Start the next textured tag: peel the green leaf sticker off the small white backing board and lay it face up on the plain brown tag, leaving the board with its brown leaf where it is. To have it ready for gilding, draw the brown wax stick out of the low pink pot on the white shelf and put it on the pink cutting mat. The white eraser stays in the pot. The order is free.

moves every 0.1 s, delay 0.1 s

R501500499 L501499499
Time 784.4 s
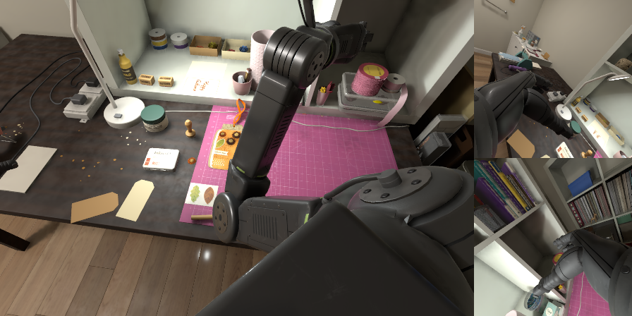C554 R550555370509525596600500491080t513490603i518589604m503590605r489590602l476588586e504610297 L408571304538529588592500461081t513510603i518411604m503411605r489410602l476412586e408610200

Rm500499500
Ri498500500m500484499r500491501l500498501
Ri496500500m500463488r500464495l502480506
Ri496500500m501453468r502447473l505455497
Ri497500500m502466463r502458456l506449473
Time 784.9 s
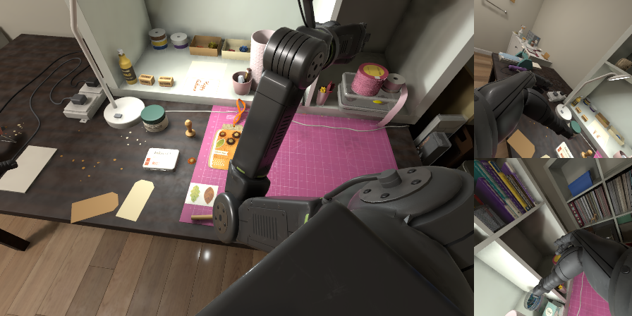C554 R550555370509525596600500491068t513490603i514589604m504551592r489552595l479564591e504610297 L408571304538529588592500461081t513510603i518411604m503411605r489410602l476412586e408610200

Rr502481463l503469461
Rl501491472
Rm500499495l500500487
Rm500500496r500501496l501500495
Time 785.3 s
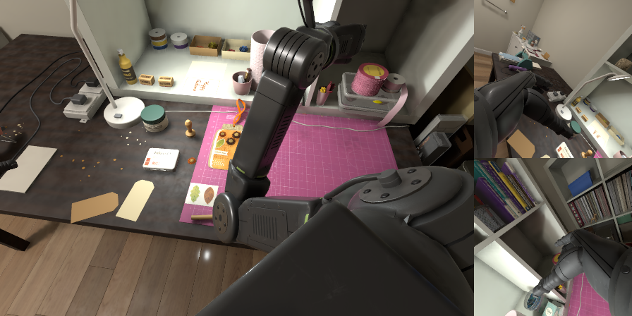C554 R550555370509525596600500491060t513489603i513589604m505536565r491533558l482532553e504610297 L408571304538529588592500461081t513510603i518411604m503411605r489410602l476412586e408610200

R502499499
R504496499501502497500r500500498
R508492498502506493500e502500501
R511485497503510487500e502501501
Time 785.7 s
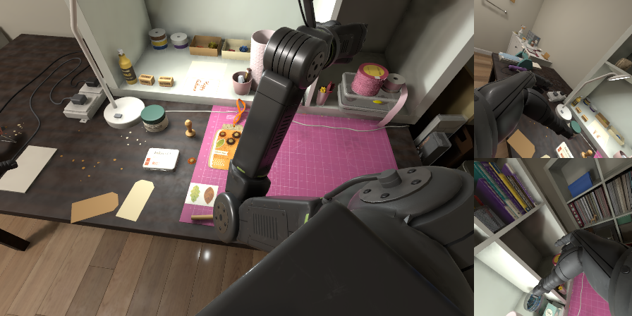C554 R551554370512524596599497489061t513489603i513589604m505537563r492533556l482532550e504611297 L408571304538529588592500461081t513510603i518411604m503411605r489410602l476412586e408610200

R514478495504514481500e503501502
R514469493505517474500e506502502
R510460492505520466500e508503502
R501451491505521458500e510504503
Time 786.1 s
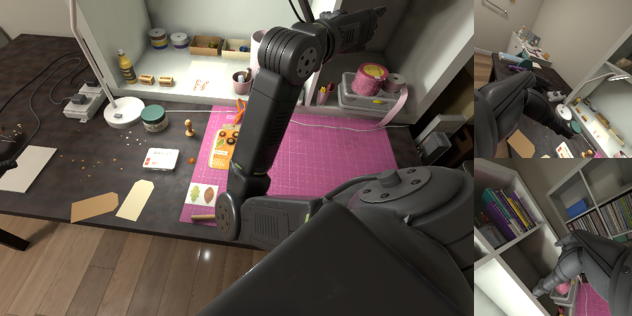C554 R556545368533514593592473471061t513489603i513589604m505537563r492533556l482532550e506611298 L408571304538529588592500461081t513510603i518411604m503411605r489410602l476412586e408610200

R487445494504521450500e511505503
R469442499502519442500e513505503
R449445507498517436500e514506504
R430455519492514431500e516506504
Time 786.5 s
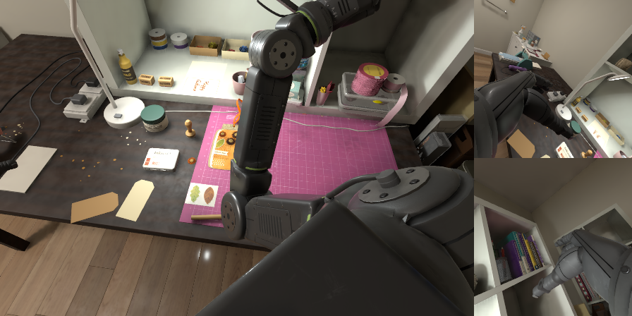C554 R549526367554486583553429453061t513489603i513589604m505537563r492533556l482532550e509612299 L408571304538529588592500461081t513510603i518411604m503411605r489410602l476412586e408610200

R413472532486512427500e518506504
R403495545479509425500e519506504
R399522556472506426500e519507504
R402551563464502431500e518507503
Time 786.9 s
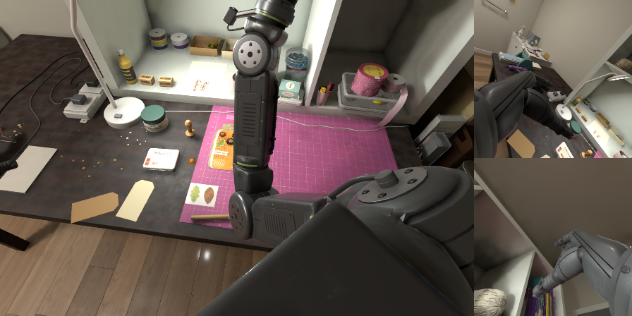C554 R519520379542462582477408469061t513489603i513589604m505537563r492533556l482532550e513613300 L408571304538529588592500461081t513510603i518411604m503411605r489410602l476412586e408610200

R412579564456499438500e516506502
R428600557449497450500e514505499
R448610542444498463500e511505497
R468609524444503478500e507505496
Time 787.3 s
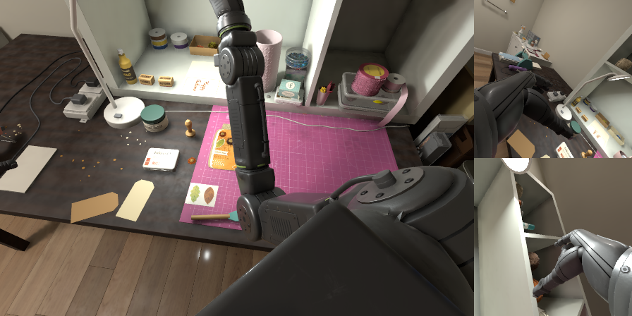C554 R492549399523489597426433510061t513489603i513589604m505537563r492533556l482532550e516615299 L408571304538529588592500461081t513510603i518411604m503411605r489410602l476412586e408610200

R485600507447509490500e505504495
R498586495453514498500e502504495
R506570487461518503500e500502495
R511556483469519505500e499502495
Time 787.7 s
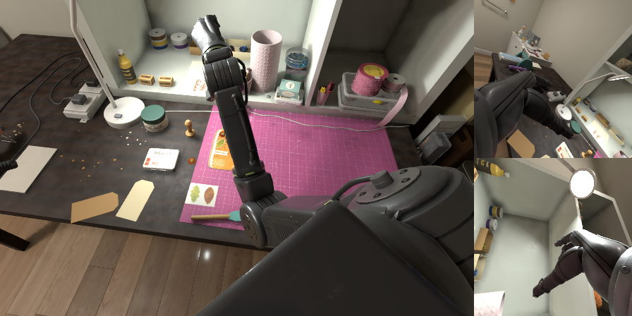C554 R489581399535538586426456550061t513489603i513589604m505537563r492533556l482532550e518617297 L408571304538529588592500461081t513510603i518411604m503411605r489410602l476412586e408610200

R511542482477519505500e498501496
R510529484483516504500e498501497
R508518488489512503500e498500499
R505509493
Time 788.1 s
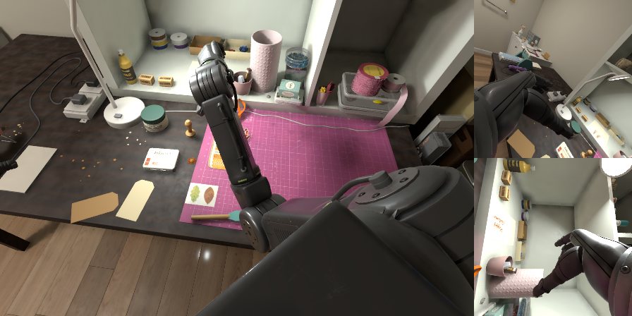C554 R493593394547557567439466572061t513489603i513589604m505537563r492533556l482532550e518617296 L408571304538529588592500461081t513510603i518411604m503411605r489410602l476412586e408610200

hold
hold
R501500499
hold
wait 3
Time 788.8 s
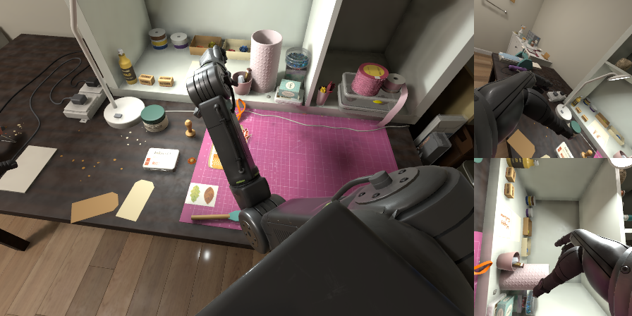C554 R493594393549559565441467574061t513489603i513589604m505537563r492533556l482532550e517617295 L408571304538529588592500461081t513510603i518411604m503411605r489410602l476412586e408609200

R502499499
hold
hold
R501499499
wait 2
R500501503499501499500t500504501i500497501
R500503507497501498500t500509501i500491501e503496512
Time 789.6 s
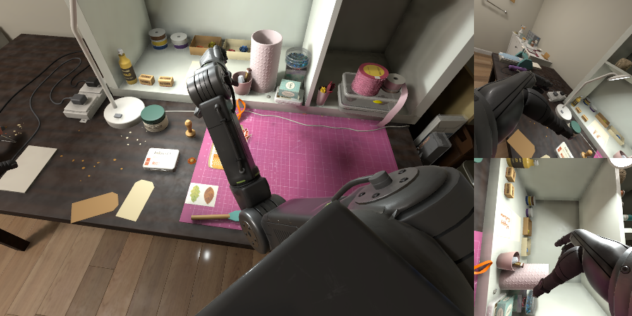C554 R493594393549559565441467574060t513490603i513589604m505537563r492533556l482532550e517617296 L408571304538529588592500461081t513510603i518411604m503411605r489410602l476412586e408609200

R500505512496502498500t500511501i500489501e507493519
R500506515495502497500t500513500i500487500e506491521
R499508518493502496500t500512500i500488500
R499510521492503496500t500512500i500487500
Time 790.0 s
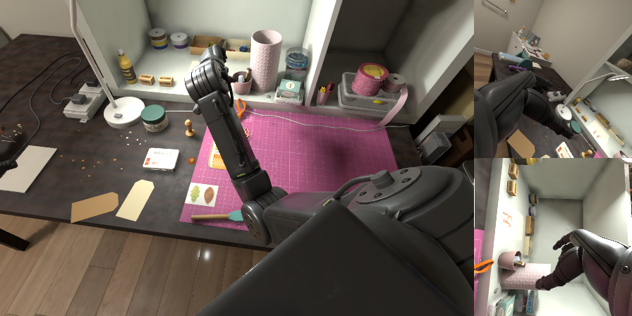C554 R493596397552560561442472577039t513504605i513574605m505537563r492533556l482532550e519615301 L408571304538529588592500461081t513510603i518411604m503411605r489410602l476412586e408610200

R498512525491503495500t500504500i500495500
R498513528490504494500t500510499i500491499m500500499r500501499l500500499
R499515531489504494500t499500500i500498500m501500500r500501500l500501500
R500517533489504494500t500503500i500497500m501500500
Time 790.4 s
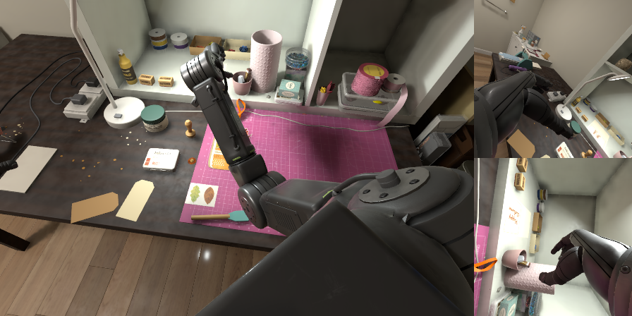C554 R493600405558563552444484581023t513514604i513563605m505537562r492534555l482533550e515609309 L408571304538529588592500461081t513510603i518411604m503411605r489410602l476412586e408610200

R502519534490503494500t500505500i500495500m499500500
R504519532491502495500t501518496i502482496m499500498r500500498l500500498
R507519528494502497500t500501500i500500501m499500500r500499500l500499500
R510518524496501499500t500496501i499506501m500500501e506484519
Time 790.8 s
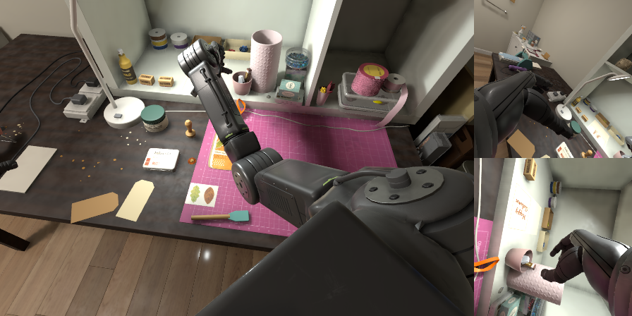C554 R493607415565564542447498585007t513524603i514552603m505537561r492534555l482533549e513600317 L408571303538529588592500461081t513510603i518411604m503411605r489410602l476412586e408610200

R512517519r500500501e513489517
R512515516e517492515
R511513512e515493512
R509510510e512494510
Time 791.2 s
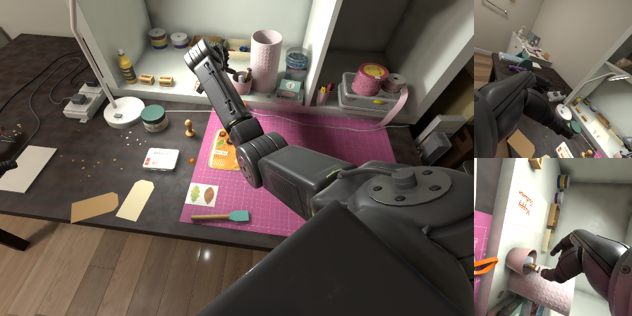C554 R497612422565564540448500585019t513517605i513561605m505537562r492534555l482532550e518597322 L408570303538529588592500461081t513510603i518411604m503411605r489410602l476412586e408609200

R506506506
hold
hold
hold
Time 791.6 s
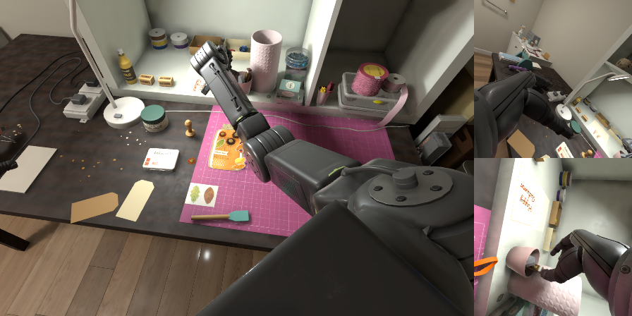C554 R498615424565565540448500585019t513517605i513562605m505537562r492534556l482532550e520596323 L408571303538529588592500461081t513510603i518411604m503411605r489410602l476412586e408610200

hold
R506502504
R511505509
R518509515
R520511518
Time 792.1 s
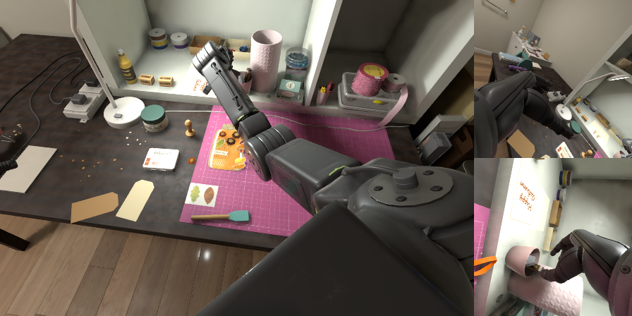C554 R500616426565564540448500585020t513517605i513562605m505537562r492534556l482532550e521595325 L408571303538529588592500461081t513510603i518411604m503411605r489410602l476412586e408610200

R520512518
R518510515
R516510511
R514510508
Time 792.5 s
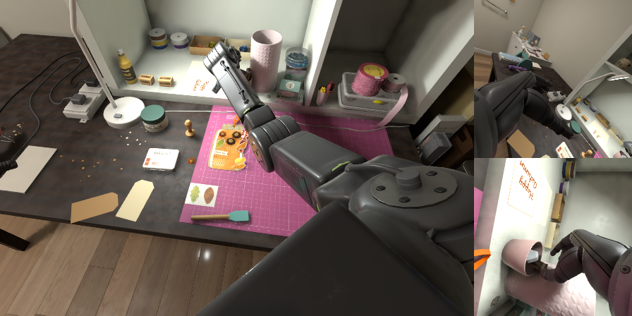C554 R506620432565564540448500585020t513517605i513562605m505537562r492534556l482532550e523592328 L408571303538529588592500461081t513510603i518411604m503411605r489410602l476412586e408610200

R513510507
R511509505
R508506503
hold
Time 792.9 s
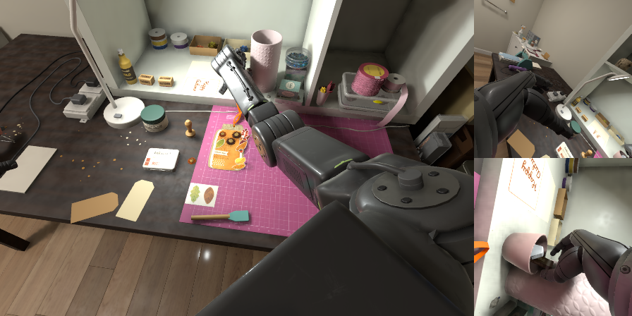C554 R510623434565564540448500585020t513517605i513562605m505537562r492534556l482532550e524591329 L408571303538529588592500461081t513510603i518411604m503411605r489410602l476412586e408610200

hold
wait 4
R500498498
hold
hold
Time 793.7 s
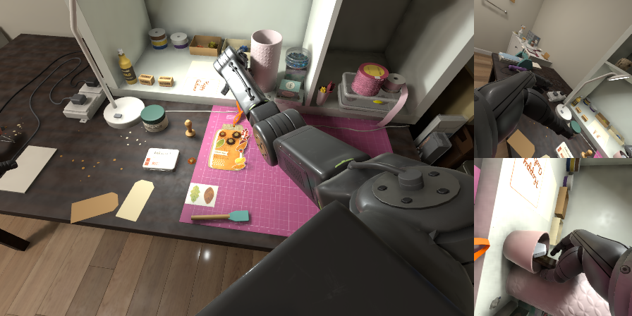C554 R511623435565565540447500585020t513517605i513562605m505537562r492534556l482532550e524591329 L408571303538529588592500461081t513510603i518411604m503411605r489410602l476412586e408610200

R500499499
hold
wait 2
Rt500507500i500495500
hold
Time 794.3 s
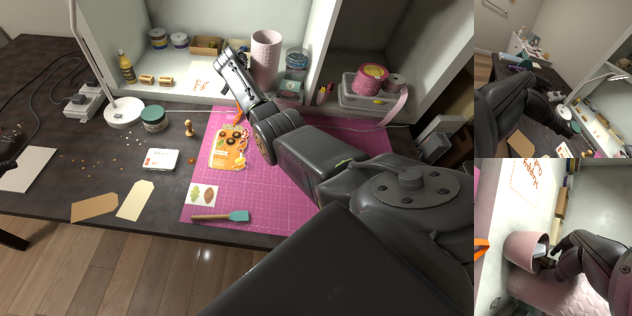C554 R511624435565565540448500585019t513517605i513561605m505537562r492534556l482532550e524590329 L408571303538529588592500461081t513510603i518411604m503411605r489410602l476412586e408610200

Rt500507500i500495500
Rt500505500i500495500
Rt500504500i500495500
Rt500505500i500495500
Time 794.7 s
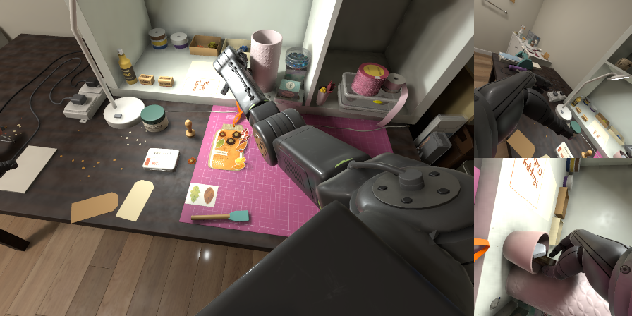C554 R511624435565565540448500585008t513525605i513555606m505537562r492534556l482532550e524590329 L408571303538529588592500461081t513510603i518411604m503411605r489410602l476412586e408610200

Rt500505500i501494500
Rt500505500i501494500
Rt500504499i500496499
Rt501508497i501492497m500500498r500500498l500501499
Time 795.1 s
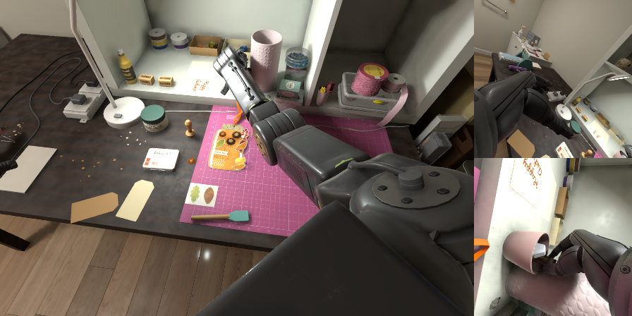C554 R511623435565565540447500585003t513528605i513552606m505537562r492534556l482532550e524590329 L408571303538529588592500461081t513510603i518411604m503411605r489410602l476412586e408610200

Rt501513495i502488495m500500497l501500498
Rr500500497l501500498
Rt501514496i502487496m500500497l501500498
Rt501513496r500500498l501500498
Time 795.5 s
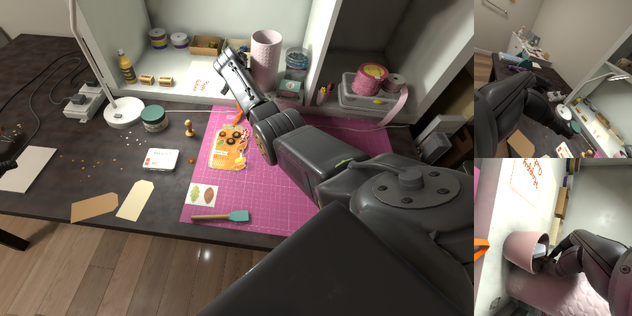C554 R511624435565565540448500585002t513529605i513551605m505537559r492534553l482533548e524590329 L408571303538529588592500461081t513510603i518411604m503411605r489410602l476412586e408610200

Rm500500497r500500498l501500498
hold
Ri502487495m500500497r500500498l500500498
hold
Rm500500498r500500498l500500498
Rm500500498r500501498l500501499e505496504
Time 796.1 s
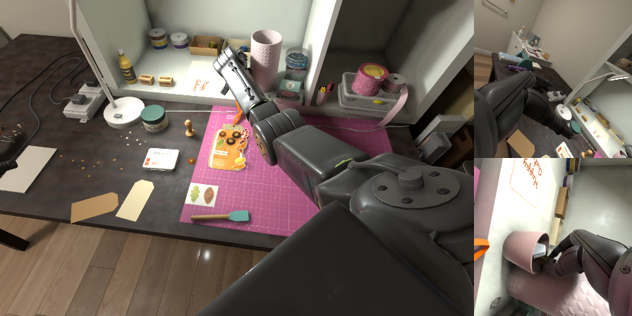C554 R511624435565565540448500585002t513529605i513550606m505537555r492533550l482533545e524590329 L408571303538529588592500461081t513510603i518411604m503411605r489410602l476412586e408610200

Re512494506
Re516491509
Re517490510
Rm500501499r500501499l500501499e516488510
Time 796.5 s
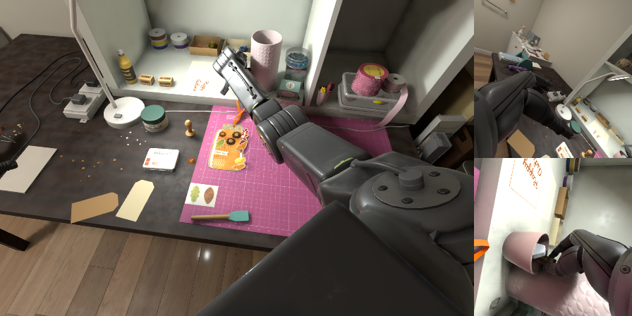C554 R511624435565564540448500585002t513529605i513551605m505537554r492534548l482534544e528589331 L408571303538529588592500461081t513510603i518411604m503411605r489410602l476412586e408610200

Re515486510
Re513484510
R500499498e511483510
R500499498500500499500r499501499e508485508
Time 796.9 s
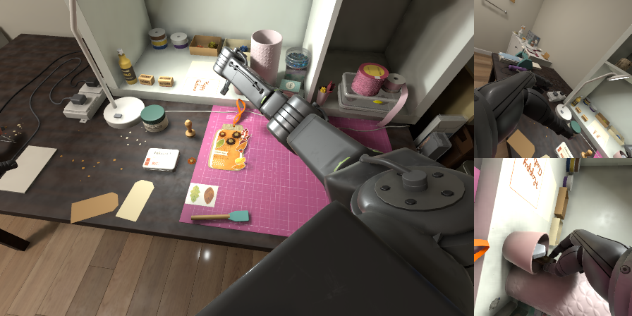C554 R511624435565564540448500585002t513529605i513550605m505538553r492535547l482535543e533584334 L408571303538529588592500461081t513510603i518411604m503411605r489410602l476412586e408610200

R500498498501500498500e503491505
R499498497501500497500
R498497497502500497500
R497497497502500496500
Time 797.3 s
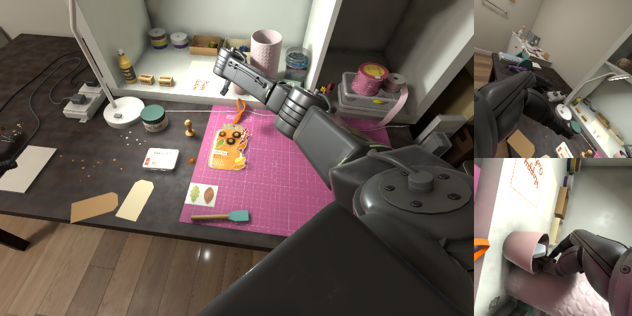C554 R510623434567562541448500585002t513529605i513550605m505538553r491536547l482535543e535582335 L408570303538529588592500461081t513510603i518411604m503411605r489410602l476412586e408609200

R497497497503500496500
R497496497503500496500
R497495496503500496500
R498492497502500496500
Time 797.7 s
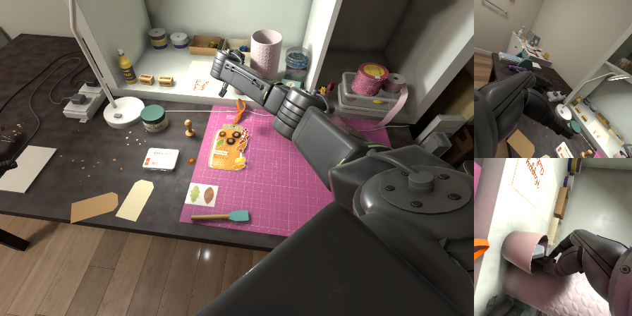C554 R510622434570558543448500585002t513529605i513550605m505538553r491536547l482535543e534582335 L408570303538529588592500461081t513510603i518411604m503411605r489410602l476412586e408609200

R499486497
R499480498501500498500
R500475498
R501472499
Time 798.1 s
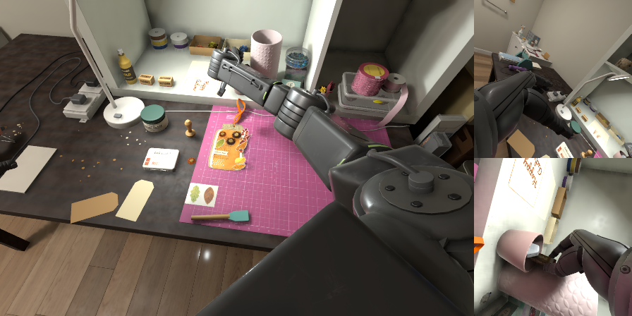C554 R509618434571555544448500585002t513529605i513550605m505538553r491536547l482535543e535582336 L408570303538529588592500461081t513510603i518411604m503411605r489410602l476412586e408609200

R501468499
R501466495
R500465488500501502500
R501468476499502505500
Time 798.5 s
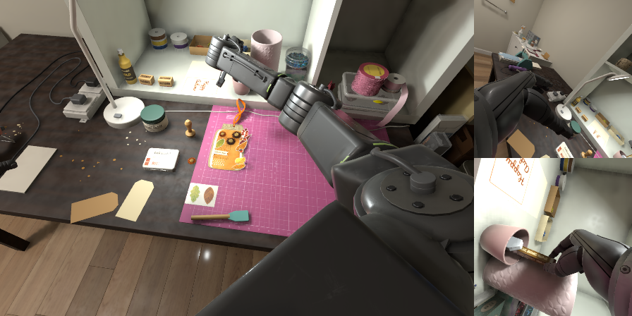C554 R509607433571555544448500585002t513529605i513550605m505538553r491536547l482535543e539579337 L408570303538529588592500461081t513510603i518411604m503411605r489410602l476412586e408609200

R502474462499504509500e531503498
R502480455499505512500e538493500
R500487458499505512500e540470506
R503495464498506511500e538448510
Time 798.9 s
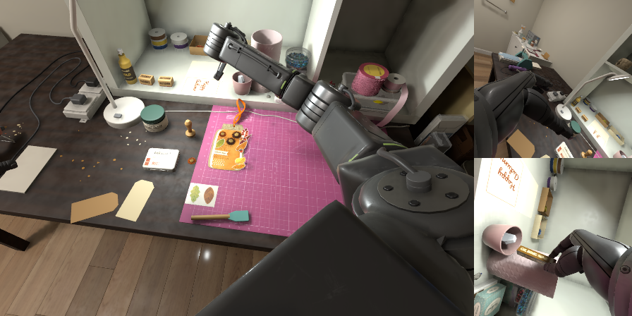C554 R509600422567562541451495587002t513529605i513550605m505538553r491536547l482535543e551577337 L408571303538529588592500461081t513510603i518411604m503411605r489410602l476412586e408609200

R507502469497506510500e531443510
R512505471496507511500e527450505
R516508468496509515500e527460500
R518510464496510519500e531469495
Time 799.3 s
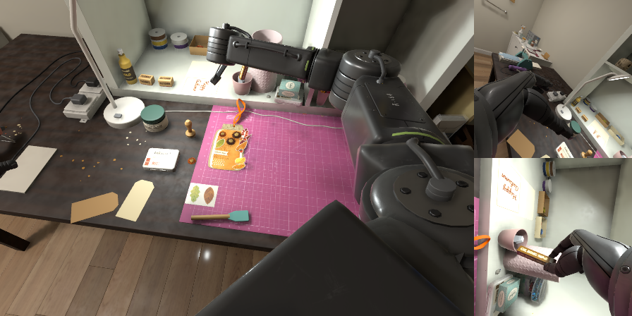C554 R510600412561570537456491589002t513529605i513550605m505538553r491536547l482535543e561561339 L408571304538529588592500461081t513510603i518411604m503411605r489410602l476412586e408609200

R519513461496511521500e532478492
R519514461496511522500e533487489
R518514461496511522500e534495486
R518514461496511523500e534499484 L500500499
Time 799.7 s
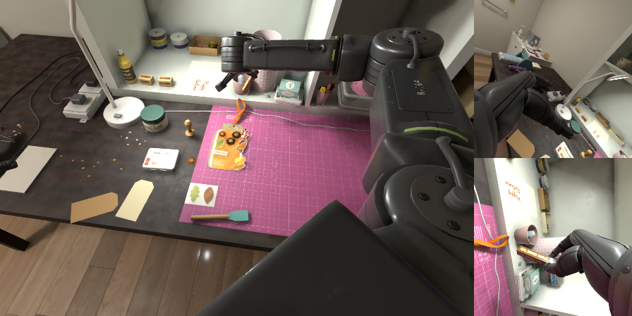C554 R516605398545585527471485595002t513529605i513550605m505538553r491536547l482535543e572555336 L408570304538529588592500461081t513510603i518411604m503411605r489410602l476412586e407609200

R519514460496511522500e534501482
R519514460496511522500e535499480
R519515462497511522500
R520517465497511523500
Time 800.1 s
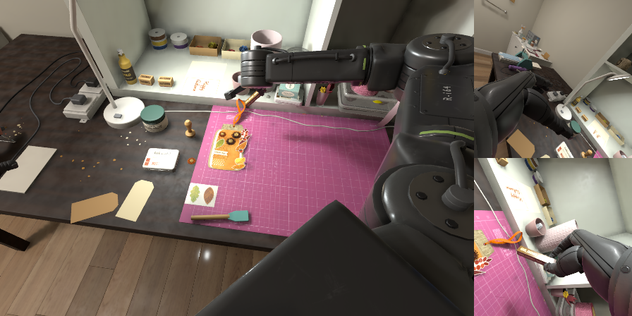C554 R520610387528594521484483597002t513529605i513550605m505538553r491536547l482535543e583555329 L408571304538529588592500461081t513510603i518411604m503411605r489410602l476412586e407610200

R521520469497511523500
R522522472496511522500
R523524475496510522500
R523524477497510522500
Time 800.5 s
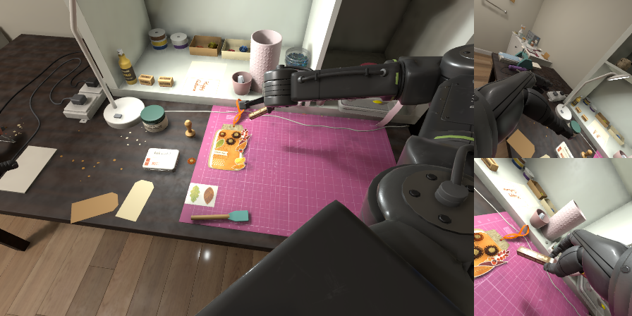C554 R526617377506599516501484599002t513529605i513550605m505538553r491536547l482535543e593554321 L408571304538529588592500461081t513510603i518411604m503411605r489410602l476412586e407610200

R523525477497510522500
R523525477497510522500
R523525477497510522500
R523525478497510521500
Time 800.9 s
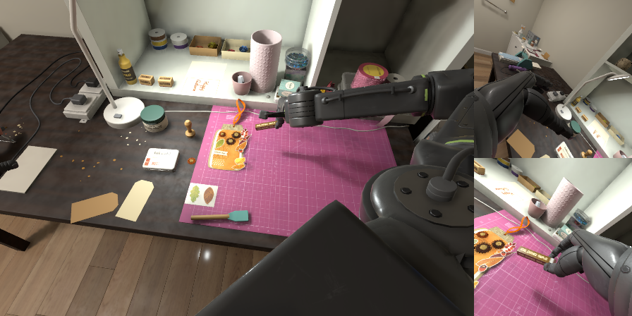C554 R533625370483598514515489598002t513529605i513550605m505538553r491536547l482535543e601552313 L408571304538529588592500461081t513510603i518411604m503411605r489410602l476412586e407610200

R522525479497509520500
R519526481498508518500
R516527484498507514500
R512529486498505511500
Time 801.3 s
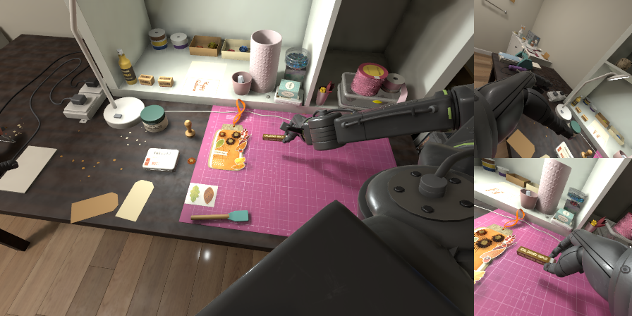C554 R539633364463592514527496596002t513529605i513550605m505538553r491536547l482535543e604551309 L408571304538529588592500461081t513510603i518411604m503411605r489410602l476412586e407610200

R509529489499504507500
R506527491499502505500
R504518494
hold
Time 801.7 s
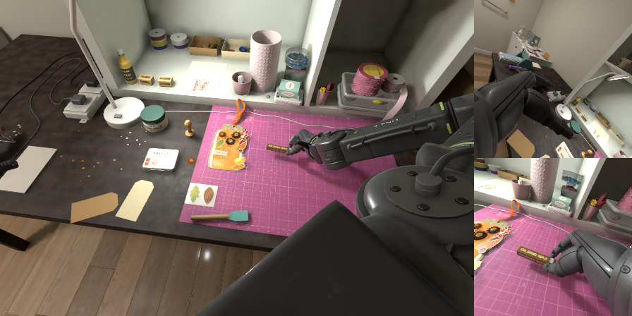C554 R541643361456589514531500595002t513529605i513550605m505538553r491536547l482535543e603552311 L408571304538529588592500461081t513510603i518411604m503411605r489410602l476412586e407610200

hold
hold
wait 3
R499499499
R499499500
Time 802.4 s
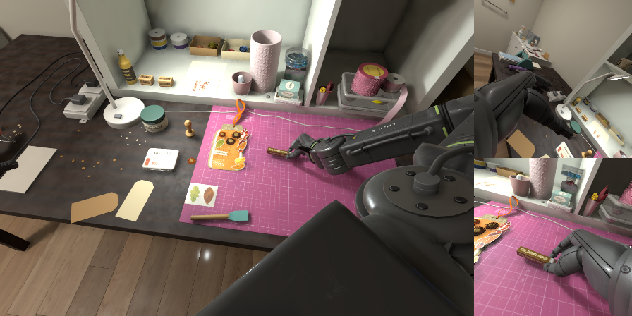C554 R542644360456589514531500595002t513529605i513550605m505538553r491536547l482535543e602553311 L408571304538529588592500461081t513510603i518411604m503411605r489410602l476412586e407610200

hold
hold
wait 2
R500501499
R500503499
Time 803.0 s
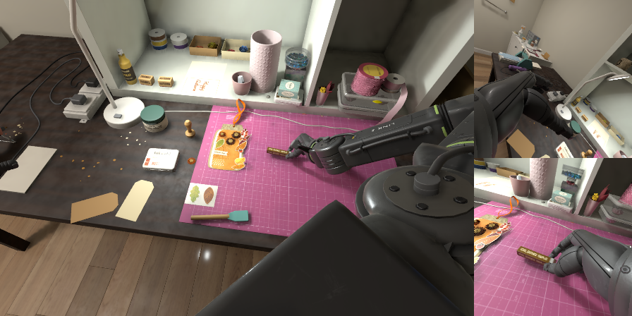C554 R541644361456588514531500595002t513529605i513550605m505538553r491536547l482535543e602553311 L408571304538529588592500461081t513510603i518411604m503411605r489410602l476412586e407610200

R500505499
R500506499
R500506499
R500506498
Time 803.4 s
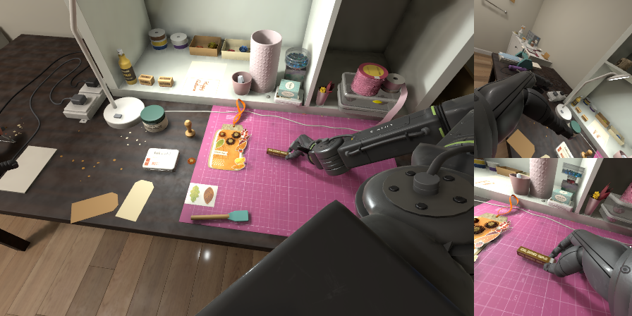C554 R542646361456588514531500595002t513529605i513550605m505538553r491536547l482535543e601554312 L408571304538529588592500461081t513510603i518411604m503411605r489410602l476412586e407610200

R500506498
R500505499
R500504499
R500499499
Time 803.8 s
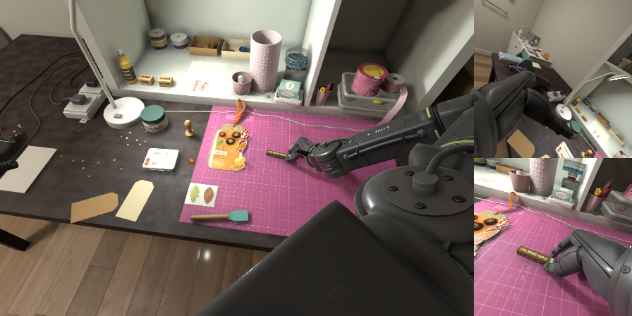C554 R541648361456588514531500595002t513529605i513550605m505538553r491536547l482535543e601555313 L408571304538529588592500461081t513510603i518411604m503411605r489410602l476412586e407610200

hold
hold
hold
hold
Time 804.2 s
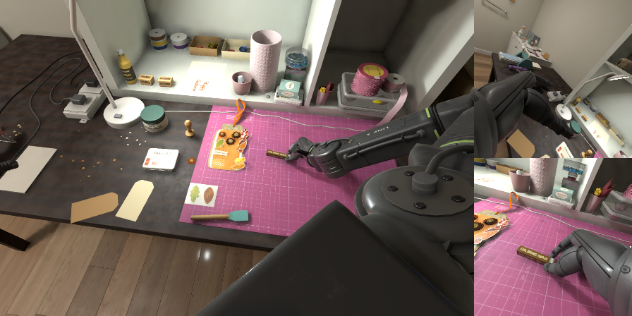C554 R541648360456588514531500595002t513529605i513550605m505538553r491536547l482535543e601554313 L408571304538529588592500461081t513510603i518411604m503411605r489410602l476412586e407610200

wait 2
Lt506497501i500497499m500499500
Lt531478501i501492497m500492499r500497499
Lt548452489i503480488m500478494r499490496l498496498
Lt542431472i504474481m500472489r497477488l495492494
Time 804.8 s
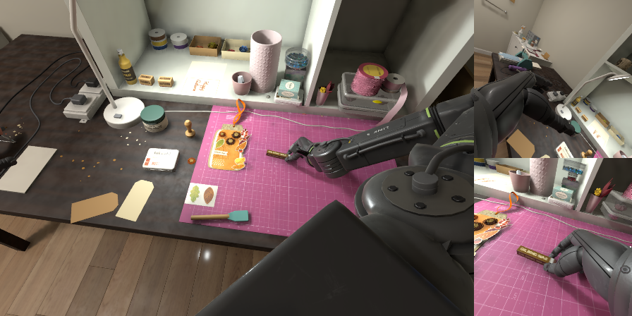C554 R541648361456588514531500595002t513529605i513550605m505538553r491536547l482535543e601554313 L408571304538529588592500461081t533499605i518406602m503405605r489408602l476412586e407610200

Lt509426461i504477481m500476486r496474483l492487489
Lt488448470i502486487m500483487l492488488
Li501496496m500492493r499493493l495494494
Lt491493497i499501501m500499499l498498498
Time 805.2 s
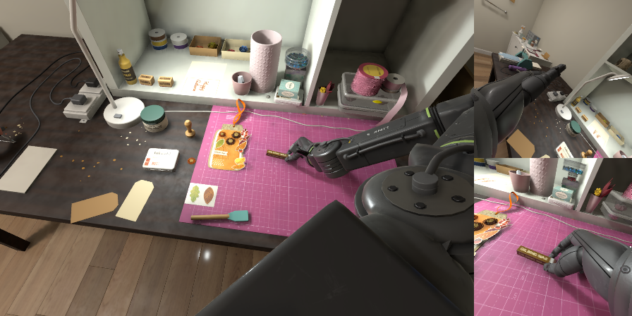C554 R541648361456588514531500595002t513529605i513550605m505538553r491536547l482535543e601554313 L408571304538529588592500461028t556419565i522382585m503375589r486381585l468400576e407610200

Lt495505505i494521516m500518511r500509508l499501500
Lt493517510i492548522m500562513r502544517l502520511
Lt485529509i494565515m501583483r505576498l509554507
Lt475536500i498551505m502562464r506571465l513563481
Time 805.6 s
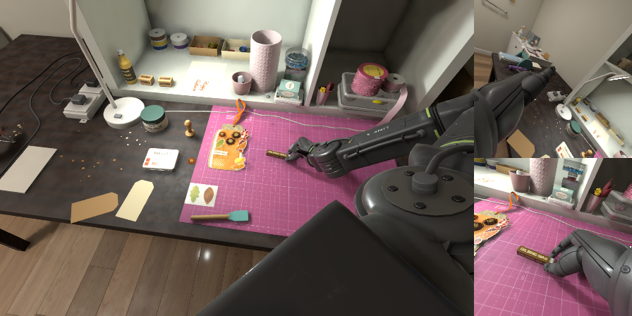C554 R541648361456588514531500595002t513529605i513550605m505538553r491536547l482535543e601554313 L408571304538529588592500461000t545426573i515416606m503418604r487410600l469413585e407610200

Rt502514495i502488496 Lt477530494m501527464r503539458l510543463
Lt485519495i500509498
Li500504499m500502494
Rt502513496i502488496 Lt496502498i500504499r500500496l501500496
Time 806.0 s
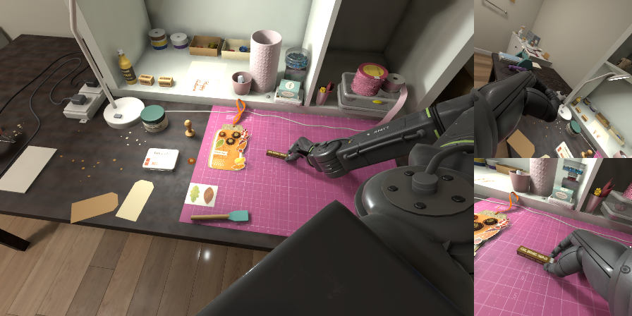C554 R541648361456588514531500595002t513529605i513551606m505538553r491536547l482535543e601554313 L408571304538529588592500461000t521461569i514456606m505463564r492467559l481468552e407610200

Rt501506498i501494498 L501501499t498502499i500503499r500499497
Rt500499500i499500500 L504503501499501501500
Ri500501500 L507506502499501502500t499501499r500500499
Rt500499500i500502500 L509509503498502503500
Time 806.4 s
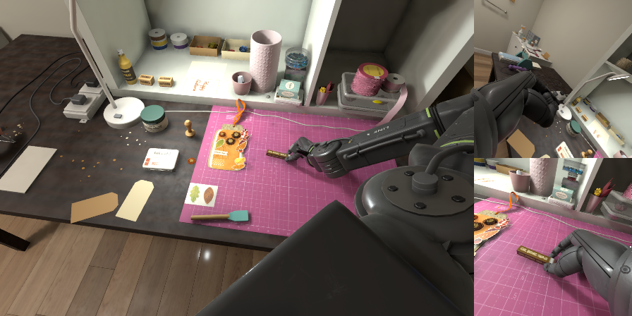C554 R541648361456588514531500595004t513528605i513552606m505538553r491536547l482535543e601554313 L409571304538529588592500460000t519463568i514459605m505464563r492466556l482468550e408610200

R501494499t500498500i500502500 L511511504498502504500
R502485498t500497500i500503500 L513513505498503504500
R501476497501499500500t500493500i500506500m500500503r500500501l500499502 L515514506497503505500
R498470496501495500500i500504500m500499505r500498505l500499504 L517516506497504506500
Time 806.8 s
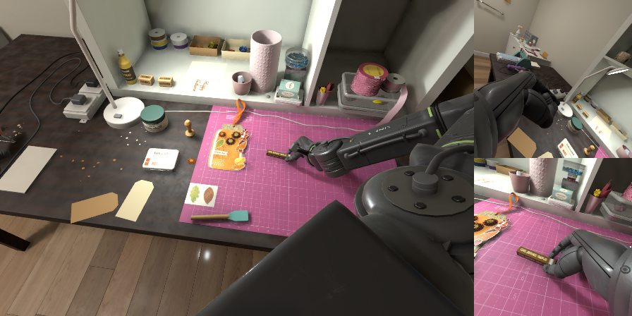C554 R542645360456589514531500595008t513525605i513555606m505538553r491536547l482535543e603553311 L413575306539533586591503458000t518463567i514459605m505464563r492466556l482468550e409611201

R493468495501490499500t500496500m500497505r500499504l501498504 L519518507496504506500
R487469493501485499500m500499506r500498504l500500502 L521520508496504507500
R482470491501481498500r500498503l501499502 L522522510496504507500
R478470490502478498500m500501503r500499503 L523523510496505507500
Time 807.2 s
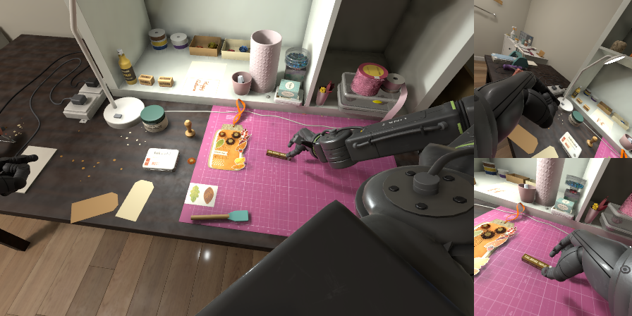C554 R539635359455589510520499598014t513520605i513558606m505536560r491534552l482533547e606548306 L419582309540540583588508454000t518463567i514459605m505464563r492466556l482468550e412613203

R477470490502476498500l501499502 L523524510496505507500
R476471489502475498500m500500501 L523523510495505508500
R473474489502475498500m500500501r500501501 L524523510495505508500
R471478489502475498500l500501501 L524523510495505508500e506503508
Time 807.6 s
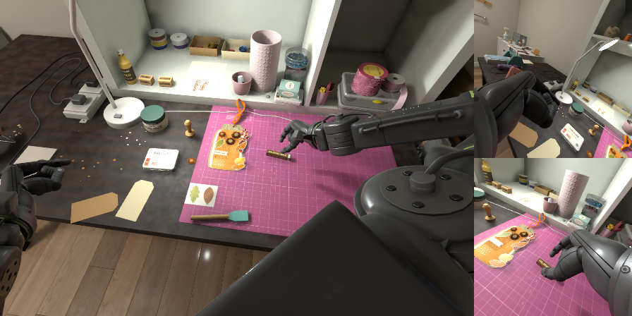C554 R532626355457590500494497600014t513520605i513558606m505536562r491533554l482532549e607544304 L426590312540547579585513449000t518463567i514459605m505464563r492466556l482468550e415615205

R467483489501475499500 L524524510496505507500e506503508
R464489488501475499500r500500501 L523524510496505508500e506503508
R462493488501475498500 L523524510495505508500
R461496488502475498500 L524523510495505508500
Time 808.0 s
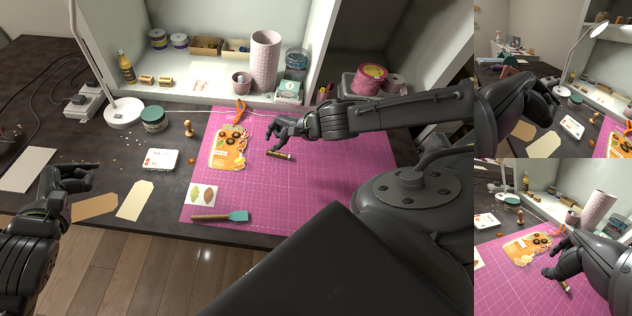C554 R521621352460591489466496594014t513520605i513558606m505536562r492534555l482533550e604544308 L434598316540554574581518444000t518463567i514459605m505464563r492466556l482468550e417617207

R461497488502475498500 L524523510495505507500
R460497488502475498500 L524523510495505507500
R460497487502475498500 L524523510496505507500
R459497487502475498500 L524523510496505508500
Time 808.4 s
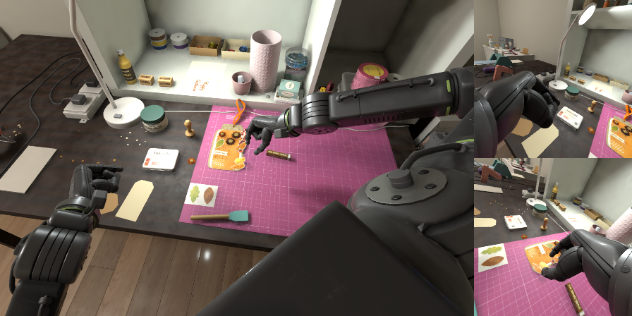C554 R509621348467592481441496581014t513520605i513558606m505536562r492534556l482533550e600550315 L442606319539562569576521438000t518463567i514459605m505464563r492466556l482468550e421618211

R460497487502475498500 L524523510496505508500
R460497487502475498500 L523522509495505508500
R460497487502475498500 L522522509495505507500
R459497487502475498500 L521520508496504506500
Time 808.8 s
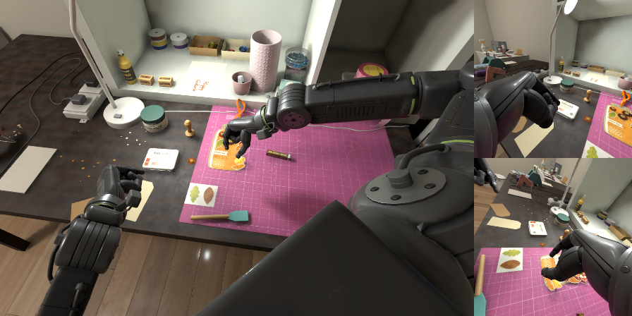C554 R496620344476594474421497562014t513520605i513558606m505536562r492534556l482533550e592560321 L450614323536568563570524433000t518463567i514459605m505464563r492466556l482468550e425619214

R459497487501475498500 L519518508497504506500e507501511
R460497487501475498500e462523523 L518517507497503506500e506500511
R462497487502476498500 L515515506497503505500e505500510
R466498488502478498500 L513513505497503504500
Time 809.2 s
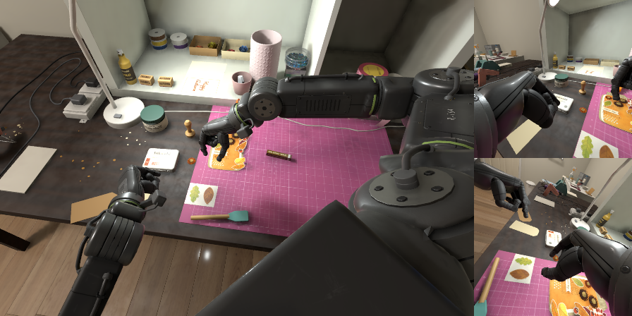C554 R483620340486594470407498537014t513520605i513558606m505536562r492534556l482533550e581568329 L456620326534573559566526429000t518463567i514459605m505464563r492466556l482468550e427620218

R471498490502482498500 L512511504498503504500
R477498492501486499500 L510508503498502503500
R484498494501490499500 L507506502
R491498496 L504503501
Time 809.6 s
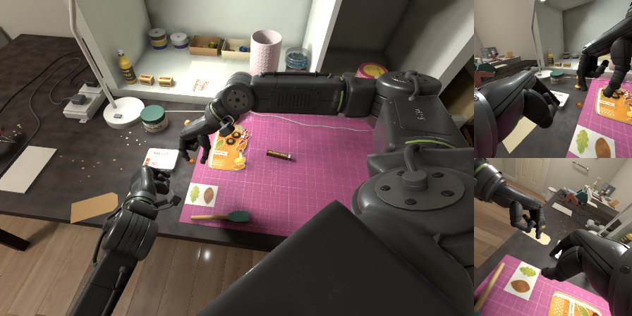C554 R474619337495595469401500516014t513520605i513558606m505536562r492534556l482533550e572572333 L460624327532576556563527427000t518463567i514459605m505464563r492466556l482468550e429620220

hold
hold
hold
hold
hold
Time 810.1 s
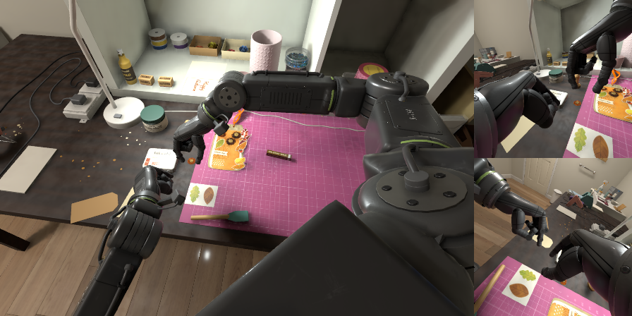C554 R473619337496595470401500514014t513520605i513558606m505536562r492534556l482533550e570572333 L461625328532577556562527427000t518463567i514459605m505464563r492466556l482468550e430620220

L500499498
hold
L499499497
L499499498
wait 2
R499507498 L505504497
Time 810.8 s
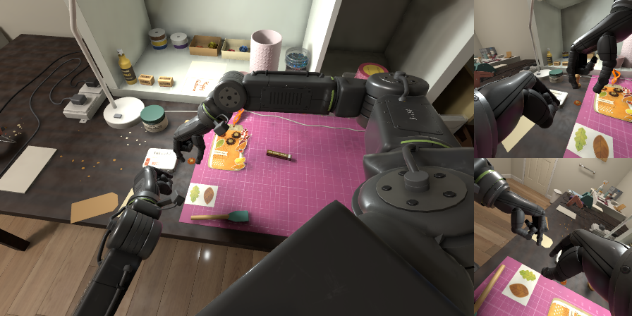C554 R473619337496595470401500514014t513520605i513558606m505536562r492534556l482533550e570572333 L460625327532577556562527427000t518463567i514459605m505464563r492466556l482468550e430620220

R499515497500499500500 L511510494
R499526495500498500500 L519517491
R499532494 L524522489
R499536493500497500500 L527526488
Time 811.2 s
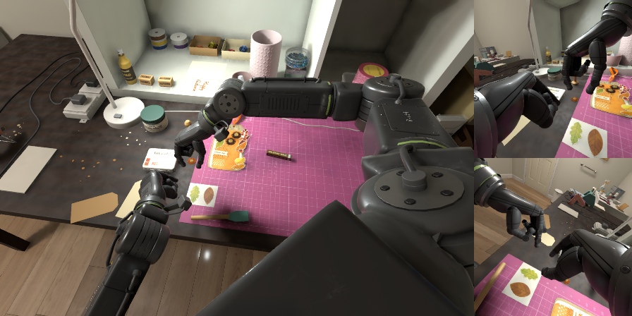C554 R473628336496595469401500513014t513520605i513558606m505536562r492534556l482533550e569575332 L466630325532577556562527427000t518463567i514459605m505464563r492466556l482468550e434622217

R499536493 L528528488e520508488
R499533493500498500500 L525527490e518506491
R498528493 L521525493
R499524493 L514523498
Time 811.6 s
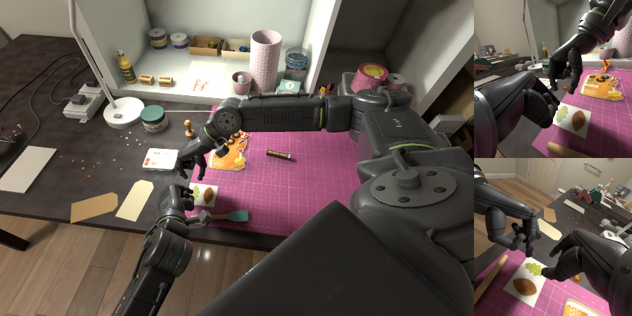C554 R472637334497595469401500510014t513520605i513558606m505536562r492534556l482533550e567580331 L473638322532577556563527427000t518463567i514459605m505464563r492466556l482468550e440624214

R498522492 L510521502
R499521492 L505520505
R499519493 L503518506
R499513495 L502513504
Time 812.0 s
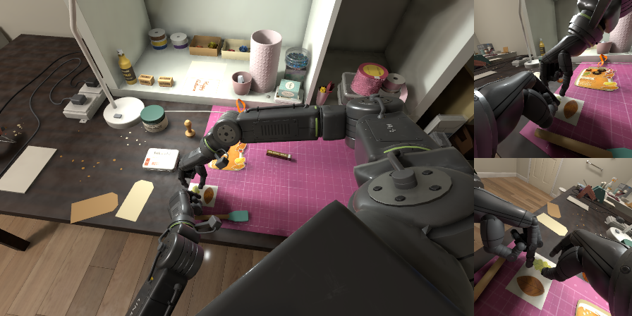C554 R472644332497595469401500510014t513520605i513558606m505536562r492534556l482533550e566583330 L476645324532577556562527427000t518463567i514459605m505464563r492466556l482468550e443625214

hold
R500502498
hold
hold
hold
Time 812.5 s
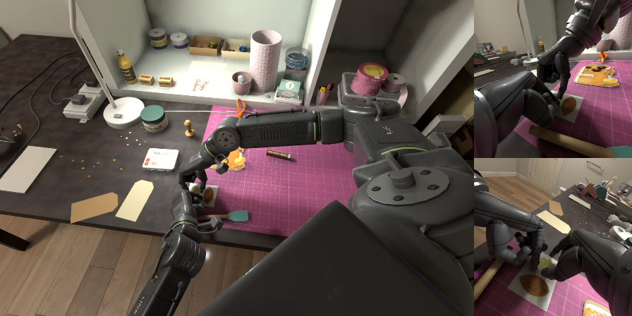C554 R472646332497595469401500510014t513520605i513558606m505536562r492534556l482533550e566584330 L476647324532577556562527427000t518463567i514459605m505464563r492466556l482468550e444625214

L499502500
L498508500500500501500
L498512500
L498513500
L499513499
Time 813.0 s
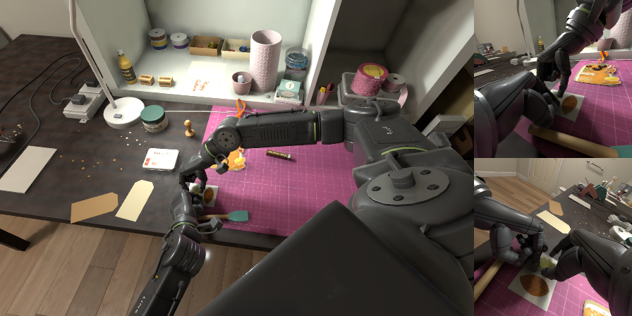C554 R472646332497595469401500510014t513520605i513558606m505536562r492534556l482533550e566584331 L476649326532576556562528427000t518463567i514460604m505464563r492466556l482468550e444625215

L499515499
hold
L499516499i499500500
Li499500500
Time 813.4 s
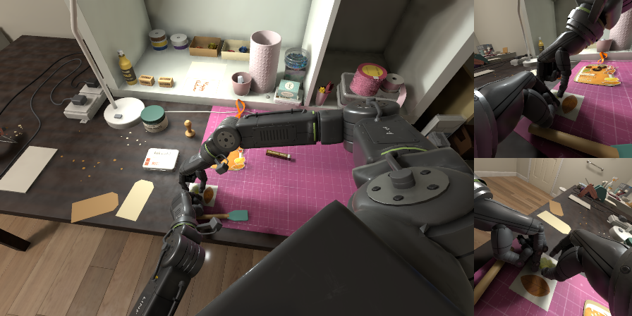C554 R471646332497595469401500510014t513520605i513558606m505536562r492534556l482533550e565584331 L476649326532575557562529427000t518463567i515460605m505464563r492466556l482468550e444625215

L499517500i500501500
hold
hold
Li499500500
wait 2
L499517500i499499500
hold
Li499500500
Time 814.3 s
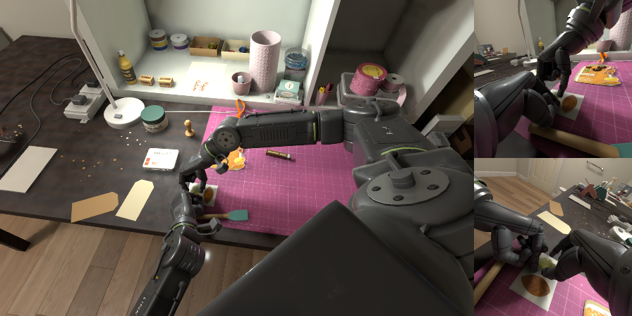C553 R471646332497595469401500510014t513520605i513558606m505536562r492534556l482533550e565584331 L475649326532575558562529427000t518463567i515460604m505464563r492466556l482468550e444626215

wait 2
R500504501 Li499499500
R500510500 Li498499500
R500514499
R500514500 Li498499500
R500514500t499501500
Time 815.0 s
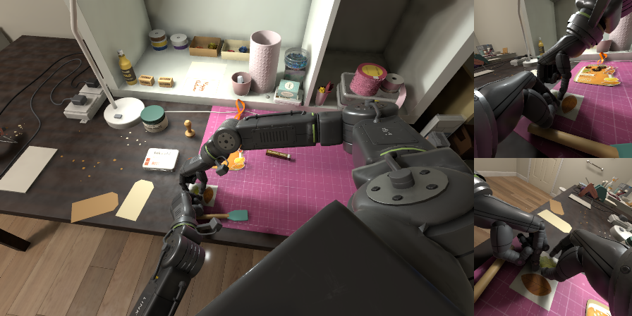C553 R471648333497595470401500510015t514520605i513558606m505536562r492534556l482533550e565585331 L475649326532575558562529427000t518463567i514460604m505464563r492466556l482468550e444626216

R500515499t499501500
R500514499t498501500 Li499499500
Ri499500500 L498518501
hold
Rt497502500
Li498499500
Ri498500499
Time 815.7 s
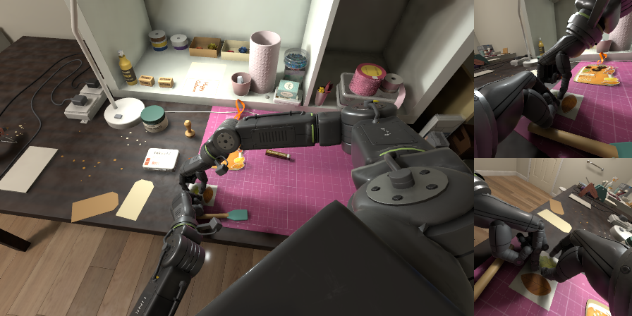C553 R471648333497595470401500510015t514520604i512558605m505536562r492534556l482533550e564585332 L475649327532575558562530427000t518463567i514460605m505464563r492466556l482468550e444626216

Li498498500
Rt497503500
Rt498503500i500497500
Rt499507499i501493499m500500498r500500498l500500499
Rt500512498i502488498m500500497l500500498
R500513499r500500497l501500498
Rt499511498i501492498m500500497l501500498
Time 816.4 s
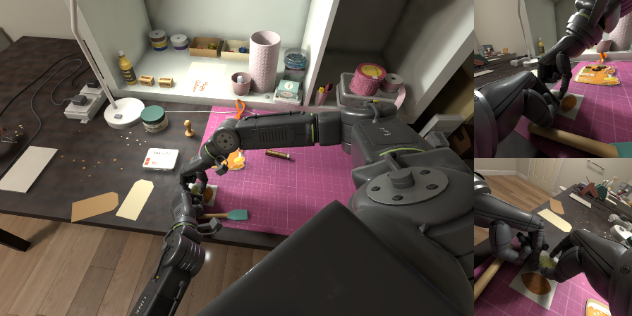C553 R471648333497595470401500510012t515521604i513554605m505536560r492534554l482533548e564585332 L475649327532575558562529427000t518463567i514460605m505464563r492466556l482468550e444626216

Rt499508499i501495499r500500498l501500498
Rt498507499i501495499m500500497r500500498l500500498
Rt499515495i503485495r500500498l500500498
Rt500526489i504475488m500500498r500500498 Li498497500
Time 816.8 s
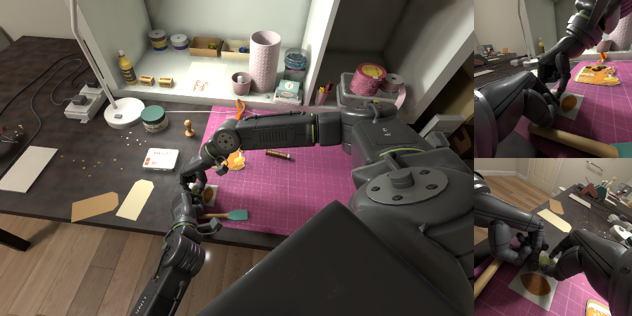C553 R471648333496595470401499511007t516525603i513553604m505536557r492533551l482533546e564585331 L475649326532575558562529427000t518463567i514460604m505464563r492466556l482468550e444626216

Rt501528487i505473486m500500498r500501498l500501498 Li498496500
Rr500501498
Rm500501498 Li498495500
Rt501528486r500501498l500501499 Li498495501
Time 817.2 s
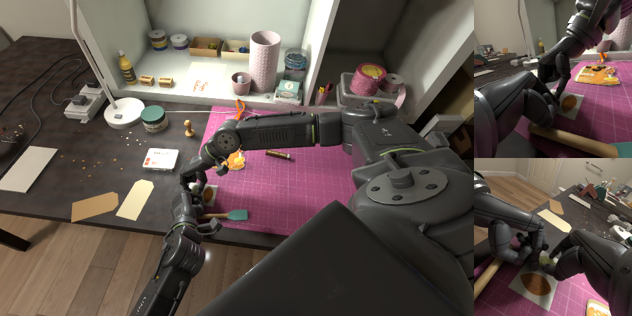C553 R471648333496595470401499510006t516526603i513553604m505537553r492535548l482535544e564585331 L475649326532575558562529427000t518463567i514460605m505464563r492466556l482468550e444626216

Li497494501
hold
Li497494501
Li497493501
L498518501i497493501
Li497493501
Li497493501
Li497492501
Li497492501
R499511499 Li497492501
R498509499 Li497492501
R498507499
R497505499499499498500 Li497492501
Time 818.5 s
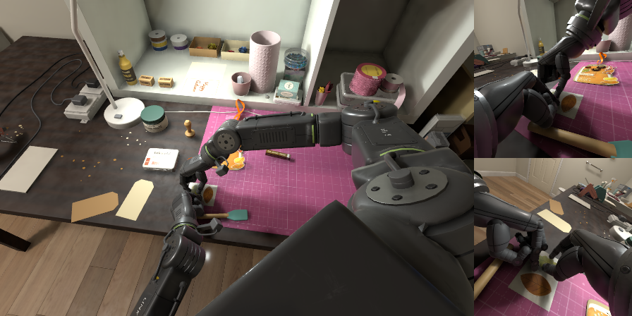C553 R471648333496595470401499511006t516526603i513552604m505537553r492535547l482535543e564585331 L475649326532575558562529427000t518463567i514458605m505464563r492466556l482468550e444626216

R497504499 Li497491501
R497502499499499498500
R497501499499500498500
R497500499499500498500
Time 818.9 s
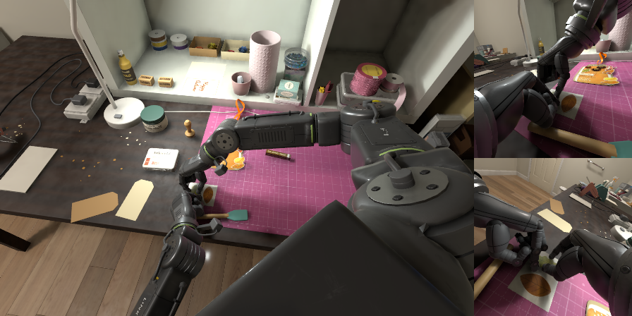C553 R471648333498595470400501510007t516525603i513552604m505537553r492535547l482535543e564585331 L476649326532575558562529427000t518463567i514459605m505464563r492466556l482468550e444626215

Li496490501
hold
Li496489501
hold
hold
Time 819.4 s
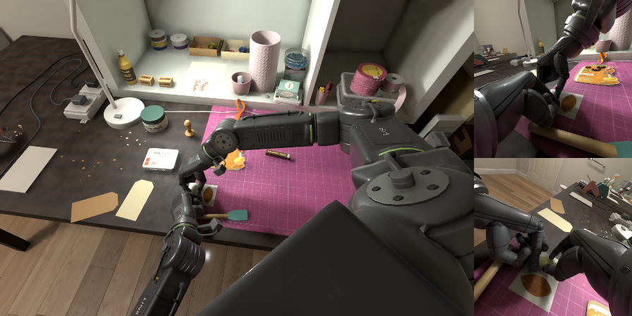C553 R471648332499595470401502510006t514525603i513551604m505537553r492535547l482535543e563585331 L476649326532575558562529427000t518463567i514459605m505464563r492466556l482468550e444626215

R496499501500499499500 Li496489502
R493498502500500498500t503526487i501495497m500501499r500501499l500500499 Li496489501
R492497503499500497500 Li496489501
Li496489501
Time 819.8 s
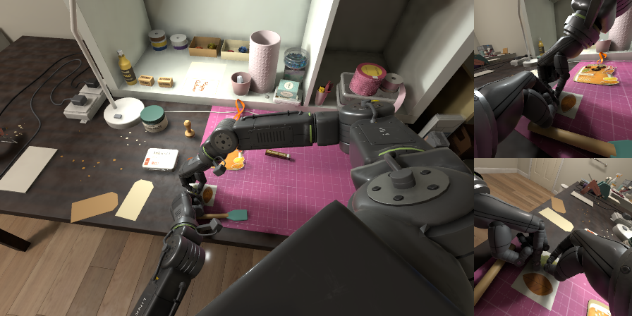C553 R471648332501595470401504510000t513528603i516535597m505538553r492535547l482535543e562585332 L475649326532575558562529427000t518463567i514458605m505464563r492466556l482468550e444626215

R493496503i501494497 Li496489501
Li496490501
Li496490501
R498501501500500500500
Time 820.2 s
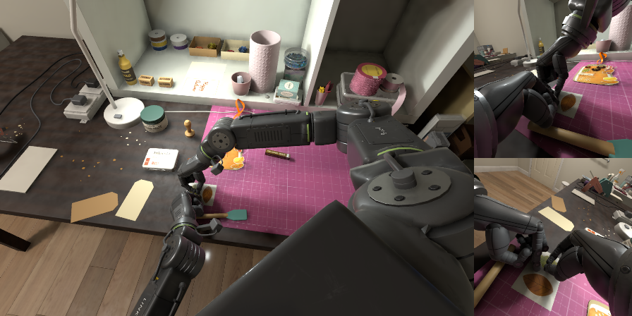C553 R470648332502595469401505510000t513528603i516535597m505538552r492536547l482535542e562585332 L475649326532575558562530427000t518463567i514456605m505464563r492466556l482468550e444626215

Rt504528486i503486492 Li496491501
Rt504526487
Rt505524487
Rt507523487i504485490
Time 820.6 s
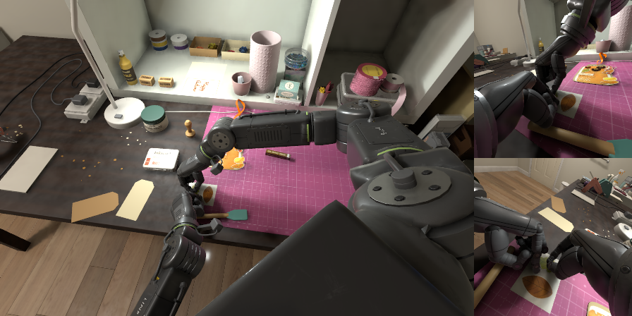C553 R470648332502595469401505510000t508537600i516537599m505538552r492536547l482535542e562585332 L476649326532575558562530427000t518463567i514457605m505464563r492466556l482468550e445626215

Rt507515491i503490493r499501500
Rt505505498i501499500m500500498r499501499l500501499
Rt503497502i500507505r500501498
R499501502t502477507i498527510m500498507r501496507l501498507 Li497492501
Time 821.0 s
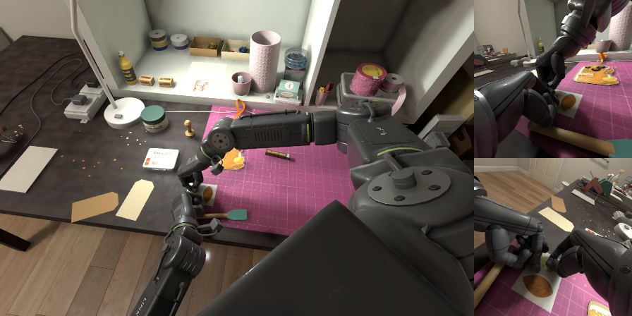C553 R471648332502595469401505510000t508543597i517532597m505538551r491537546l481536542e562585332 L476649326532575558562530427000t518463567i514457605m505464563r492466556l482468550e445626215

R499499502t502474506i499530508r500497509l501497508
R499498502500500501500i500526506
R499498503500499504500t502487501i500514501m500500505l500500503 Li497492501
R498499504500499505500t501496500i498504500m500500504r500500502 Li497492501
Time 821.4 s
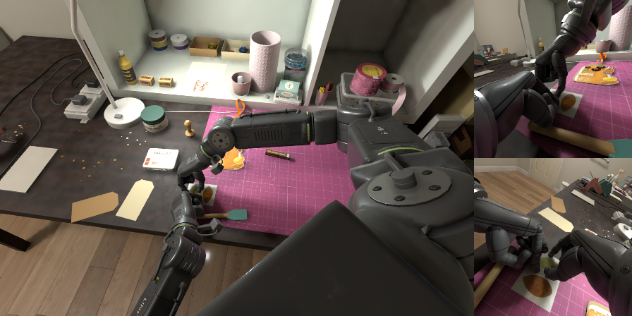C553 R471648332501595469401505510017t510519604i516561606m505536559r491533554l482533549e563585332 L476649326532575558562530427000t518463567i514457605m505464563r492466556l482468550e445626215

Ri498500500r500500501 Li497492501
Li497492501
Rt501501501
R499502502i499499500 Li497493501
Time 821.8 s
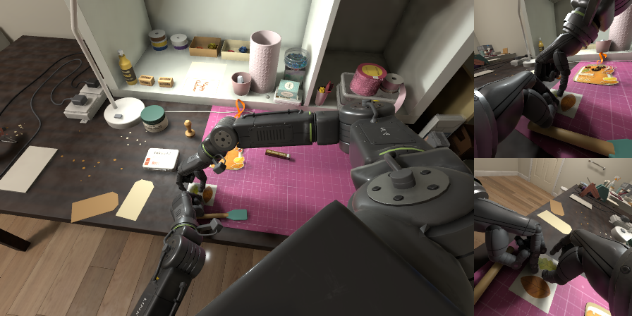C553 R470647333498595469400501509019t511517604i514562606m505536562r491533555l482533550e563585332 L476649326532575558562530427000t518463567i514457605m505464563r492466556l482468550e445626215

hold
R499503501t501501500i499499499
Li497493501
Li497493501
Li497493501
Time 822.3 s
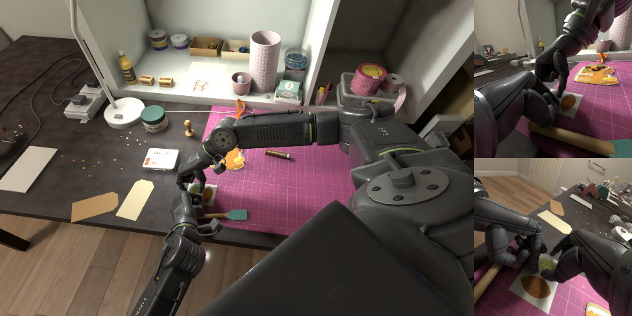C553 R470647333498595469400501509018t512518604i513561605m506536562r491533555l482533550e563585332 L476649326532575558562530427000t518463567i514457605m505464563r492466556l482468550e445626215

Li497493501
Li497493501
R499501502 Li497493501
Li497493501
R499502503 Li497493501
R499503504 Li497493501
Li497493501
Li497493501
Li497493501
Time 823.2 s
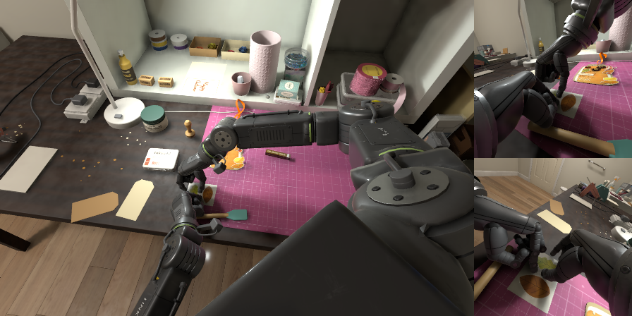C553 R470648333498595469400501509018t512518604i513561605m506536562r491533555l482533550e563585331 L476649326532575558562530427000t518463567i514457605m505464563r492466556l482468550e445626215

R499502502
Li497494501
hold
R499502501
R498505500
R498508499
R499511499
R499513499
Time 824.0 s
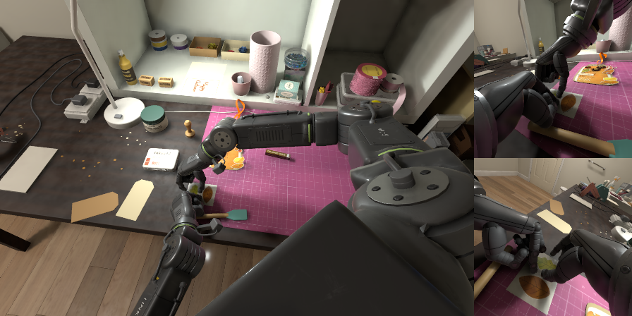C553 R470648333498595469400501509019t512517604i513561605m506536562r491533555l482533550e563586332 L475649326532575558562530427000t518463567i514457605m505464563r492466556l482468550e444626216

hold
R499512499
R499511499499500501500 Li497495500
Li497495500
Rt501502501 Li497495500
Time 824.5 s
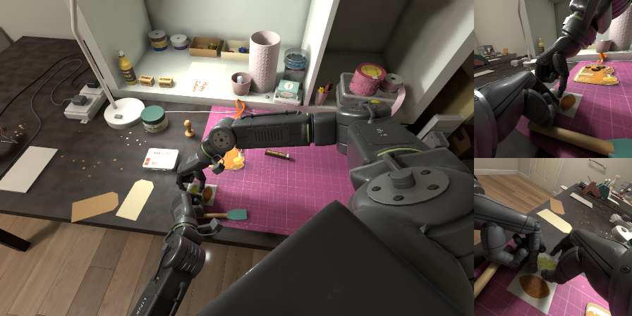C553 R470648334499595470400501509019t513517604i513561605m506536562r491533555l482533550e562586332 L475649326532575558562530427000t518463567i514456606m505464563r492466556l482468550e444626216

R498511499 Li497495500
R497511499
R496511499t501502501 Li497496500
R495511499
R495511499t500504501
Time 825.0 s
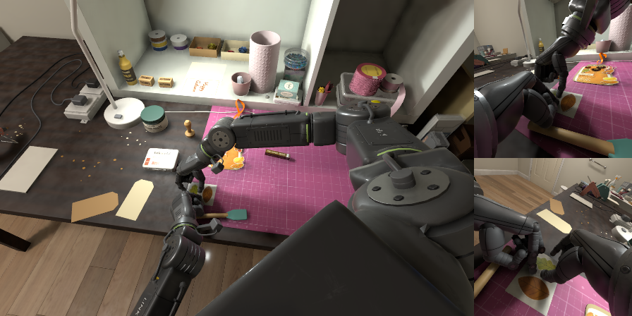C553 R469648334499595470400502509021t513515605i513561605m506536562r491533555l482533550e561586332 L475649326532575558562530427000t518463567i514457605m505464563r492466556l482468550e444626216

R495511499
R495512499t500507500
R495512499t500509500
R495511499t500511499 Li498496500
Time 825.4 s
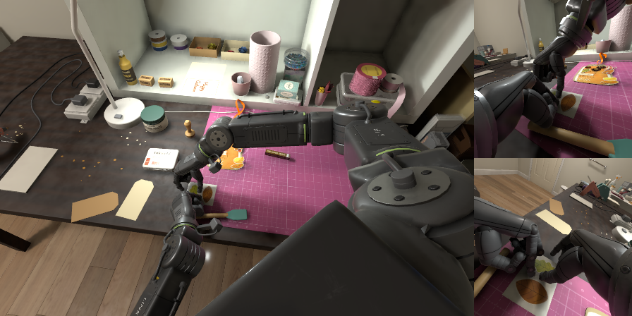C553 R468648334499595470400502509025t513511606i513561605m506536562r491533555l482533550e560586332 L475649326532575558562530427000t518463567i514457605m505464563r492466556l482468550e444626216

Rt500513499 Li498496500
Rt500516499 Li498497500
Rt501518498
R498511499t501519497
Rt501521497 Li498497500
Rt500522496 Li498497500
R499511499t500522496 Li498497500
R501511498t500522496 Li498497500
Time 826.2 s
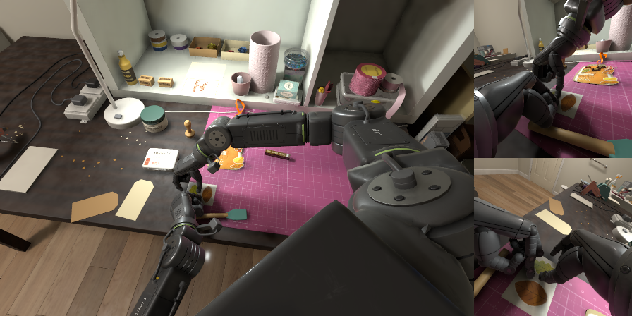C553 R467648334499595469400502509023t514513605i513561605m506536562r491533555l482533550e560587333 L475649326532575558562530427000t518463567i514457605m505464563r492466556l482468550e444626216

R502510497t500522495 Li498497500
R504510496t499521495 Li498497500
R504510496 Li498497500
R504510496 Li498497500
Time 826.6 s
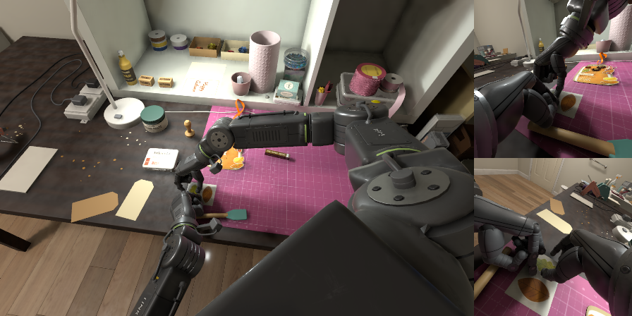C553 R469648333499595469400502509015t513521604i513561605m506536562r491533555l482533550e562586332 L475649326532575558562530427000t518463567i514457605m505464563r492466556l482468550e444626216

Rt500514497 Li498497500
Rt501511498 Li498497500
R498510498t501509499 Li498497500
Rt501507500 Li498497500
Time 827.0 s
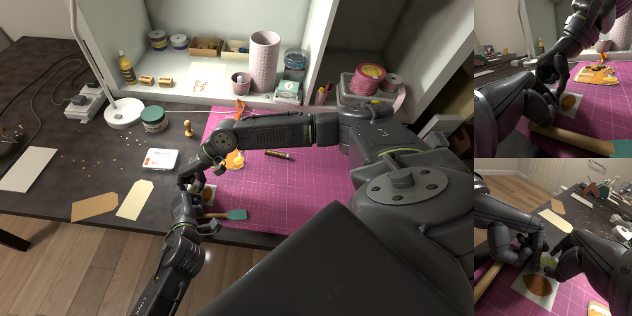C553 R470648333498595470400501509010t511526603i513561605m506536562r491533555l482533550e563586332 L475649326532575558562530427000t518463567i514457605m505464563r492466556l482468550e444626216

Rt501505500 Li498497500
Rt502504500 Li498497500
Rt502502500 Li498497500
Rt502501501 Li498497500
Rt501507501 Li498497500
Rt502513500 Li498497500
Rt502513499 Li498497500
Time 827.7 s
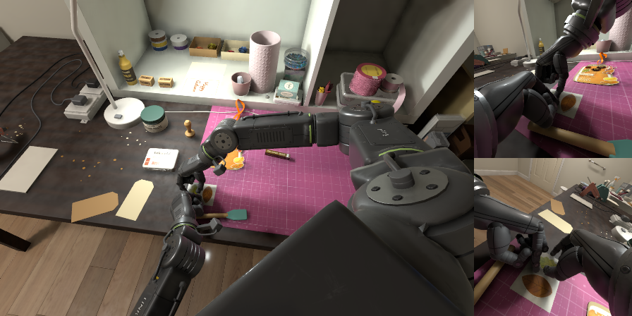C553 R470648333498595470400501509010t511526605i513561605m506536562r491533555l482533550e563586332 L475649326532575558562530427000t518463567i514457605m505464563r492466556l482468550e444626216

hold
Li498498500
hold
Li498498500
Li498498500
Li498498500
Li498498500
Li498498500
Li498498500
Li498498500
Li498498500
Li498498500
R497512498 Li498498500
R496511498 Li498498500
R494511498 Li498498500
R493511498 Li498498500
R493510498 Li498498500
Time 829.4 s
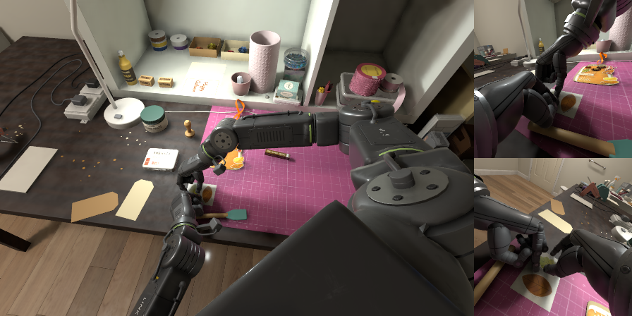C553 R470648333498595470400501509011t511525606i513561605m506536562r491533555l482533550e562586332 L475649326532575558562530427000t518463567i514457605m505464563r492466556l482468550e444626216

R493511498 Li498498500
R493511498 Li498498500
R493510498 Li498498500
Li498498500
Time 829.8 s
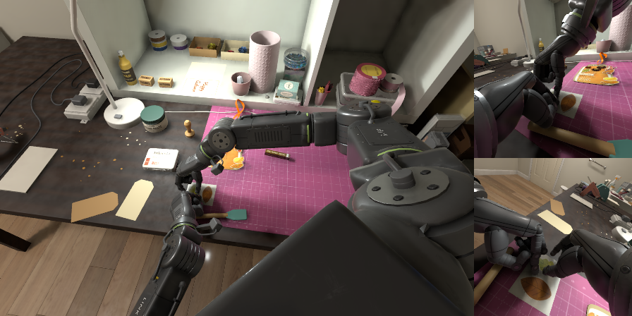C553 R469648333499595470400502509014t511522606i513561605m506536562r491533555l482533550e561586332 L475649326532575558562530427000t518463567i514457605m505464563r492466556l482468550e444626216

Li498498500
Li498498500
Li498498500
Li498498500
Li498498500
R497509498t503502498i500496501 Li498498500
R500507498t503502497i500496500 Li498498500
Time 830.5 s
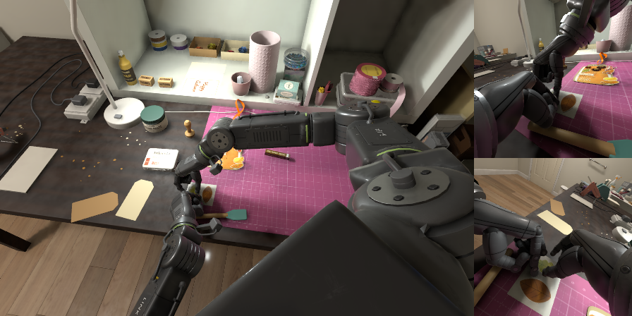C553 R468648333499595470400502509015t510520606i513560605m506536562r491533555l482533550e561586332 L475649326532575558562530427000t518463567i514457605m505464563r492466556l482468550e444626216

R502503498 Li498498500
R505499499t504504498 Li498498500
R504495501t505504498 Li498497500
R503492504t503503499 L499518500
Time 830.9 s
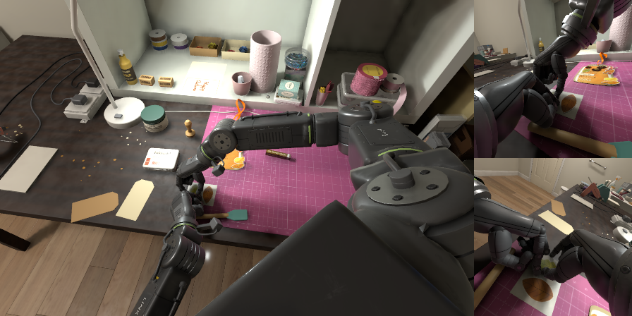C553 R470647332498595469400501509011t514523603i513557605m506536562r491533555l482533550e564585331 L476649326532575558562530427000t518463567i514458605m505464563r492466556l482468550e445626215

R500492505t500500501 Li498496500
R499495504t498499502 Li498496500
Li498496500
Rt499499501
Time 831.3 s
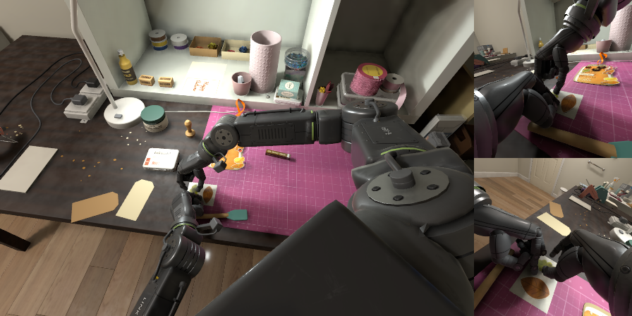C553 R470645332497595469400500509011t513522604i513557605m506536562r491533555l482533550e564584331 L476649326532575558562529427000t518463567i514458605m505464563r492466556l482468550e445626215

Li498495500
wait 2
Rt508504500i500506501m500500502
Rt529517495i499526499m499505521r500499509l500500502
Rt541533483i503545490m496537542r498516537l498503520 Li497495500
Rt534546470i507549480m495575531r494557543l491528536
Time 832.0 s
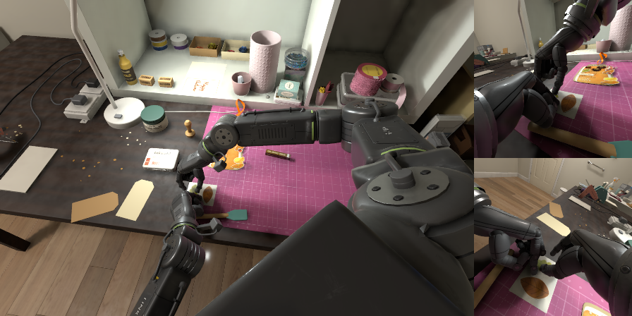C553 R471645333497595469400500509013t536537602i512583604m503543587r491533570l480532556e564584331 L475649326532575558562530427000t518463567i514458605m505464563r492466556l482468550e445626215

Rt512549461i509534481m496580504r494584517l488560525
Rt501543464i507518486m503552485r496570489l486566499 Li497494501
R493498495t497531474i504505495m504520488r500526488l491536490 Li497493501m500501499
Rt496519484i499496504m503505496r500506495 L502518501m500501498
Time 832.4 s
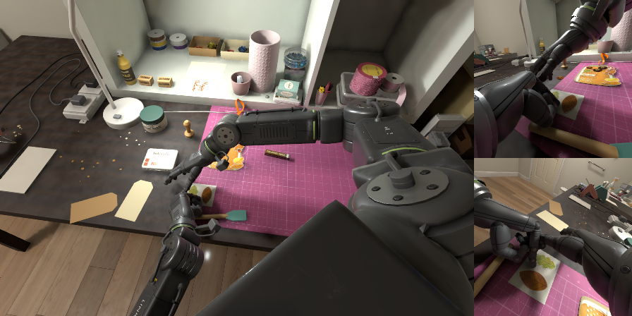C554 R471645333497595469400499508034t557572575i521617585m501621593r485615589l468595579e564584331 L474649325533574558563529428000t518463567i514458605m505463564r492466556l482468550e444626214

Rt494496502i493473519m501478511r501486509l499498501
Rt490482508i492446523m500433508r503449511l502478510
Rt480471506i495436514m501419476r505424485l509445500 L500518501
R500501502t473464497i499450502m502443460r505438462l513440476
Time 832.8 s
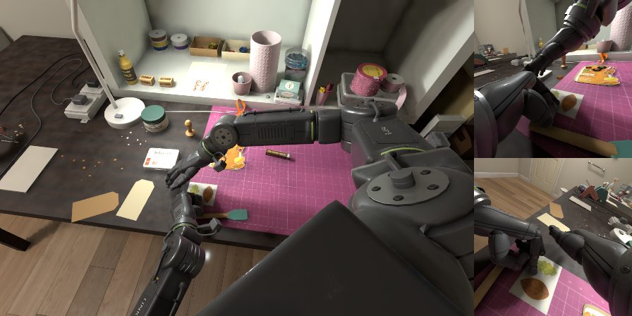C553 R470645332497595469400500509000t544571574i514579607m503575604r488579601l470583585e564585332 L475649326532575558562529427000t518463567i514457605m505463562r492466556l482468550e445626215

Rt479473494i501474497m502479466r503472458l508462465
Rl505489474 L499518502
Ri500497499m500499496r500500493l502500490
Rt498498499r500500498l501500496
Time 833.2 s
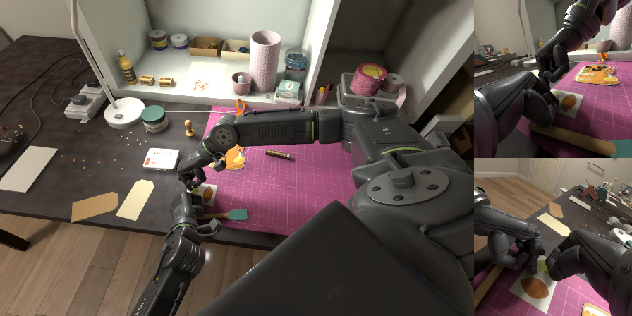C553 R470645333497595469400500509000t521539570i514543606m505536564r492534557l480532552e564585332 L475649326532575558562530427000t518463567i514457605m505464562r492466556l482468550e445626215

R500502502500498500500t499499499i500498499
R500502502499495501500t499499499
R501502502499491502500t498499498
R501502502499487503500
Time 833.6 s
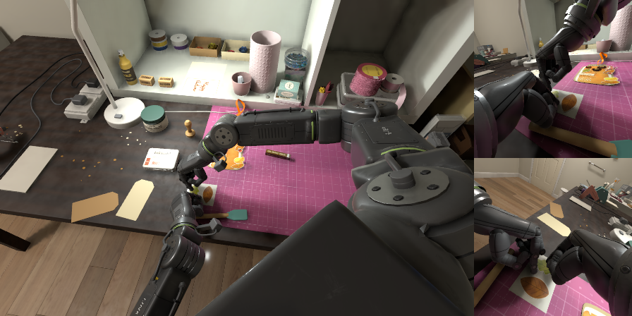C553 R471645333498595469400500506000t519538569i514540604m505536563r492534556l481532550e564585332 L475649326532575558562530427000t518463567i514457605m505464562r492466556l482468550e445626215

R502502502500484504500
R502502502499481504500
R502502502499479505500
R502502502499478506500
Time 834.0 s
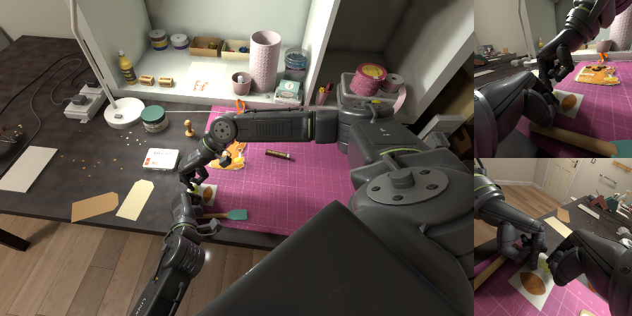C553 R471645333500595468401496488000t518537567i514540604m505536563r492534556l481532550e562586332 L475649326532575558562530427000t518463567i514457605m505464562r492466556l482468550e445626215

R502502502499477506500
R503502502499477505500
R503501502499477505500
R503501502499477505500
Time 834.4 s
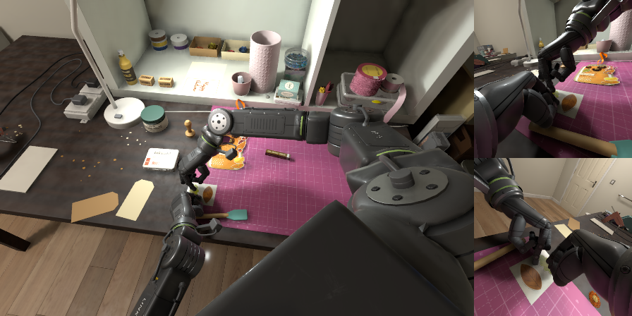C553 R473645333502595468408489463000t518537567i514540604m505536563r492534556l481532550e557589332 L475649326532575558562530427000t518463567i514457605m505464562r492466556l482468550e445626215

R502501502499477505500
R502502503499477505500e480498505
R502502503499477505500e479494507
R503502502499477505500e479491508
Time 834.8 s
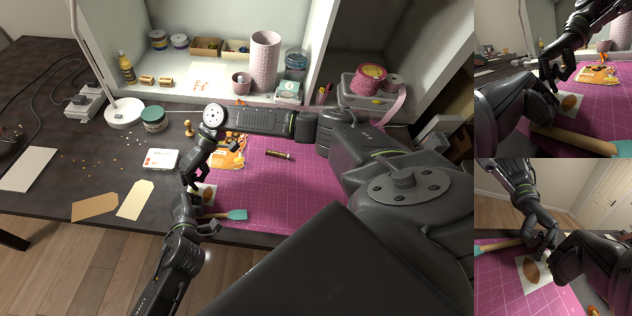C553 R474645333504594468421483441000t518537567i514540604m505536563r492534556l481532550e551589333 L475649326532575558562530427000t518463567i514457605m505464562r492466556l482468550e445626215

R503501502499477505500e479490508
R503501502500477505500e478490508 Li497494501
R502502502500477505500e475484510
R502502502499477505500e472476512
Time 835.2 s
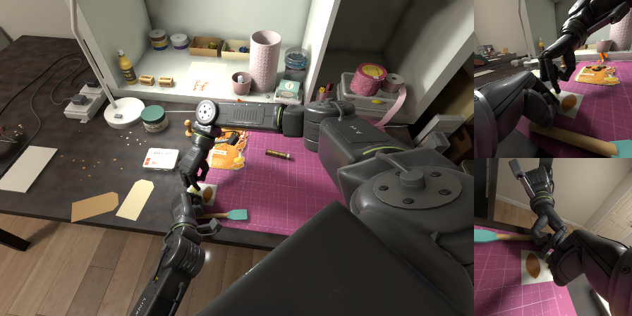C553 R475645333507595469440479423000t518537567i514540604m505536563r492534556l481532550e544585336 L475649326532575558562530427000t518463567i514457605m505464562r492466556l482468550e445626215

R502502502499479505500e472470513
R502501503499482504500e472469512
R502502503500485503500e476474508
R502502502500488503500e479479506
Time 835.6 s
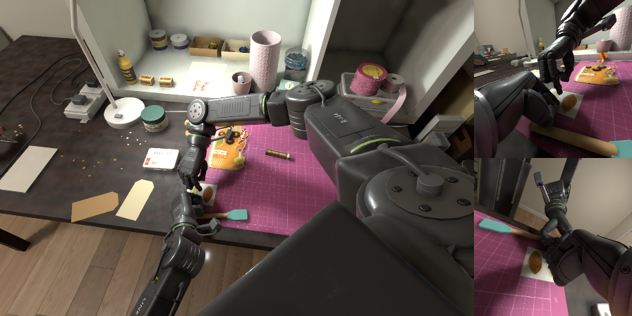C553 R476646333508595469461475411000t518537567i514540604m505536563r492534556l481532550e535576340 L475649326532575558562530427000t518463567i514457605m505464562r492466556l482468550e445626215

R501505501500492502500
R500508499500495501500
R500508499
hold
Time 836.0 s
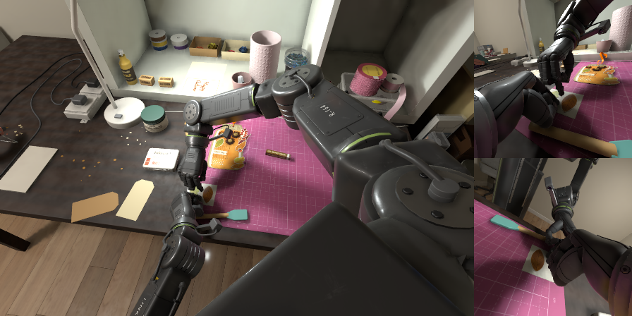C553 R476647333509595470470474408000t518537567i514540604m505536563r492534556l481532550e531574340 L475649326532575558562530427000t518463567i514457605m505464562r492466556l482468550e445626215

hold
Li497493501
Li497493501
Li497493501
Li497493501
Li497493501
R500502501 Li497493501
Li497493501
Li497493501
Li497493501
Li497493501
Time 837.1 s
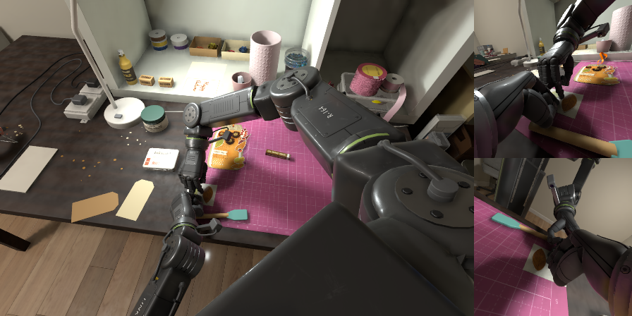C553 R477648332509595471470475408000t518537567i514540604m505536563r492534556l481532550e531574340 L475649326532575558562530427000t518463567i514457605m505464562r492466556l482468550e445626215

Li497493501
Li497493501
Li497493501
R499505502 Li497493501
R498508502 Li497493501
R498510502i499503501 Li497493501
R499511501
hold
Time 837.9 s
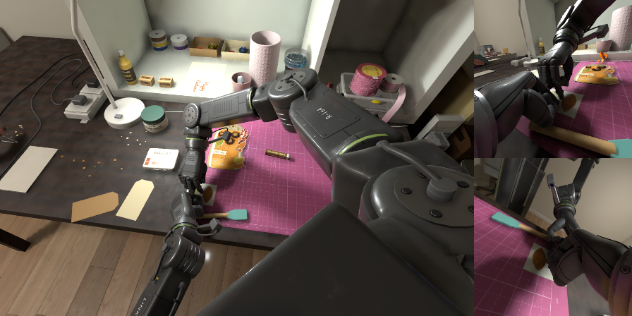C553 R476649333509595470470474408000t518537567i515540604m505536563r492534556l481532550e530575340 L475649326532575558562530427000t518463567i514456606m505464562r492466556l482468550e444626216

R499510502i500503501 Li497495500
Ri500503501 L499518503
R499509502 Li498496500
Ri499503501
R498509502 Li498496500
R497509502 Li498496500
R496509502 Li498496500
R495509502i499502501 Li498497500
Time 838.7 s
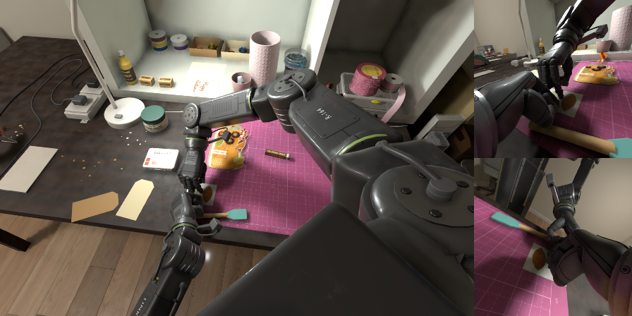C553 R475649333509595470470474408000t518537567i515540604m505536563r492534556l481532550e529575340 L475649326532575558562530427000t518463567i514456606m505464562r492466556l482468550e444626216

R495509502 Li498497500
R495509502i499501500 Li498497500
R495509502i500500499 Li498498500
hold
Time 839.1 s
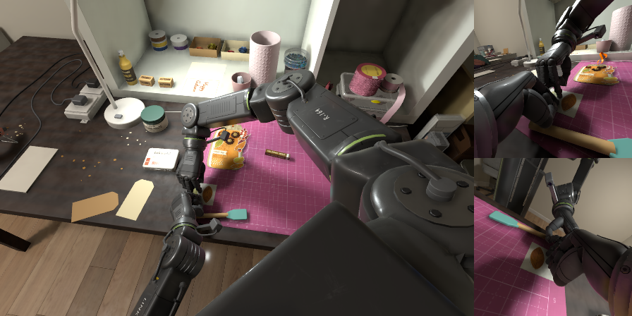C553 R474649333509595470471474408000t518537567i515539604m505536563r492534556l481532550e528576340 L475649326532575558562530427000t518463567i514456606m505464562r492466556l482468550e444626216

Ri499502501
Ri499500500
Ri499502501
Ri500499500 Li498499499
Ri499500500
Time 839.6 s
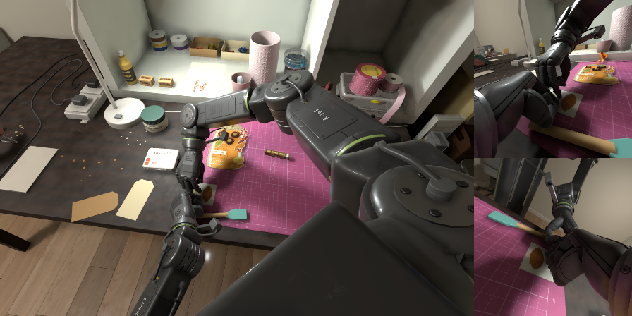C553 R474649333509595470470474408000t518537567i515538603m505536563r492534556l481532550e528576340 L475649326532575558562530427000t518463567i514456606m505464562r492466556l482468550e444626216

R497509503i500498499 Li499499499
R496508503i500497498 Li499499499
R495508503i500497499 Li499500499
R495509504i500498499
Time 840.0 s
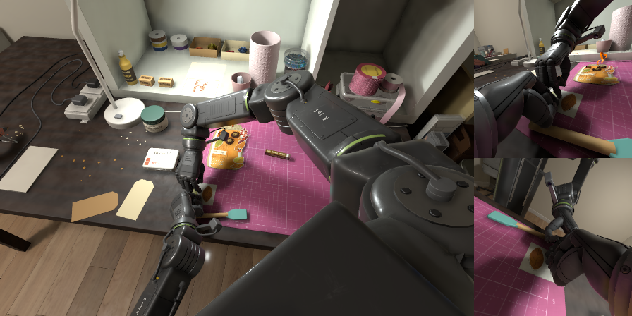C553 R474649333509595470470474408000t518537567i515537603m505536563r492534556l481532550e528576340 L475649326532575558562530427000t518463567i514456606m505464562r492466556l482468550e444626216

R494509504i500497499 Li499500499
R494508504i501496498 Li499500499m500500501
Rm500501499 Li499501499
Ri501496498 Li499501499
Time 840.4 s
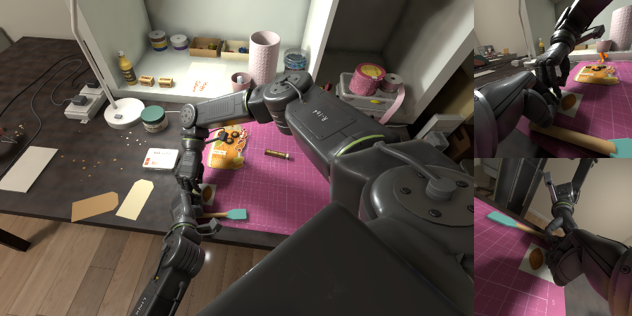C553 R474649333510595470470474408000t518537567i516536603m505536563r492534556l481532550e527576340 L475649327531575558562530428000t518463567i514456606m505464562r492466556l482468550e444626216

Ri500495498 Li499501499
R495508504 Li499501499
Rm501500501 L500519502i499501499
Ri501495497
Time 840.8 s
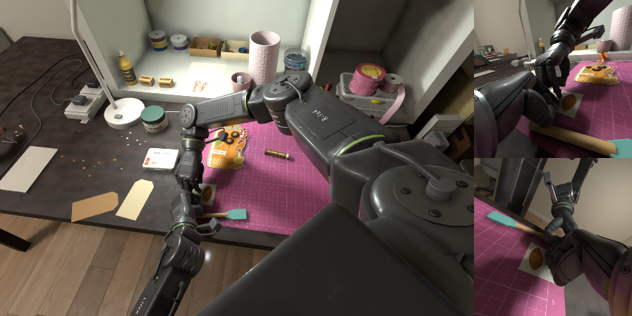C553 R474649333510595470470474408000t518537567i515536603m505537562r492534556l481532550e527576340 L475649327531575558562530428000t518463567i514456606m505464563r492466556l482468550e444626216

R494508505500501500500i501496498 Li499502499
R494508505498504501500 Lm500500499
R494508506496507502500 Li499502499
R494508505495509502500i500494497 Li499502499
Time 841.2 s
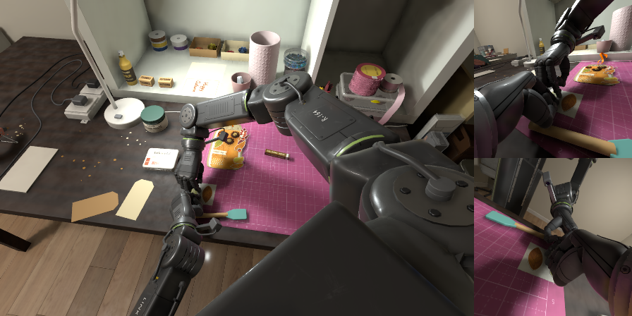C553 R474649333508594468468472410000t518537567i516536603m506537562r492534556l481532550e528577339 L475649327532575558562530428000t518463567i514457605m505463562r492466556l482468550e444626216

R493508505495508502500 Li499502499m499500500
R493508505i500495497m499500500
R493507504498503501500i499494497
Ri498495497 Lm501500500
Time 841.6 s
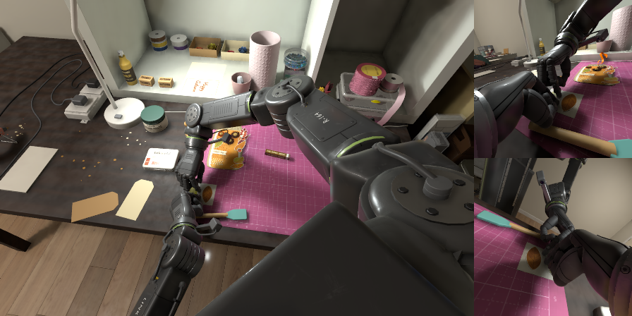C553 R473649333505593463462468413000t518537567i519536603m505537562r492534556l481532550e528578339 L475649326531575558562530428000t518463567i514457605m504463562r492466556l482468550e444626216

Li499502499m501500500
R493507503501501501500 L500519502
Li500504498
Li500505498
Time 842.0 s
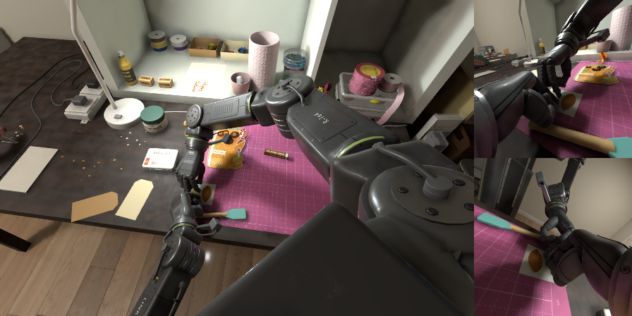C553 R473649333505593463462467414000t518537567i516534602m505537562r492534556l481532550e528578340 L474649327531575558562530428000t518463567i514455606m505463562r492466556l482468550e444626217

Li500505498
Ri501496498 Li500505498
R491507507 Li500506498
R490507507
Li500506497
R489507507i501496498 Li500506497
R488507507i501496498 Li500507497
hold
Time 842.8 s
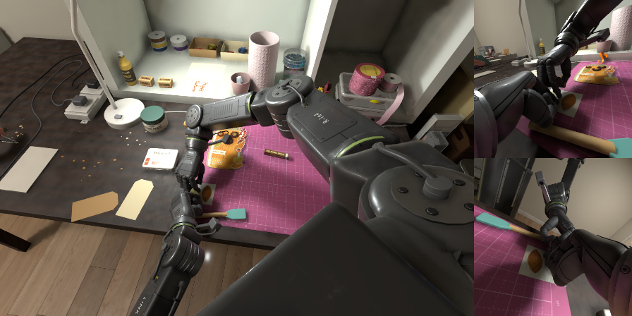C553 R472649333505593463461468414000t518537567i516533601m505537562r492534556l481532550e527578340 L474649327531575558562530428000t518463567i514455606m506463562r492466556l482468550e443626217

Li501507497
Li501508497m499500500
Li501508497
Rm501500501 Li501508497
Li501508497
Li501508496m500500501
R489506507501500502500 Li500509496
R491505507502501505500m500501500
R492505507502501508500 Li501509496
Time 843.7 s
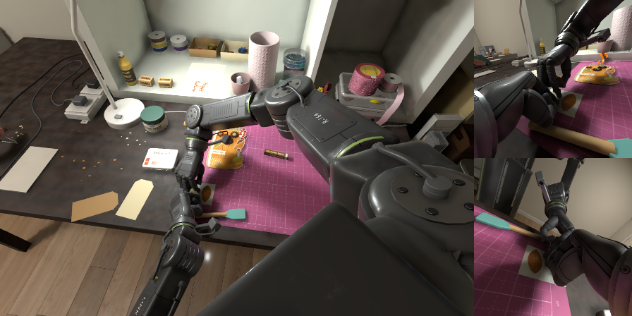C553 R472649333504593463462467414000t518537567i516533601m506536562r492534556l481532550e528578340 L474649327531575558562530428000t518463567i514456606m505464563r492466556l482468550e443626217

R493504506503502511500i500498499 Li501509496
R493504506504502512500 Li501509496
R494503507504502513500 Li501509496
R494503507503502512500 Li501509496
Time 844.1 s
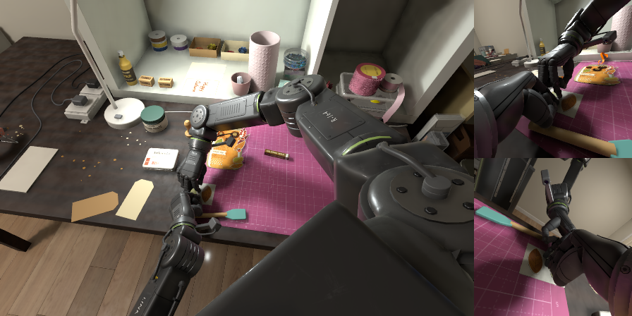C553 R473649332493594466464466413000t518537567i516532601m506537563r492534556l481532550e535578340 L474649327531575558562530428000t518463567i514457605m505464563r492466556l482468550e444626217

R493504507m499500500 Li501509496
R492504507501501506500 Li501509496m500500499
Li501509496
Ri500499500 Li501509496
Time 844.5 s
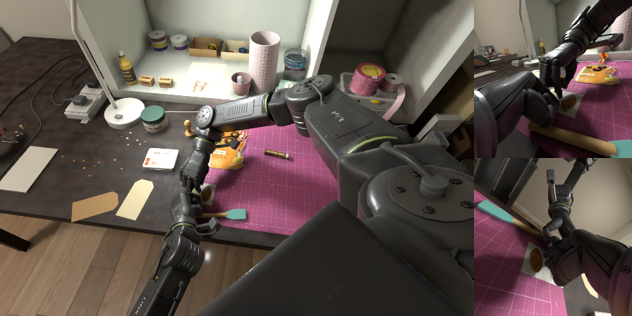C553 R473649332486593467465464413000t518537567i516532601m505537563r492534556l481532550e538578340 L474649327531575558562530428000t518463567i514457605m505463562r492466556l482468550e444626216

Li501509496
Ri499500500 Li501509496
Ri500499499 Li501509496
Li501509496
R491503506i499501500
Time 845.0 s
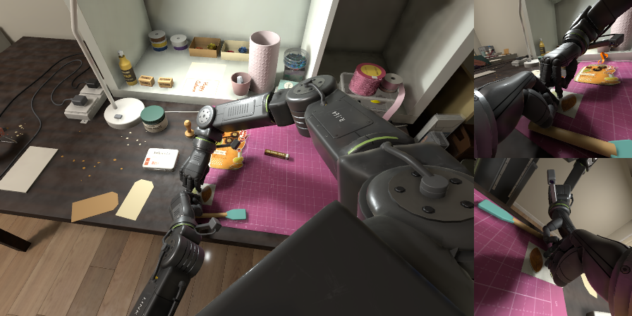C553 R473649332486593467465464413000t518537567i516532601m505537563r492534556l481532550e538578340 L474649327531575558562530428000t518463567i514457605m505463562r492466556l482468550e444626216

R491501505 Li501510496
R490499505i498502501
R489498505
hold
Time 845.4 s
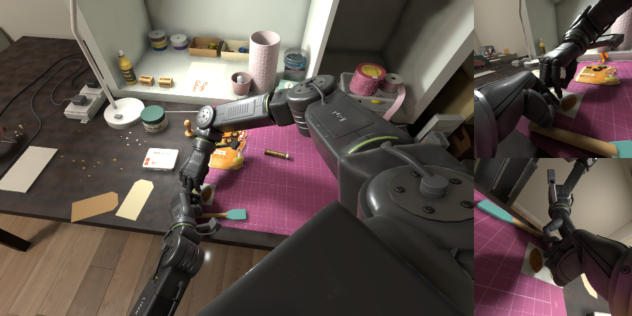C553 R473648332486593467465464413000t518537567i516531600m505537563r492534556l481532550e539578339 L474649326531575558562530428000t518463567i514457605m505464562r492466556l482468550e444626216

Li501509496
hold
R497501502i498505502
Ri499505502 L502519499i501506497
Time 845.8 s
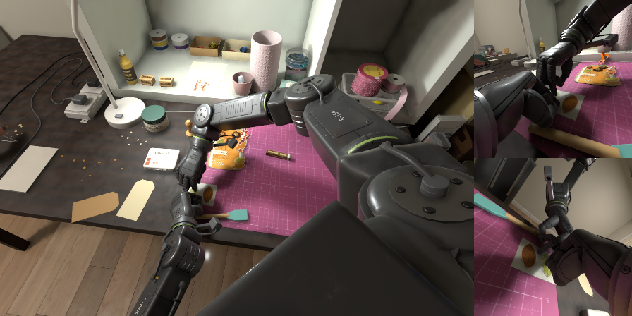C554 R472648332485593467465464413000t518537567i515535602m505537563r492534556l481532550e539578339 L475649326532575558562530428000t518463567i515461604m505464562r492466556l482468550e446626215

R502500500500500500500 L503518498i501506497
Ri500502501 Li501505497
L503517499i500505497
Ri500501501 Li500504498
R500499502 Li500504498
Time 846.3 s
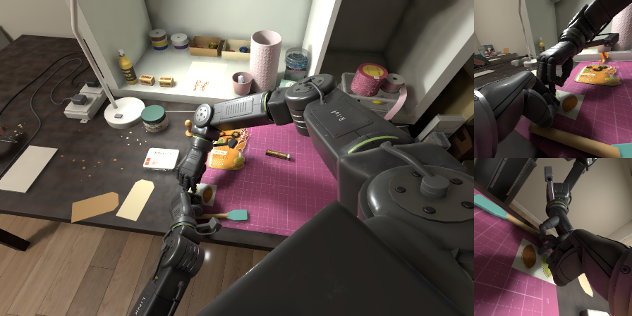C554 R472648332485593468465464413000t518537567i515540604m505537563r492534556l481532550e539577339 L475649326532575558562529427000t518463567i514460605m505464562r492466556l482468550e445626215

R501495505499501500500 Li500503498
R501492506499504500500 Li500503498
R502493506498507500500 Li500503498
R502496504497511500500 Li500502498
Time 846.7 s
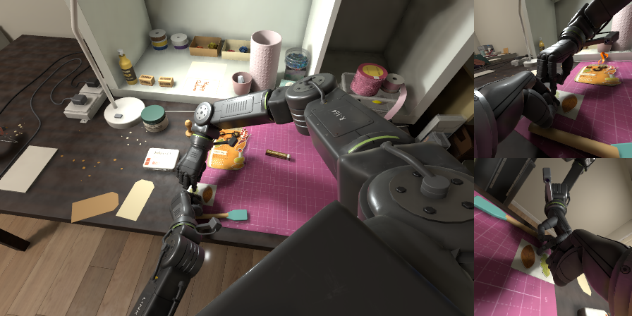C554 R472646333484593467463464414000t518537567i515539604m505537563r492534556l481532550e540577339 L475649326532575558562529427000t518463567i514459605m505464562r492466556l482468550e445626215

R502499502495515501500
R502500500494519501500 Li499501499
R502500500494521501500e529507495 Li499501499
R503500500494522500500 Li499501499
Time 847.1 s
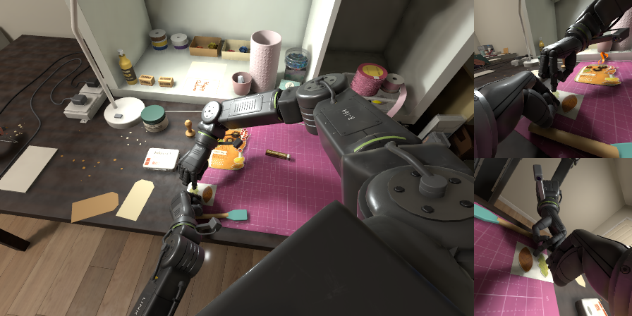C554 R472645334478591466450460424000t518537567i515539604m505537563r492534556l481532550e547578338 L475649326532575558562529427000t518463567i514459605m505464562r492466556l482468550e445626215

R503499500494523500500e534511490 Li499501499
R503499500493524501500 Li499500499
R503500500493524501500e534513487 Li499500499
R503500501493523501500 Li499500499
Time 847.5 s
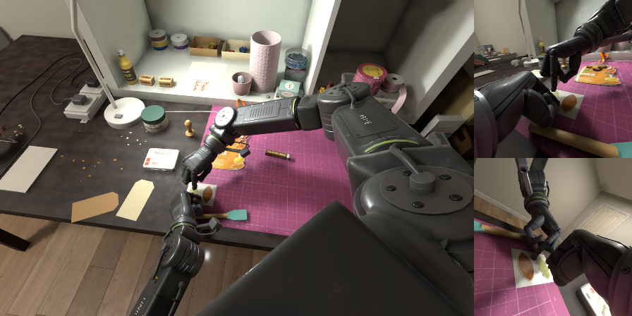C554 R472645333469589467432455442000t518537567i515539604m505537563r492534556l481532550e558581335 L475649326532575558562529427000t518463567i514458605m505464562r492466556l482468550e445626215

R503500500494523501500e531511485 Li499500499
R502499500494523501500 Li499500499
R502500500494523501500e529510483 Li499500499
R502500500493523501500 Li499500499
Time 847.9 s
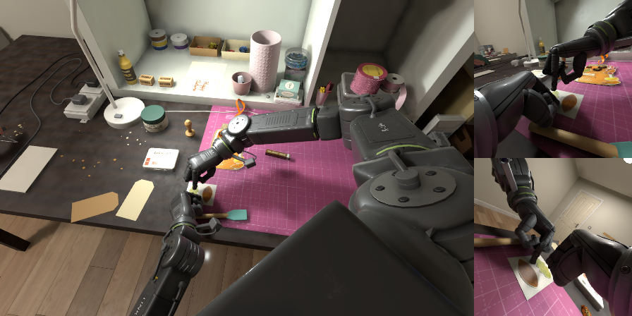C553 R473644333460587470420451464000t518537567i515539604m505537563r492534556l481532550e567584331 L475649326532575558562529427000t518463567i514458605m505464562r492466556l482468550e445626215

R503500500493523501500e526509482 Li499499499
R502500500493523501500
R502500500494521501500e520509483
R501500500495518501500
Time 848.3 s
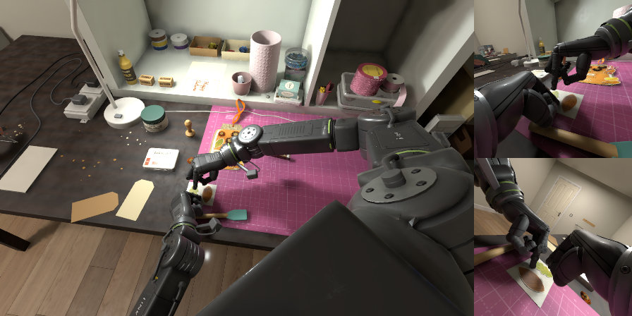C553 R473644333453584475415449490000t518537567i515539604m505537563r492534556l481532550e575586326 L475649326532575558562530427000t518463567i514458605m505464562r492466556l482468550e445626215

R501500500496514500500e513508487
R501500500497510500500
hold
Li499499499
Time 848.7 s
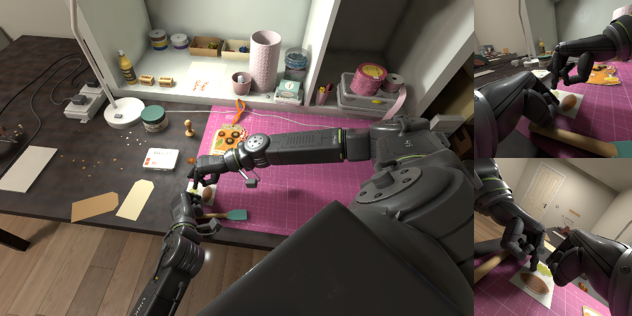C553 R473643333449583479414449505000t518537567i515539604m505537563r492534556l481532550e579588322 L475649326532575558562530427000t518463567i514457605m505464562r492466556l482468550e445626215

hold
hold
hold
Rt500505503i500504501
Rt501512507i502506502
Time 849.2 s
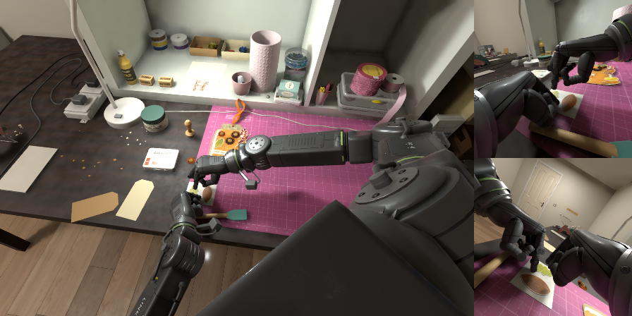C553 R473643333448583479415448506000t518538568i515540605m505537563r492534556l481532550e579588322 L475649326532575558562530427000t518463567i514457605m505464562r492466556l482468550e445626215

Ri502507502
Rt500501512i502507502
R499501502500501500500t499496513i501507501 Li498499500
Rt498494513i500507501
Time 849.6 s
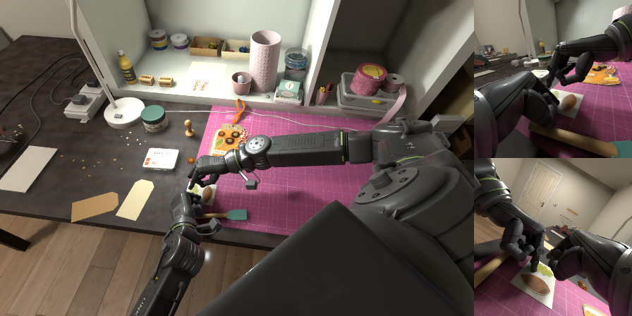C553 R473643333448583479415448506000t518543580i517552608m505537563r492534556l481532550e579588322 L475649326532575558562530427000t518463567i514457605m505464562r492466556l482468550e445626215

Rt498492513
Rt498491512i500507501
Rt498491510i501507500
Rt498493507i501507500
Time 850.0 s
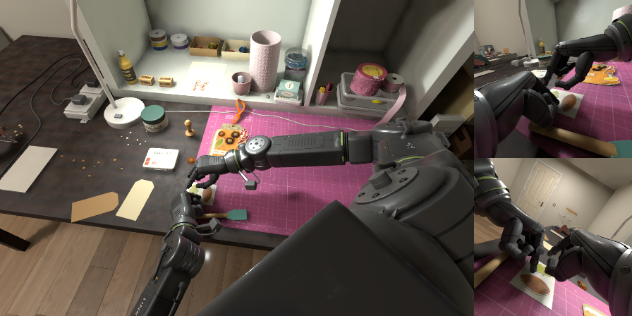C553 R473643333448583480415448507003t515532596i517559609m505537563r492534556l481532550e579588322 L475649326532575558562530427000t518463567i514457605m505464562r492466556l482468550e445626215

Rt498494506i500507500
Rt499494505i500507500
Rt499493504i500507500
Ri500507500
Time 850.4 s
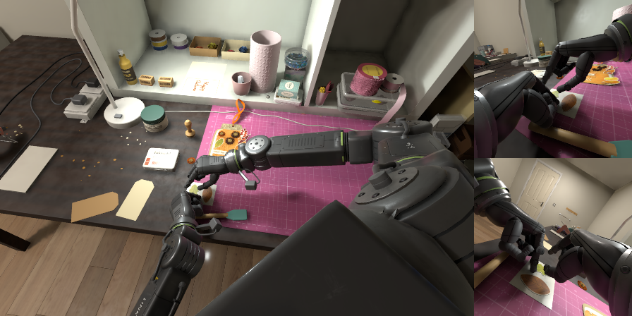C553 R473643333448583480415448507014t513524603i517565609m505537563r492534556l481532550e579588322 L475649326532575558562530427000t518463567i514457605m505464562r492466556l482468550e445626215

R500503501i501507500
R499504501i501507499 Li499499499
R499506500i501507499 Li499499499
R499506501i500507499e499507495 Li499499499
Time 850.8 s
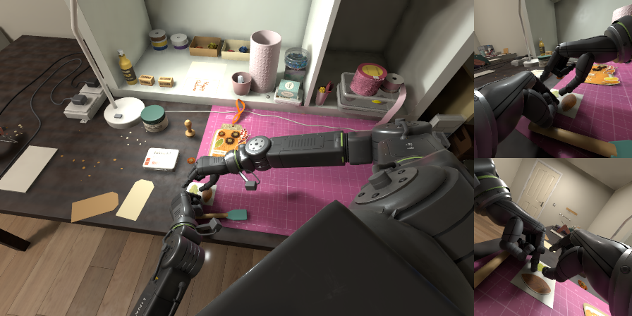C553 R473644332448583480415448507020t513521604i518571608m505537563r492534556l481532550e579589322 L475649326532575558562530427000t518463567i514457605m505464562r492466556l482468550e445626215

R499505501i500507499 Li499499499
Li499499499
hold
R500502501i500501500
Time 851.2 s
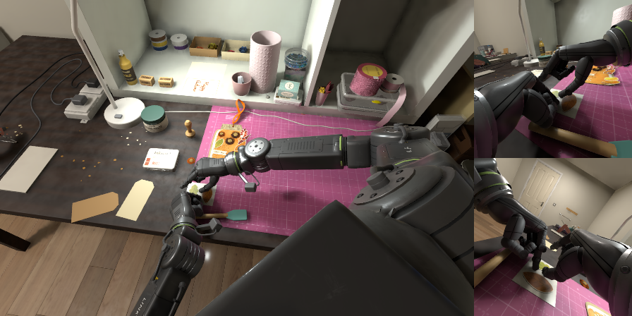C553 R473645332448583480415448507022t513521604i518576608m505537563r492534556l481532550e578590320 L475649326532575558562530427000t518463567i514457605m505464562r492466556l482468550e445626215

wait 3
R498504501
R496507501
R495510501
R494510501
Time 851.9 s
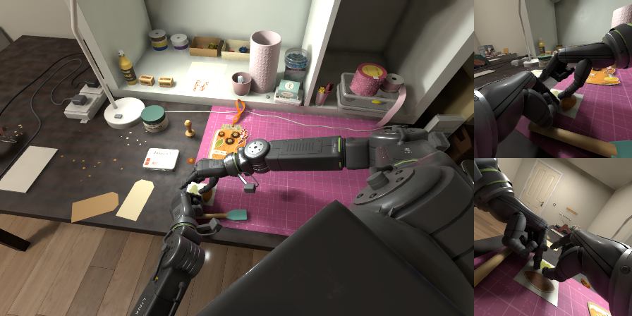C553 R472646332448583480415448507021t513523604i518577608m505537563r492534556l481532550e577592320 L475649326532575558562530427000t518463567i514457605m505464562r492466556l482468550e445626215

R494510501t499498501
R493510501t498496502 Li499500499
R493510501 L501518502
Rt497493503 Li499501499
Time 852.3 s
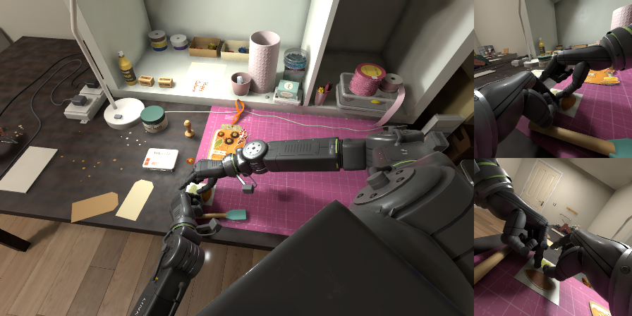C553 R471647333448583480414449507018t514526603i518577608m505537563r492534556l481532550e576592321 L474649326531575558562530428000t518463567i514455606m505464562r492466556l482468550e444626216

Rt496492503 Li499502499
Rt495490502
R492511500t494487502 Li499503498
Rt493485501
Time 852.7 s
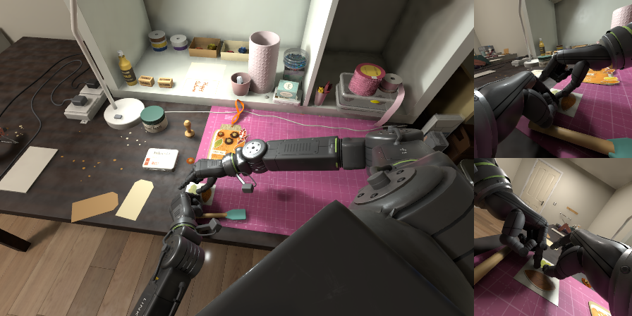C553 R471647333449584480414449507019t514525604i518577608m505537563r492534556l481532550e575592322 L474649326531575558562530428000t518463567i514455606m505464562r492466556l482468550e444626216

Rt493484500 Li500504498
Rt493484500 Li500504498
R494511501t493485500 Li500504498
Rt493488501 L500518502i500504498
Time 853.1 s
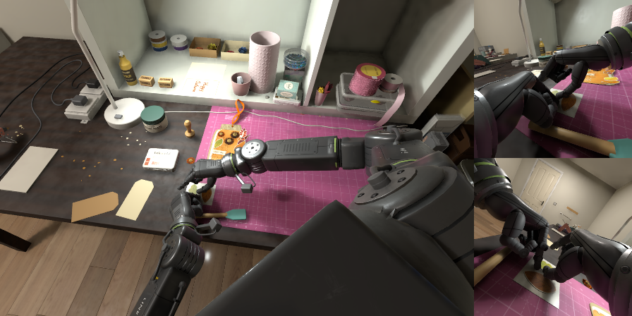C553 R471647333449584480414449507021t513523602i518577608m505537563r492534556l481532550e575592322 L475649327531575558562530428000t518463567i514456606m505464562r492466556l482468550e444626216

Rt494490502 Li500504498
Rt494492503 L500518502i500504498
Li500504498
Li500504498
R494509501499500502500t494490502 Li500505498
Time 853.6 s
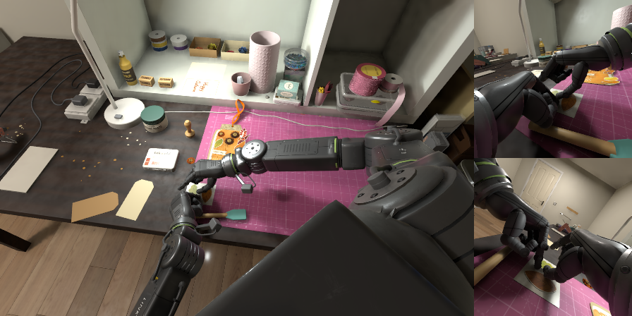C553 R471647333449584480414449507020t513524602i518577608m505537563r492534556l481532550e575592321 L474649326531575558562530428000t518463567i514456606m505464562r492466556l482468550e444626216

R492508501499500505500
R491508501499500507500 Li500505498
R491507501499500508500t495491502
R490507501499500509500 Li500505498
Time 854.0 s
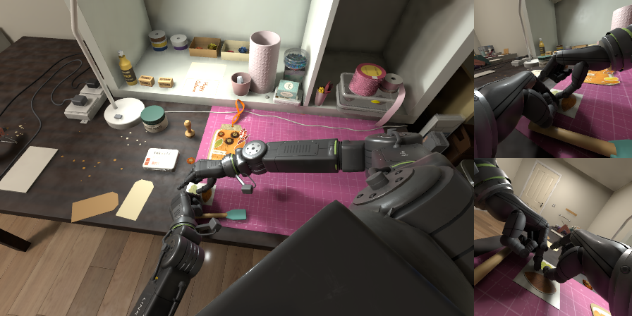C553 R470646333445581480416446507022t513522603i518577608m505537563r492534556l481532550e576595319 L474649326531575558562530428000t518463567i514456605m505464562r492466556l482468550e444626216

R489507501499500510500 Li500505498
R489508501500500509500 Li500505498
Li500505498
Rt495497501 L501518502i500505498
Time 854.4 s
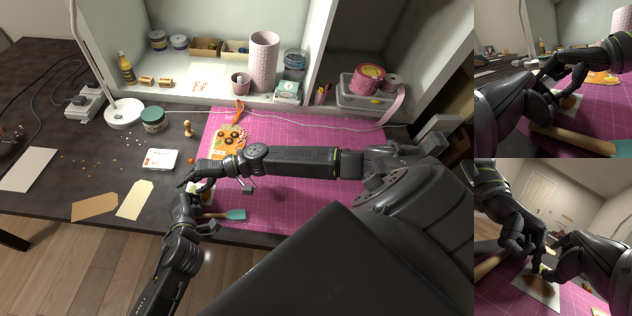C553 R469645333439576479421439507027t513517603i518577608m505537563r492534556l481532550e575598316 L474649326531575558562530428000t518463567i514456606m505464562r492466556l482468550e444626216

Rt494497501 Li500506498
R491510500499500502500t494498501
Rt493498501
Li500506497
Rt493498501
R490510501
R489509501500500505500t493498500 Li501506497
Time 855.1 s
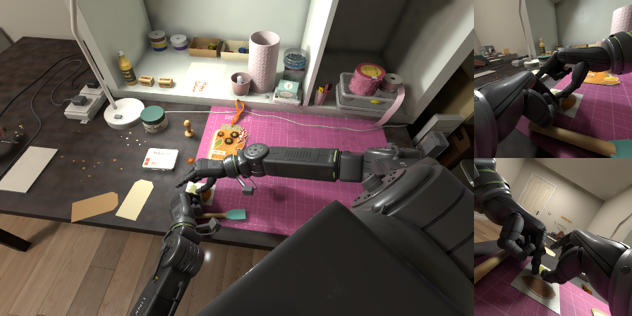C553 R469645333439576479421438507028t512516604i518577608m505537563r492534556l481532550e575598316 L474649327531575558562530428000t518463567i514456606m505464562r492466556l482468550e444626216

R488508500500500507500 Li501507497
R487507500499500509500t492499500 Li501507497
R487507500499500510500
R486507500499500510500
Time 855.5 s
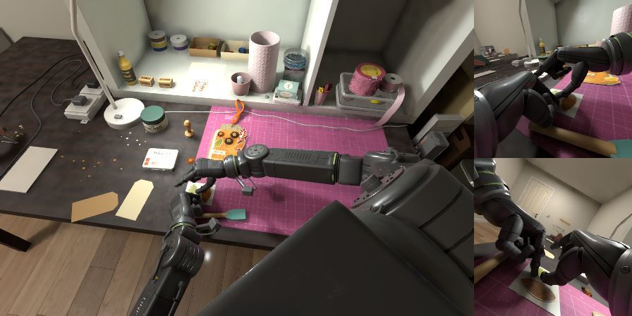C553 R468644333434572479425434507033t512511604i518577608m505537563r492534556l481532550e574601314 L474649327531575558562530428000t518463567i514456606m505464562r492466556l482468550e444626216

R486508500500500509500
R486509500500500507500
R488509500 Li501507497
Rt497493501 Li500506497
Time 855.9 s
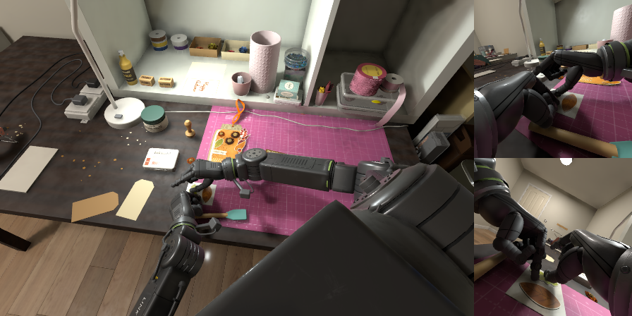C553 R466645332430568479429430507024t507521603i518577608m505537563r492534556l481532550e573605310 L475649326532575558562530428000t518463567i515459605m505464562r492466556l482468550e445626215

R500502501t501490502 L502518500i500504498
Rt505490502 L502518500
Rt509489502 L502518500i500503498
Rt512489502 L502518500i500503498
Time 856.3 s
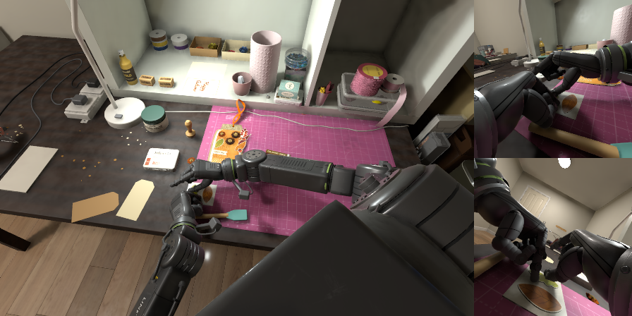C553 R466645332429567479431428507025t510519604i518577608m505537563r492534556l481532550e573605310 L475649326532575558562530427000t518463567i514459605m505464562r492466556l482468550e445626215

Rt511489502 Li500503498
R501502501 Li500503498
R503499502499499498500t501490501 Li500502498
R504498502499499495500t494491500e505493505
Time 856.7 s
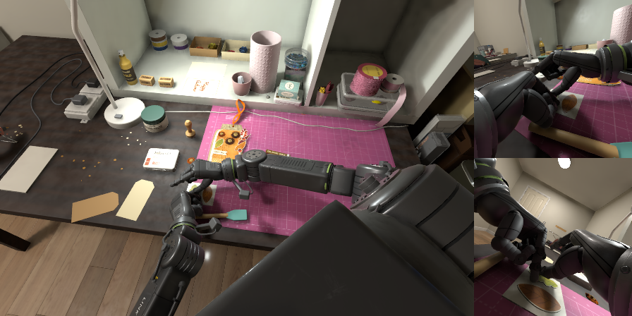C553 R466644332429567479430429507027t519518606i518577608m505537563r492534556l481532550e573605310 L475649326532575558562530427000t518463567i514459605m505464562r492466556l482468550e445626215

R504498503499498491500t490492500e505489510 L502518500
R503500503499497487500e504485515 Li499502499
R502501503499496482500t494495500 Li499502499
R501502502499495479500t495495500 Li499502499
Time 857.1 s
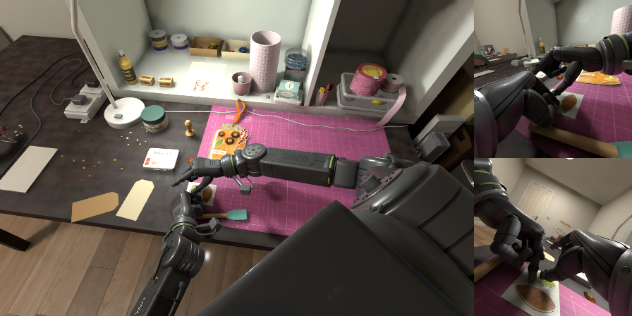C553 R467644332439575476422438506029t511515606i518577608m505537563r492534556l481532550e574600315 L475649326532575558562530427000t518463567i514458605m505464562r492466556l482468550e445626215

R501503502499495478500
R502503502499495477500 Li499502499
R502503503499495476500
R503503503499495476500 Li499501499
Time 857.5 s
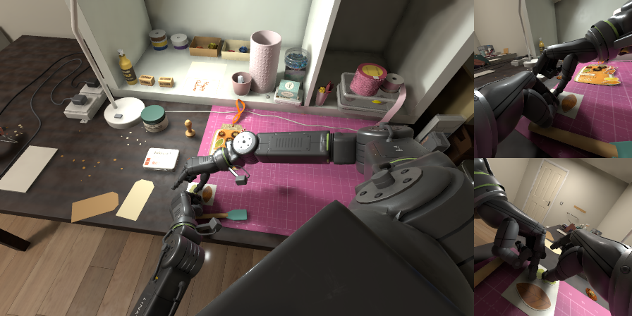C553 R469645332464589472407463501030t508514606i518577608m505537563r492534556l481532550e571589326 L475649326532575558562530427000t518463567i514458605m505464562r492466556l482468550e445626215

R502504503499495476500 Li499501499
R502504503499495477500t499495500 Li499501499
R501503502499495478500 Li499501499
R501503502500496480500t500498500 Li499501499
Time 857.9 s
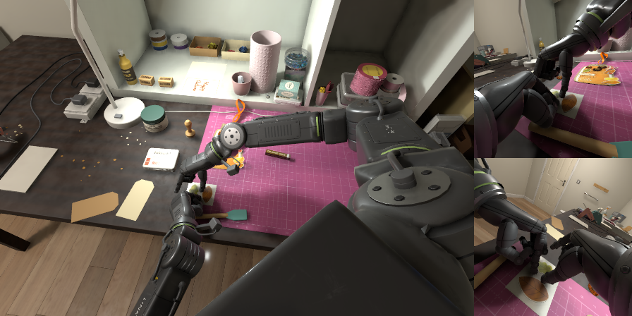C553 R470646332486594469401484496034t508510606i518577608m505537563r492534556l481532550e565582333 L475649326532575558562530427000t518463567i514458605m505464562r492466556l482468550e445626215

R501503501500496483500t500498500
R500504501500497487500t500498500
R500506501500498492500 Li499500499
R500507500500499495500 Li499500499
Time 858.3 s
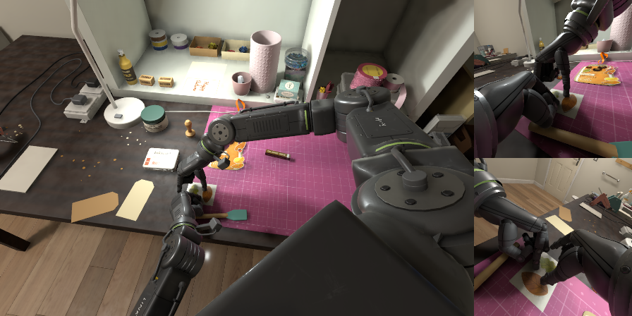C553 R471647332504595469400501492037t507507606i518577608m505537563r492534556l481532550e560580335 L475649326532575558562530427000t518463567i514458605m505464562r492466556l482468550e445626215

Li499500499
R500504500t500499500 Li499500499
Rt499496500 Li499500499
Rt499495499 Li499500499
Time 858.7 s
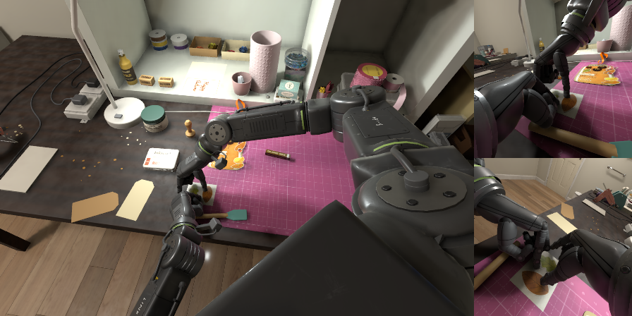C553 R471647332505595470400503492037t507507606i518577608m505537563r492534556l481532550e559580336 L475649326532575558562530427000t518463567i514457605m505464562r492466556l482468550e445626215

Rt499494499 Li499500499
Rt499494499 Li499500499
R500501501t499494499
R500498501t499495499 Li499500499
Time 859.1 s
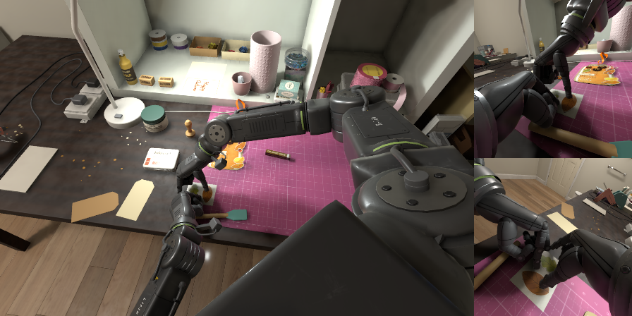C553 R471648332506595470400503492044t507501606i518577608m505537563r492534556l481532550e559580336 L475649326532575558562530427000t518463567i514457605m505464562r492466556l482468550e445626215

R500495502t499495499 Li499500499
R500495504t499496499 Li499500499
R500496504 Li499500499
Li499499499
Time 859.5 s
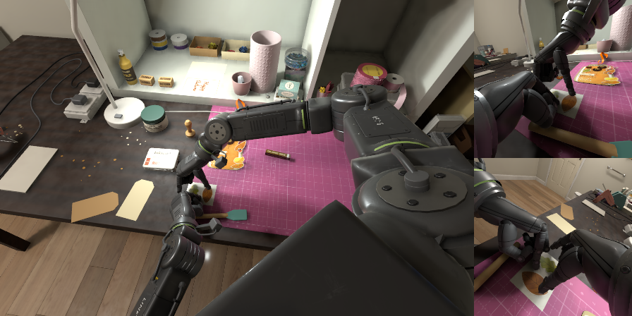C553 R471646332505595469400503492048t506496604i518577608m505537563r492534556l481532550e560579336 L475649326532575558562530427000t518463567i514457605m505464562r492466556l482468550e445626215

Li499499499
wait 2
Rt500499500
Rt502498500i499504499
Rt504497500i497508498
Rt506496500i495511497
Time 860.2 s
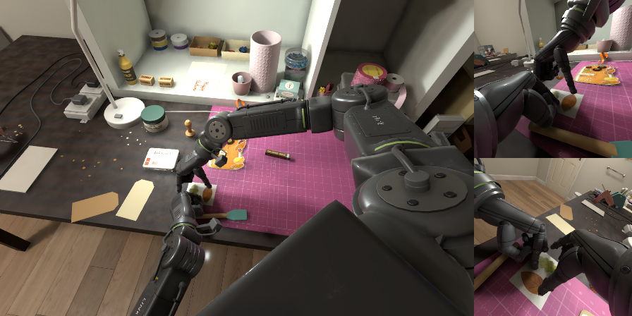C553 R471646332505595469400503492052t507494604i517579607m505537563r492534556l481532550e560579336 L475649326532575558562530427000t518463567i514457605m505464562r492466556l482468550e445626215

Rt505496499i496510497l501501500
hold
hold
hold
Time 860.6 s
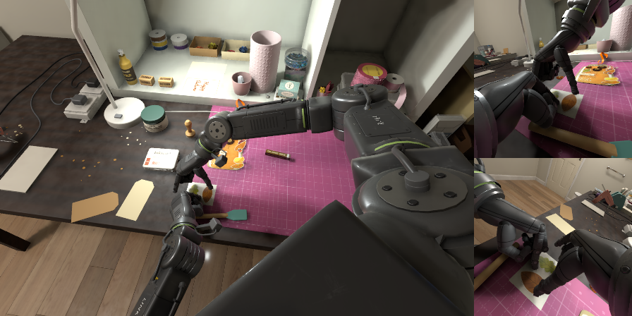C553 R471646332505595469400503492061t512490603i513589604m505537563r492534556l482533550e560579336 L475649326532575558562530427000t518463567i514457605m505464562r492466556l482468550e445626215

hold
Rt500511501i499495501
R500502501499500500500t500516502i499489502
R500502501499501501500t500516501i500487501
Rt500513500i500487500
R500501502499501501500t500511500i500489500
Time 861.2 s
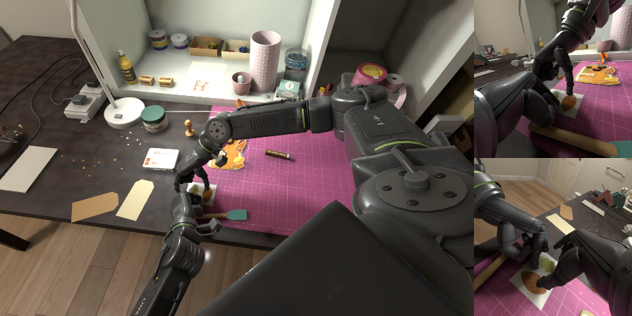C553 R471646332504595469400502493038t512506605i513576605m505537563r492534556l482533550e560579336 L475649326532575558562530427000t518463567i514457605m505464562r492466556l482468550e445626215

Rt500512500i500488500
R500502502499501501500t500509500i500488500
R500502501499501501500t500503500i500496500 Li498499499
R500502501499501501500t501514497i501485497m500500498r500500498l500500499
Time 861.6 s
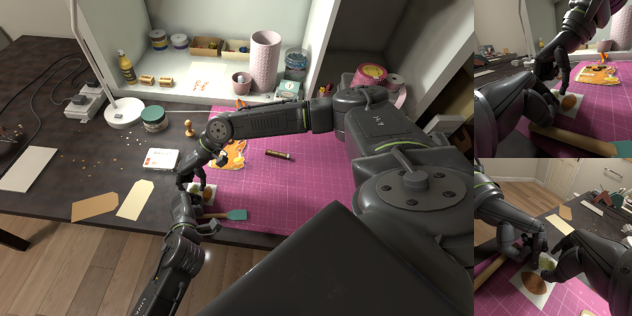C553 R471646332503595468400501494018t512518605i513562605m505537562r492534556l482533550e560580335 L475649326532575558562530427000t518463567i514457605m505464562r492466556l482468550e445626215

R500501501499501501500t500502500i500497500m501500500r500501500l500499500
R500501501499501501500t501510498i501488498m500500499r500500499l500500499
R500502501499501502500t500495501i500504501m500500501r500500501l500500501
hold
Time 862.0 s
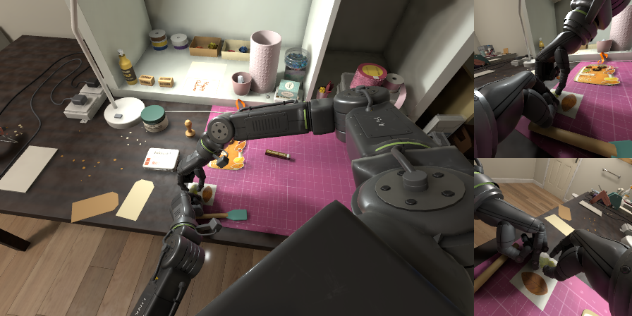C553 R471646332502594467400500495006t513526603i513553604m505537561r492534555l482533549e561580335 L475649326532575558562530427000t518463567i514457605m505464562r492466556l482468550e445626215

R500502502498500501500i499506501
R499501502498500501500
R499501501
R499501501499501501500
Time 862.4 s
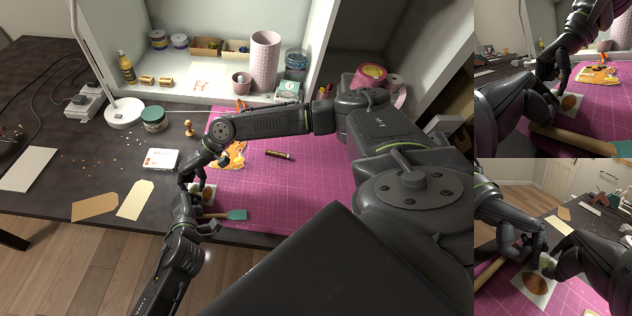C553 R471646332500594466400498495014t513520604i513558605m505537562r492534556l482533550e561581335 L475649326532575558562530427000t518463567i514457605m505464562r492466556l482468550e445626215

R500502501
R500502501
R500502500
R500502500
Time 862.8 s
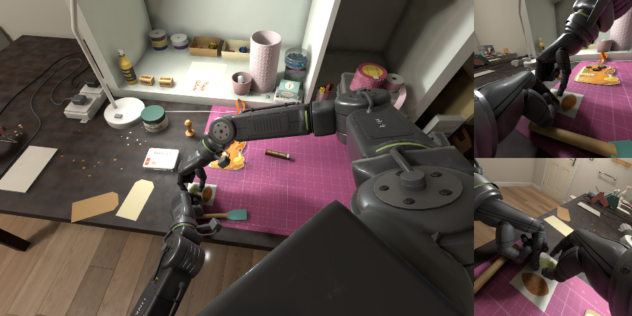C553 R471646332499594465400498496015t513520604i513559605m505537562r492534556l482533550e561581335 L475649326532575558562530427000t518463567i514457605m505464562r492466556l482468550e445626215

hold
R499502501
hold
hold
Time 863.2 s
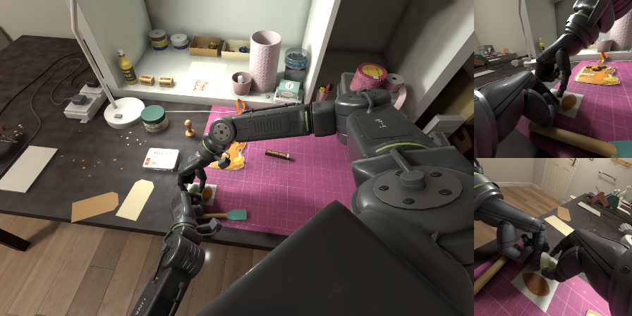C553 R471647332499594465400498496015t513520604i513559605m505537562r492534556l482533550e561581334 L475649326532575558562530427000t518463567i514457605m505464562r492466556l482468550e445626215

hold
R500502502
R500506502
R500511502
R499513502
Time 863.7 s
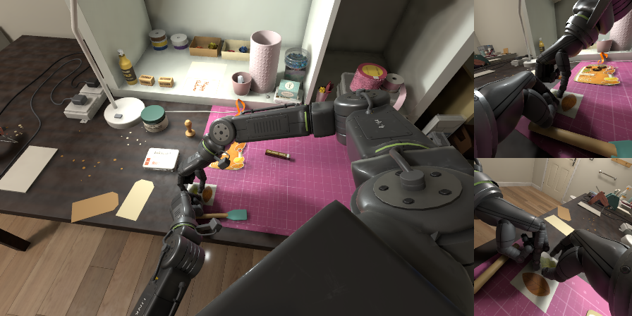C553 R471648332499594465400497496015t513520604i513559605m505537562r492534556l482533550e561582334 L475649326532575558562530427000t518463567i514457605m505464562r492466556l482468550e445626215

R500513501
R500515500500500500500t498500500 Li499499499
R500516500t497500500 Li499500499
Rt496500501
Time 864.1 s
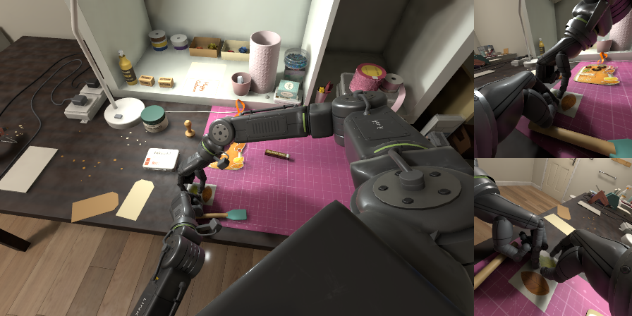C553 R470648333499594466400498496015t516520604i513558605m505537562r492534556l482533550e560582335 L475649326532575558562530427000t518463567i514456606m505464562r492466556l482468550e445626216

R500516499t497502500i500497499 Li499501499
R500517499t498508499i501491498m500500498r500500498l500500498
Rt498514497i502485496m500500497l501500498 Li499502499
Rt498519496i502483495r500500497 Li499502499
R500517498t497517496i501487496m500500497l501500498 Li499502499
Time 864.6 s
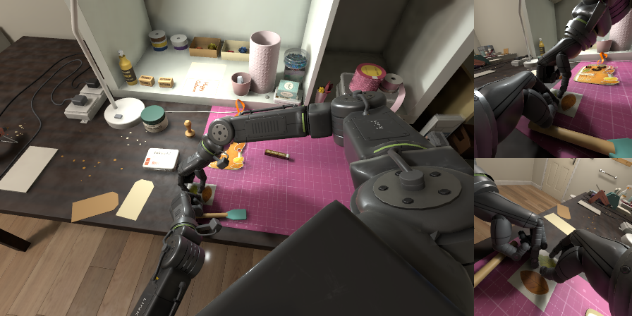C553 R470648334500594466400498496012t517520603i514553604m505537560r492534554l482533548e559582335 L475649326531575558562530428000t518463567i514456606m505464562r492466556l482468550e444626216

Rt496513497i501490497r500500498 Li499502499
Rt496507499i501495499m500500497r500500498l500500498 Li499502499
Rt495503500i500498500r500500498l500500498 Li499503498
R501517498t495501500i500500501m500500497r500500498
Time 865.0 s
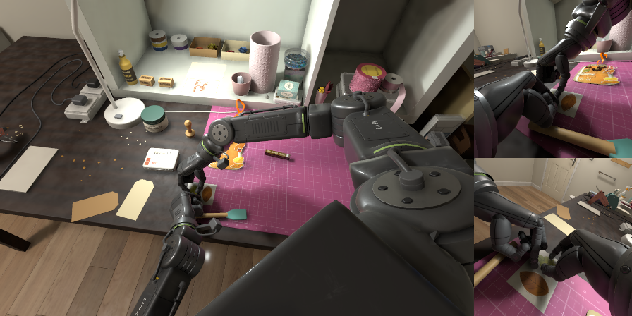C553 R470649334498594466400497496007t518524603i514551604m505537555r492534550l482533545e559582335 L475649326532575558562530428000t518463567i514456606m505464562r492466556l482468550e445626216

Rt495499501i499502501r500501498l500501499 Li500503498
Rt495498501i499503501m500501500r500501499 Li500503498
Rt495497501i499504501m500500502r500501501l500501501 Li500503498
Ri499505501m500500503l500500502 Li500504498
Rt495496502m500499503r500500502
Rt495497502i499504502
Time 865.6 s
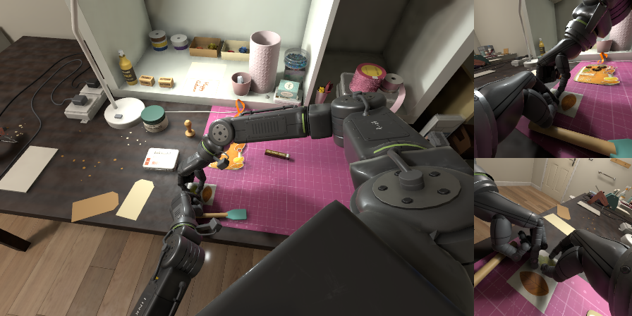C553 R470649334499594466400497496007t518524602i514552603m505537557r492535551l482534546e559582335 L475649326532575558562530428000t518463567i514456606m505464562r492466556l482468550e445626216

Rt496506500i501496500
Rt497517495i502485495m500500499r499500500 Li500504498
Rt499528488i504475487m500500498r499501498l500500498 Li500504498
Rm500500497r500500498 Li500504498
Rr500500498 Li500504498
Rm500500498r500501498l501501498 Li500504498
Li500504498
Li500505498
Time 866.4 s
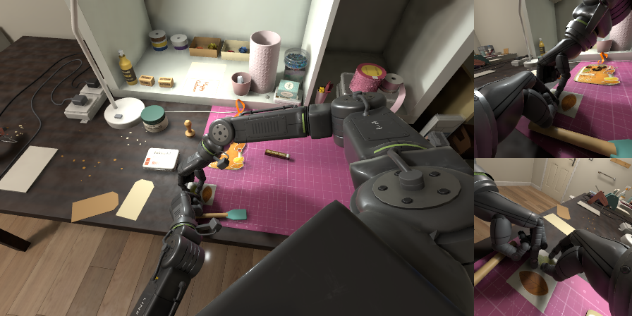C553 R470649334498594466400497496006t519525603i514551603m505536554r492536548l482535544e559582335 L475649326531575558562530428000t518463567i514457605m505464562r492466556l482468550e445626216

Ri504475487m500501499r500501498l500501499
Li500505498
Li500505498
Li500505498
Li500505498
Li500505498
Li500505498
Li500505498
Li500505498
R501516498499500498500 Li500505498
R501515498499500496500 Li500505497
R500514498499500494500
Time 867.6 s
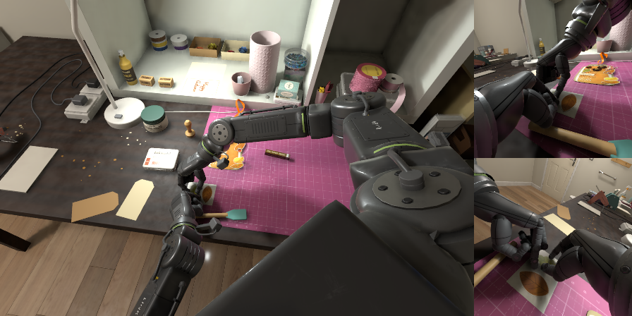C553 R470649333500594466400498496007t518525603i514551603m505537554r492536547l482536543e559582335 L475649326531575558562530428000t518463567i514457605m505464562r492466556l482468550e445626216

R501513499499500493500
R501512499499500494500 Li500505498
R502510499499500494500 Li500505498
R502510499 Li500505498
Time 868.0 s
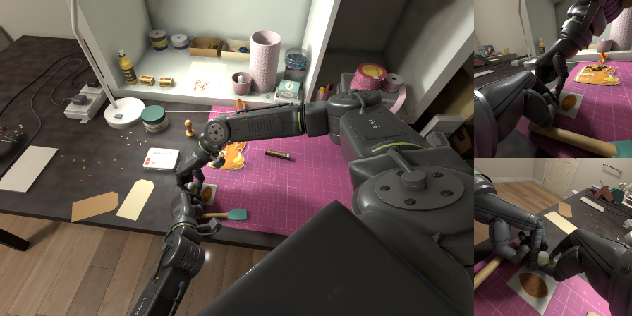C553 R470649333505594465400504496007t517524604i514550602m505537554r492536547l482536543e558582336 L475649326532575558562530427000t518463567i514458605m505464562r492466556l482468550e445626216

hold
R503510499499500498500 Li500504498
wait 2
R503509499499500497500 Li500503498
R503508499
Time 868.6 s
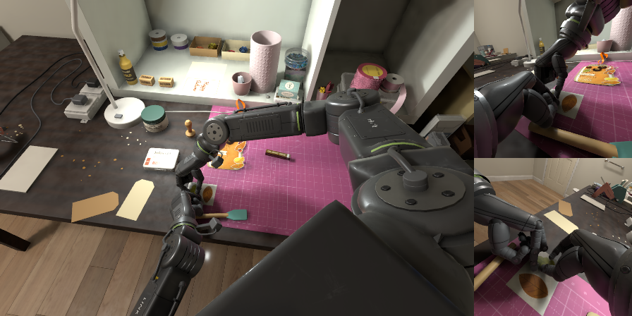C553 R470649333506593465400505496008t517523604i514550602m505537554r492536547l482536543e557581336 L475649326532575558562530427000t518463567i514458605m505464562r492466556l482468550e445626215

R503507499499499496500
R503506499499499496500 Li499503498
Li499502498
hold
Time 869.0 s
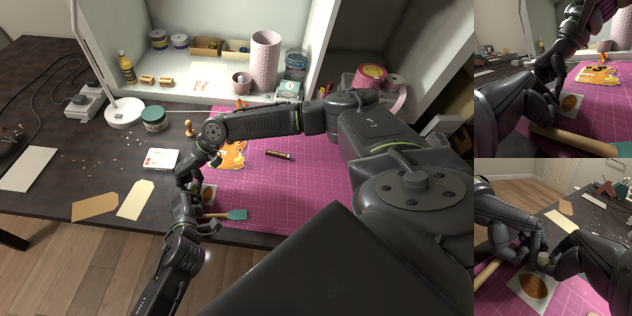C553 R470649333508593465400507496008t517523604i514549602m505537554r492536547l482536543e557581336 L475649326532575558562530427000t518463567i514458605m505464562r492466556l482468550e445626215

hold
R503505499 Li499501499
R503504499499500497500 Li499501499
R502503499 Li499501499
R502502499
Li499501499
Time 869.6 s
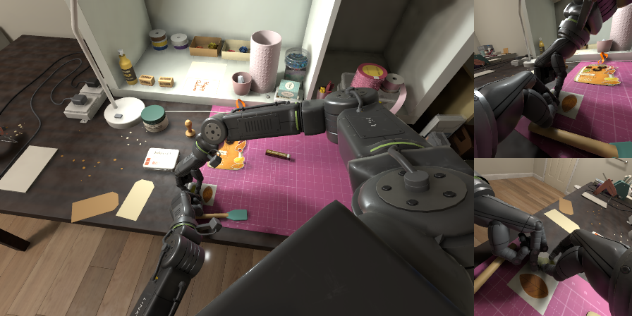C553 R470649332510593464400509496000t517535601i515541599m505537553r492536547l482536543e556581336 L475649326532575558562530427000t518463567i514458605m505464562r492466556l482468550e445626215

Rt500522489i503483492m500501499 Li499500499
Li499500499
Rt496496504i498509506m500499509r500497509l500497507 Li499500499
Rt496497503i499506504
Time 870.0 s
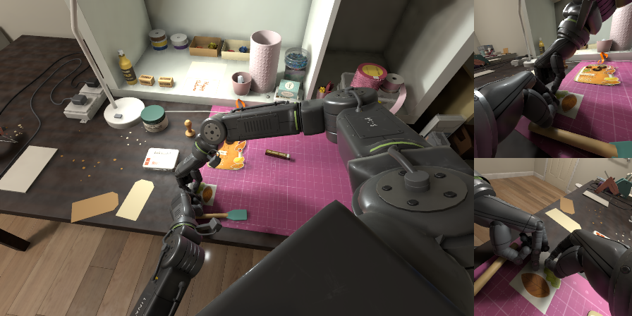C553 R470648332510593464401509496000t516533603i515542603m506536558r492534551l482533546e556581336 L475649326532575558562530427000t518463567i514458605m505464562r492466556l482468550e445626215

Rt497500502i499504503
R500502501t497503501i499501502 Li499500499
hold
Rt498504500i500499501
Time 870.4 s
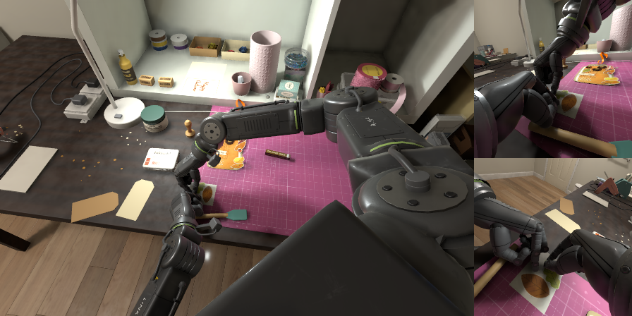C553 R470648332510593464401510496000t515533605i514543605m505536562r492533556l482533550e556581336 L475649326532575558562530427000t518463567i514458605m505464562r492466556l482468550e445626215

R500503502t499515494i502489495m500500499r500501499l501500499
Rt502528486i505476487m500500497r500500497l501500498
Rt503537478i507468478 Li498500499e499499503
Rt503535479i507469479m500500497r500500498l501500498 Li498499499e484496510
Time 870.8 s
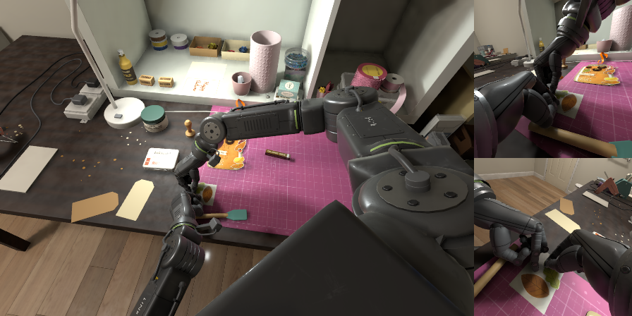C553 R470648332510593464401510496000t515535605i514542605m505537560r492534553l482533548e556581336 L475649326532575558562530427000t518463567i514458605m505464562r492466556l482468550e445626215

Rm500500497r500500498l501500498 L501518501e470491518
Rr500500498 Le461486526
Rm500500497r500500498l500500498 Le459481530
Le462478532
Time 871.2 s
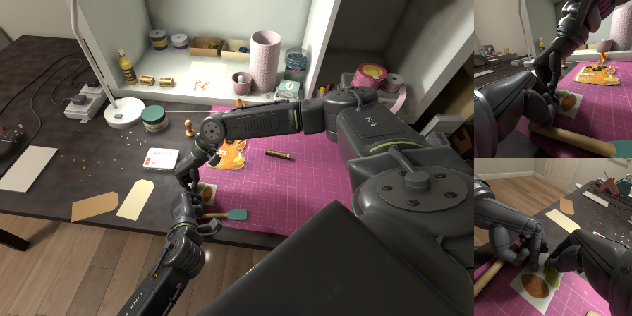C553 R470648332510593464401510496000t515536605i514541605m506537556r492533551l483533546e556581336 L476649326532575558562530428000t518463567i514457605m505464562r492466556l482468550e434622222

R500499501t501523488i504480489m499500500 L500515501e472481526
R500495501t499495499i500506500m500500504r500500502l500500501 L500511501e484488517
R500493502500498501500t498472501i498528501m500500505l500501504 L500506501
R501493503501495502500t498468500i498533500m500500505r500501504l500500503 L501501501
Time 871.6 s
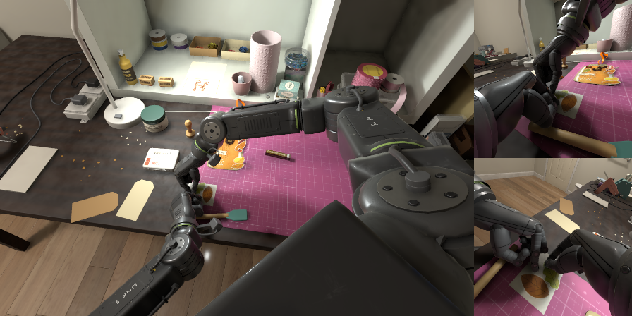C554 R470647332510593464401510496002t514529605i514550605m505536559r492533552l482533547e557580336 L475649325531576557562529427000t518463567i514458605m505464562r492466556l482468550e426617227

R502496502502491503500i499526500l500500503 L502497501498499499500
R503498502504489504500m500500502r500500502 L503493501499497499500i498498500
R505499502505485504500 L505492502500495500500i498497500
R506500503506483505500 L507493502500492500500i499499500
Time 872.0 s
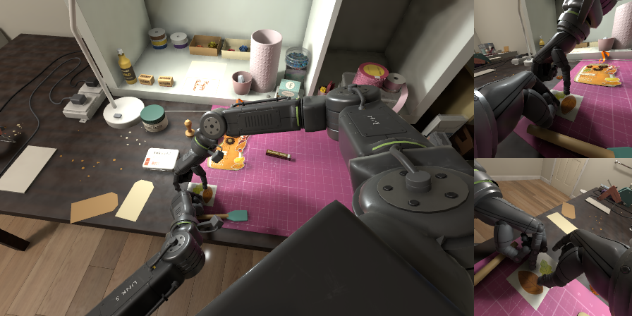C554 R471645332511594468401506485040t512504604i513575606m505536562r492534555l482533550e557580334 L476647325530577557564527428000t518463567i514460605m505464562r492466556l482468550e427617227

R505501503506480506500 L508496502500490500500i500499500
R505501504506479506500 L508498503500489499500i500499500
R504501503506478506500 L508499503500488499500i500499500
R504502502507479506500 L508500503500488500500i500499500e522503509
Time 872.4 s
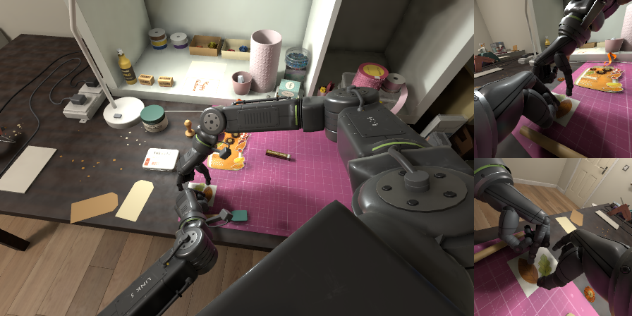C554 R473646334511597477407501463040t512503604i513575605m505536562r492534555l482533550e556581334 L478646327524577560572527436000t518463567i515461604m505464562r492466556l482468550e434619229

R503502500507479507500 L508500503500488500500i500499500e521501511
R502502499507479507500 L508500503501489500500i500499500e519499513
R501502497507478507500 L508500503501489500500i500499500e519499512
R500502496506479506500 L507501502501489500500i499500500
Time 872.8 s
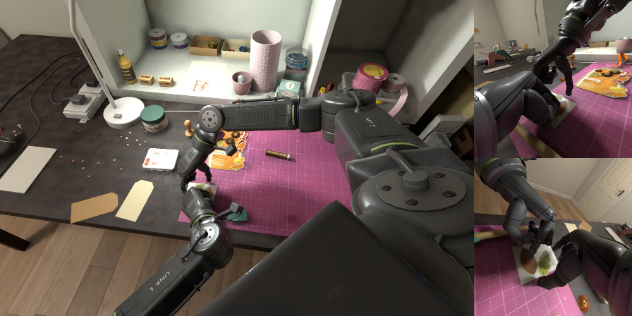C554 R474647335507599487419498442040t512503604i513575605m505536562r492534555l482533550e554582334 L481646328516576563580527446000t518463567i515462604m505464562r492466556l482468550e440619233

R500502496506480505500 L505504501500492500500i499500500
R500502497505483505500 L504507500500495500500i500499501
R500502498505486504500 L501508500i500498501
R500501498504489503500 L501505499
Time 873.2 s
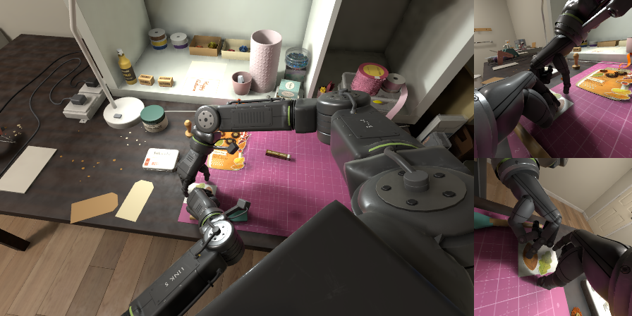C554 R473648334503600494433498426040t512503604i513575605m505536562r492534555l482533550e553582334 L482648329512576564584527452000t518463567i515461604m505464562r492466556l482468550e445619234

R500501498502493502500
R500500499501496501500
R500500499 Li499498500
hold
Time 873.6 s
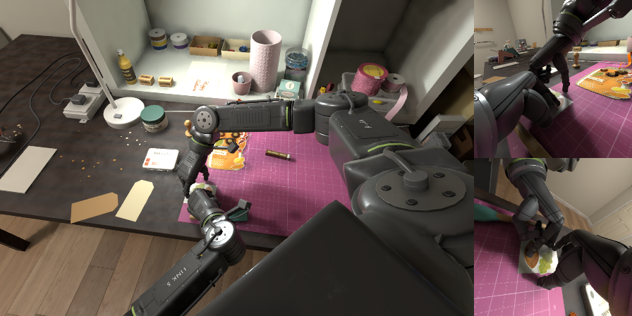C554 R473648334502600496438498422040t512503604i513575605m505536562r492534555l482533550e552583335 L482648329512576564584527453000t518463567i515461604m505464562r492466556l482468550e445619234

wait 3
R500499497 Li499497501
R500498496
hold
Li499497501
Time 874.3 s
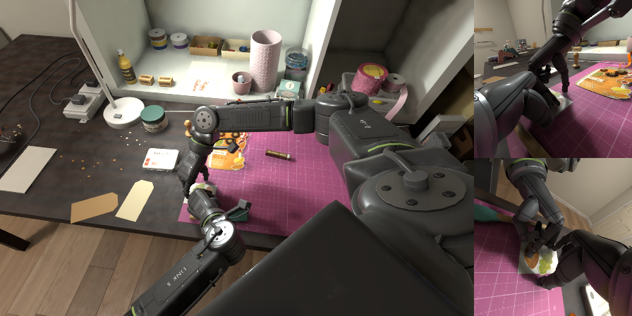C554 R473647334502600496438498422040t512503604i513575605m505536562r492534555l482533550e552583334 L482648329512576564584527453000t518463567i515460604m505464562r492466556l482468550e445619234

hold
hold
hold
Rt500498500i500503500
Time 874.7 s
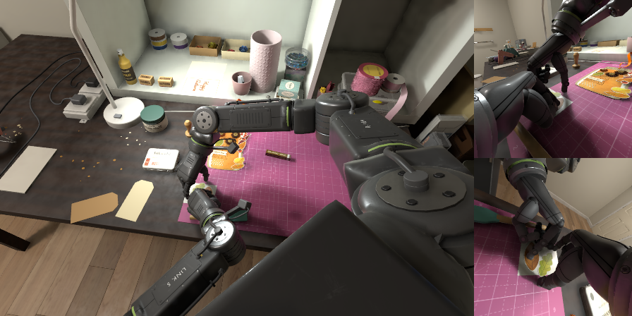C554 R473647333502600496438498422040t512503604i513575605m505536562r492534555l482533550e552583335 L482648329512576564584527453000t518463567i514460605m505464562r492466556l482468550e445619234

Rt500493501i500508500
Rt500489500i500511499
Rt500490498i500510498
hold
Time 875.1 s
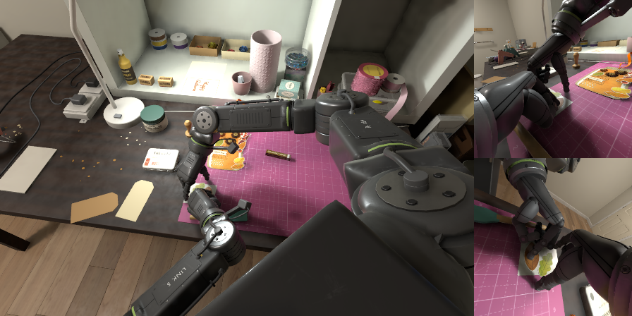C554 R473647333502600496438498422054t512494605i513586605m505536562r492534555l482533550e552583335 L482648329512576564584527453000t518463567i514459605m505464562r492466556l482468550e445619234

hold
Li500499500
hold
Li499500500
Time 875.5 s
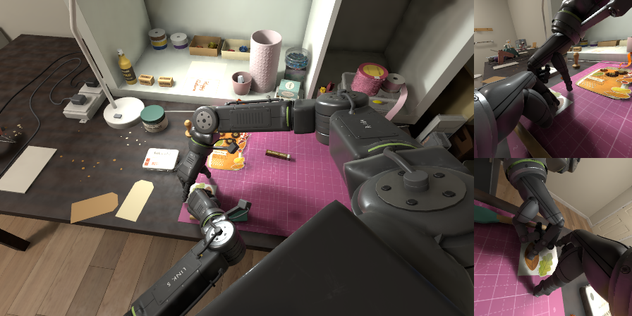C554 R473647333502600496438498422060t512490603i513589604m505536562r492534555l482533550e552583335 L482648329512576564584527453000t518463567i514459605m505464562r492466556l482468550e445619234

Li499498501
hold
L499505499i500501500
L499508499
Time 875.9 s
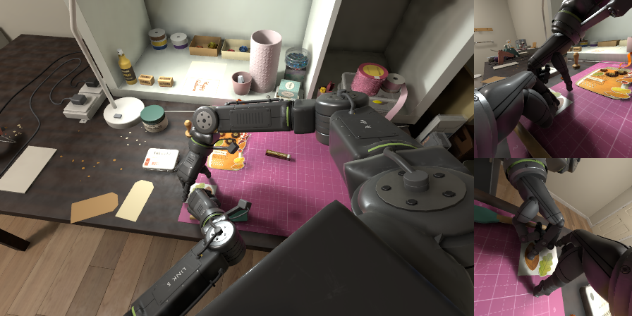C554 R473647333502600496438498422060t512490603i513589604m505536562r492534555l482533550e552583335 L482648329512576564584527453000t518463567i514459605m505464562r492466556l482468550e445619234

L499511499
L499513499
L499514499
L499514500i500501499
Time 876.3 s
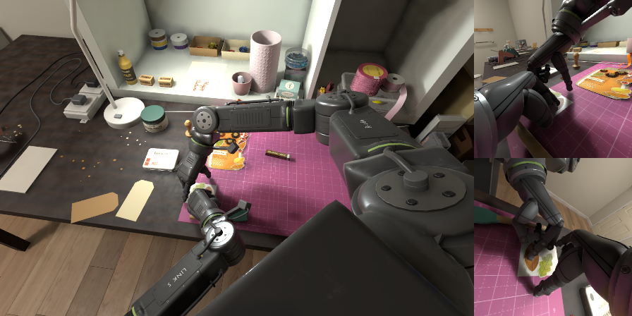C554 R473647334502600496438498422060t512490603i513589604m505536562r492534555l482533550e552583335 L482649330512575565584528453000t518463567i515459605m505464562r492466556l482468550e445620235

L499515500i500502499
hold
L499516500
hold
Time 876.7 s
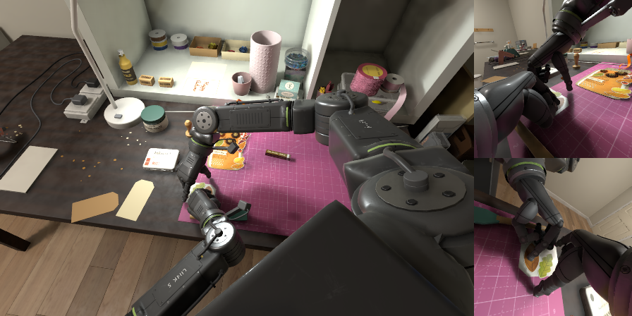C554 R473647334502600496438498422060t512490603i513589604m505536562r492534555l482533550e552583336 L482649330512575566584528453000t518463567i515458605m505464562r492466556l482468550e445620235

L499516501i499503499
Li499504499
hold
hold
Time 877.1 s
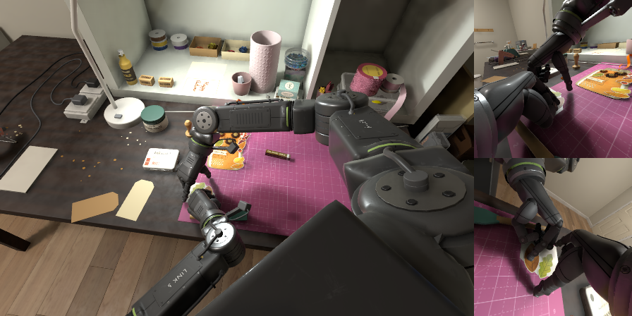C553 R473647334502600496438498422060t512490603i513589604m505536562r492534555l482533550e552583336 L482649330512574566584528453000t518463567i515459605m505464562r492466556l482468550e445620235

hold
Rt500503501i500499500
R500499501t501509499i500493501
Rt500510498i500489496
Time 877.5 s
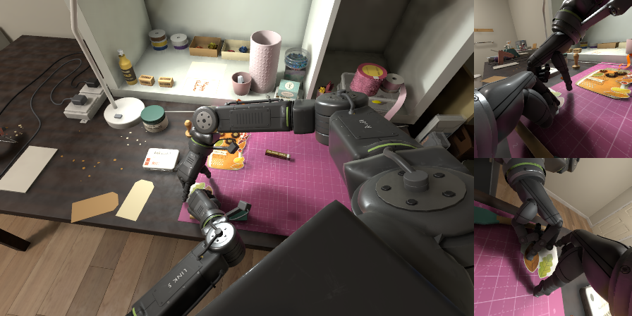C554 R473647334502600496438498422057t512491603i513586605m505536562r492534555l482533550e552583336 L482649330512574566584529453000t518463567i515460605m505463562r492466556l482468550e445620235

Rt500509495i500490492 Li499502499
R499500501t500505495i500496493
Rt500504496i500500496 Li499503499
Rt500506499i500496500 Li500504499
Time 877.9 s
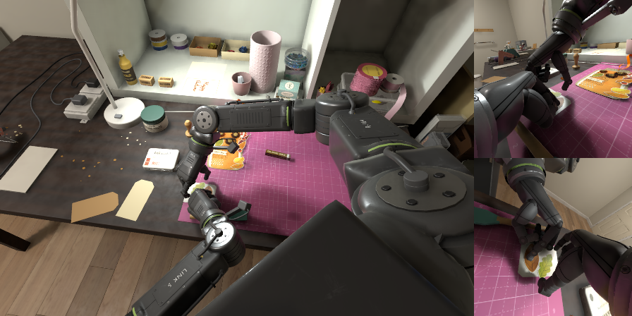C553 R473647334502600496438498422040t513503599i513575599m505536562r492534555l482533550e552583336 L482649330512574566584528453000t518463567i514459605m505463562r492466556l482468550e445620235

Rt498501498i500500498
Rt500499499
Ri500502499
hold
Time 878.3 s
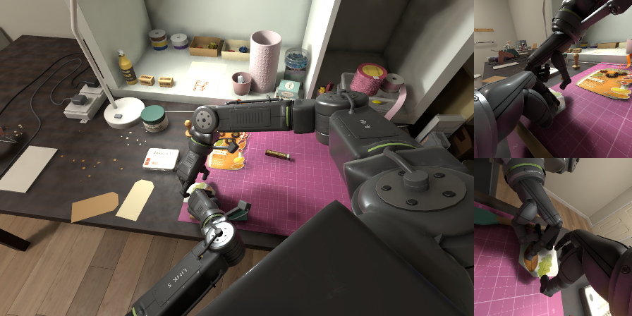C554 R473647334502600496438498422038t512505597i513574597m505536562r492534555l482533550e552583336 L482649330512574566584528453000t518463567i514460605m505463562r492466556l482468550e445620235

hold
hold
hold
R500501503
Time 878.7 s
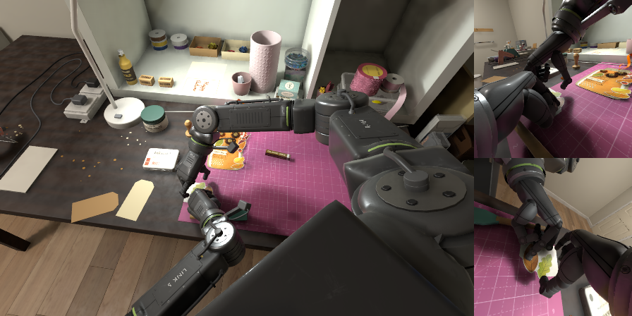C554 R473647334502600496438498422039t513504597i513574597m505536562r492534555l482533550e552583336 L482649330512575566584528453000t518463567i515461604m505463562r492466556l482468550e445620235

R500502503
Li499502499
hold
hold
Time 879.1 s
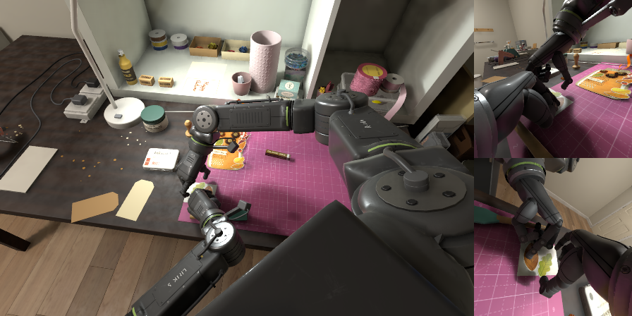C553 R473647335502600496438498422039t513504597i513574597m505536562r492534555l482533550e552583336 L482649330512574566584528453000t518463567i514460604m505463562r492466556l482468550e445620235

R499502501t500501498i500499498
R499504501t500503500i500497500
R499506501t501509499i501491499m500500498r500500499l500500499
R499507501t500502500i500498500m500501500r499500500l500500501
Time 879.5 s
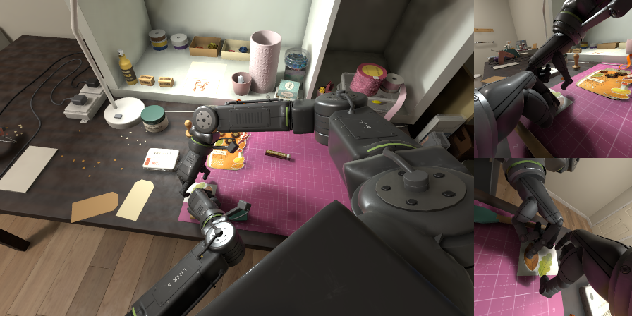C553 R473648335502600496438498422033t513508596i513571597m505536562r492534555l482533549e551583336 L482649330512574566584528453000t518463567i514460604m505463562r492466556l482468550e445620235

R499506501t500506500i500494499m500500499r500500499l500500499 Li500503499
R499505502t500510499i501491498m500500497r500500497l501500498
Ri501489497m500500497 Li499502499
R500502501t500494500i500506500m500500502r500500502l500500501
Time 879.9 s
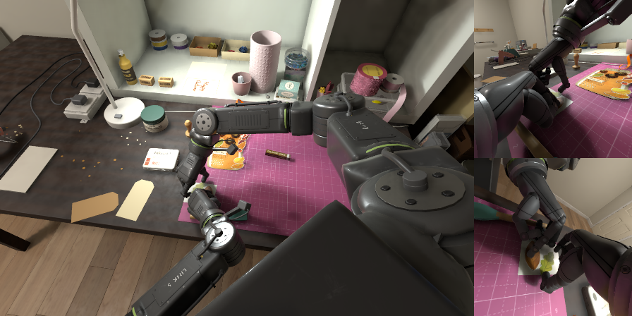C554 R473650335502600496438498422021t513516595i514562595m505537559r492534553l482533548e551584335 L482649330512574566584528453000t518463567i515461604m505464562r492466556l482468550e445620235

Rt500494496i499507497 Li500502499
Rt500490498i499511500r500500502 Li500502499
Rr500500501l500500501
Li499502499
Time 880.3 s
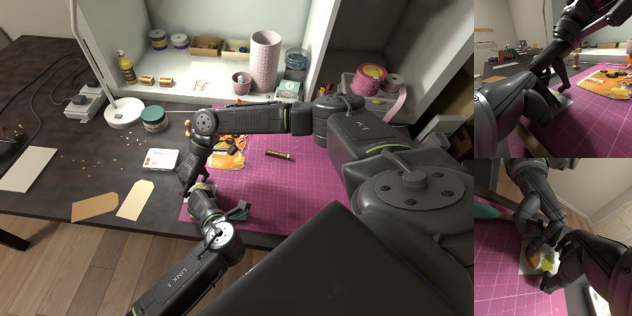C554 R473650335502600496438498422031t513509593i513570594m505537562r492533555l482533550e551584335 L482649330512575566584528453000t518463567i515462604m505463562r492466556l482468550e445620235

Rt500496503i500503503
Ri500502502
Li499500500
hold
Li499501500
hold
Li499501500
Li499500500
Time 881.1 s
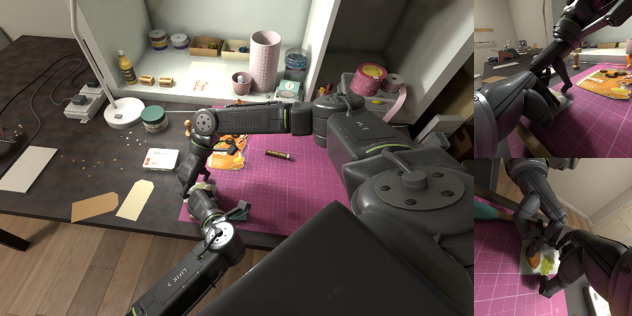C554 R473650335502600496438498422038t513504596i513574596m505537562r492533556l482533550e551584335 L482649330512575566584528453000t518463567i515460604m505463562r492466556l482468550e445620235

hold
Li499499500
hold
Li499500500
Li499500500
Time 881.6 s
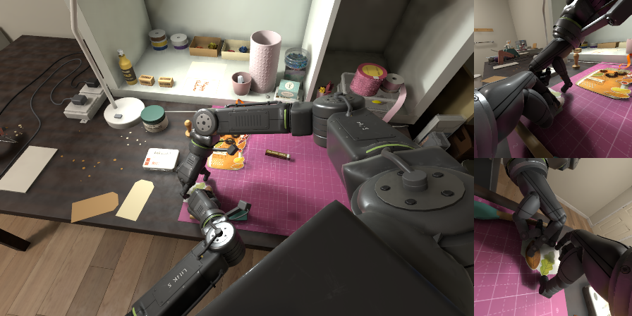C554 R473650335502600496438498422038t513504596i513574596m505537562r492533556l482533550e551584335 L482649330512575566584528453000t518463567i515461604m505463562r492466556l482468550e445620235

hold
L499515500
L499512501i499499500
L499509501
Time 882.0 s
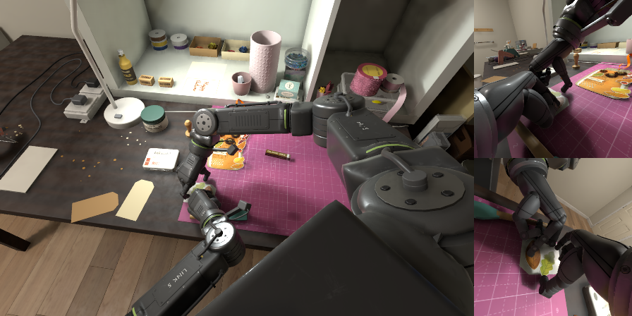C554 R473650335502600496438498422038t513504596i513574596m505537562r492533556l482533550e551584335 L482649330512575565584528453000t518463567i515461604m505463562r492466556l482468550e445620235

L499508501
L499506500i499499500
Li499499500
hold
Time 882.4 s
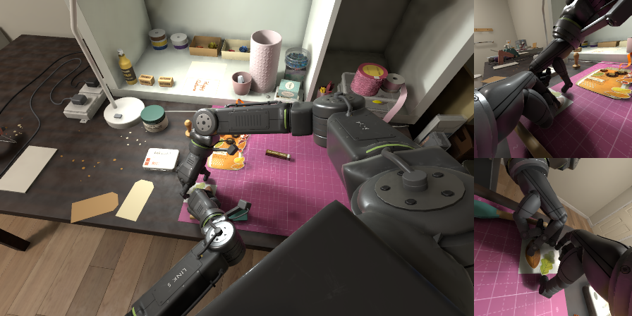C554 R473650334502600496438498422038t513504596i513574596m505537562r492533556l482533550e551584335 L482649329512575565584528453000t518463567i515462604m505463562r492466556l482468550e446620234

L500505500i499499500
hold
Li499498500
hold
Li498497500
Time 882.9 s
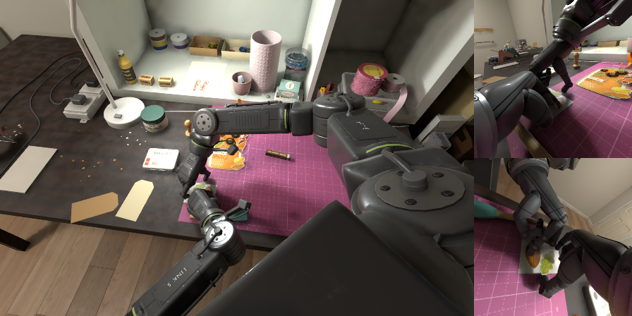C554 R473650334502600496438498422038t513504596i513574596m505537562r492533556l482533550e551584335 L482649329511576564584527453000t518463567i515461604m505463562r492466556l482468550e446620234

Li498496500
hold
Li498495501
R500501500
R500504499 Li498494501
R501506499 L499505500
R501508499 Li497493501
R501510499 Li497493501
R500509499 Li497492501
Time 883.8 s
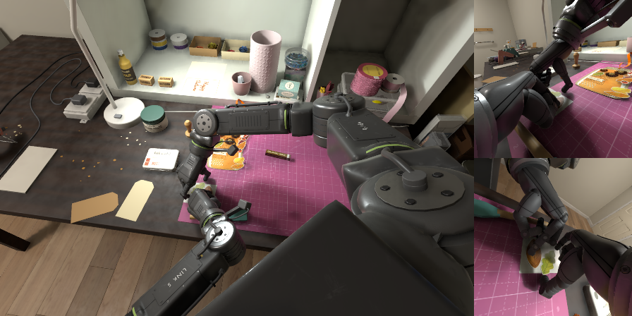C554 R473650335502600497438499422038t513505595i513574596m505537562r492533556l482533550e551584335 L482649329512576564584528453000t518463567i514460604m505463562r492466556l482468550e445620235

R500507498t500500501i500500501 Li497492501
L498506501i497491501
hold
Li497491501
R500506499 Li496490501
hold
Li496490502
Rt500500502 Li496489502
Ri500500502
Ri501500502 L498506501i496488502
Rt500503498i500498497
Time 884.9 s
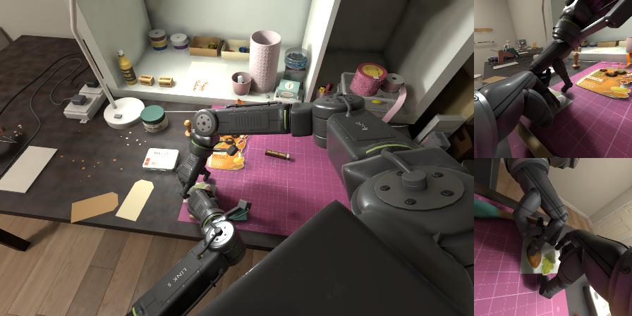C554 R473650335501600497437498422038t512504596i512573597m505537562r492533556l482533550e551584335 L482649330512576565584528453000t518463567i514459605m505463562r492466556l482468550e445620235

Rt500506495i500496495
hold
Rt501505497i501496497
Rt501505499i501495499
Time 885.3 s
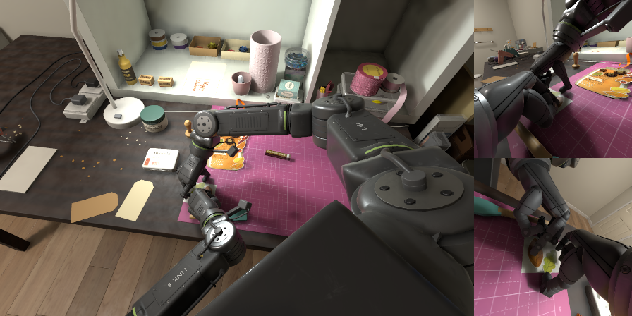C554 R473651334502600497438498422031t513509591i513570592m505537562r492533556l482533550e551584334 L482648329512576564584528453000t518463567i514457605m505463562r492466556l482468550e446620234

Rt500500501i500499500 L498505500
R500503498t500503500i500496499m500500499r500500499l500500499
R500505498t500507500i501492499m500500497r500500498l501500498
Rt501509499i502490498r500500497 Li497492501
R500506498m500500497l501500498
Ri501490498m500500497r500500498l501500498 Li497493501
R500506498r500500498l500500498 Li497494500
Rm500500497r500500498l500500498 L497506500
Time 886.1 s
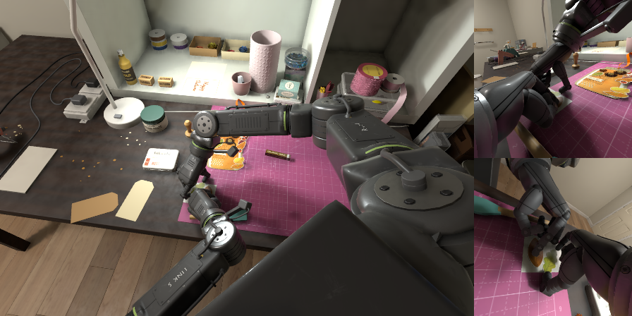C554 R473651335501600497438498422031t513510591i513570591m505537557r492533552l483533546e550585334 L482649329512576564584528453000t518463567i514455606m505463562r492466556l482468550e445620235

hold
Rm500500498r500500498l500500498 Li497495500
Rm500500498r500500498 Li498496500
hold
Li498496500
Rm500501499r500501499l500501499
L498507500i498497500
L498510499
L498511499
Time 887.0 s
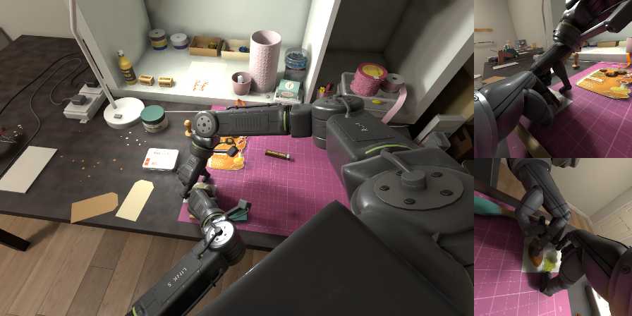C554 R473651335501600497438498422031t513510591i513570591m505538553r492534548l482534543e551585335 L482649330512575565584528453000t518463567i514456606m505463562r492466556l482468550e445620235

Rr499501499l500501500 L498512499i498497500
hold
L498513500i498498500
hold
Li498499500
hold
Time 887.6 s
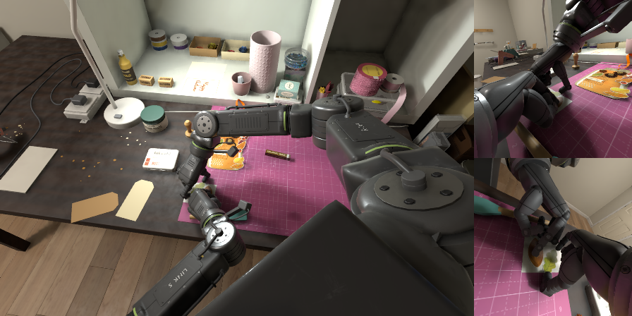C554 R473652335501600497438498422031t513510591i513570591m505538553r491535547l482535543e550585335 L482649330511575566583529453000t518463567i514456606m505463562r492466556l482468550e446620235

hold
Li499500499
hold
Li499501499
Li499501499
hold
Li499501499
Rt501511499i502489498r500501499 Li499502499
Rt501512498i502487497
R500505499500500499500
R500504499501500499500t501513498r500501500
R499504498501500498500 Li499502499
R499503498502500498500
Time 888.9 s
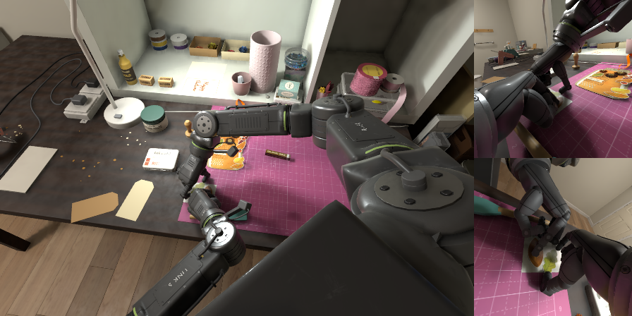C554 R473651335502600498437500422031t512510591i513570591m505538553r491536547l482535543e551584335 L482649330511575566583529453000t518463567i514456606m505464562r492466556l482468550e446620235

R499503498502500498500
R499502499502500498500 Li499503499
hold
R500502499
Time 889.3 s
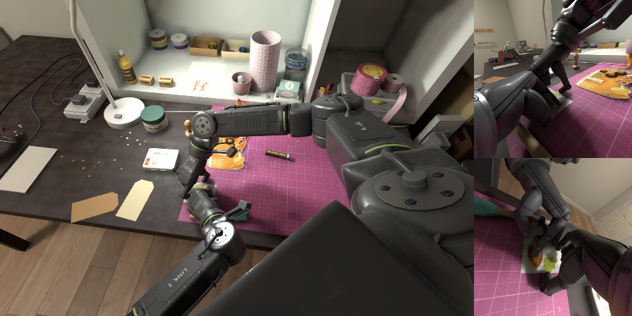C554 R473651335504600500437503422031t512510592i513569591m505538553r491536547l482535543e550584335 L482649330511575566584529453000t518463567i514456606m505463562r492466556l482468550e446620235

Li500503499
R500502499
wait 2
R500501499501500499500
R500501499502500498500
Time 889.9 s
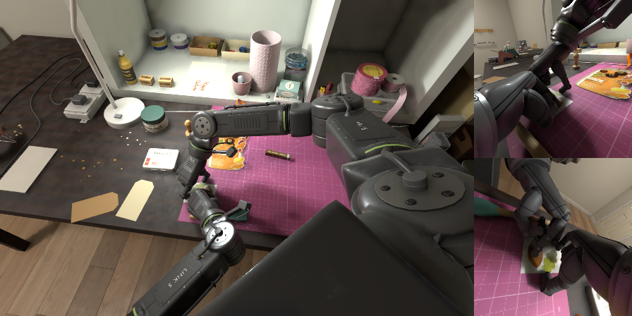C554 R473651335504600500437503422031t512510592i513569591m505538553r491536547l482535543e550584335 L482649330511575565584529453000t518463567i514457605m505463562r492466556l482468550e446620235

R500501499503500497500t501514496i502486497l500500499
R500500499
R500500499503500498500 Li499503498
R499500499502500498500
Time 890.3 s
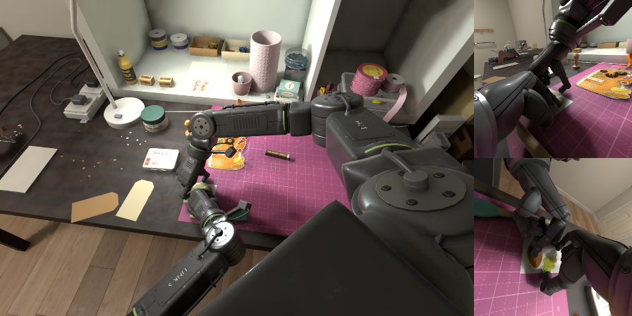C554 R473651335507600503437506422030t512511592i513569591m505538553r491536547l481535542e550583335 L482649330511575565584528453000t518463567i514457605m505463562r492466556l482468550e446620235

hold
L499513499
hold
Rt501508498i501489497 Li499501499
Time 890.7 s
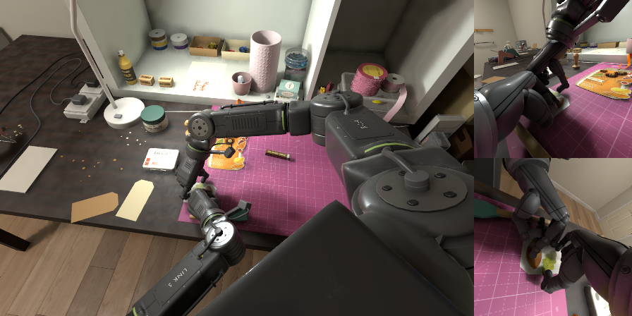C554 R473651334508600504437508422013t513522589i515557589m505538553r491536547l481535542e550583335 L482649330511575565584528453000t518463567i514459605m505463562r492466556l482468550e446620235

Rt501506499i501494499
Rt500492502i499501503m500499509r500497508l501498508
Rt501495502i500499504 Li499500499
Rt501499502i500498503 Li499500500
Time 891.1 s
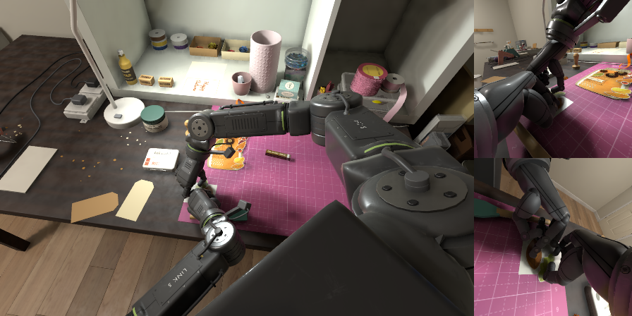C554 R473651334508600504437508422010t514522590i515554590m505537558r492534551l482533546e550583335 L482649330511575565584528453000t518463567i514459605m505463562r492466556l482468550e446620235

Rt500503501i500496501 Li498499500
Rt500504500i500495500m500500501
Rt500505500i501495500
Ri500495500
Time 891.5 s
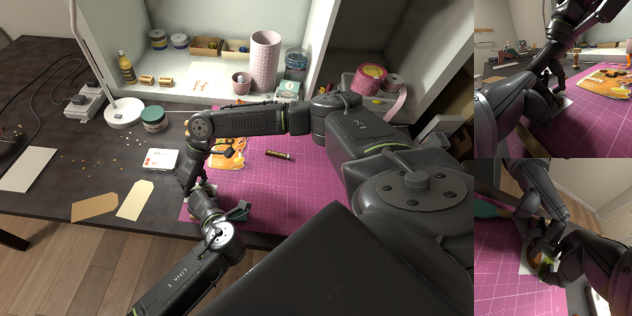C554 R473651334508600504437508422006t514524591i515550592m505537562r491533555l482533550e550583335 L482649330512575565584528453000t518463567i514458605m505463562r492466556l482468550e446620235

Rt500503500i501495500 Li498499500
Rt500503500i501495500
Rt500503499
Ri500500499
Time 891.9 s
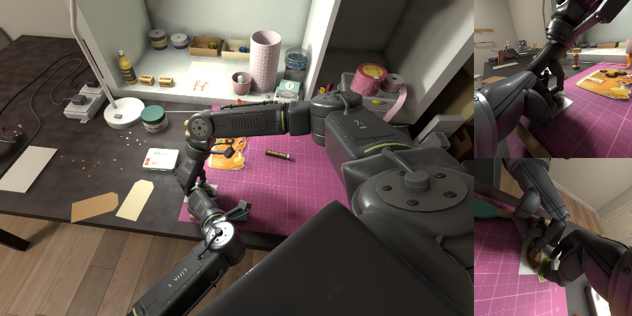C554 R473651334508600504437508422000t515529591i516544592m505537562r491533555l482533550e550583336 L482649330512575565584528453000t518463567i514458605m505463562r492466556l482468550e446620235

R500497502500501500500t500496500i498511500 L498511500i498498500
R501493504500503500500t499489501i498516500 L498509500
R501491505500507501500t499488501i498517500 L498506500
R501493504500511501500t499490501 L499503499
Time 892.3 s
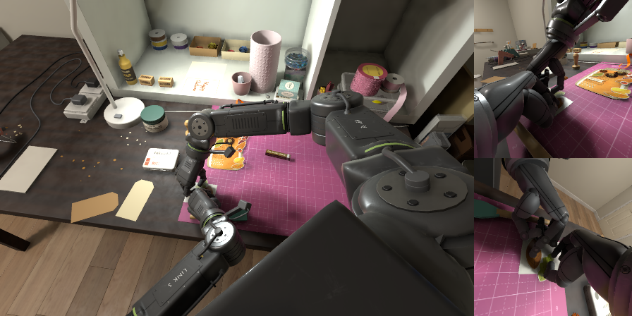C554 R473650335508600504436508424010t514523591i515555592m505537562r491533555l482533550e551582336 L482649330512575565584528453000t518463567i514458605m505463562r492466556l482468550e446620234

R502496504500516501500t500495500 L499500499i498497500
R502498503500520501500t500498499 L499497499
R503499502500522502500 L499496500
R503500502500523502500 L498496501i498496500
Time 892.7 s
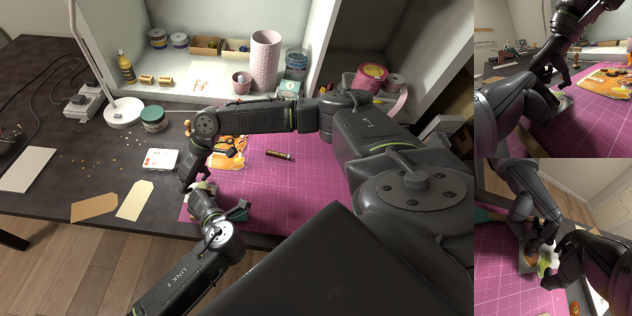C554 R474648336507600503421507439021t514516591i514563592m505537562r491533555l482533550e556581334 L482648329511576564584527453000t518463567i514459605m505463562r492466556l482468550e446620233

R504500502500524502500 L497497502i499499500
R503499502500524502500 L496498503i500501500
R503500502500524502500 L496500503i500499500
R503500502501524502500 L497500503i500499500
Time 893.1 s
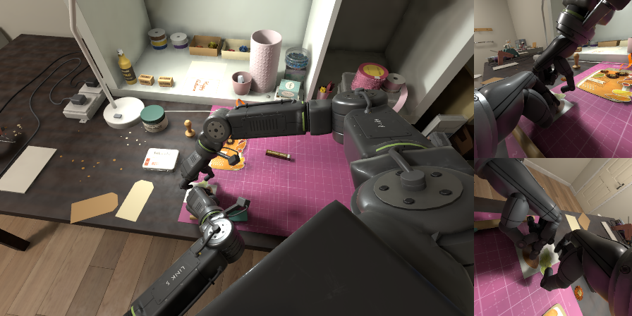C554 R475648337506600501409506459021t514516590i514563592m505537562r491533555l482533550e562581333 L481647330512576564584527452000t518463567i515461604m505463562r492466556l482468550e445619234

R503500503501524503500
R503499503501524502500 L499500500
R503499502500524502500e512497497 Li500499500
R503499502500524502500
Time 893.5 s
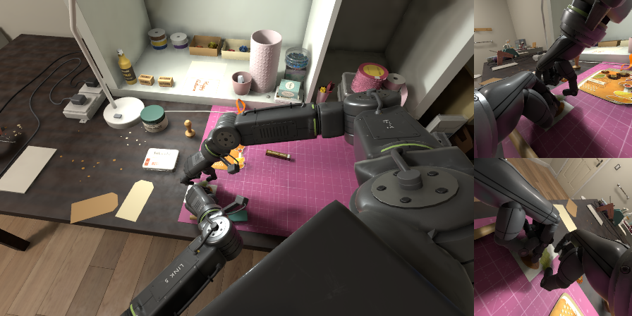C554 R476648338504600500401504485021t514516590i514563592m505537562r491533555l482533550e566580331 L481647331512576564584527452000t518463567i515462604m505463562r492466556l482468550e445619234

R503500502500524502500 Li500499500
R503500502500524502500 Li500499500
R502499502501523502500 Li499497501
R502499502501521502500
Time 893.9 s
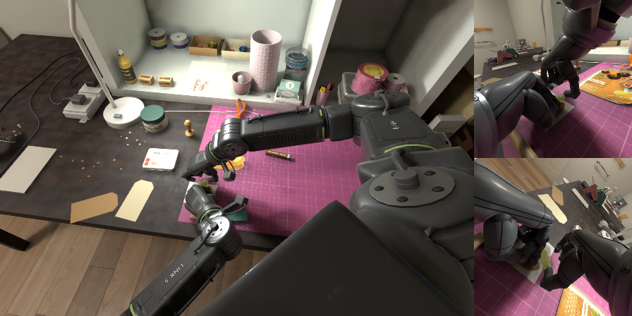C554 R477648339502600499401502512021t514516590i514563592m505537562r491533555l482533550e570581330 L481647331512576564584527452000t518463567i515462604m505463562r492466556l482468550e445619234

R502499502501517502500 Li500499501
R501499501500514502500 Li500499500
R501500501500510501500 Li500499500
hold
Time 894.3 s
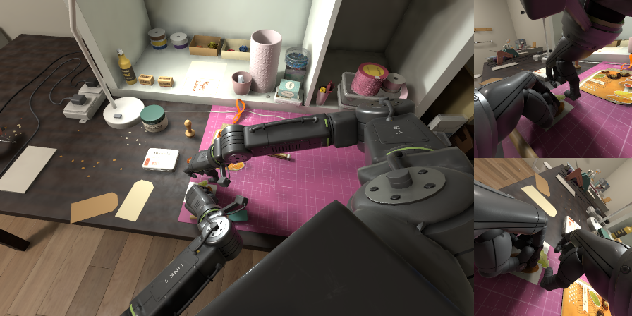C554 R478648340500600500405500533021t514516590i514563592m505537562r491533555l482533550e571583328 L481648331512576564584527452000t518463567i515461604m505463562r492466556l482468550e445619234

hold
hold
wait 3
R500499497
R500499496
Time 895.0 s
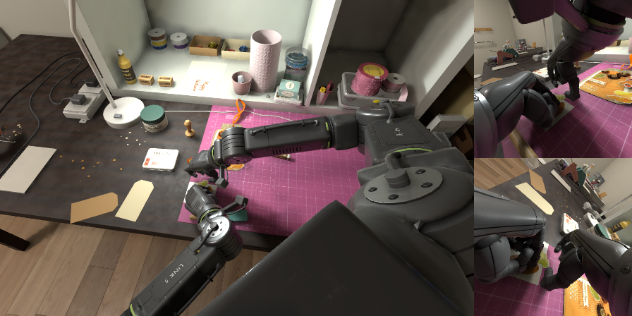C554 R478648340500600500406500534021t514516590i514563592m505537562r491533555l482533550e571583328 L481648331512576564584527452000t518463567i515460604m505463562r492466556l482468550e445619234

hold
hold
hold
R500500499500497500500 L500501499
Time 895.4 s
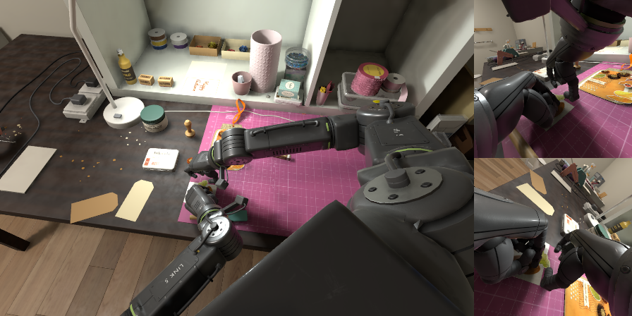C554 R478648340500600500406500534021t514516590i514563592m505537562r491533555l482533550e571583328 L481648331512576564584527452000t518463567i515460604m505463562r492466556l482468550e445619234

R500501499500494500500 L500503499
R501502498500491500500 L500504499
R501503498500489500500 L500504499
R501503498500490500500 L500504499i499497501
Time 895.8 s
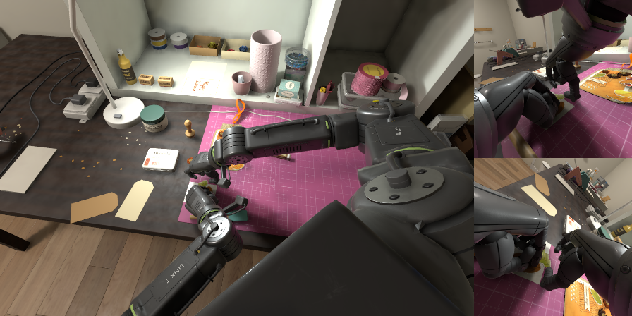C554 R478649339500600500403500525021t514516590i514563592m505537562r491533555l482533550e571582328 L481648331512576564584527453000t518463567i515460604m505463562r492466556l482468550e445619235

R500504499500492500500
R500505499500495500500
R499505499 L499504499
hold
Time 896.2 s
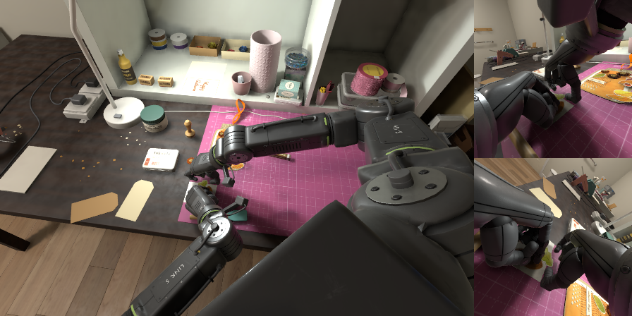C554 R478651339500600500402500519021t514516590i514563592m505537562r491533555l482533550e571582329 L481648331512576564584527453000t518463567i514459605m505463562r492466556l482468550e445619235

R500502500 Li500498501
Li500499501
R500500499 Li499500500
Li500502499
hold
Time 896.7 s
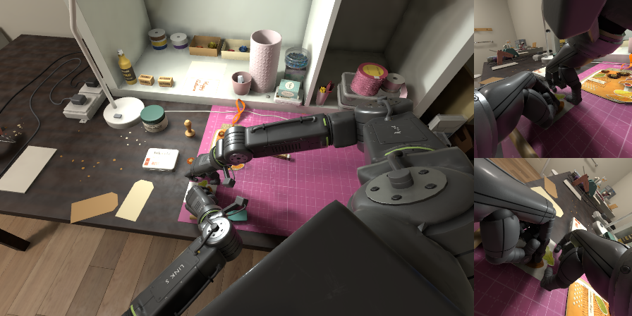C554 R478651339500600500402500519021t514516590i514563592m505537562r491533555l482533550e570582329 L480648331512576564584527453000t518463567i514460604m505463562r492466556l482468550e445619235

R499500500500498500500
R500502501500496500500 Li499500500
R500504501500495500500 Li499499500
R500505500
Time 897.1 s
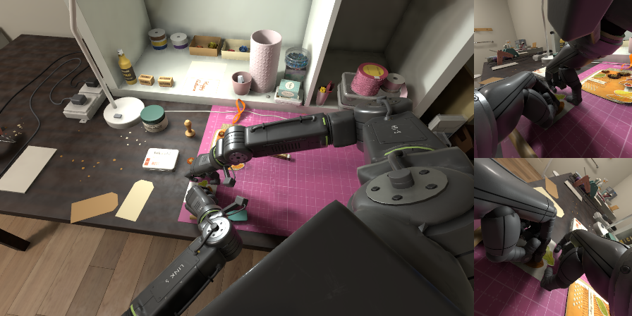C554 R478652340500600499401500516020t514516590i514563591m505537562r491533555l482533550e570582329 L480648331512576564584527453000t518463567i514460604m505463562r492466556l482468550e445619235

R500506500
R500506499 Li499498500
Rt499499501i499500501 Li500503499
R501505499 Li500499500
R501504499i499500502 Li501505498
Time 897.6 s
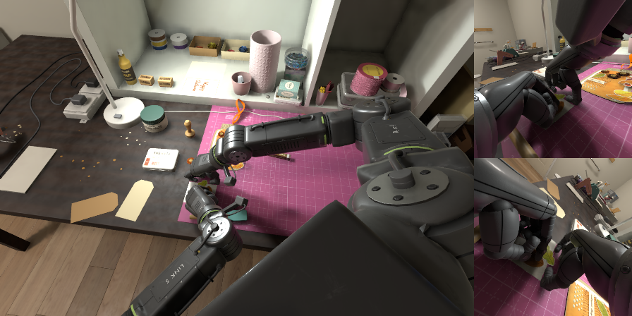C554 R478652340500600499401500514020t514516589i514562590m505537562r491533555l482533550e569582330 L480648332512576564584528453000t518463567i515459604m505463562r492466556l482468550e445619235

Rt499499502 Li501506498
Li501507498
Ri499501502 L500504499i501507497
Rt499499502
Li501507497
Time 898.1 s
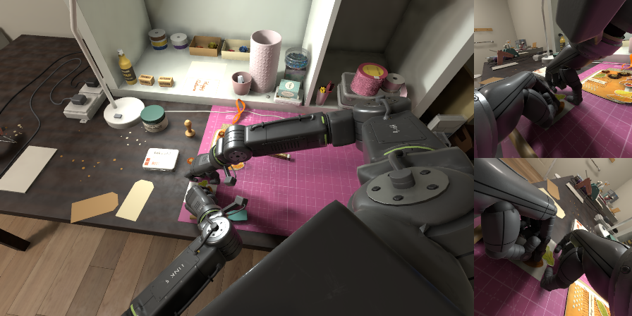C554 R478652340500600499401500514020t514516590i514562591m505537562r491533555l482533550e570582330 L480648332511576564584528453000t518463567i515461604m505463562r492466556l482468550e445619235

Li501506498
Li501507497
Ri499502502 Li501508496
R501502500 Li501509496
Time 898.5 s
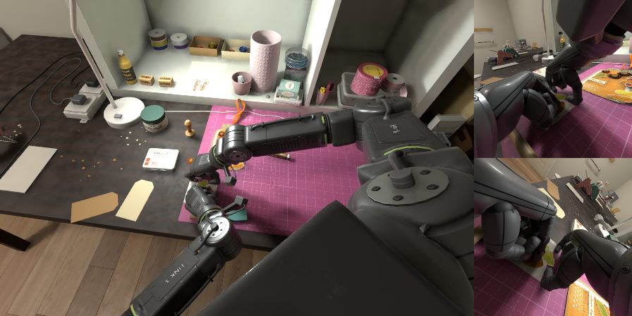C554 R478652340500600499401500514020t514516590i514562591m505537562r491533555l482533550e570582330 L480648332511576564584528453000t518463567i515461604m505463562r492466556l482468550e445619235

R501500500 Li502510495
R501500501501499499500
R501500502501498500500
R501502501
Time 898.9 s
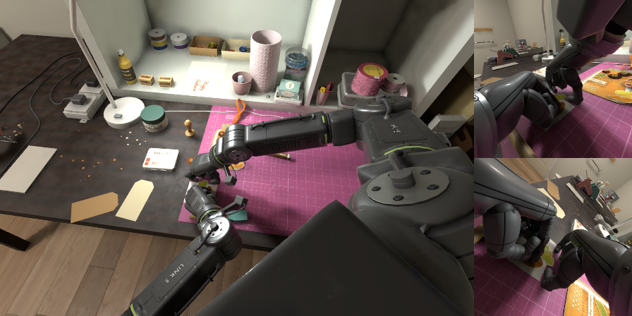C554 R478651340500600500401500513021t513516592i513562592m505537562r491533555l482533550e570581330 L480648331511576564584527453000t518463567i516467602m505464562r492466556l482468550e446619235

R501503501i499502501
R501504500t500499500
R501505500 Li501503499
R501505500500500499500t500500499
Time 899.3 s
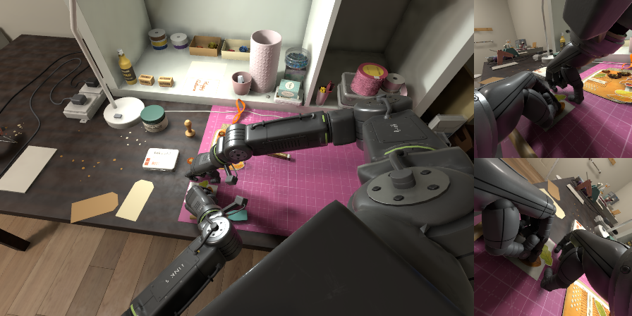C554 R478652341499600500401499512021t513516591i513563592m505537562r491533555l482533550e570581330 L480648332512576564584527453000t518463567i516468601m505464562r492466556l482468550e446619235

Ri499502501
Li501502499
Li500501499
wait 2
Li500501500
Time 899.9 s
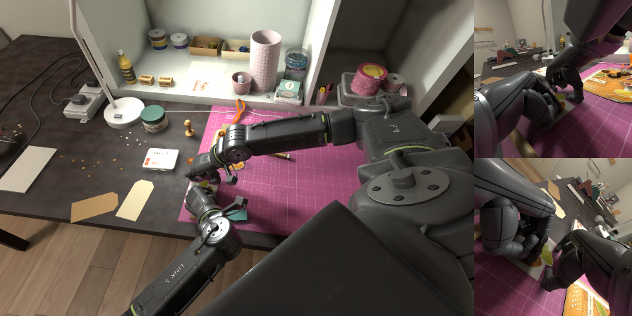C554 R478652341499600500401499512021t513516590i514563591m505537562r491533555l482533550e570582330 L480649332512576564584527453000t518463567i516468601m505463562r492466556l482468550e445619235

R501503500500500500500t501505500i501496501 Li499500500
R502503500500500502500
Ri501495500 Li500501500
R503503499i500495500 Li499499501
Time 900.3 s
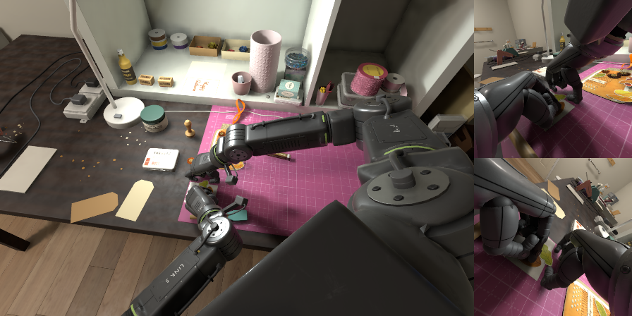C554 R478652341498600500401498512016t514520590i514560591m505537562r491533555l482533550e571581330 L481648331512576564584527453000t518463567i516468601m505464562r492466556l482468550e446619235

Ri500495501
Rt500501501i500496501 Li498496501
R500503499t500502501i500496501 Li498494502
Rt500503500i500495500 Li498494502
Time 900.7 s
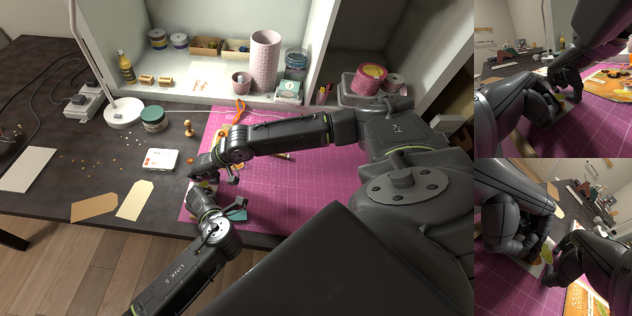C554 R478652341497600500401497512013t514521590i514557591m505537562r491533555l482533550e571581330 L481648331512576564584527452000t518464568i516467602m505464562r492466556l482468550e445619235

Rt500504500 Li498493502
Ri500495500 Li497493502
Rt500503501 Li497492502
Rt500503501i500496501 Li497491502
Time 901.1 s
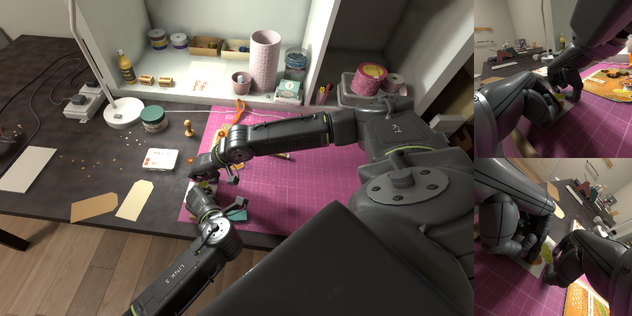C554 R478652341497600500401497512008t514524590i515553591m505537562r491533555l482533550e570581330 L481648331512576564584527452000t518464568i515466602m505464562r492466556l482468550e445619235

Rt500503500i500495500
Rt500499500 Li497490503
hold
Ri501495500 Li496489503
Rt500499500
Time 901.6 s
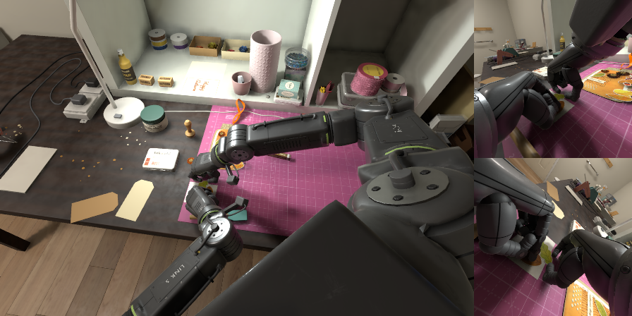C554 R478652341497600500401497512007t514524590i515551592m505537562r491533555l482533550e571581330 L481648331512576564584527452000t518464568i515465603m505464562r492466556l482468550e446619235

Ri501495500 Li496488503
Li496488503
Ri501495500 Li496487503
hold
Li496487503
Ri500494500 Li496486503
R502504497i500498500
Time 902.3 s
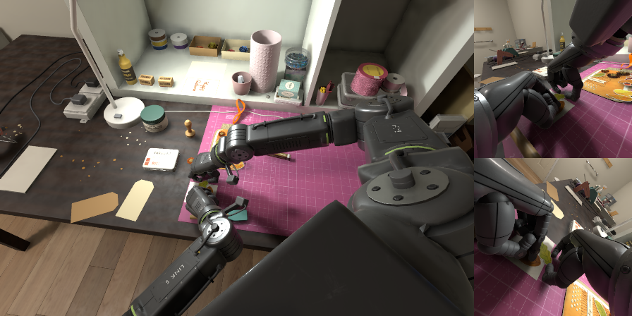C554 R478652341497600500401497512007t515523591i515550592m505537562r491533555l482533550e571581330 L481648331512576564584527452000t518463568i515461604m505463562r492466556l482468550e446619235

R501504498t500504499i500496498m500500499l500500499
Rt500505498i501495497m500500498r500501498l500500498 Li496488502
R500504497i501495498m500500497r500500498 Li496488502
R499504497m500500497r500500497l501500498
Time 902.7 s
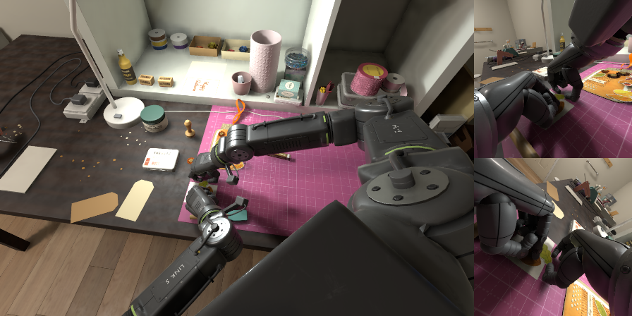C554 R478652341497600500401497512006t515524590i515550591m505537561r491534554l482533549e570581330 L481648331512576564584527453000t518463567i514459605m505463562r492466556l482468550e445619235

Rm500500497r500500498l501500498
hold
Li496492501
Li497492501
Rr500501499l500501499 Li497493501
hold
Li497494501
L498505500
L498508500
L498511500i497495501
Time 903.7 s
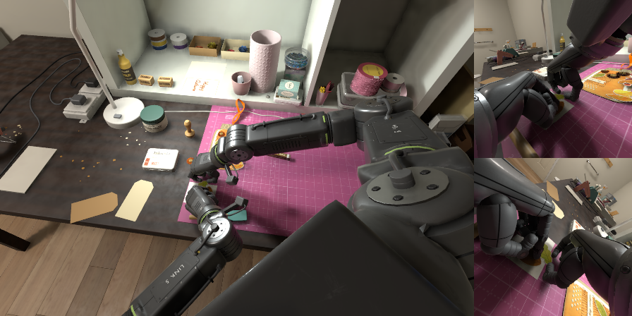C554 R477652341497600500401497513006t515525590i515550591m505537557r492535551l482534546e570582330 L480648331512576564584528453000t518463567i514457605m505464562r492466556l482468550e445619235

L499513500
L498514500
Li498497501
L497515501i498498500
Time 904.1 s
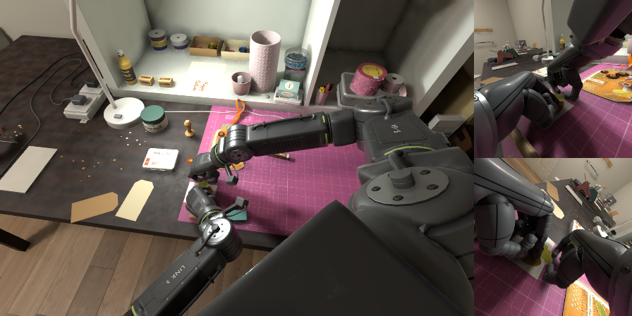C554 R477652341497600500401497513006t515525590i515550591m505537557r492535551l482534546e570582330 L481649332512575565583528453000t518463567i514456606m505463562r492466556l482468550e445620235

hold
Li499500500
hold
Li499501500
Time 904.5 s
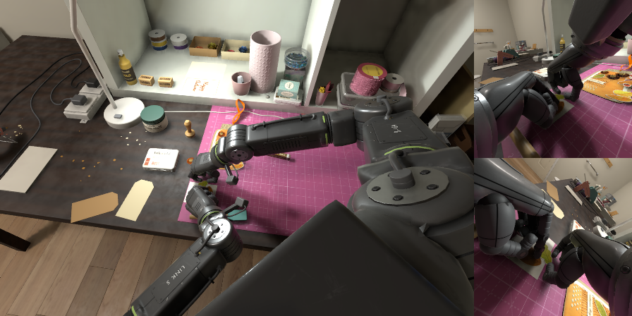C554 R477652342497600500401497513006t514525590i515550591m505537557r492535551l482534546e570582330 L480649332511575566583529453000t518463567i514456606m505464562r492466556l482468550e445620235

Li498499500
Li499501500
hold
L498515500
Li499503499
hold
R499503498
R499502498 Li500504499
R499501498
R499500498 Li500504499
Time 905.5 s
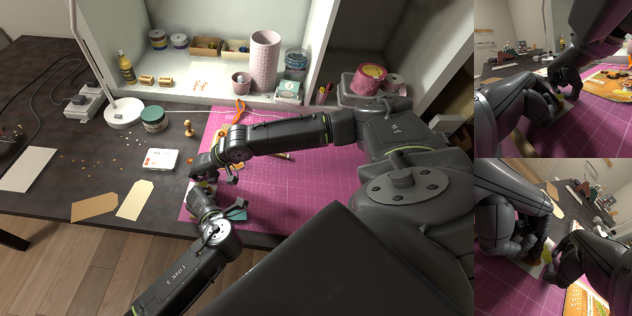C554 R478652341497600500401497513006t514525590i515550592m505537557r492535551l482534546e570582330 L481649332511575566583529453000t518463567i514457605m505464562r492466556l482468550e445620235

R499498498 Li500504499
R499498498 Li500504499
R499498498 Li500505498
hold
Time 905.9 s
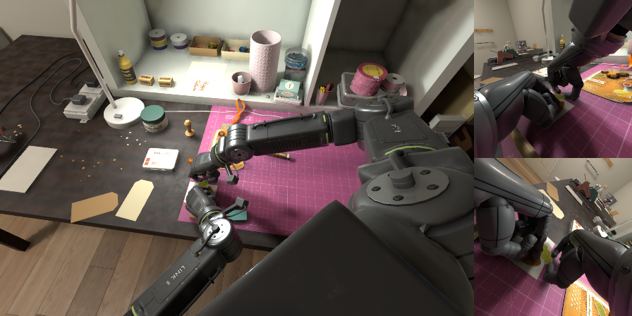C554 R478651341498600500401498513005t514525590i515550592m505537557r492535551l482534546e570581330 L481649332511575566583529453000t518463567i514457605m505464562r492466556l482468550e446620235

Li500506498
Li500506498
hold
Li500506498
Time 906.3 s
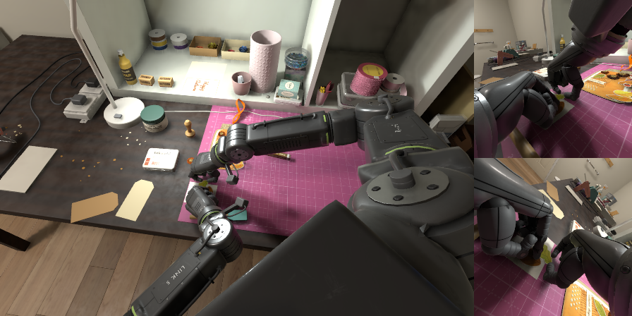C554 R478651341498600500401498513005t514525590i515550593m505537557r492535551l482534546e570581330 L481649332511575566583529453000t518463567i514458605m505464562r492466556l482468550e446620235

Li500506498
R498498499
R498497499 Li500506498
hold
R499496499 Li500507498
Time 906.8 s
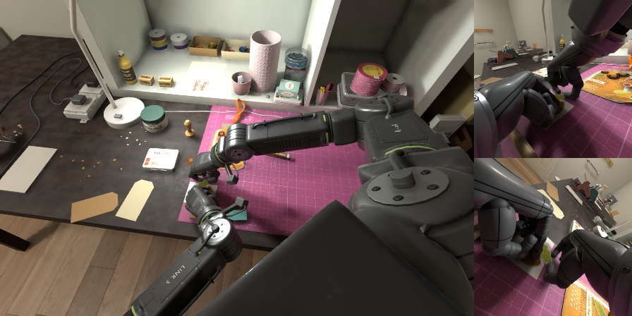C554 R478651341498600500401498512005t514525590i515550593m505537557r492535551l482534546e570581330 L480649332511575566583529453000t518463567i514458605m505464562r492466556l482468550e446620235

hold
hold
Li501508497
hold
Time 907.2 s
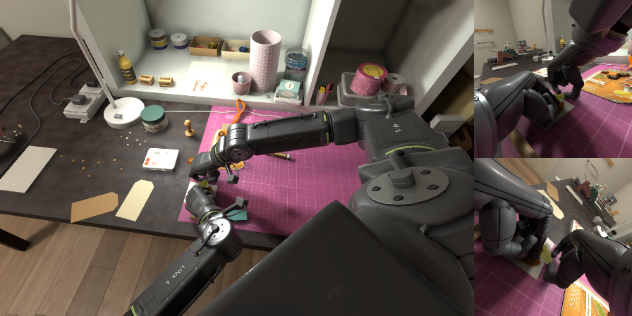C554 R478651341498600500401498512005t514526590i515550593m505537557r492535551l482534546e571581330 L480648332511575566584529453000t518463567i514458605m505463562r492466556l482468550e446620235

hold
R498496500 Li501509497
hold
R498495500 Li501508497
R498494501
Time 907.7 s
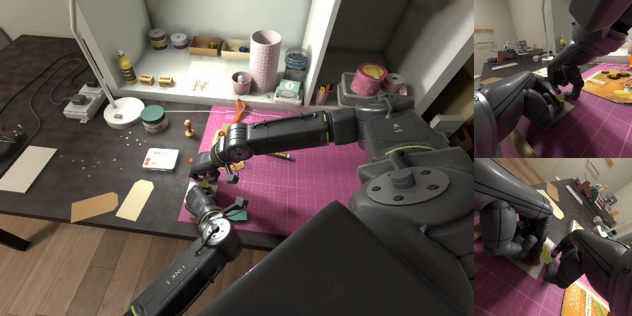C554 R478651341498600500401498512005t514525590i515550593m505537557r492535551l482534546e571581330 L480649332511575566584529453000t518463567i514459605m505464562r492466556l482468550e446620235

hold
Li501507497
hold
Rt500504500i501493496 Li501506497
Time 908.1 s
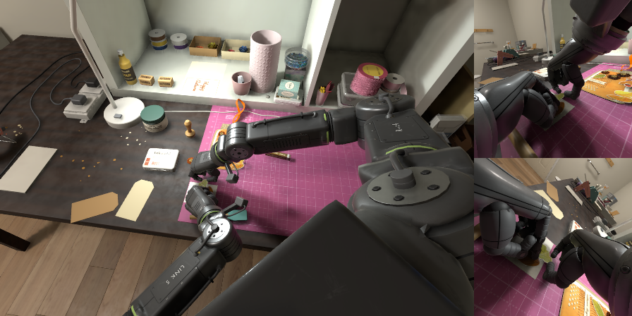C554 R478650341498600500401498512003t515527589i515549593m505537557r492535551l482534546e570581330 L480649332511575566584529453000t518463567i514460605m505464562r492466556l482468550e446620235

R501500500i501495498
Rt501504499i501496498m500500498r500501499l500500499
Rt500503499i500497499r500501498
Rm500500498l500500498
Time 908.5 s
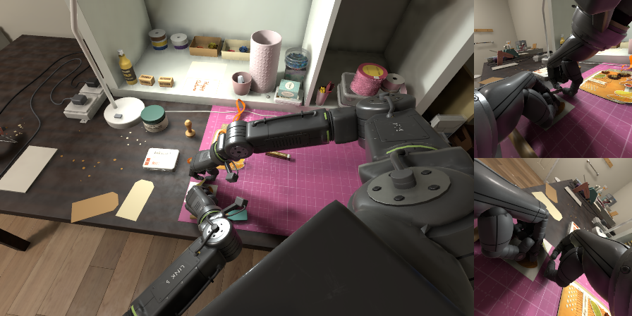C554 R478649341498600500401498512000t515531589i516543589m505537556r492535550l482534545e571580330 L480649332511575566584529453000t518463567i515460605m505464562r492466556l482468550e446620235

R500501502t500502500i500498500m500501498r500500498
Ri500498500l500501499
Rt500503500i500498500 Li500505498
Rt500503499i500497499r500501499
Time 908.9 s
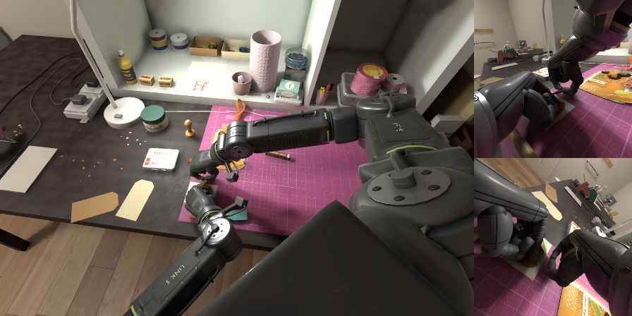C554 R478649342498600500401498512000t515532589i516541590m505538554r492535548l482535544e571580330 L480649332511575566584529453000t518463567i515460605m505464562r492466556l482468550e446620235

Rt501505499i501495498m500500499l500500499 Li499504498
Rt501506498i501494497 Li499504498
Rt501508497i501494496l500500499 Li499503498
Rt501509496i501493496
R500500500500499500500i501493495 Li499503499
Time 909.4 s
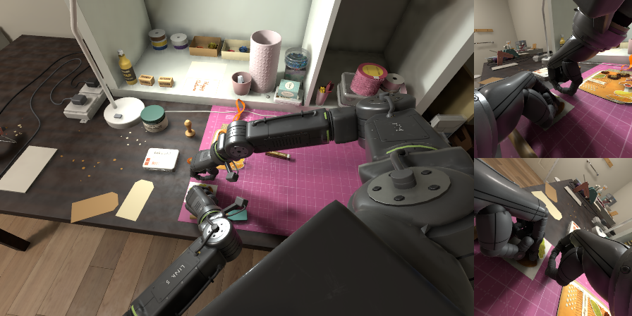C554 R478649342498600500401498512000t515533590i517541590m506538553r492536547l482535543e571580330 L480649332511575566584529453000t518463567i514459605m505464562r492466556l482468550e446620235

R500498501500497500500t501502499i500500498m500500502r500499501l500500501 Li499502499
R500496501500493500500t500490501i498516501m500500505r500499502l501499505
R499493502500489500500t499481501i497520501m500498507r500498507l501497505
R499491502499485500500t499482501i497521501m500499507l501499505 Li499502499
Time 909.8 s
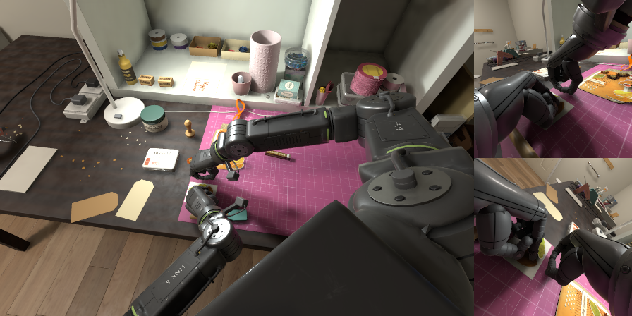C554 R478649342498600500400498508002t514528590i516549591m506537556r492535549l482534545e570579331 L480649332511575566583529453000t518463567i514458605m505464562r492466556l482468550e446620235

R499491501498482499500t499489500
R498493500495480499500i499505500l500500502
R496496498493478499500r500500501 Li498501499
R495498497491478499500l500500501
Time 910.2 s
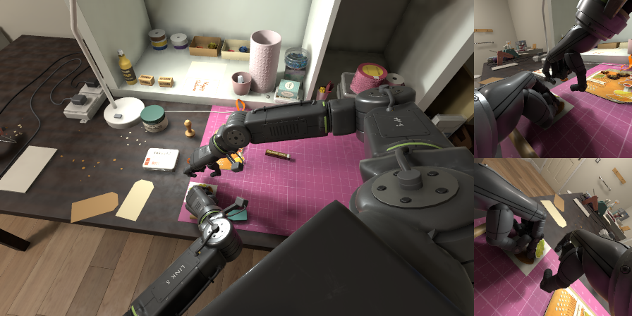C554 R478646342499600497401498488024t513514591i513565592m506536562r492534554l482533549e568578333 L480649332511575566583529453000t518463567i514458605m505464562r492466556l482468550e446620235

R494499496489478499500
R494500496489478498500
R494500496489478498500 Li498500499
R494500495489477498500
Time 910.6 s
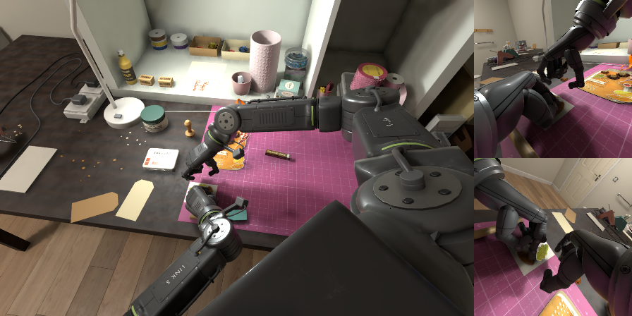C554 R476646340502599486407497464024t513514591i513565592m506536562r492534555l482533550e560581334 L480649332511575566583529453000t518463567i514458605m505464562r492466556l482468550e446620235

R494500495489478498500
R494500495489478498500
R494501495489478498500e463505503 Li498500499
R494500495490479498500e461500505 Li498499500
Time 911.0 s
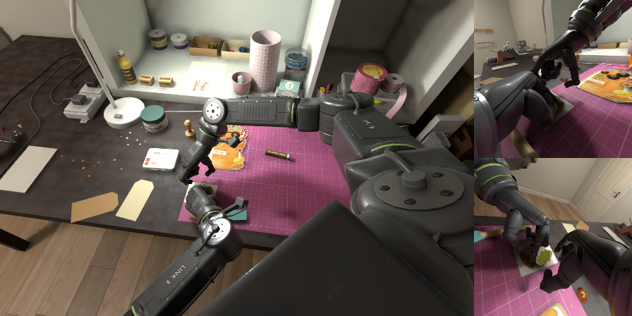C554 R475645338509596475418493443024t513514591i513565592m506536562r492534555l482533550e550584335 L481649332511575566583529453000t518463567i514458605m505463562r492466556l482468550e446620235

R494500495490480498500e462496504
R495500496492482498500e464494504
R496501496493485499500e468489504
R497501498495489499500e473485505
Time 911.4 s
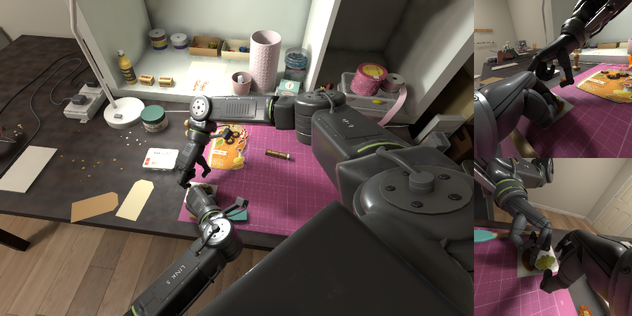C554 R473645336517593467433487427024t513514591i513565592m506536562r492534555l482533550e538582337 L481648332511575566583529453000t518463567i514458605m505463562r492466556l482468550e446620235

hold
R499500501 Li497499500
hold
hold
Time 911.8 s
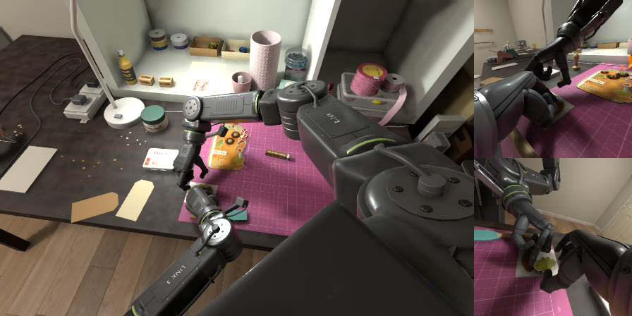C554 R473645336520592466438485423024t513514591i513565592m506536562r492534555l482533550e534579338 L481649332512575566583529453000t518463567i514457605m505463562r492466556l482468550e446620235

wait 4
R498501500
hold
hold
hold
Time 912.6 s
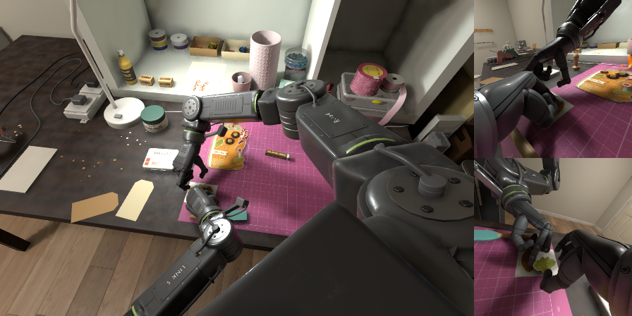C554 R473645336520592466438485423024t513514591i513565592m506536562r492534555l482533550e533579338 L481649332512575566583529453000t518463567i514457605m505463562r492466556l482468550e446620235

hold
R500504500499500500500
R501507498e498500500
R501509497498500500500e496499500
R501509497e496499500
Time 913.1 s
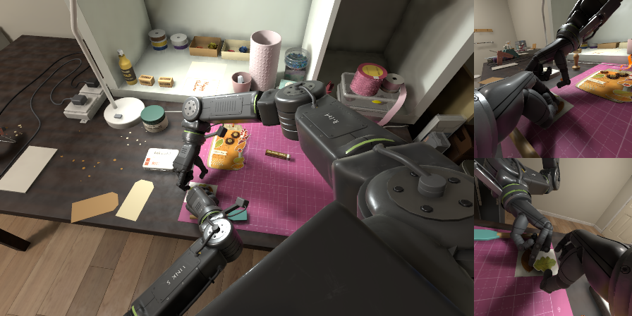C554 R473647335520591465438484423024t513514591i513565592m506536562r492534555l482533550e533579338 L481649332512575566583529453000t518463567i514457605m505463562r492466556l482468550e446620235

R501508498e498501499
R501507499e499502499
R501506499e499501500
R501505499e499501500 Li498499499
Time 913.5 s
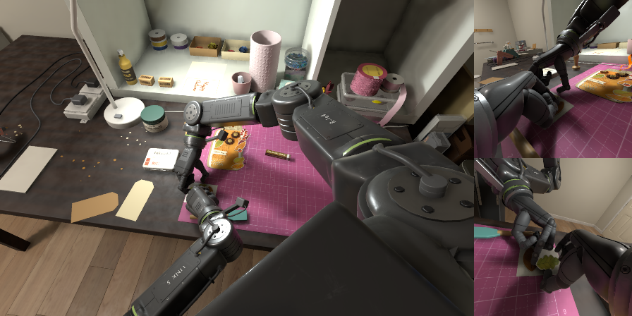C554 R473649334520591464438483423024t513514591i513565592m506536562r492534555l482533550e532580337 L481649332512575566583529453000t518463567i514457605m505463562r492466556l482468550e446620235

R500503500
hold
hold
hold
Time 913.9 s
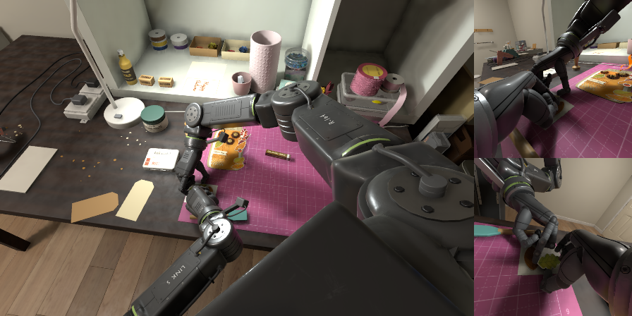C554 R473650334520591464438483423024t513514591i513565592m506536562r492534555l482533550e532580337 L481649332512575566583529453000t518463567i514458605m505464562r492466556l482468550e446620235

R500501500
R500502501
hold
hold
Li497498500
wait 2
Rt501505500i501495500
hold
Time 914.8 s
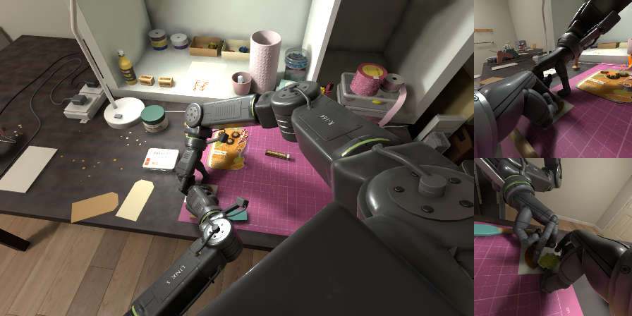C554 R474650334520591464438483423023t513514591i513564592m506536562r492534555l482533550e532580337 L481649332512575566583529453000t518463567i514458605m505464562r492466556l482468550e446620235

Ri501495500 Li497498500
Rt500502500i500495500
Rt499497500i500495500
Rt499498499i500499499 Li497497500
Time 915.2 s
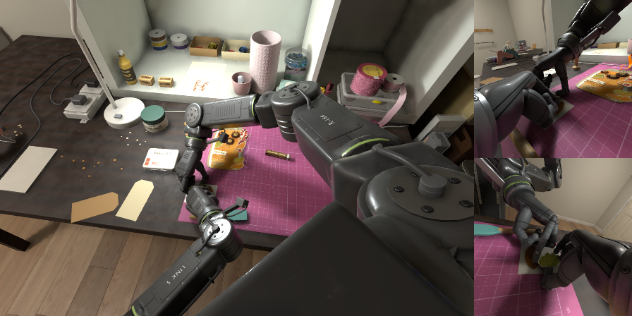C554 R474650334520591464438483423017t514518591i514559592m506536562r492534555l482533550e532580337 L481649332512575566583529453000t518463567i514458605m505464562r492466556l482468550e446620235

Rt500501499i501498499m500500498r500500498l500500498
Ri500499499m500500497
Rt500504499i500497499r500500497
Ri500496499m500500497l501500498
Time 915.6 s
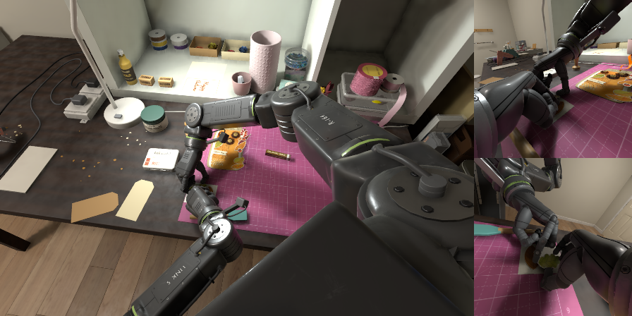C554 R474650334520591464438483423017t514517590i514558591m506536560r492534553l482533548e532580337 L481649332512575566583529453000t518463567i514457605m505464562r492466556l482468550e446620235

Rt500503499r500500498
Rm500500498r500500498l500500498
Rm500500498
Rr499501499l500501499
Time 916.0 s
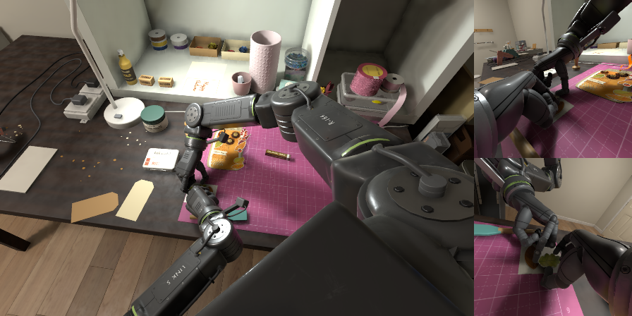C554 R474650334520591464438483423016t514518591i514558592m506536557r492534551l482533546e531580337 L481649332512575566583529453000t518463567i514457605m505463562r492466556l482468550e446620235

hold
R499499501
R499497503
R498495505
R498493508
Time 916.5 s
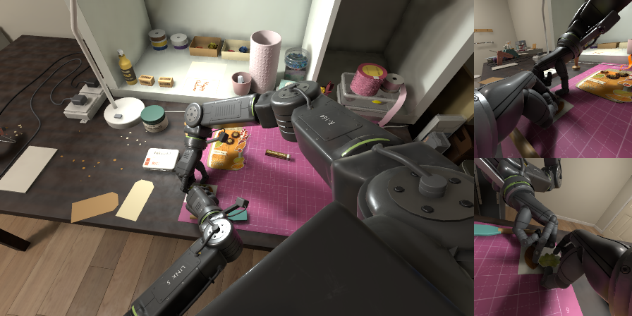C554 R473649335520591464438483423016t514518591i514558592m506536556r491535550l482534546e531580337 L481649332512575566583529453000t518463567i514457605m505463562r492466556l482468550e446620235

R497490511e493490503
R498488513e489483506
R498485514e488477507
R499484515e487475507
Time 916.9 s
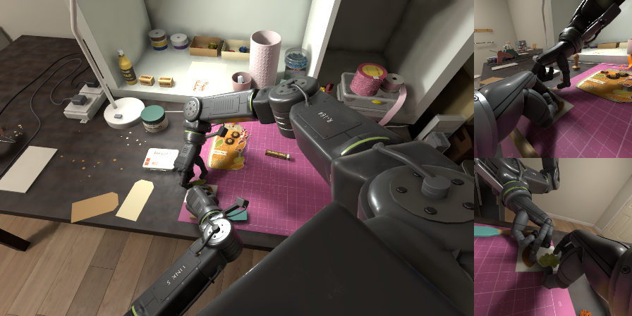C554 R473646338520591464438483423016t514518591i514558592m506536556r491535550l482534546e529575339 L481649332512575566583529453000t518463567i514457605m505463562r492466556l482468550e446620235

R500484514t498501499i501495498m500501500r500501499l500500499e488475506
R501486513e489477504
R501490509e492484503 Li497497500
Re496490501
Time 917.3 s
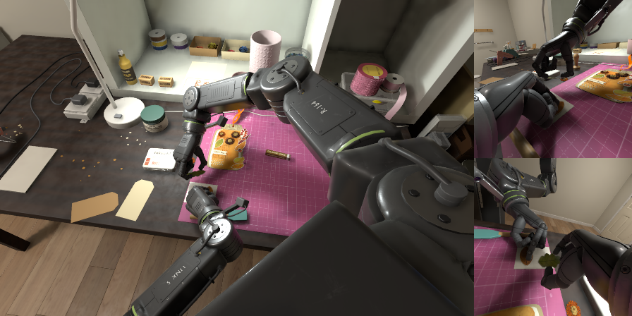C554 R473641342520591464438483423017t513518591i514558592m506537556r491535549l482534545e525568340 L481649332512575566583529453000t518463567i514457605m505463562r492466556l482468550e446620235

hold
hold
hold
hold
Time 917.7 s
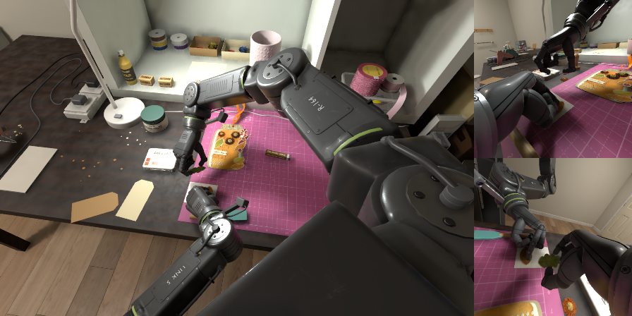C554 R473640343520591464438483423017t513518591i514558592m506537556r491536549l482534545e525566340 L481649332512575566583529453000t518463567i514457605m505463562r492466556l482468550e446620235

L498506500
L498496500
L495482499498499499500
R499499499 L491468495499497499500
R493497495502501501500 L480460485501494499500i499500500e496505485
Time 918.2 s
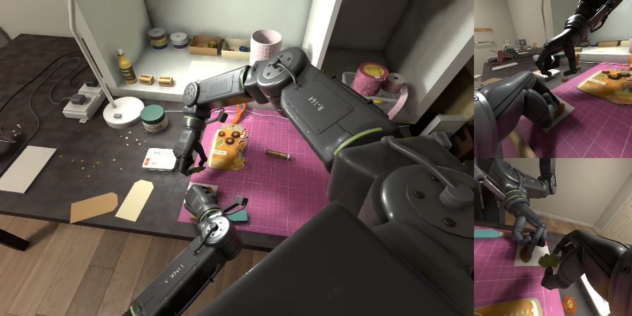C554 R473640342520591464438483423017t513518591i514558592m506537556r491536549l482534545e526566339 L480644330511576564584527453000t518463567i514458605m505464562r492466556l482468550e445620233

R486496492505503502500e503501500 L467463475502490499500i500501500e502512469
R476496490508506503500e506502501 L455469468503487499500i500501500e510516455
R468495488510508504500e506500501 L448475464504485499500i500501500e517517448
R461494486512510505500e503499501 L445478462504483500500e523514447
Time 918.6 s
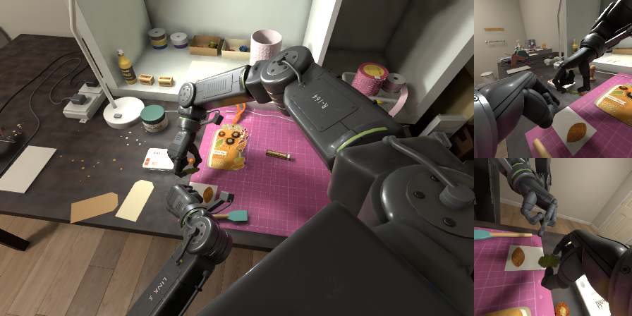C554 R467639340517594469435487425017t513518591i514558592m506537556r491536549l482534545e527566340 L468633322505574567590526464000t518463567i514459605m505463562r492466556l482468550e447624222

R457493484513511506500e499496501 L444480460504483500500e528511449
R454493483514512506500 L443482460504483500500e532507452
R453493482515512506500 L443486459504484501500e532504456
R451493482515512506500 L442490459503484501500e519501461
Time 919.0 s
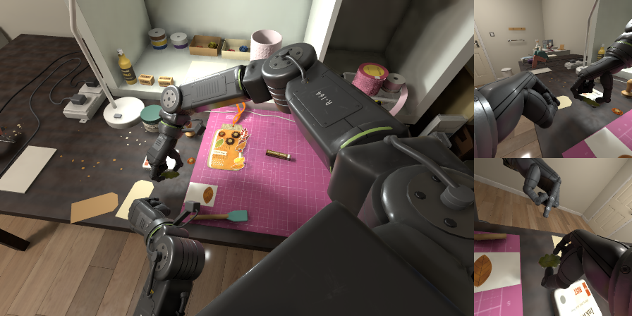C554 R452638336509598482427494432017t513518591i514558592m506537556r491536549l482534545e526563340 L449627310494572569595526481000t518463567i514460604m505464562r492466556l482468550e456627206

R450494481514512506500 L441493459502485501500
R449498481512511506500 L441495459502485501500
R448502481510511505500 L441496459502486501500
R448508481507510503500 L442496459503486501500e482496471
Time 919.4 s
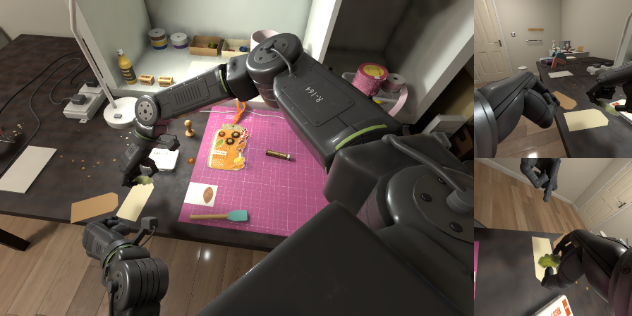C554 R436637331502600496419499442017t513518591i514558592m506537556r491536549l482534545e517560339 L430625298483570569596527497000t518463567i514460604m505464562r492466556l482468550e456627195

R448512482505510502500 L442496460503486501500e483496473
R449516483503509501500 L442496460503486501500e494496476
R450517484502509501500 L442496460502486500500e498496479
R453517484501508501500 L443495460502487500500e502496482
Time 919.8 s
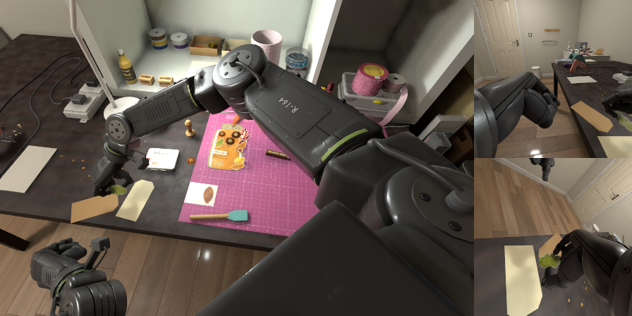C554 R419641326501600499413500450017t513518591i514558592m506537556r491536549l482534545e503563332 L411624285473568568596527512000t518463567i514460604m505464562r492466556l482468550e452625186

R456516485501507501500 L445495461502487500500e504497486
R463513487501506501500 L449496464502488501500e502497490
R471510490501505501500 L454497468501489501500e497497492
R482506494 L463498474501491501500e493497493
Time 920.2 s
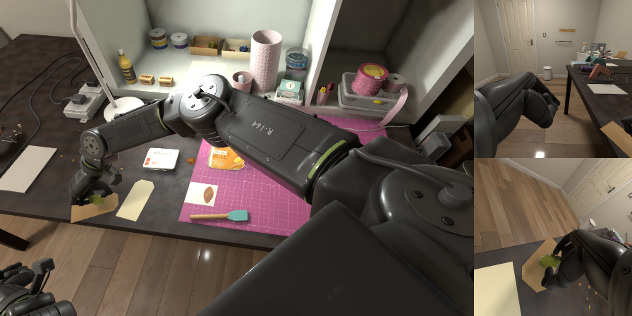C554 R406646322500600500410500456017t513518591i514558592m506537556r491536549l482534545e491570322 L394622273464567565593526524000t518463567i514460604m505464562r492466556l482468550e452624182

L471498480501492501500
R498501499 L482498487
R500500499
hold
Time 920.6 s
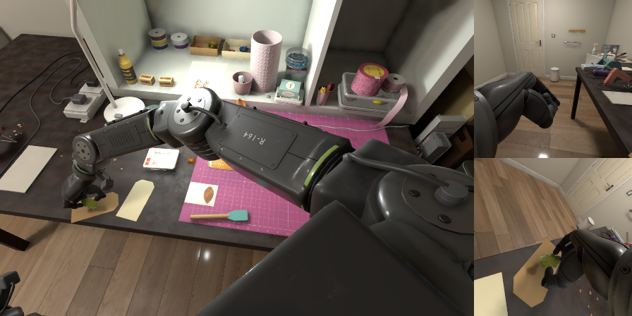C554 R404647321500600500409500458017t513518591i514558592m506537556r491536549l482534545e489571319 L386622268460566564592526531000t518463567i514460604m505464562r492466556l482468550e451623180

hold
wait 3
Rt501502499
R503498499 L503499500
hold
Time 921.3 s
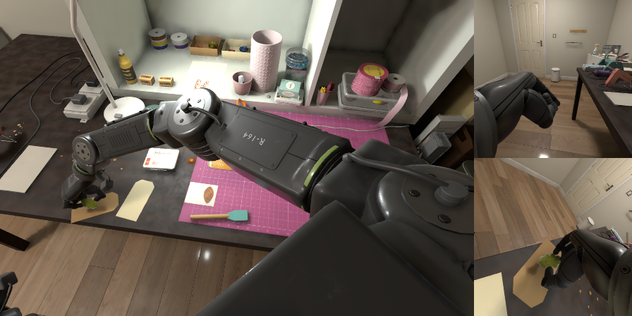C554 R404647321500600500409500458017t514518591i514558592m506537556r491536549l482534545e489571319 L385622268459566563591526531000t518463567i514460604m505464562r492466556l482468550e451623180

hold
hold
L501500500
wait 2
R501500499 L501499500
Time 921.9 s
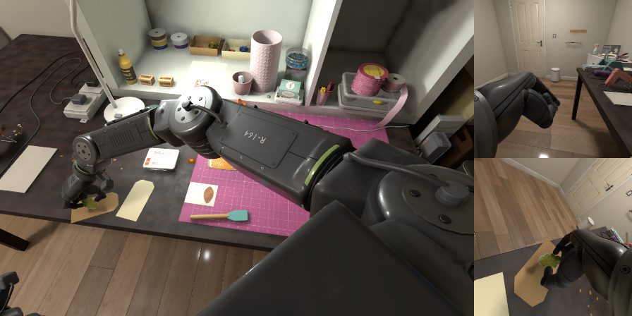C554 R404647321500600500409500458017t514518591i514558592m506537556r491536549l482534545e489571320 L386622268459566563591526531000t518463567i514460604m505464562r492466556l482468550e451623180

R501502499
R501505499
R502506500e500511496
R502507500e500512495
R502507500e500512495
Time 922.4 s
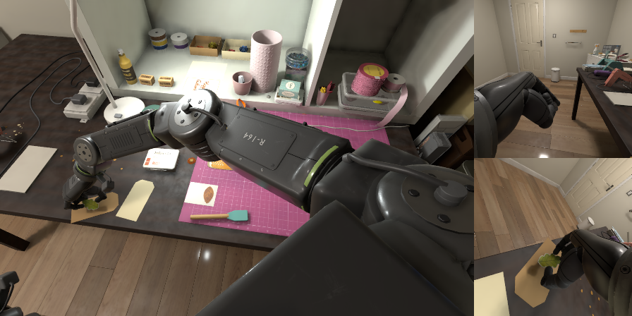C554 R404648321500600500409500457017t514518591i514558592m506537556r491536549l482534545e489573318 L386622268459566563591526531000t518463567i514460604m505464562r492466556l482468550e451623180

R501506500e499510495
R501505499e499509495
R501503500e500507496
R501503499t499502499e500507496
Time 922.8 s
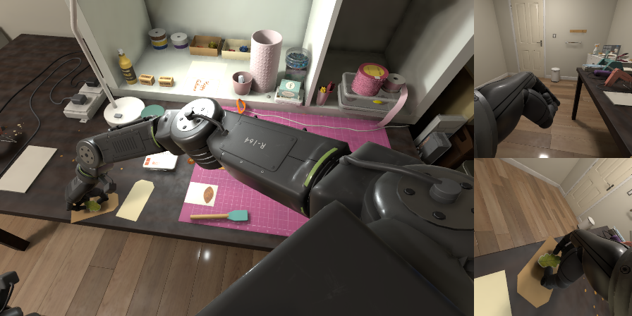C554 R404651321500600500409500458017t514518591i514558592m506537556r491536549l482534545e489576317 L386622268459566563591526531000t518463567i514460604m505464562r492466556l482468550e451623180

Re500506497
R501502500
hold
R502502500
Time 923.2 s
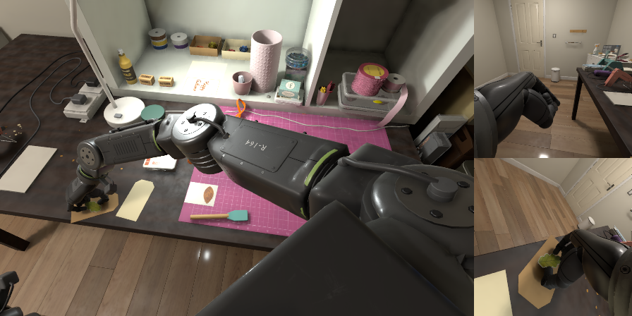C554 R404652321500600500409500458017t514518591i514558592m506537556r491536549l482534545e489577316 L386622268459566563591526531000t518463567i514460604m505464562r492466556l482468550e451624180

Re501506497
R502502499
hold
R501499500
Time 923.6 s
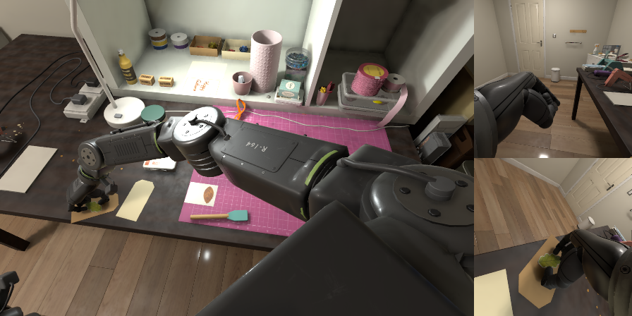C554 R404652321500600500409500458017t514518591i514558591m506537556r491536549l482534545e490579316 L386622268459566563591527531000t518463567i514460604m505464562r492466556l482468550e451623180

R501499499
hold
hold
hold
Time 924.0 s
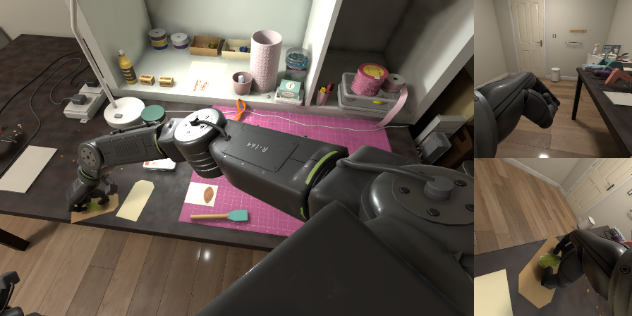C554 R404652321500600500409500458017t514518591i514558591m506537556r491536549l482534545e490579316 L386622268459566563591526531000t518463567i514460604m505464562r492466556l482468550e451623180

hold
Rt499501499i501497499
Rt500501500i500499500
Rt500499500i500501500
Rt500498500i500502500
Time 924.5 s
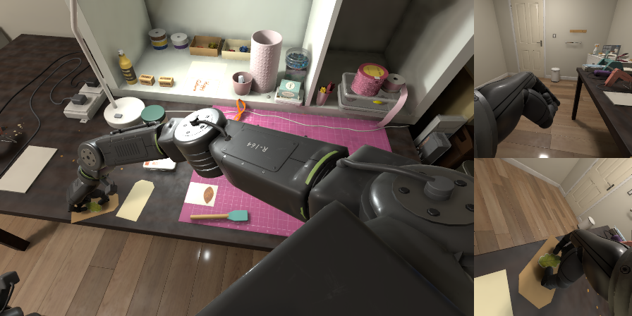C554 R404652321500600500409500458017t513518591i514558591m506537556r491536549l482534545e490579316 L386622268459566563591526531000t518463567i514460604m505464562r492466556l482468550e451624180

Rt500497500i500503500
Rt499496500i499504500
Rt499492500i498509500m500500501r500500501l500500501
Rt499488502i498513501m500499504l501499502
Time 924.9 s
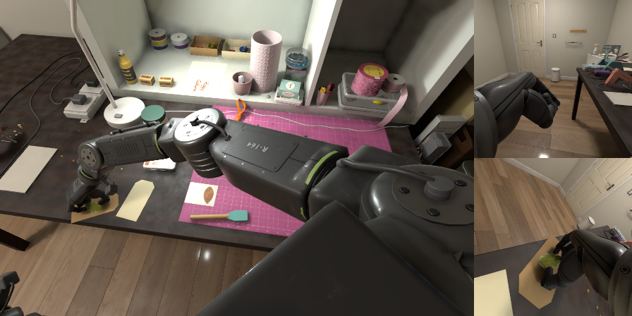C554 R404652321500600500409500458021t513516591i514561591m506537556r491536549l482534545e490579316 L386622268459566563591526531000t518463567i514460604m505464562r492466556l482468550e451624180

Rt500488502r500500502l501498503
Rt501490502m500500504r500498503
Ri500500501m500500503r500498503l500500501
Rr500499503l500500501
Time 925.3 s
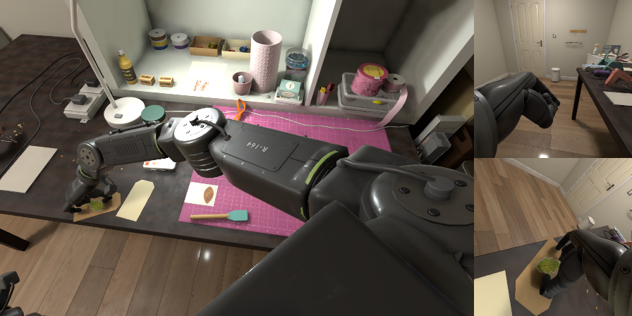C554 R404652321500600500409500458037t512505592i512572592m506537561r491534552l482532548e490579316 L386622268459566563591526531000t518463567i514460604m505464562r492466556l482468550e451624181

Rl500500501
Rt500498501i500499500r500500502
Rt500500501l500500501 L501499500
Rt501500501
Rt502501501l500501501
R502496500t502501501
R502487500t502502501
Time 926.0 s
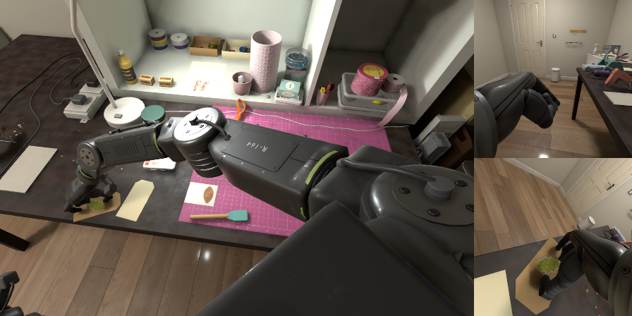C554 R404651321500600500409501458036t513505593i512571593m506536562r492534555l482533550e490578316 L386622268459566563591526531000t518463567i514460604m505464562r492466556l482468550e451624181

R503478500499501501500
R507470501499502502500t499503499e515476524
R515467502499505505500
R525467504498509508500
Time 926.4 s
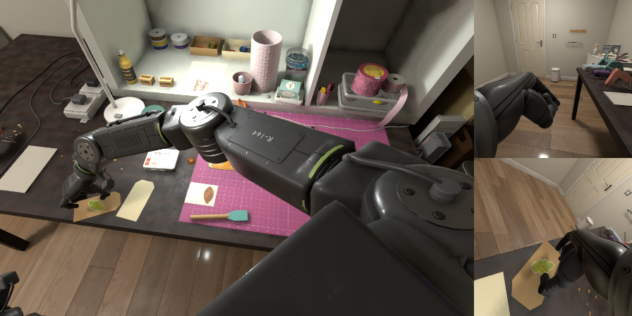C554 R405644322498600500409498460033t514508593i512571593m506536562r492534555l482533550e495572323 L386622268459566563591526531000t518463567i514460604m505464562r492466556l482468550e451623180

R535466505497512512500
R542465506496515514500
R542466503495515515500e535432525 Le499501501
R539469498494513514500e503410502
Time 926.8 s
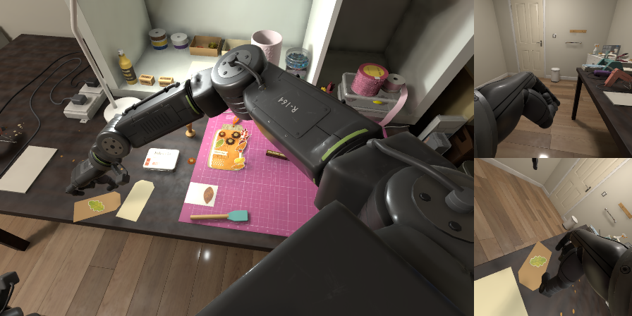C554 R416633324484599500405484474033t513508592i512571593m506536562r492534555l482533550e509556336 L386622268459566563591527531000t518463567i514460604m505464562r492466556l482468550e451623180

R538471501494512512500e497417493
R538472506496512511500e510440496
R537473509497513510500e531468507
R533476508497512509500e536485511
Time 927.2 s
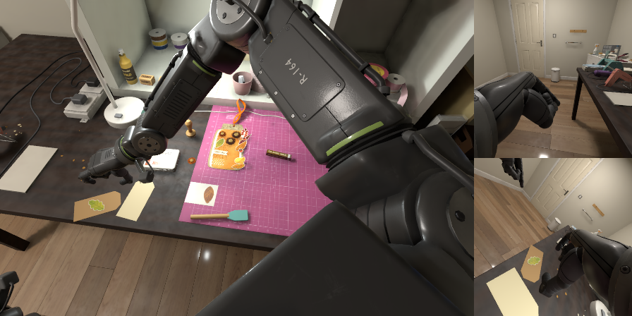C554 R427623325469595497406469488033t513508592i512571593m506536562r492534555l482533550e511533335 L386622269459566563591526531000t518463567i514460604m505464562r492466556l482468550e451623181

R526481506498510508500e532492510
R517487503e523497507
Re513499504
R503497499500501501500
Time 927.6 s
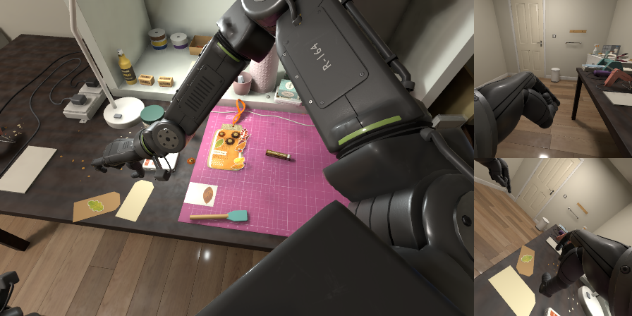C554 R433618326463593499407463497033t513508592i512571593m506536562r492534555l482533550e519531337 L386622268459566563591527531000t518463567i514460604m505464562r492466556l482468550e451623180

hold
hold
hold
hold
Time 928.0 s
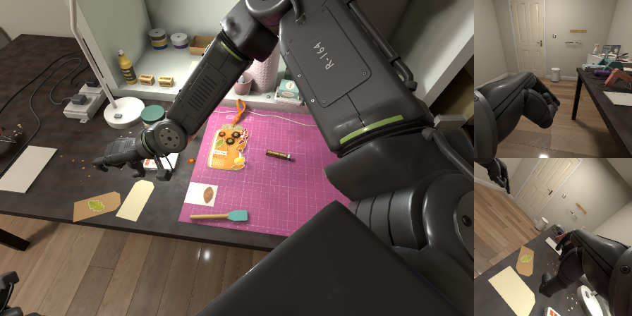C554 R434618326462593499407462498033t513508592i512571593m506536562r492534555l482533550e520531337 L386622268459566563591527531000t518463567i514460604m505464562r492466556l482468550e451623180

hold
hold
hold
hold
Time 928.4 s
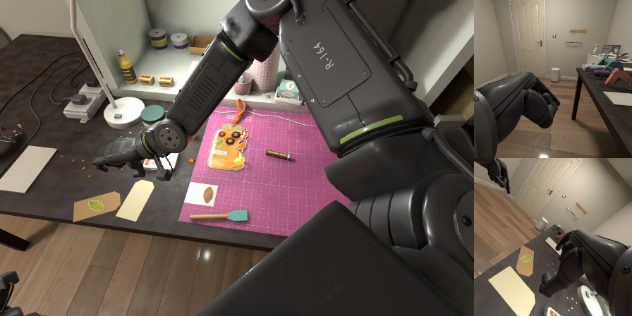C554 R434618326462593499407462498033t513508592i512571593m506536562r492534555l482533550e520531337 L386622268459566563591527531000t518463567i514460604m505464562r492466556l482468550e451623180

hold
hold
hold
hold
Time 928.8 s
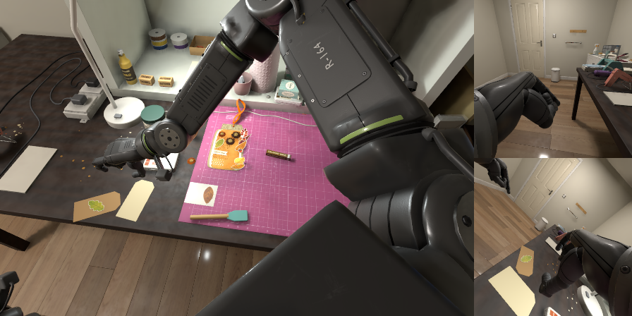C554 R434618326462593499407462498033t513508592i512571593m506536562r492534555l482533550e520531337 L386622268459566563591527531000t518463567i514460604m505464562r492466556l482468550e451623180

done
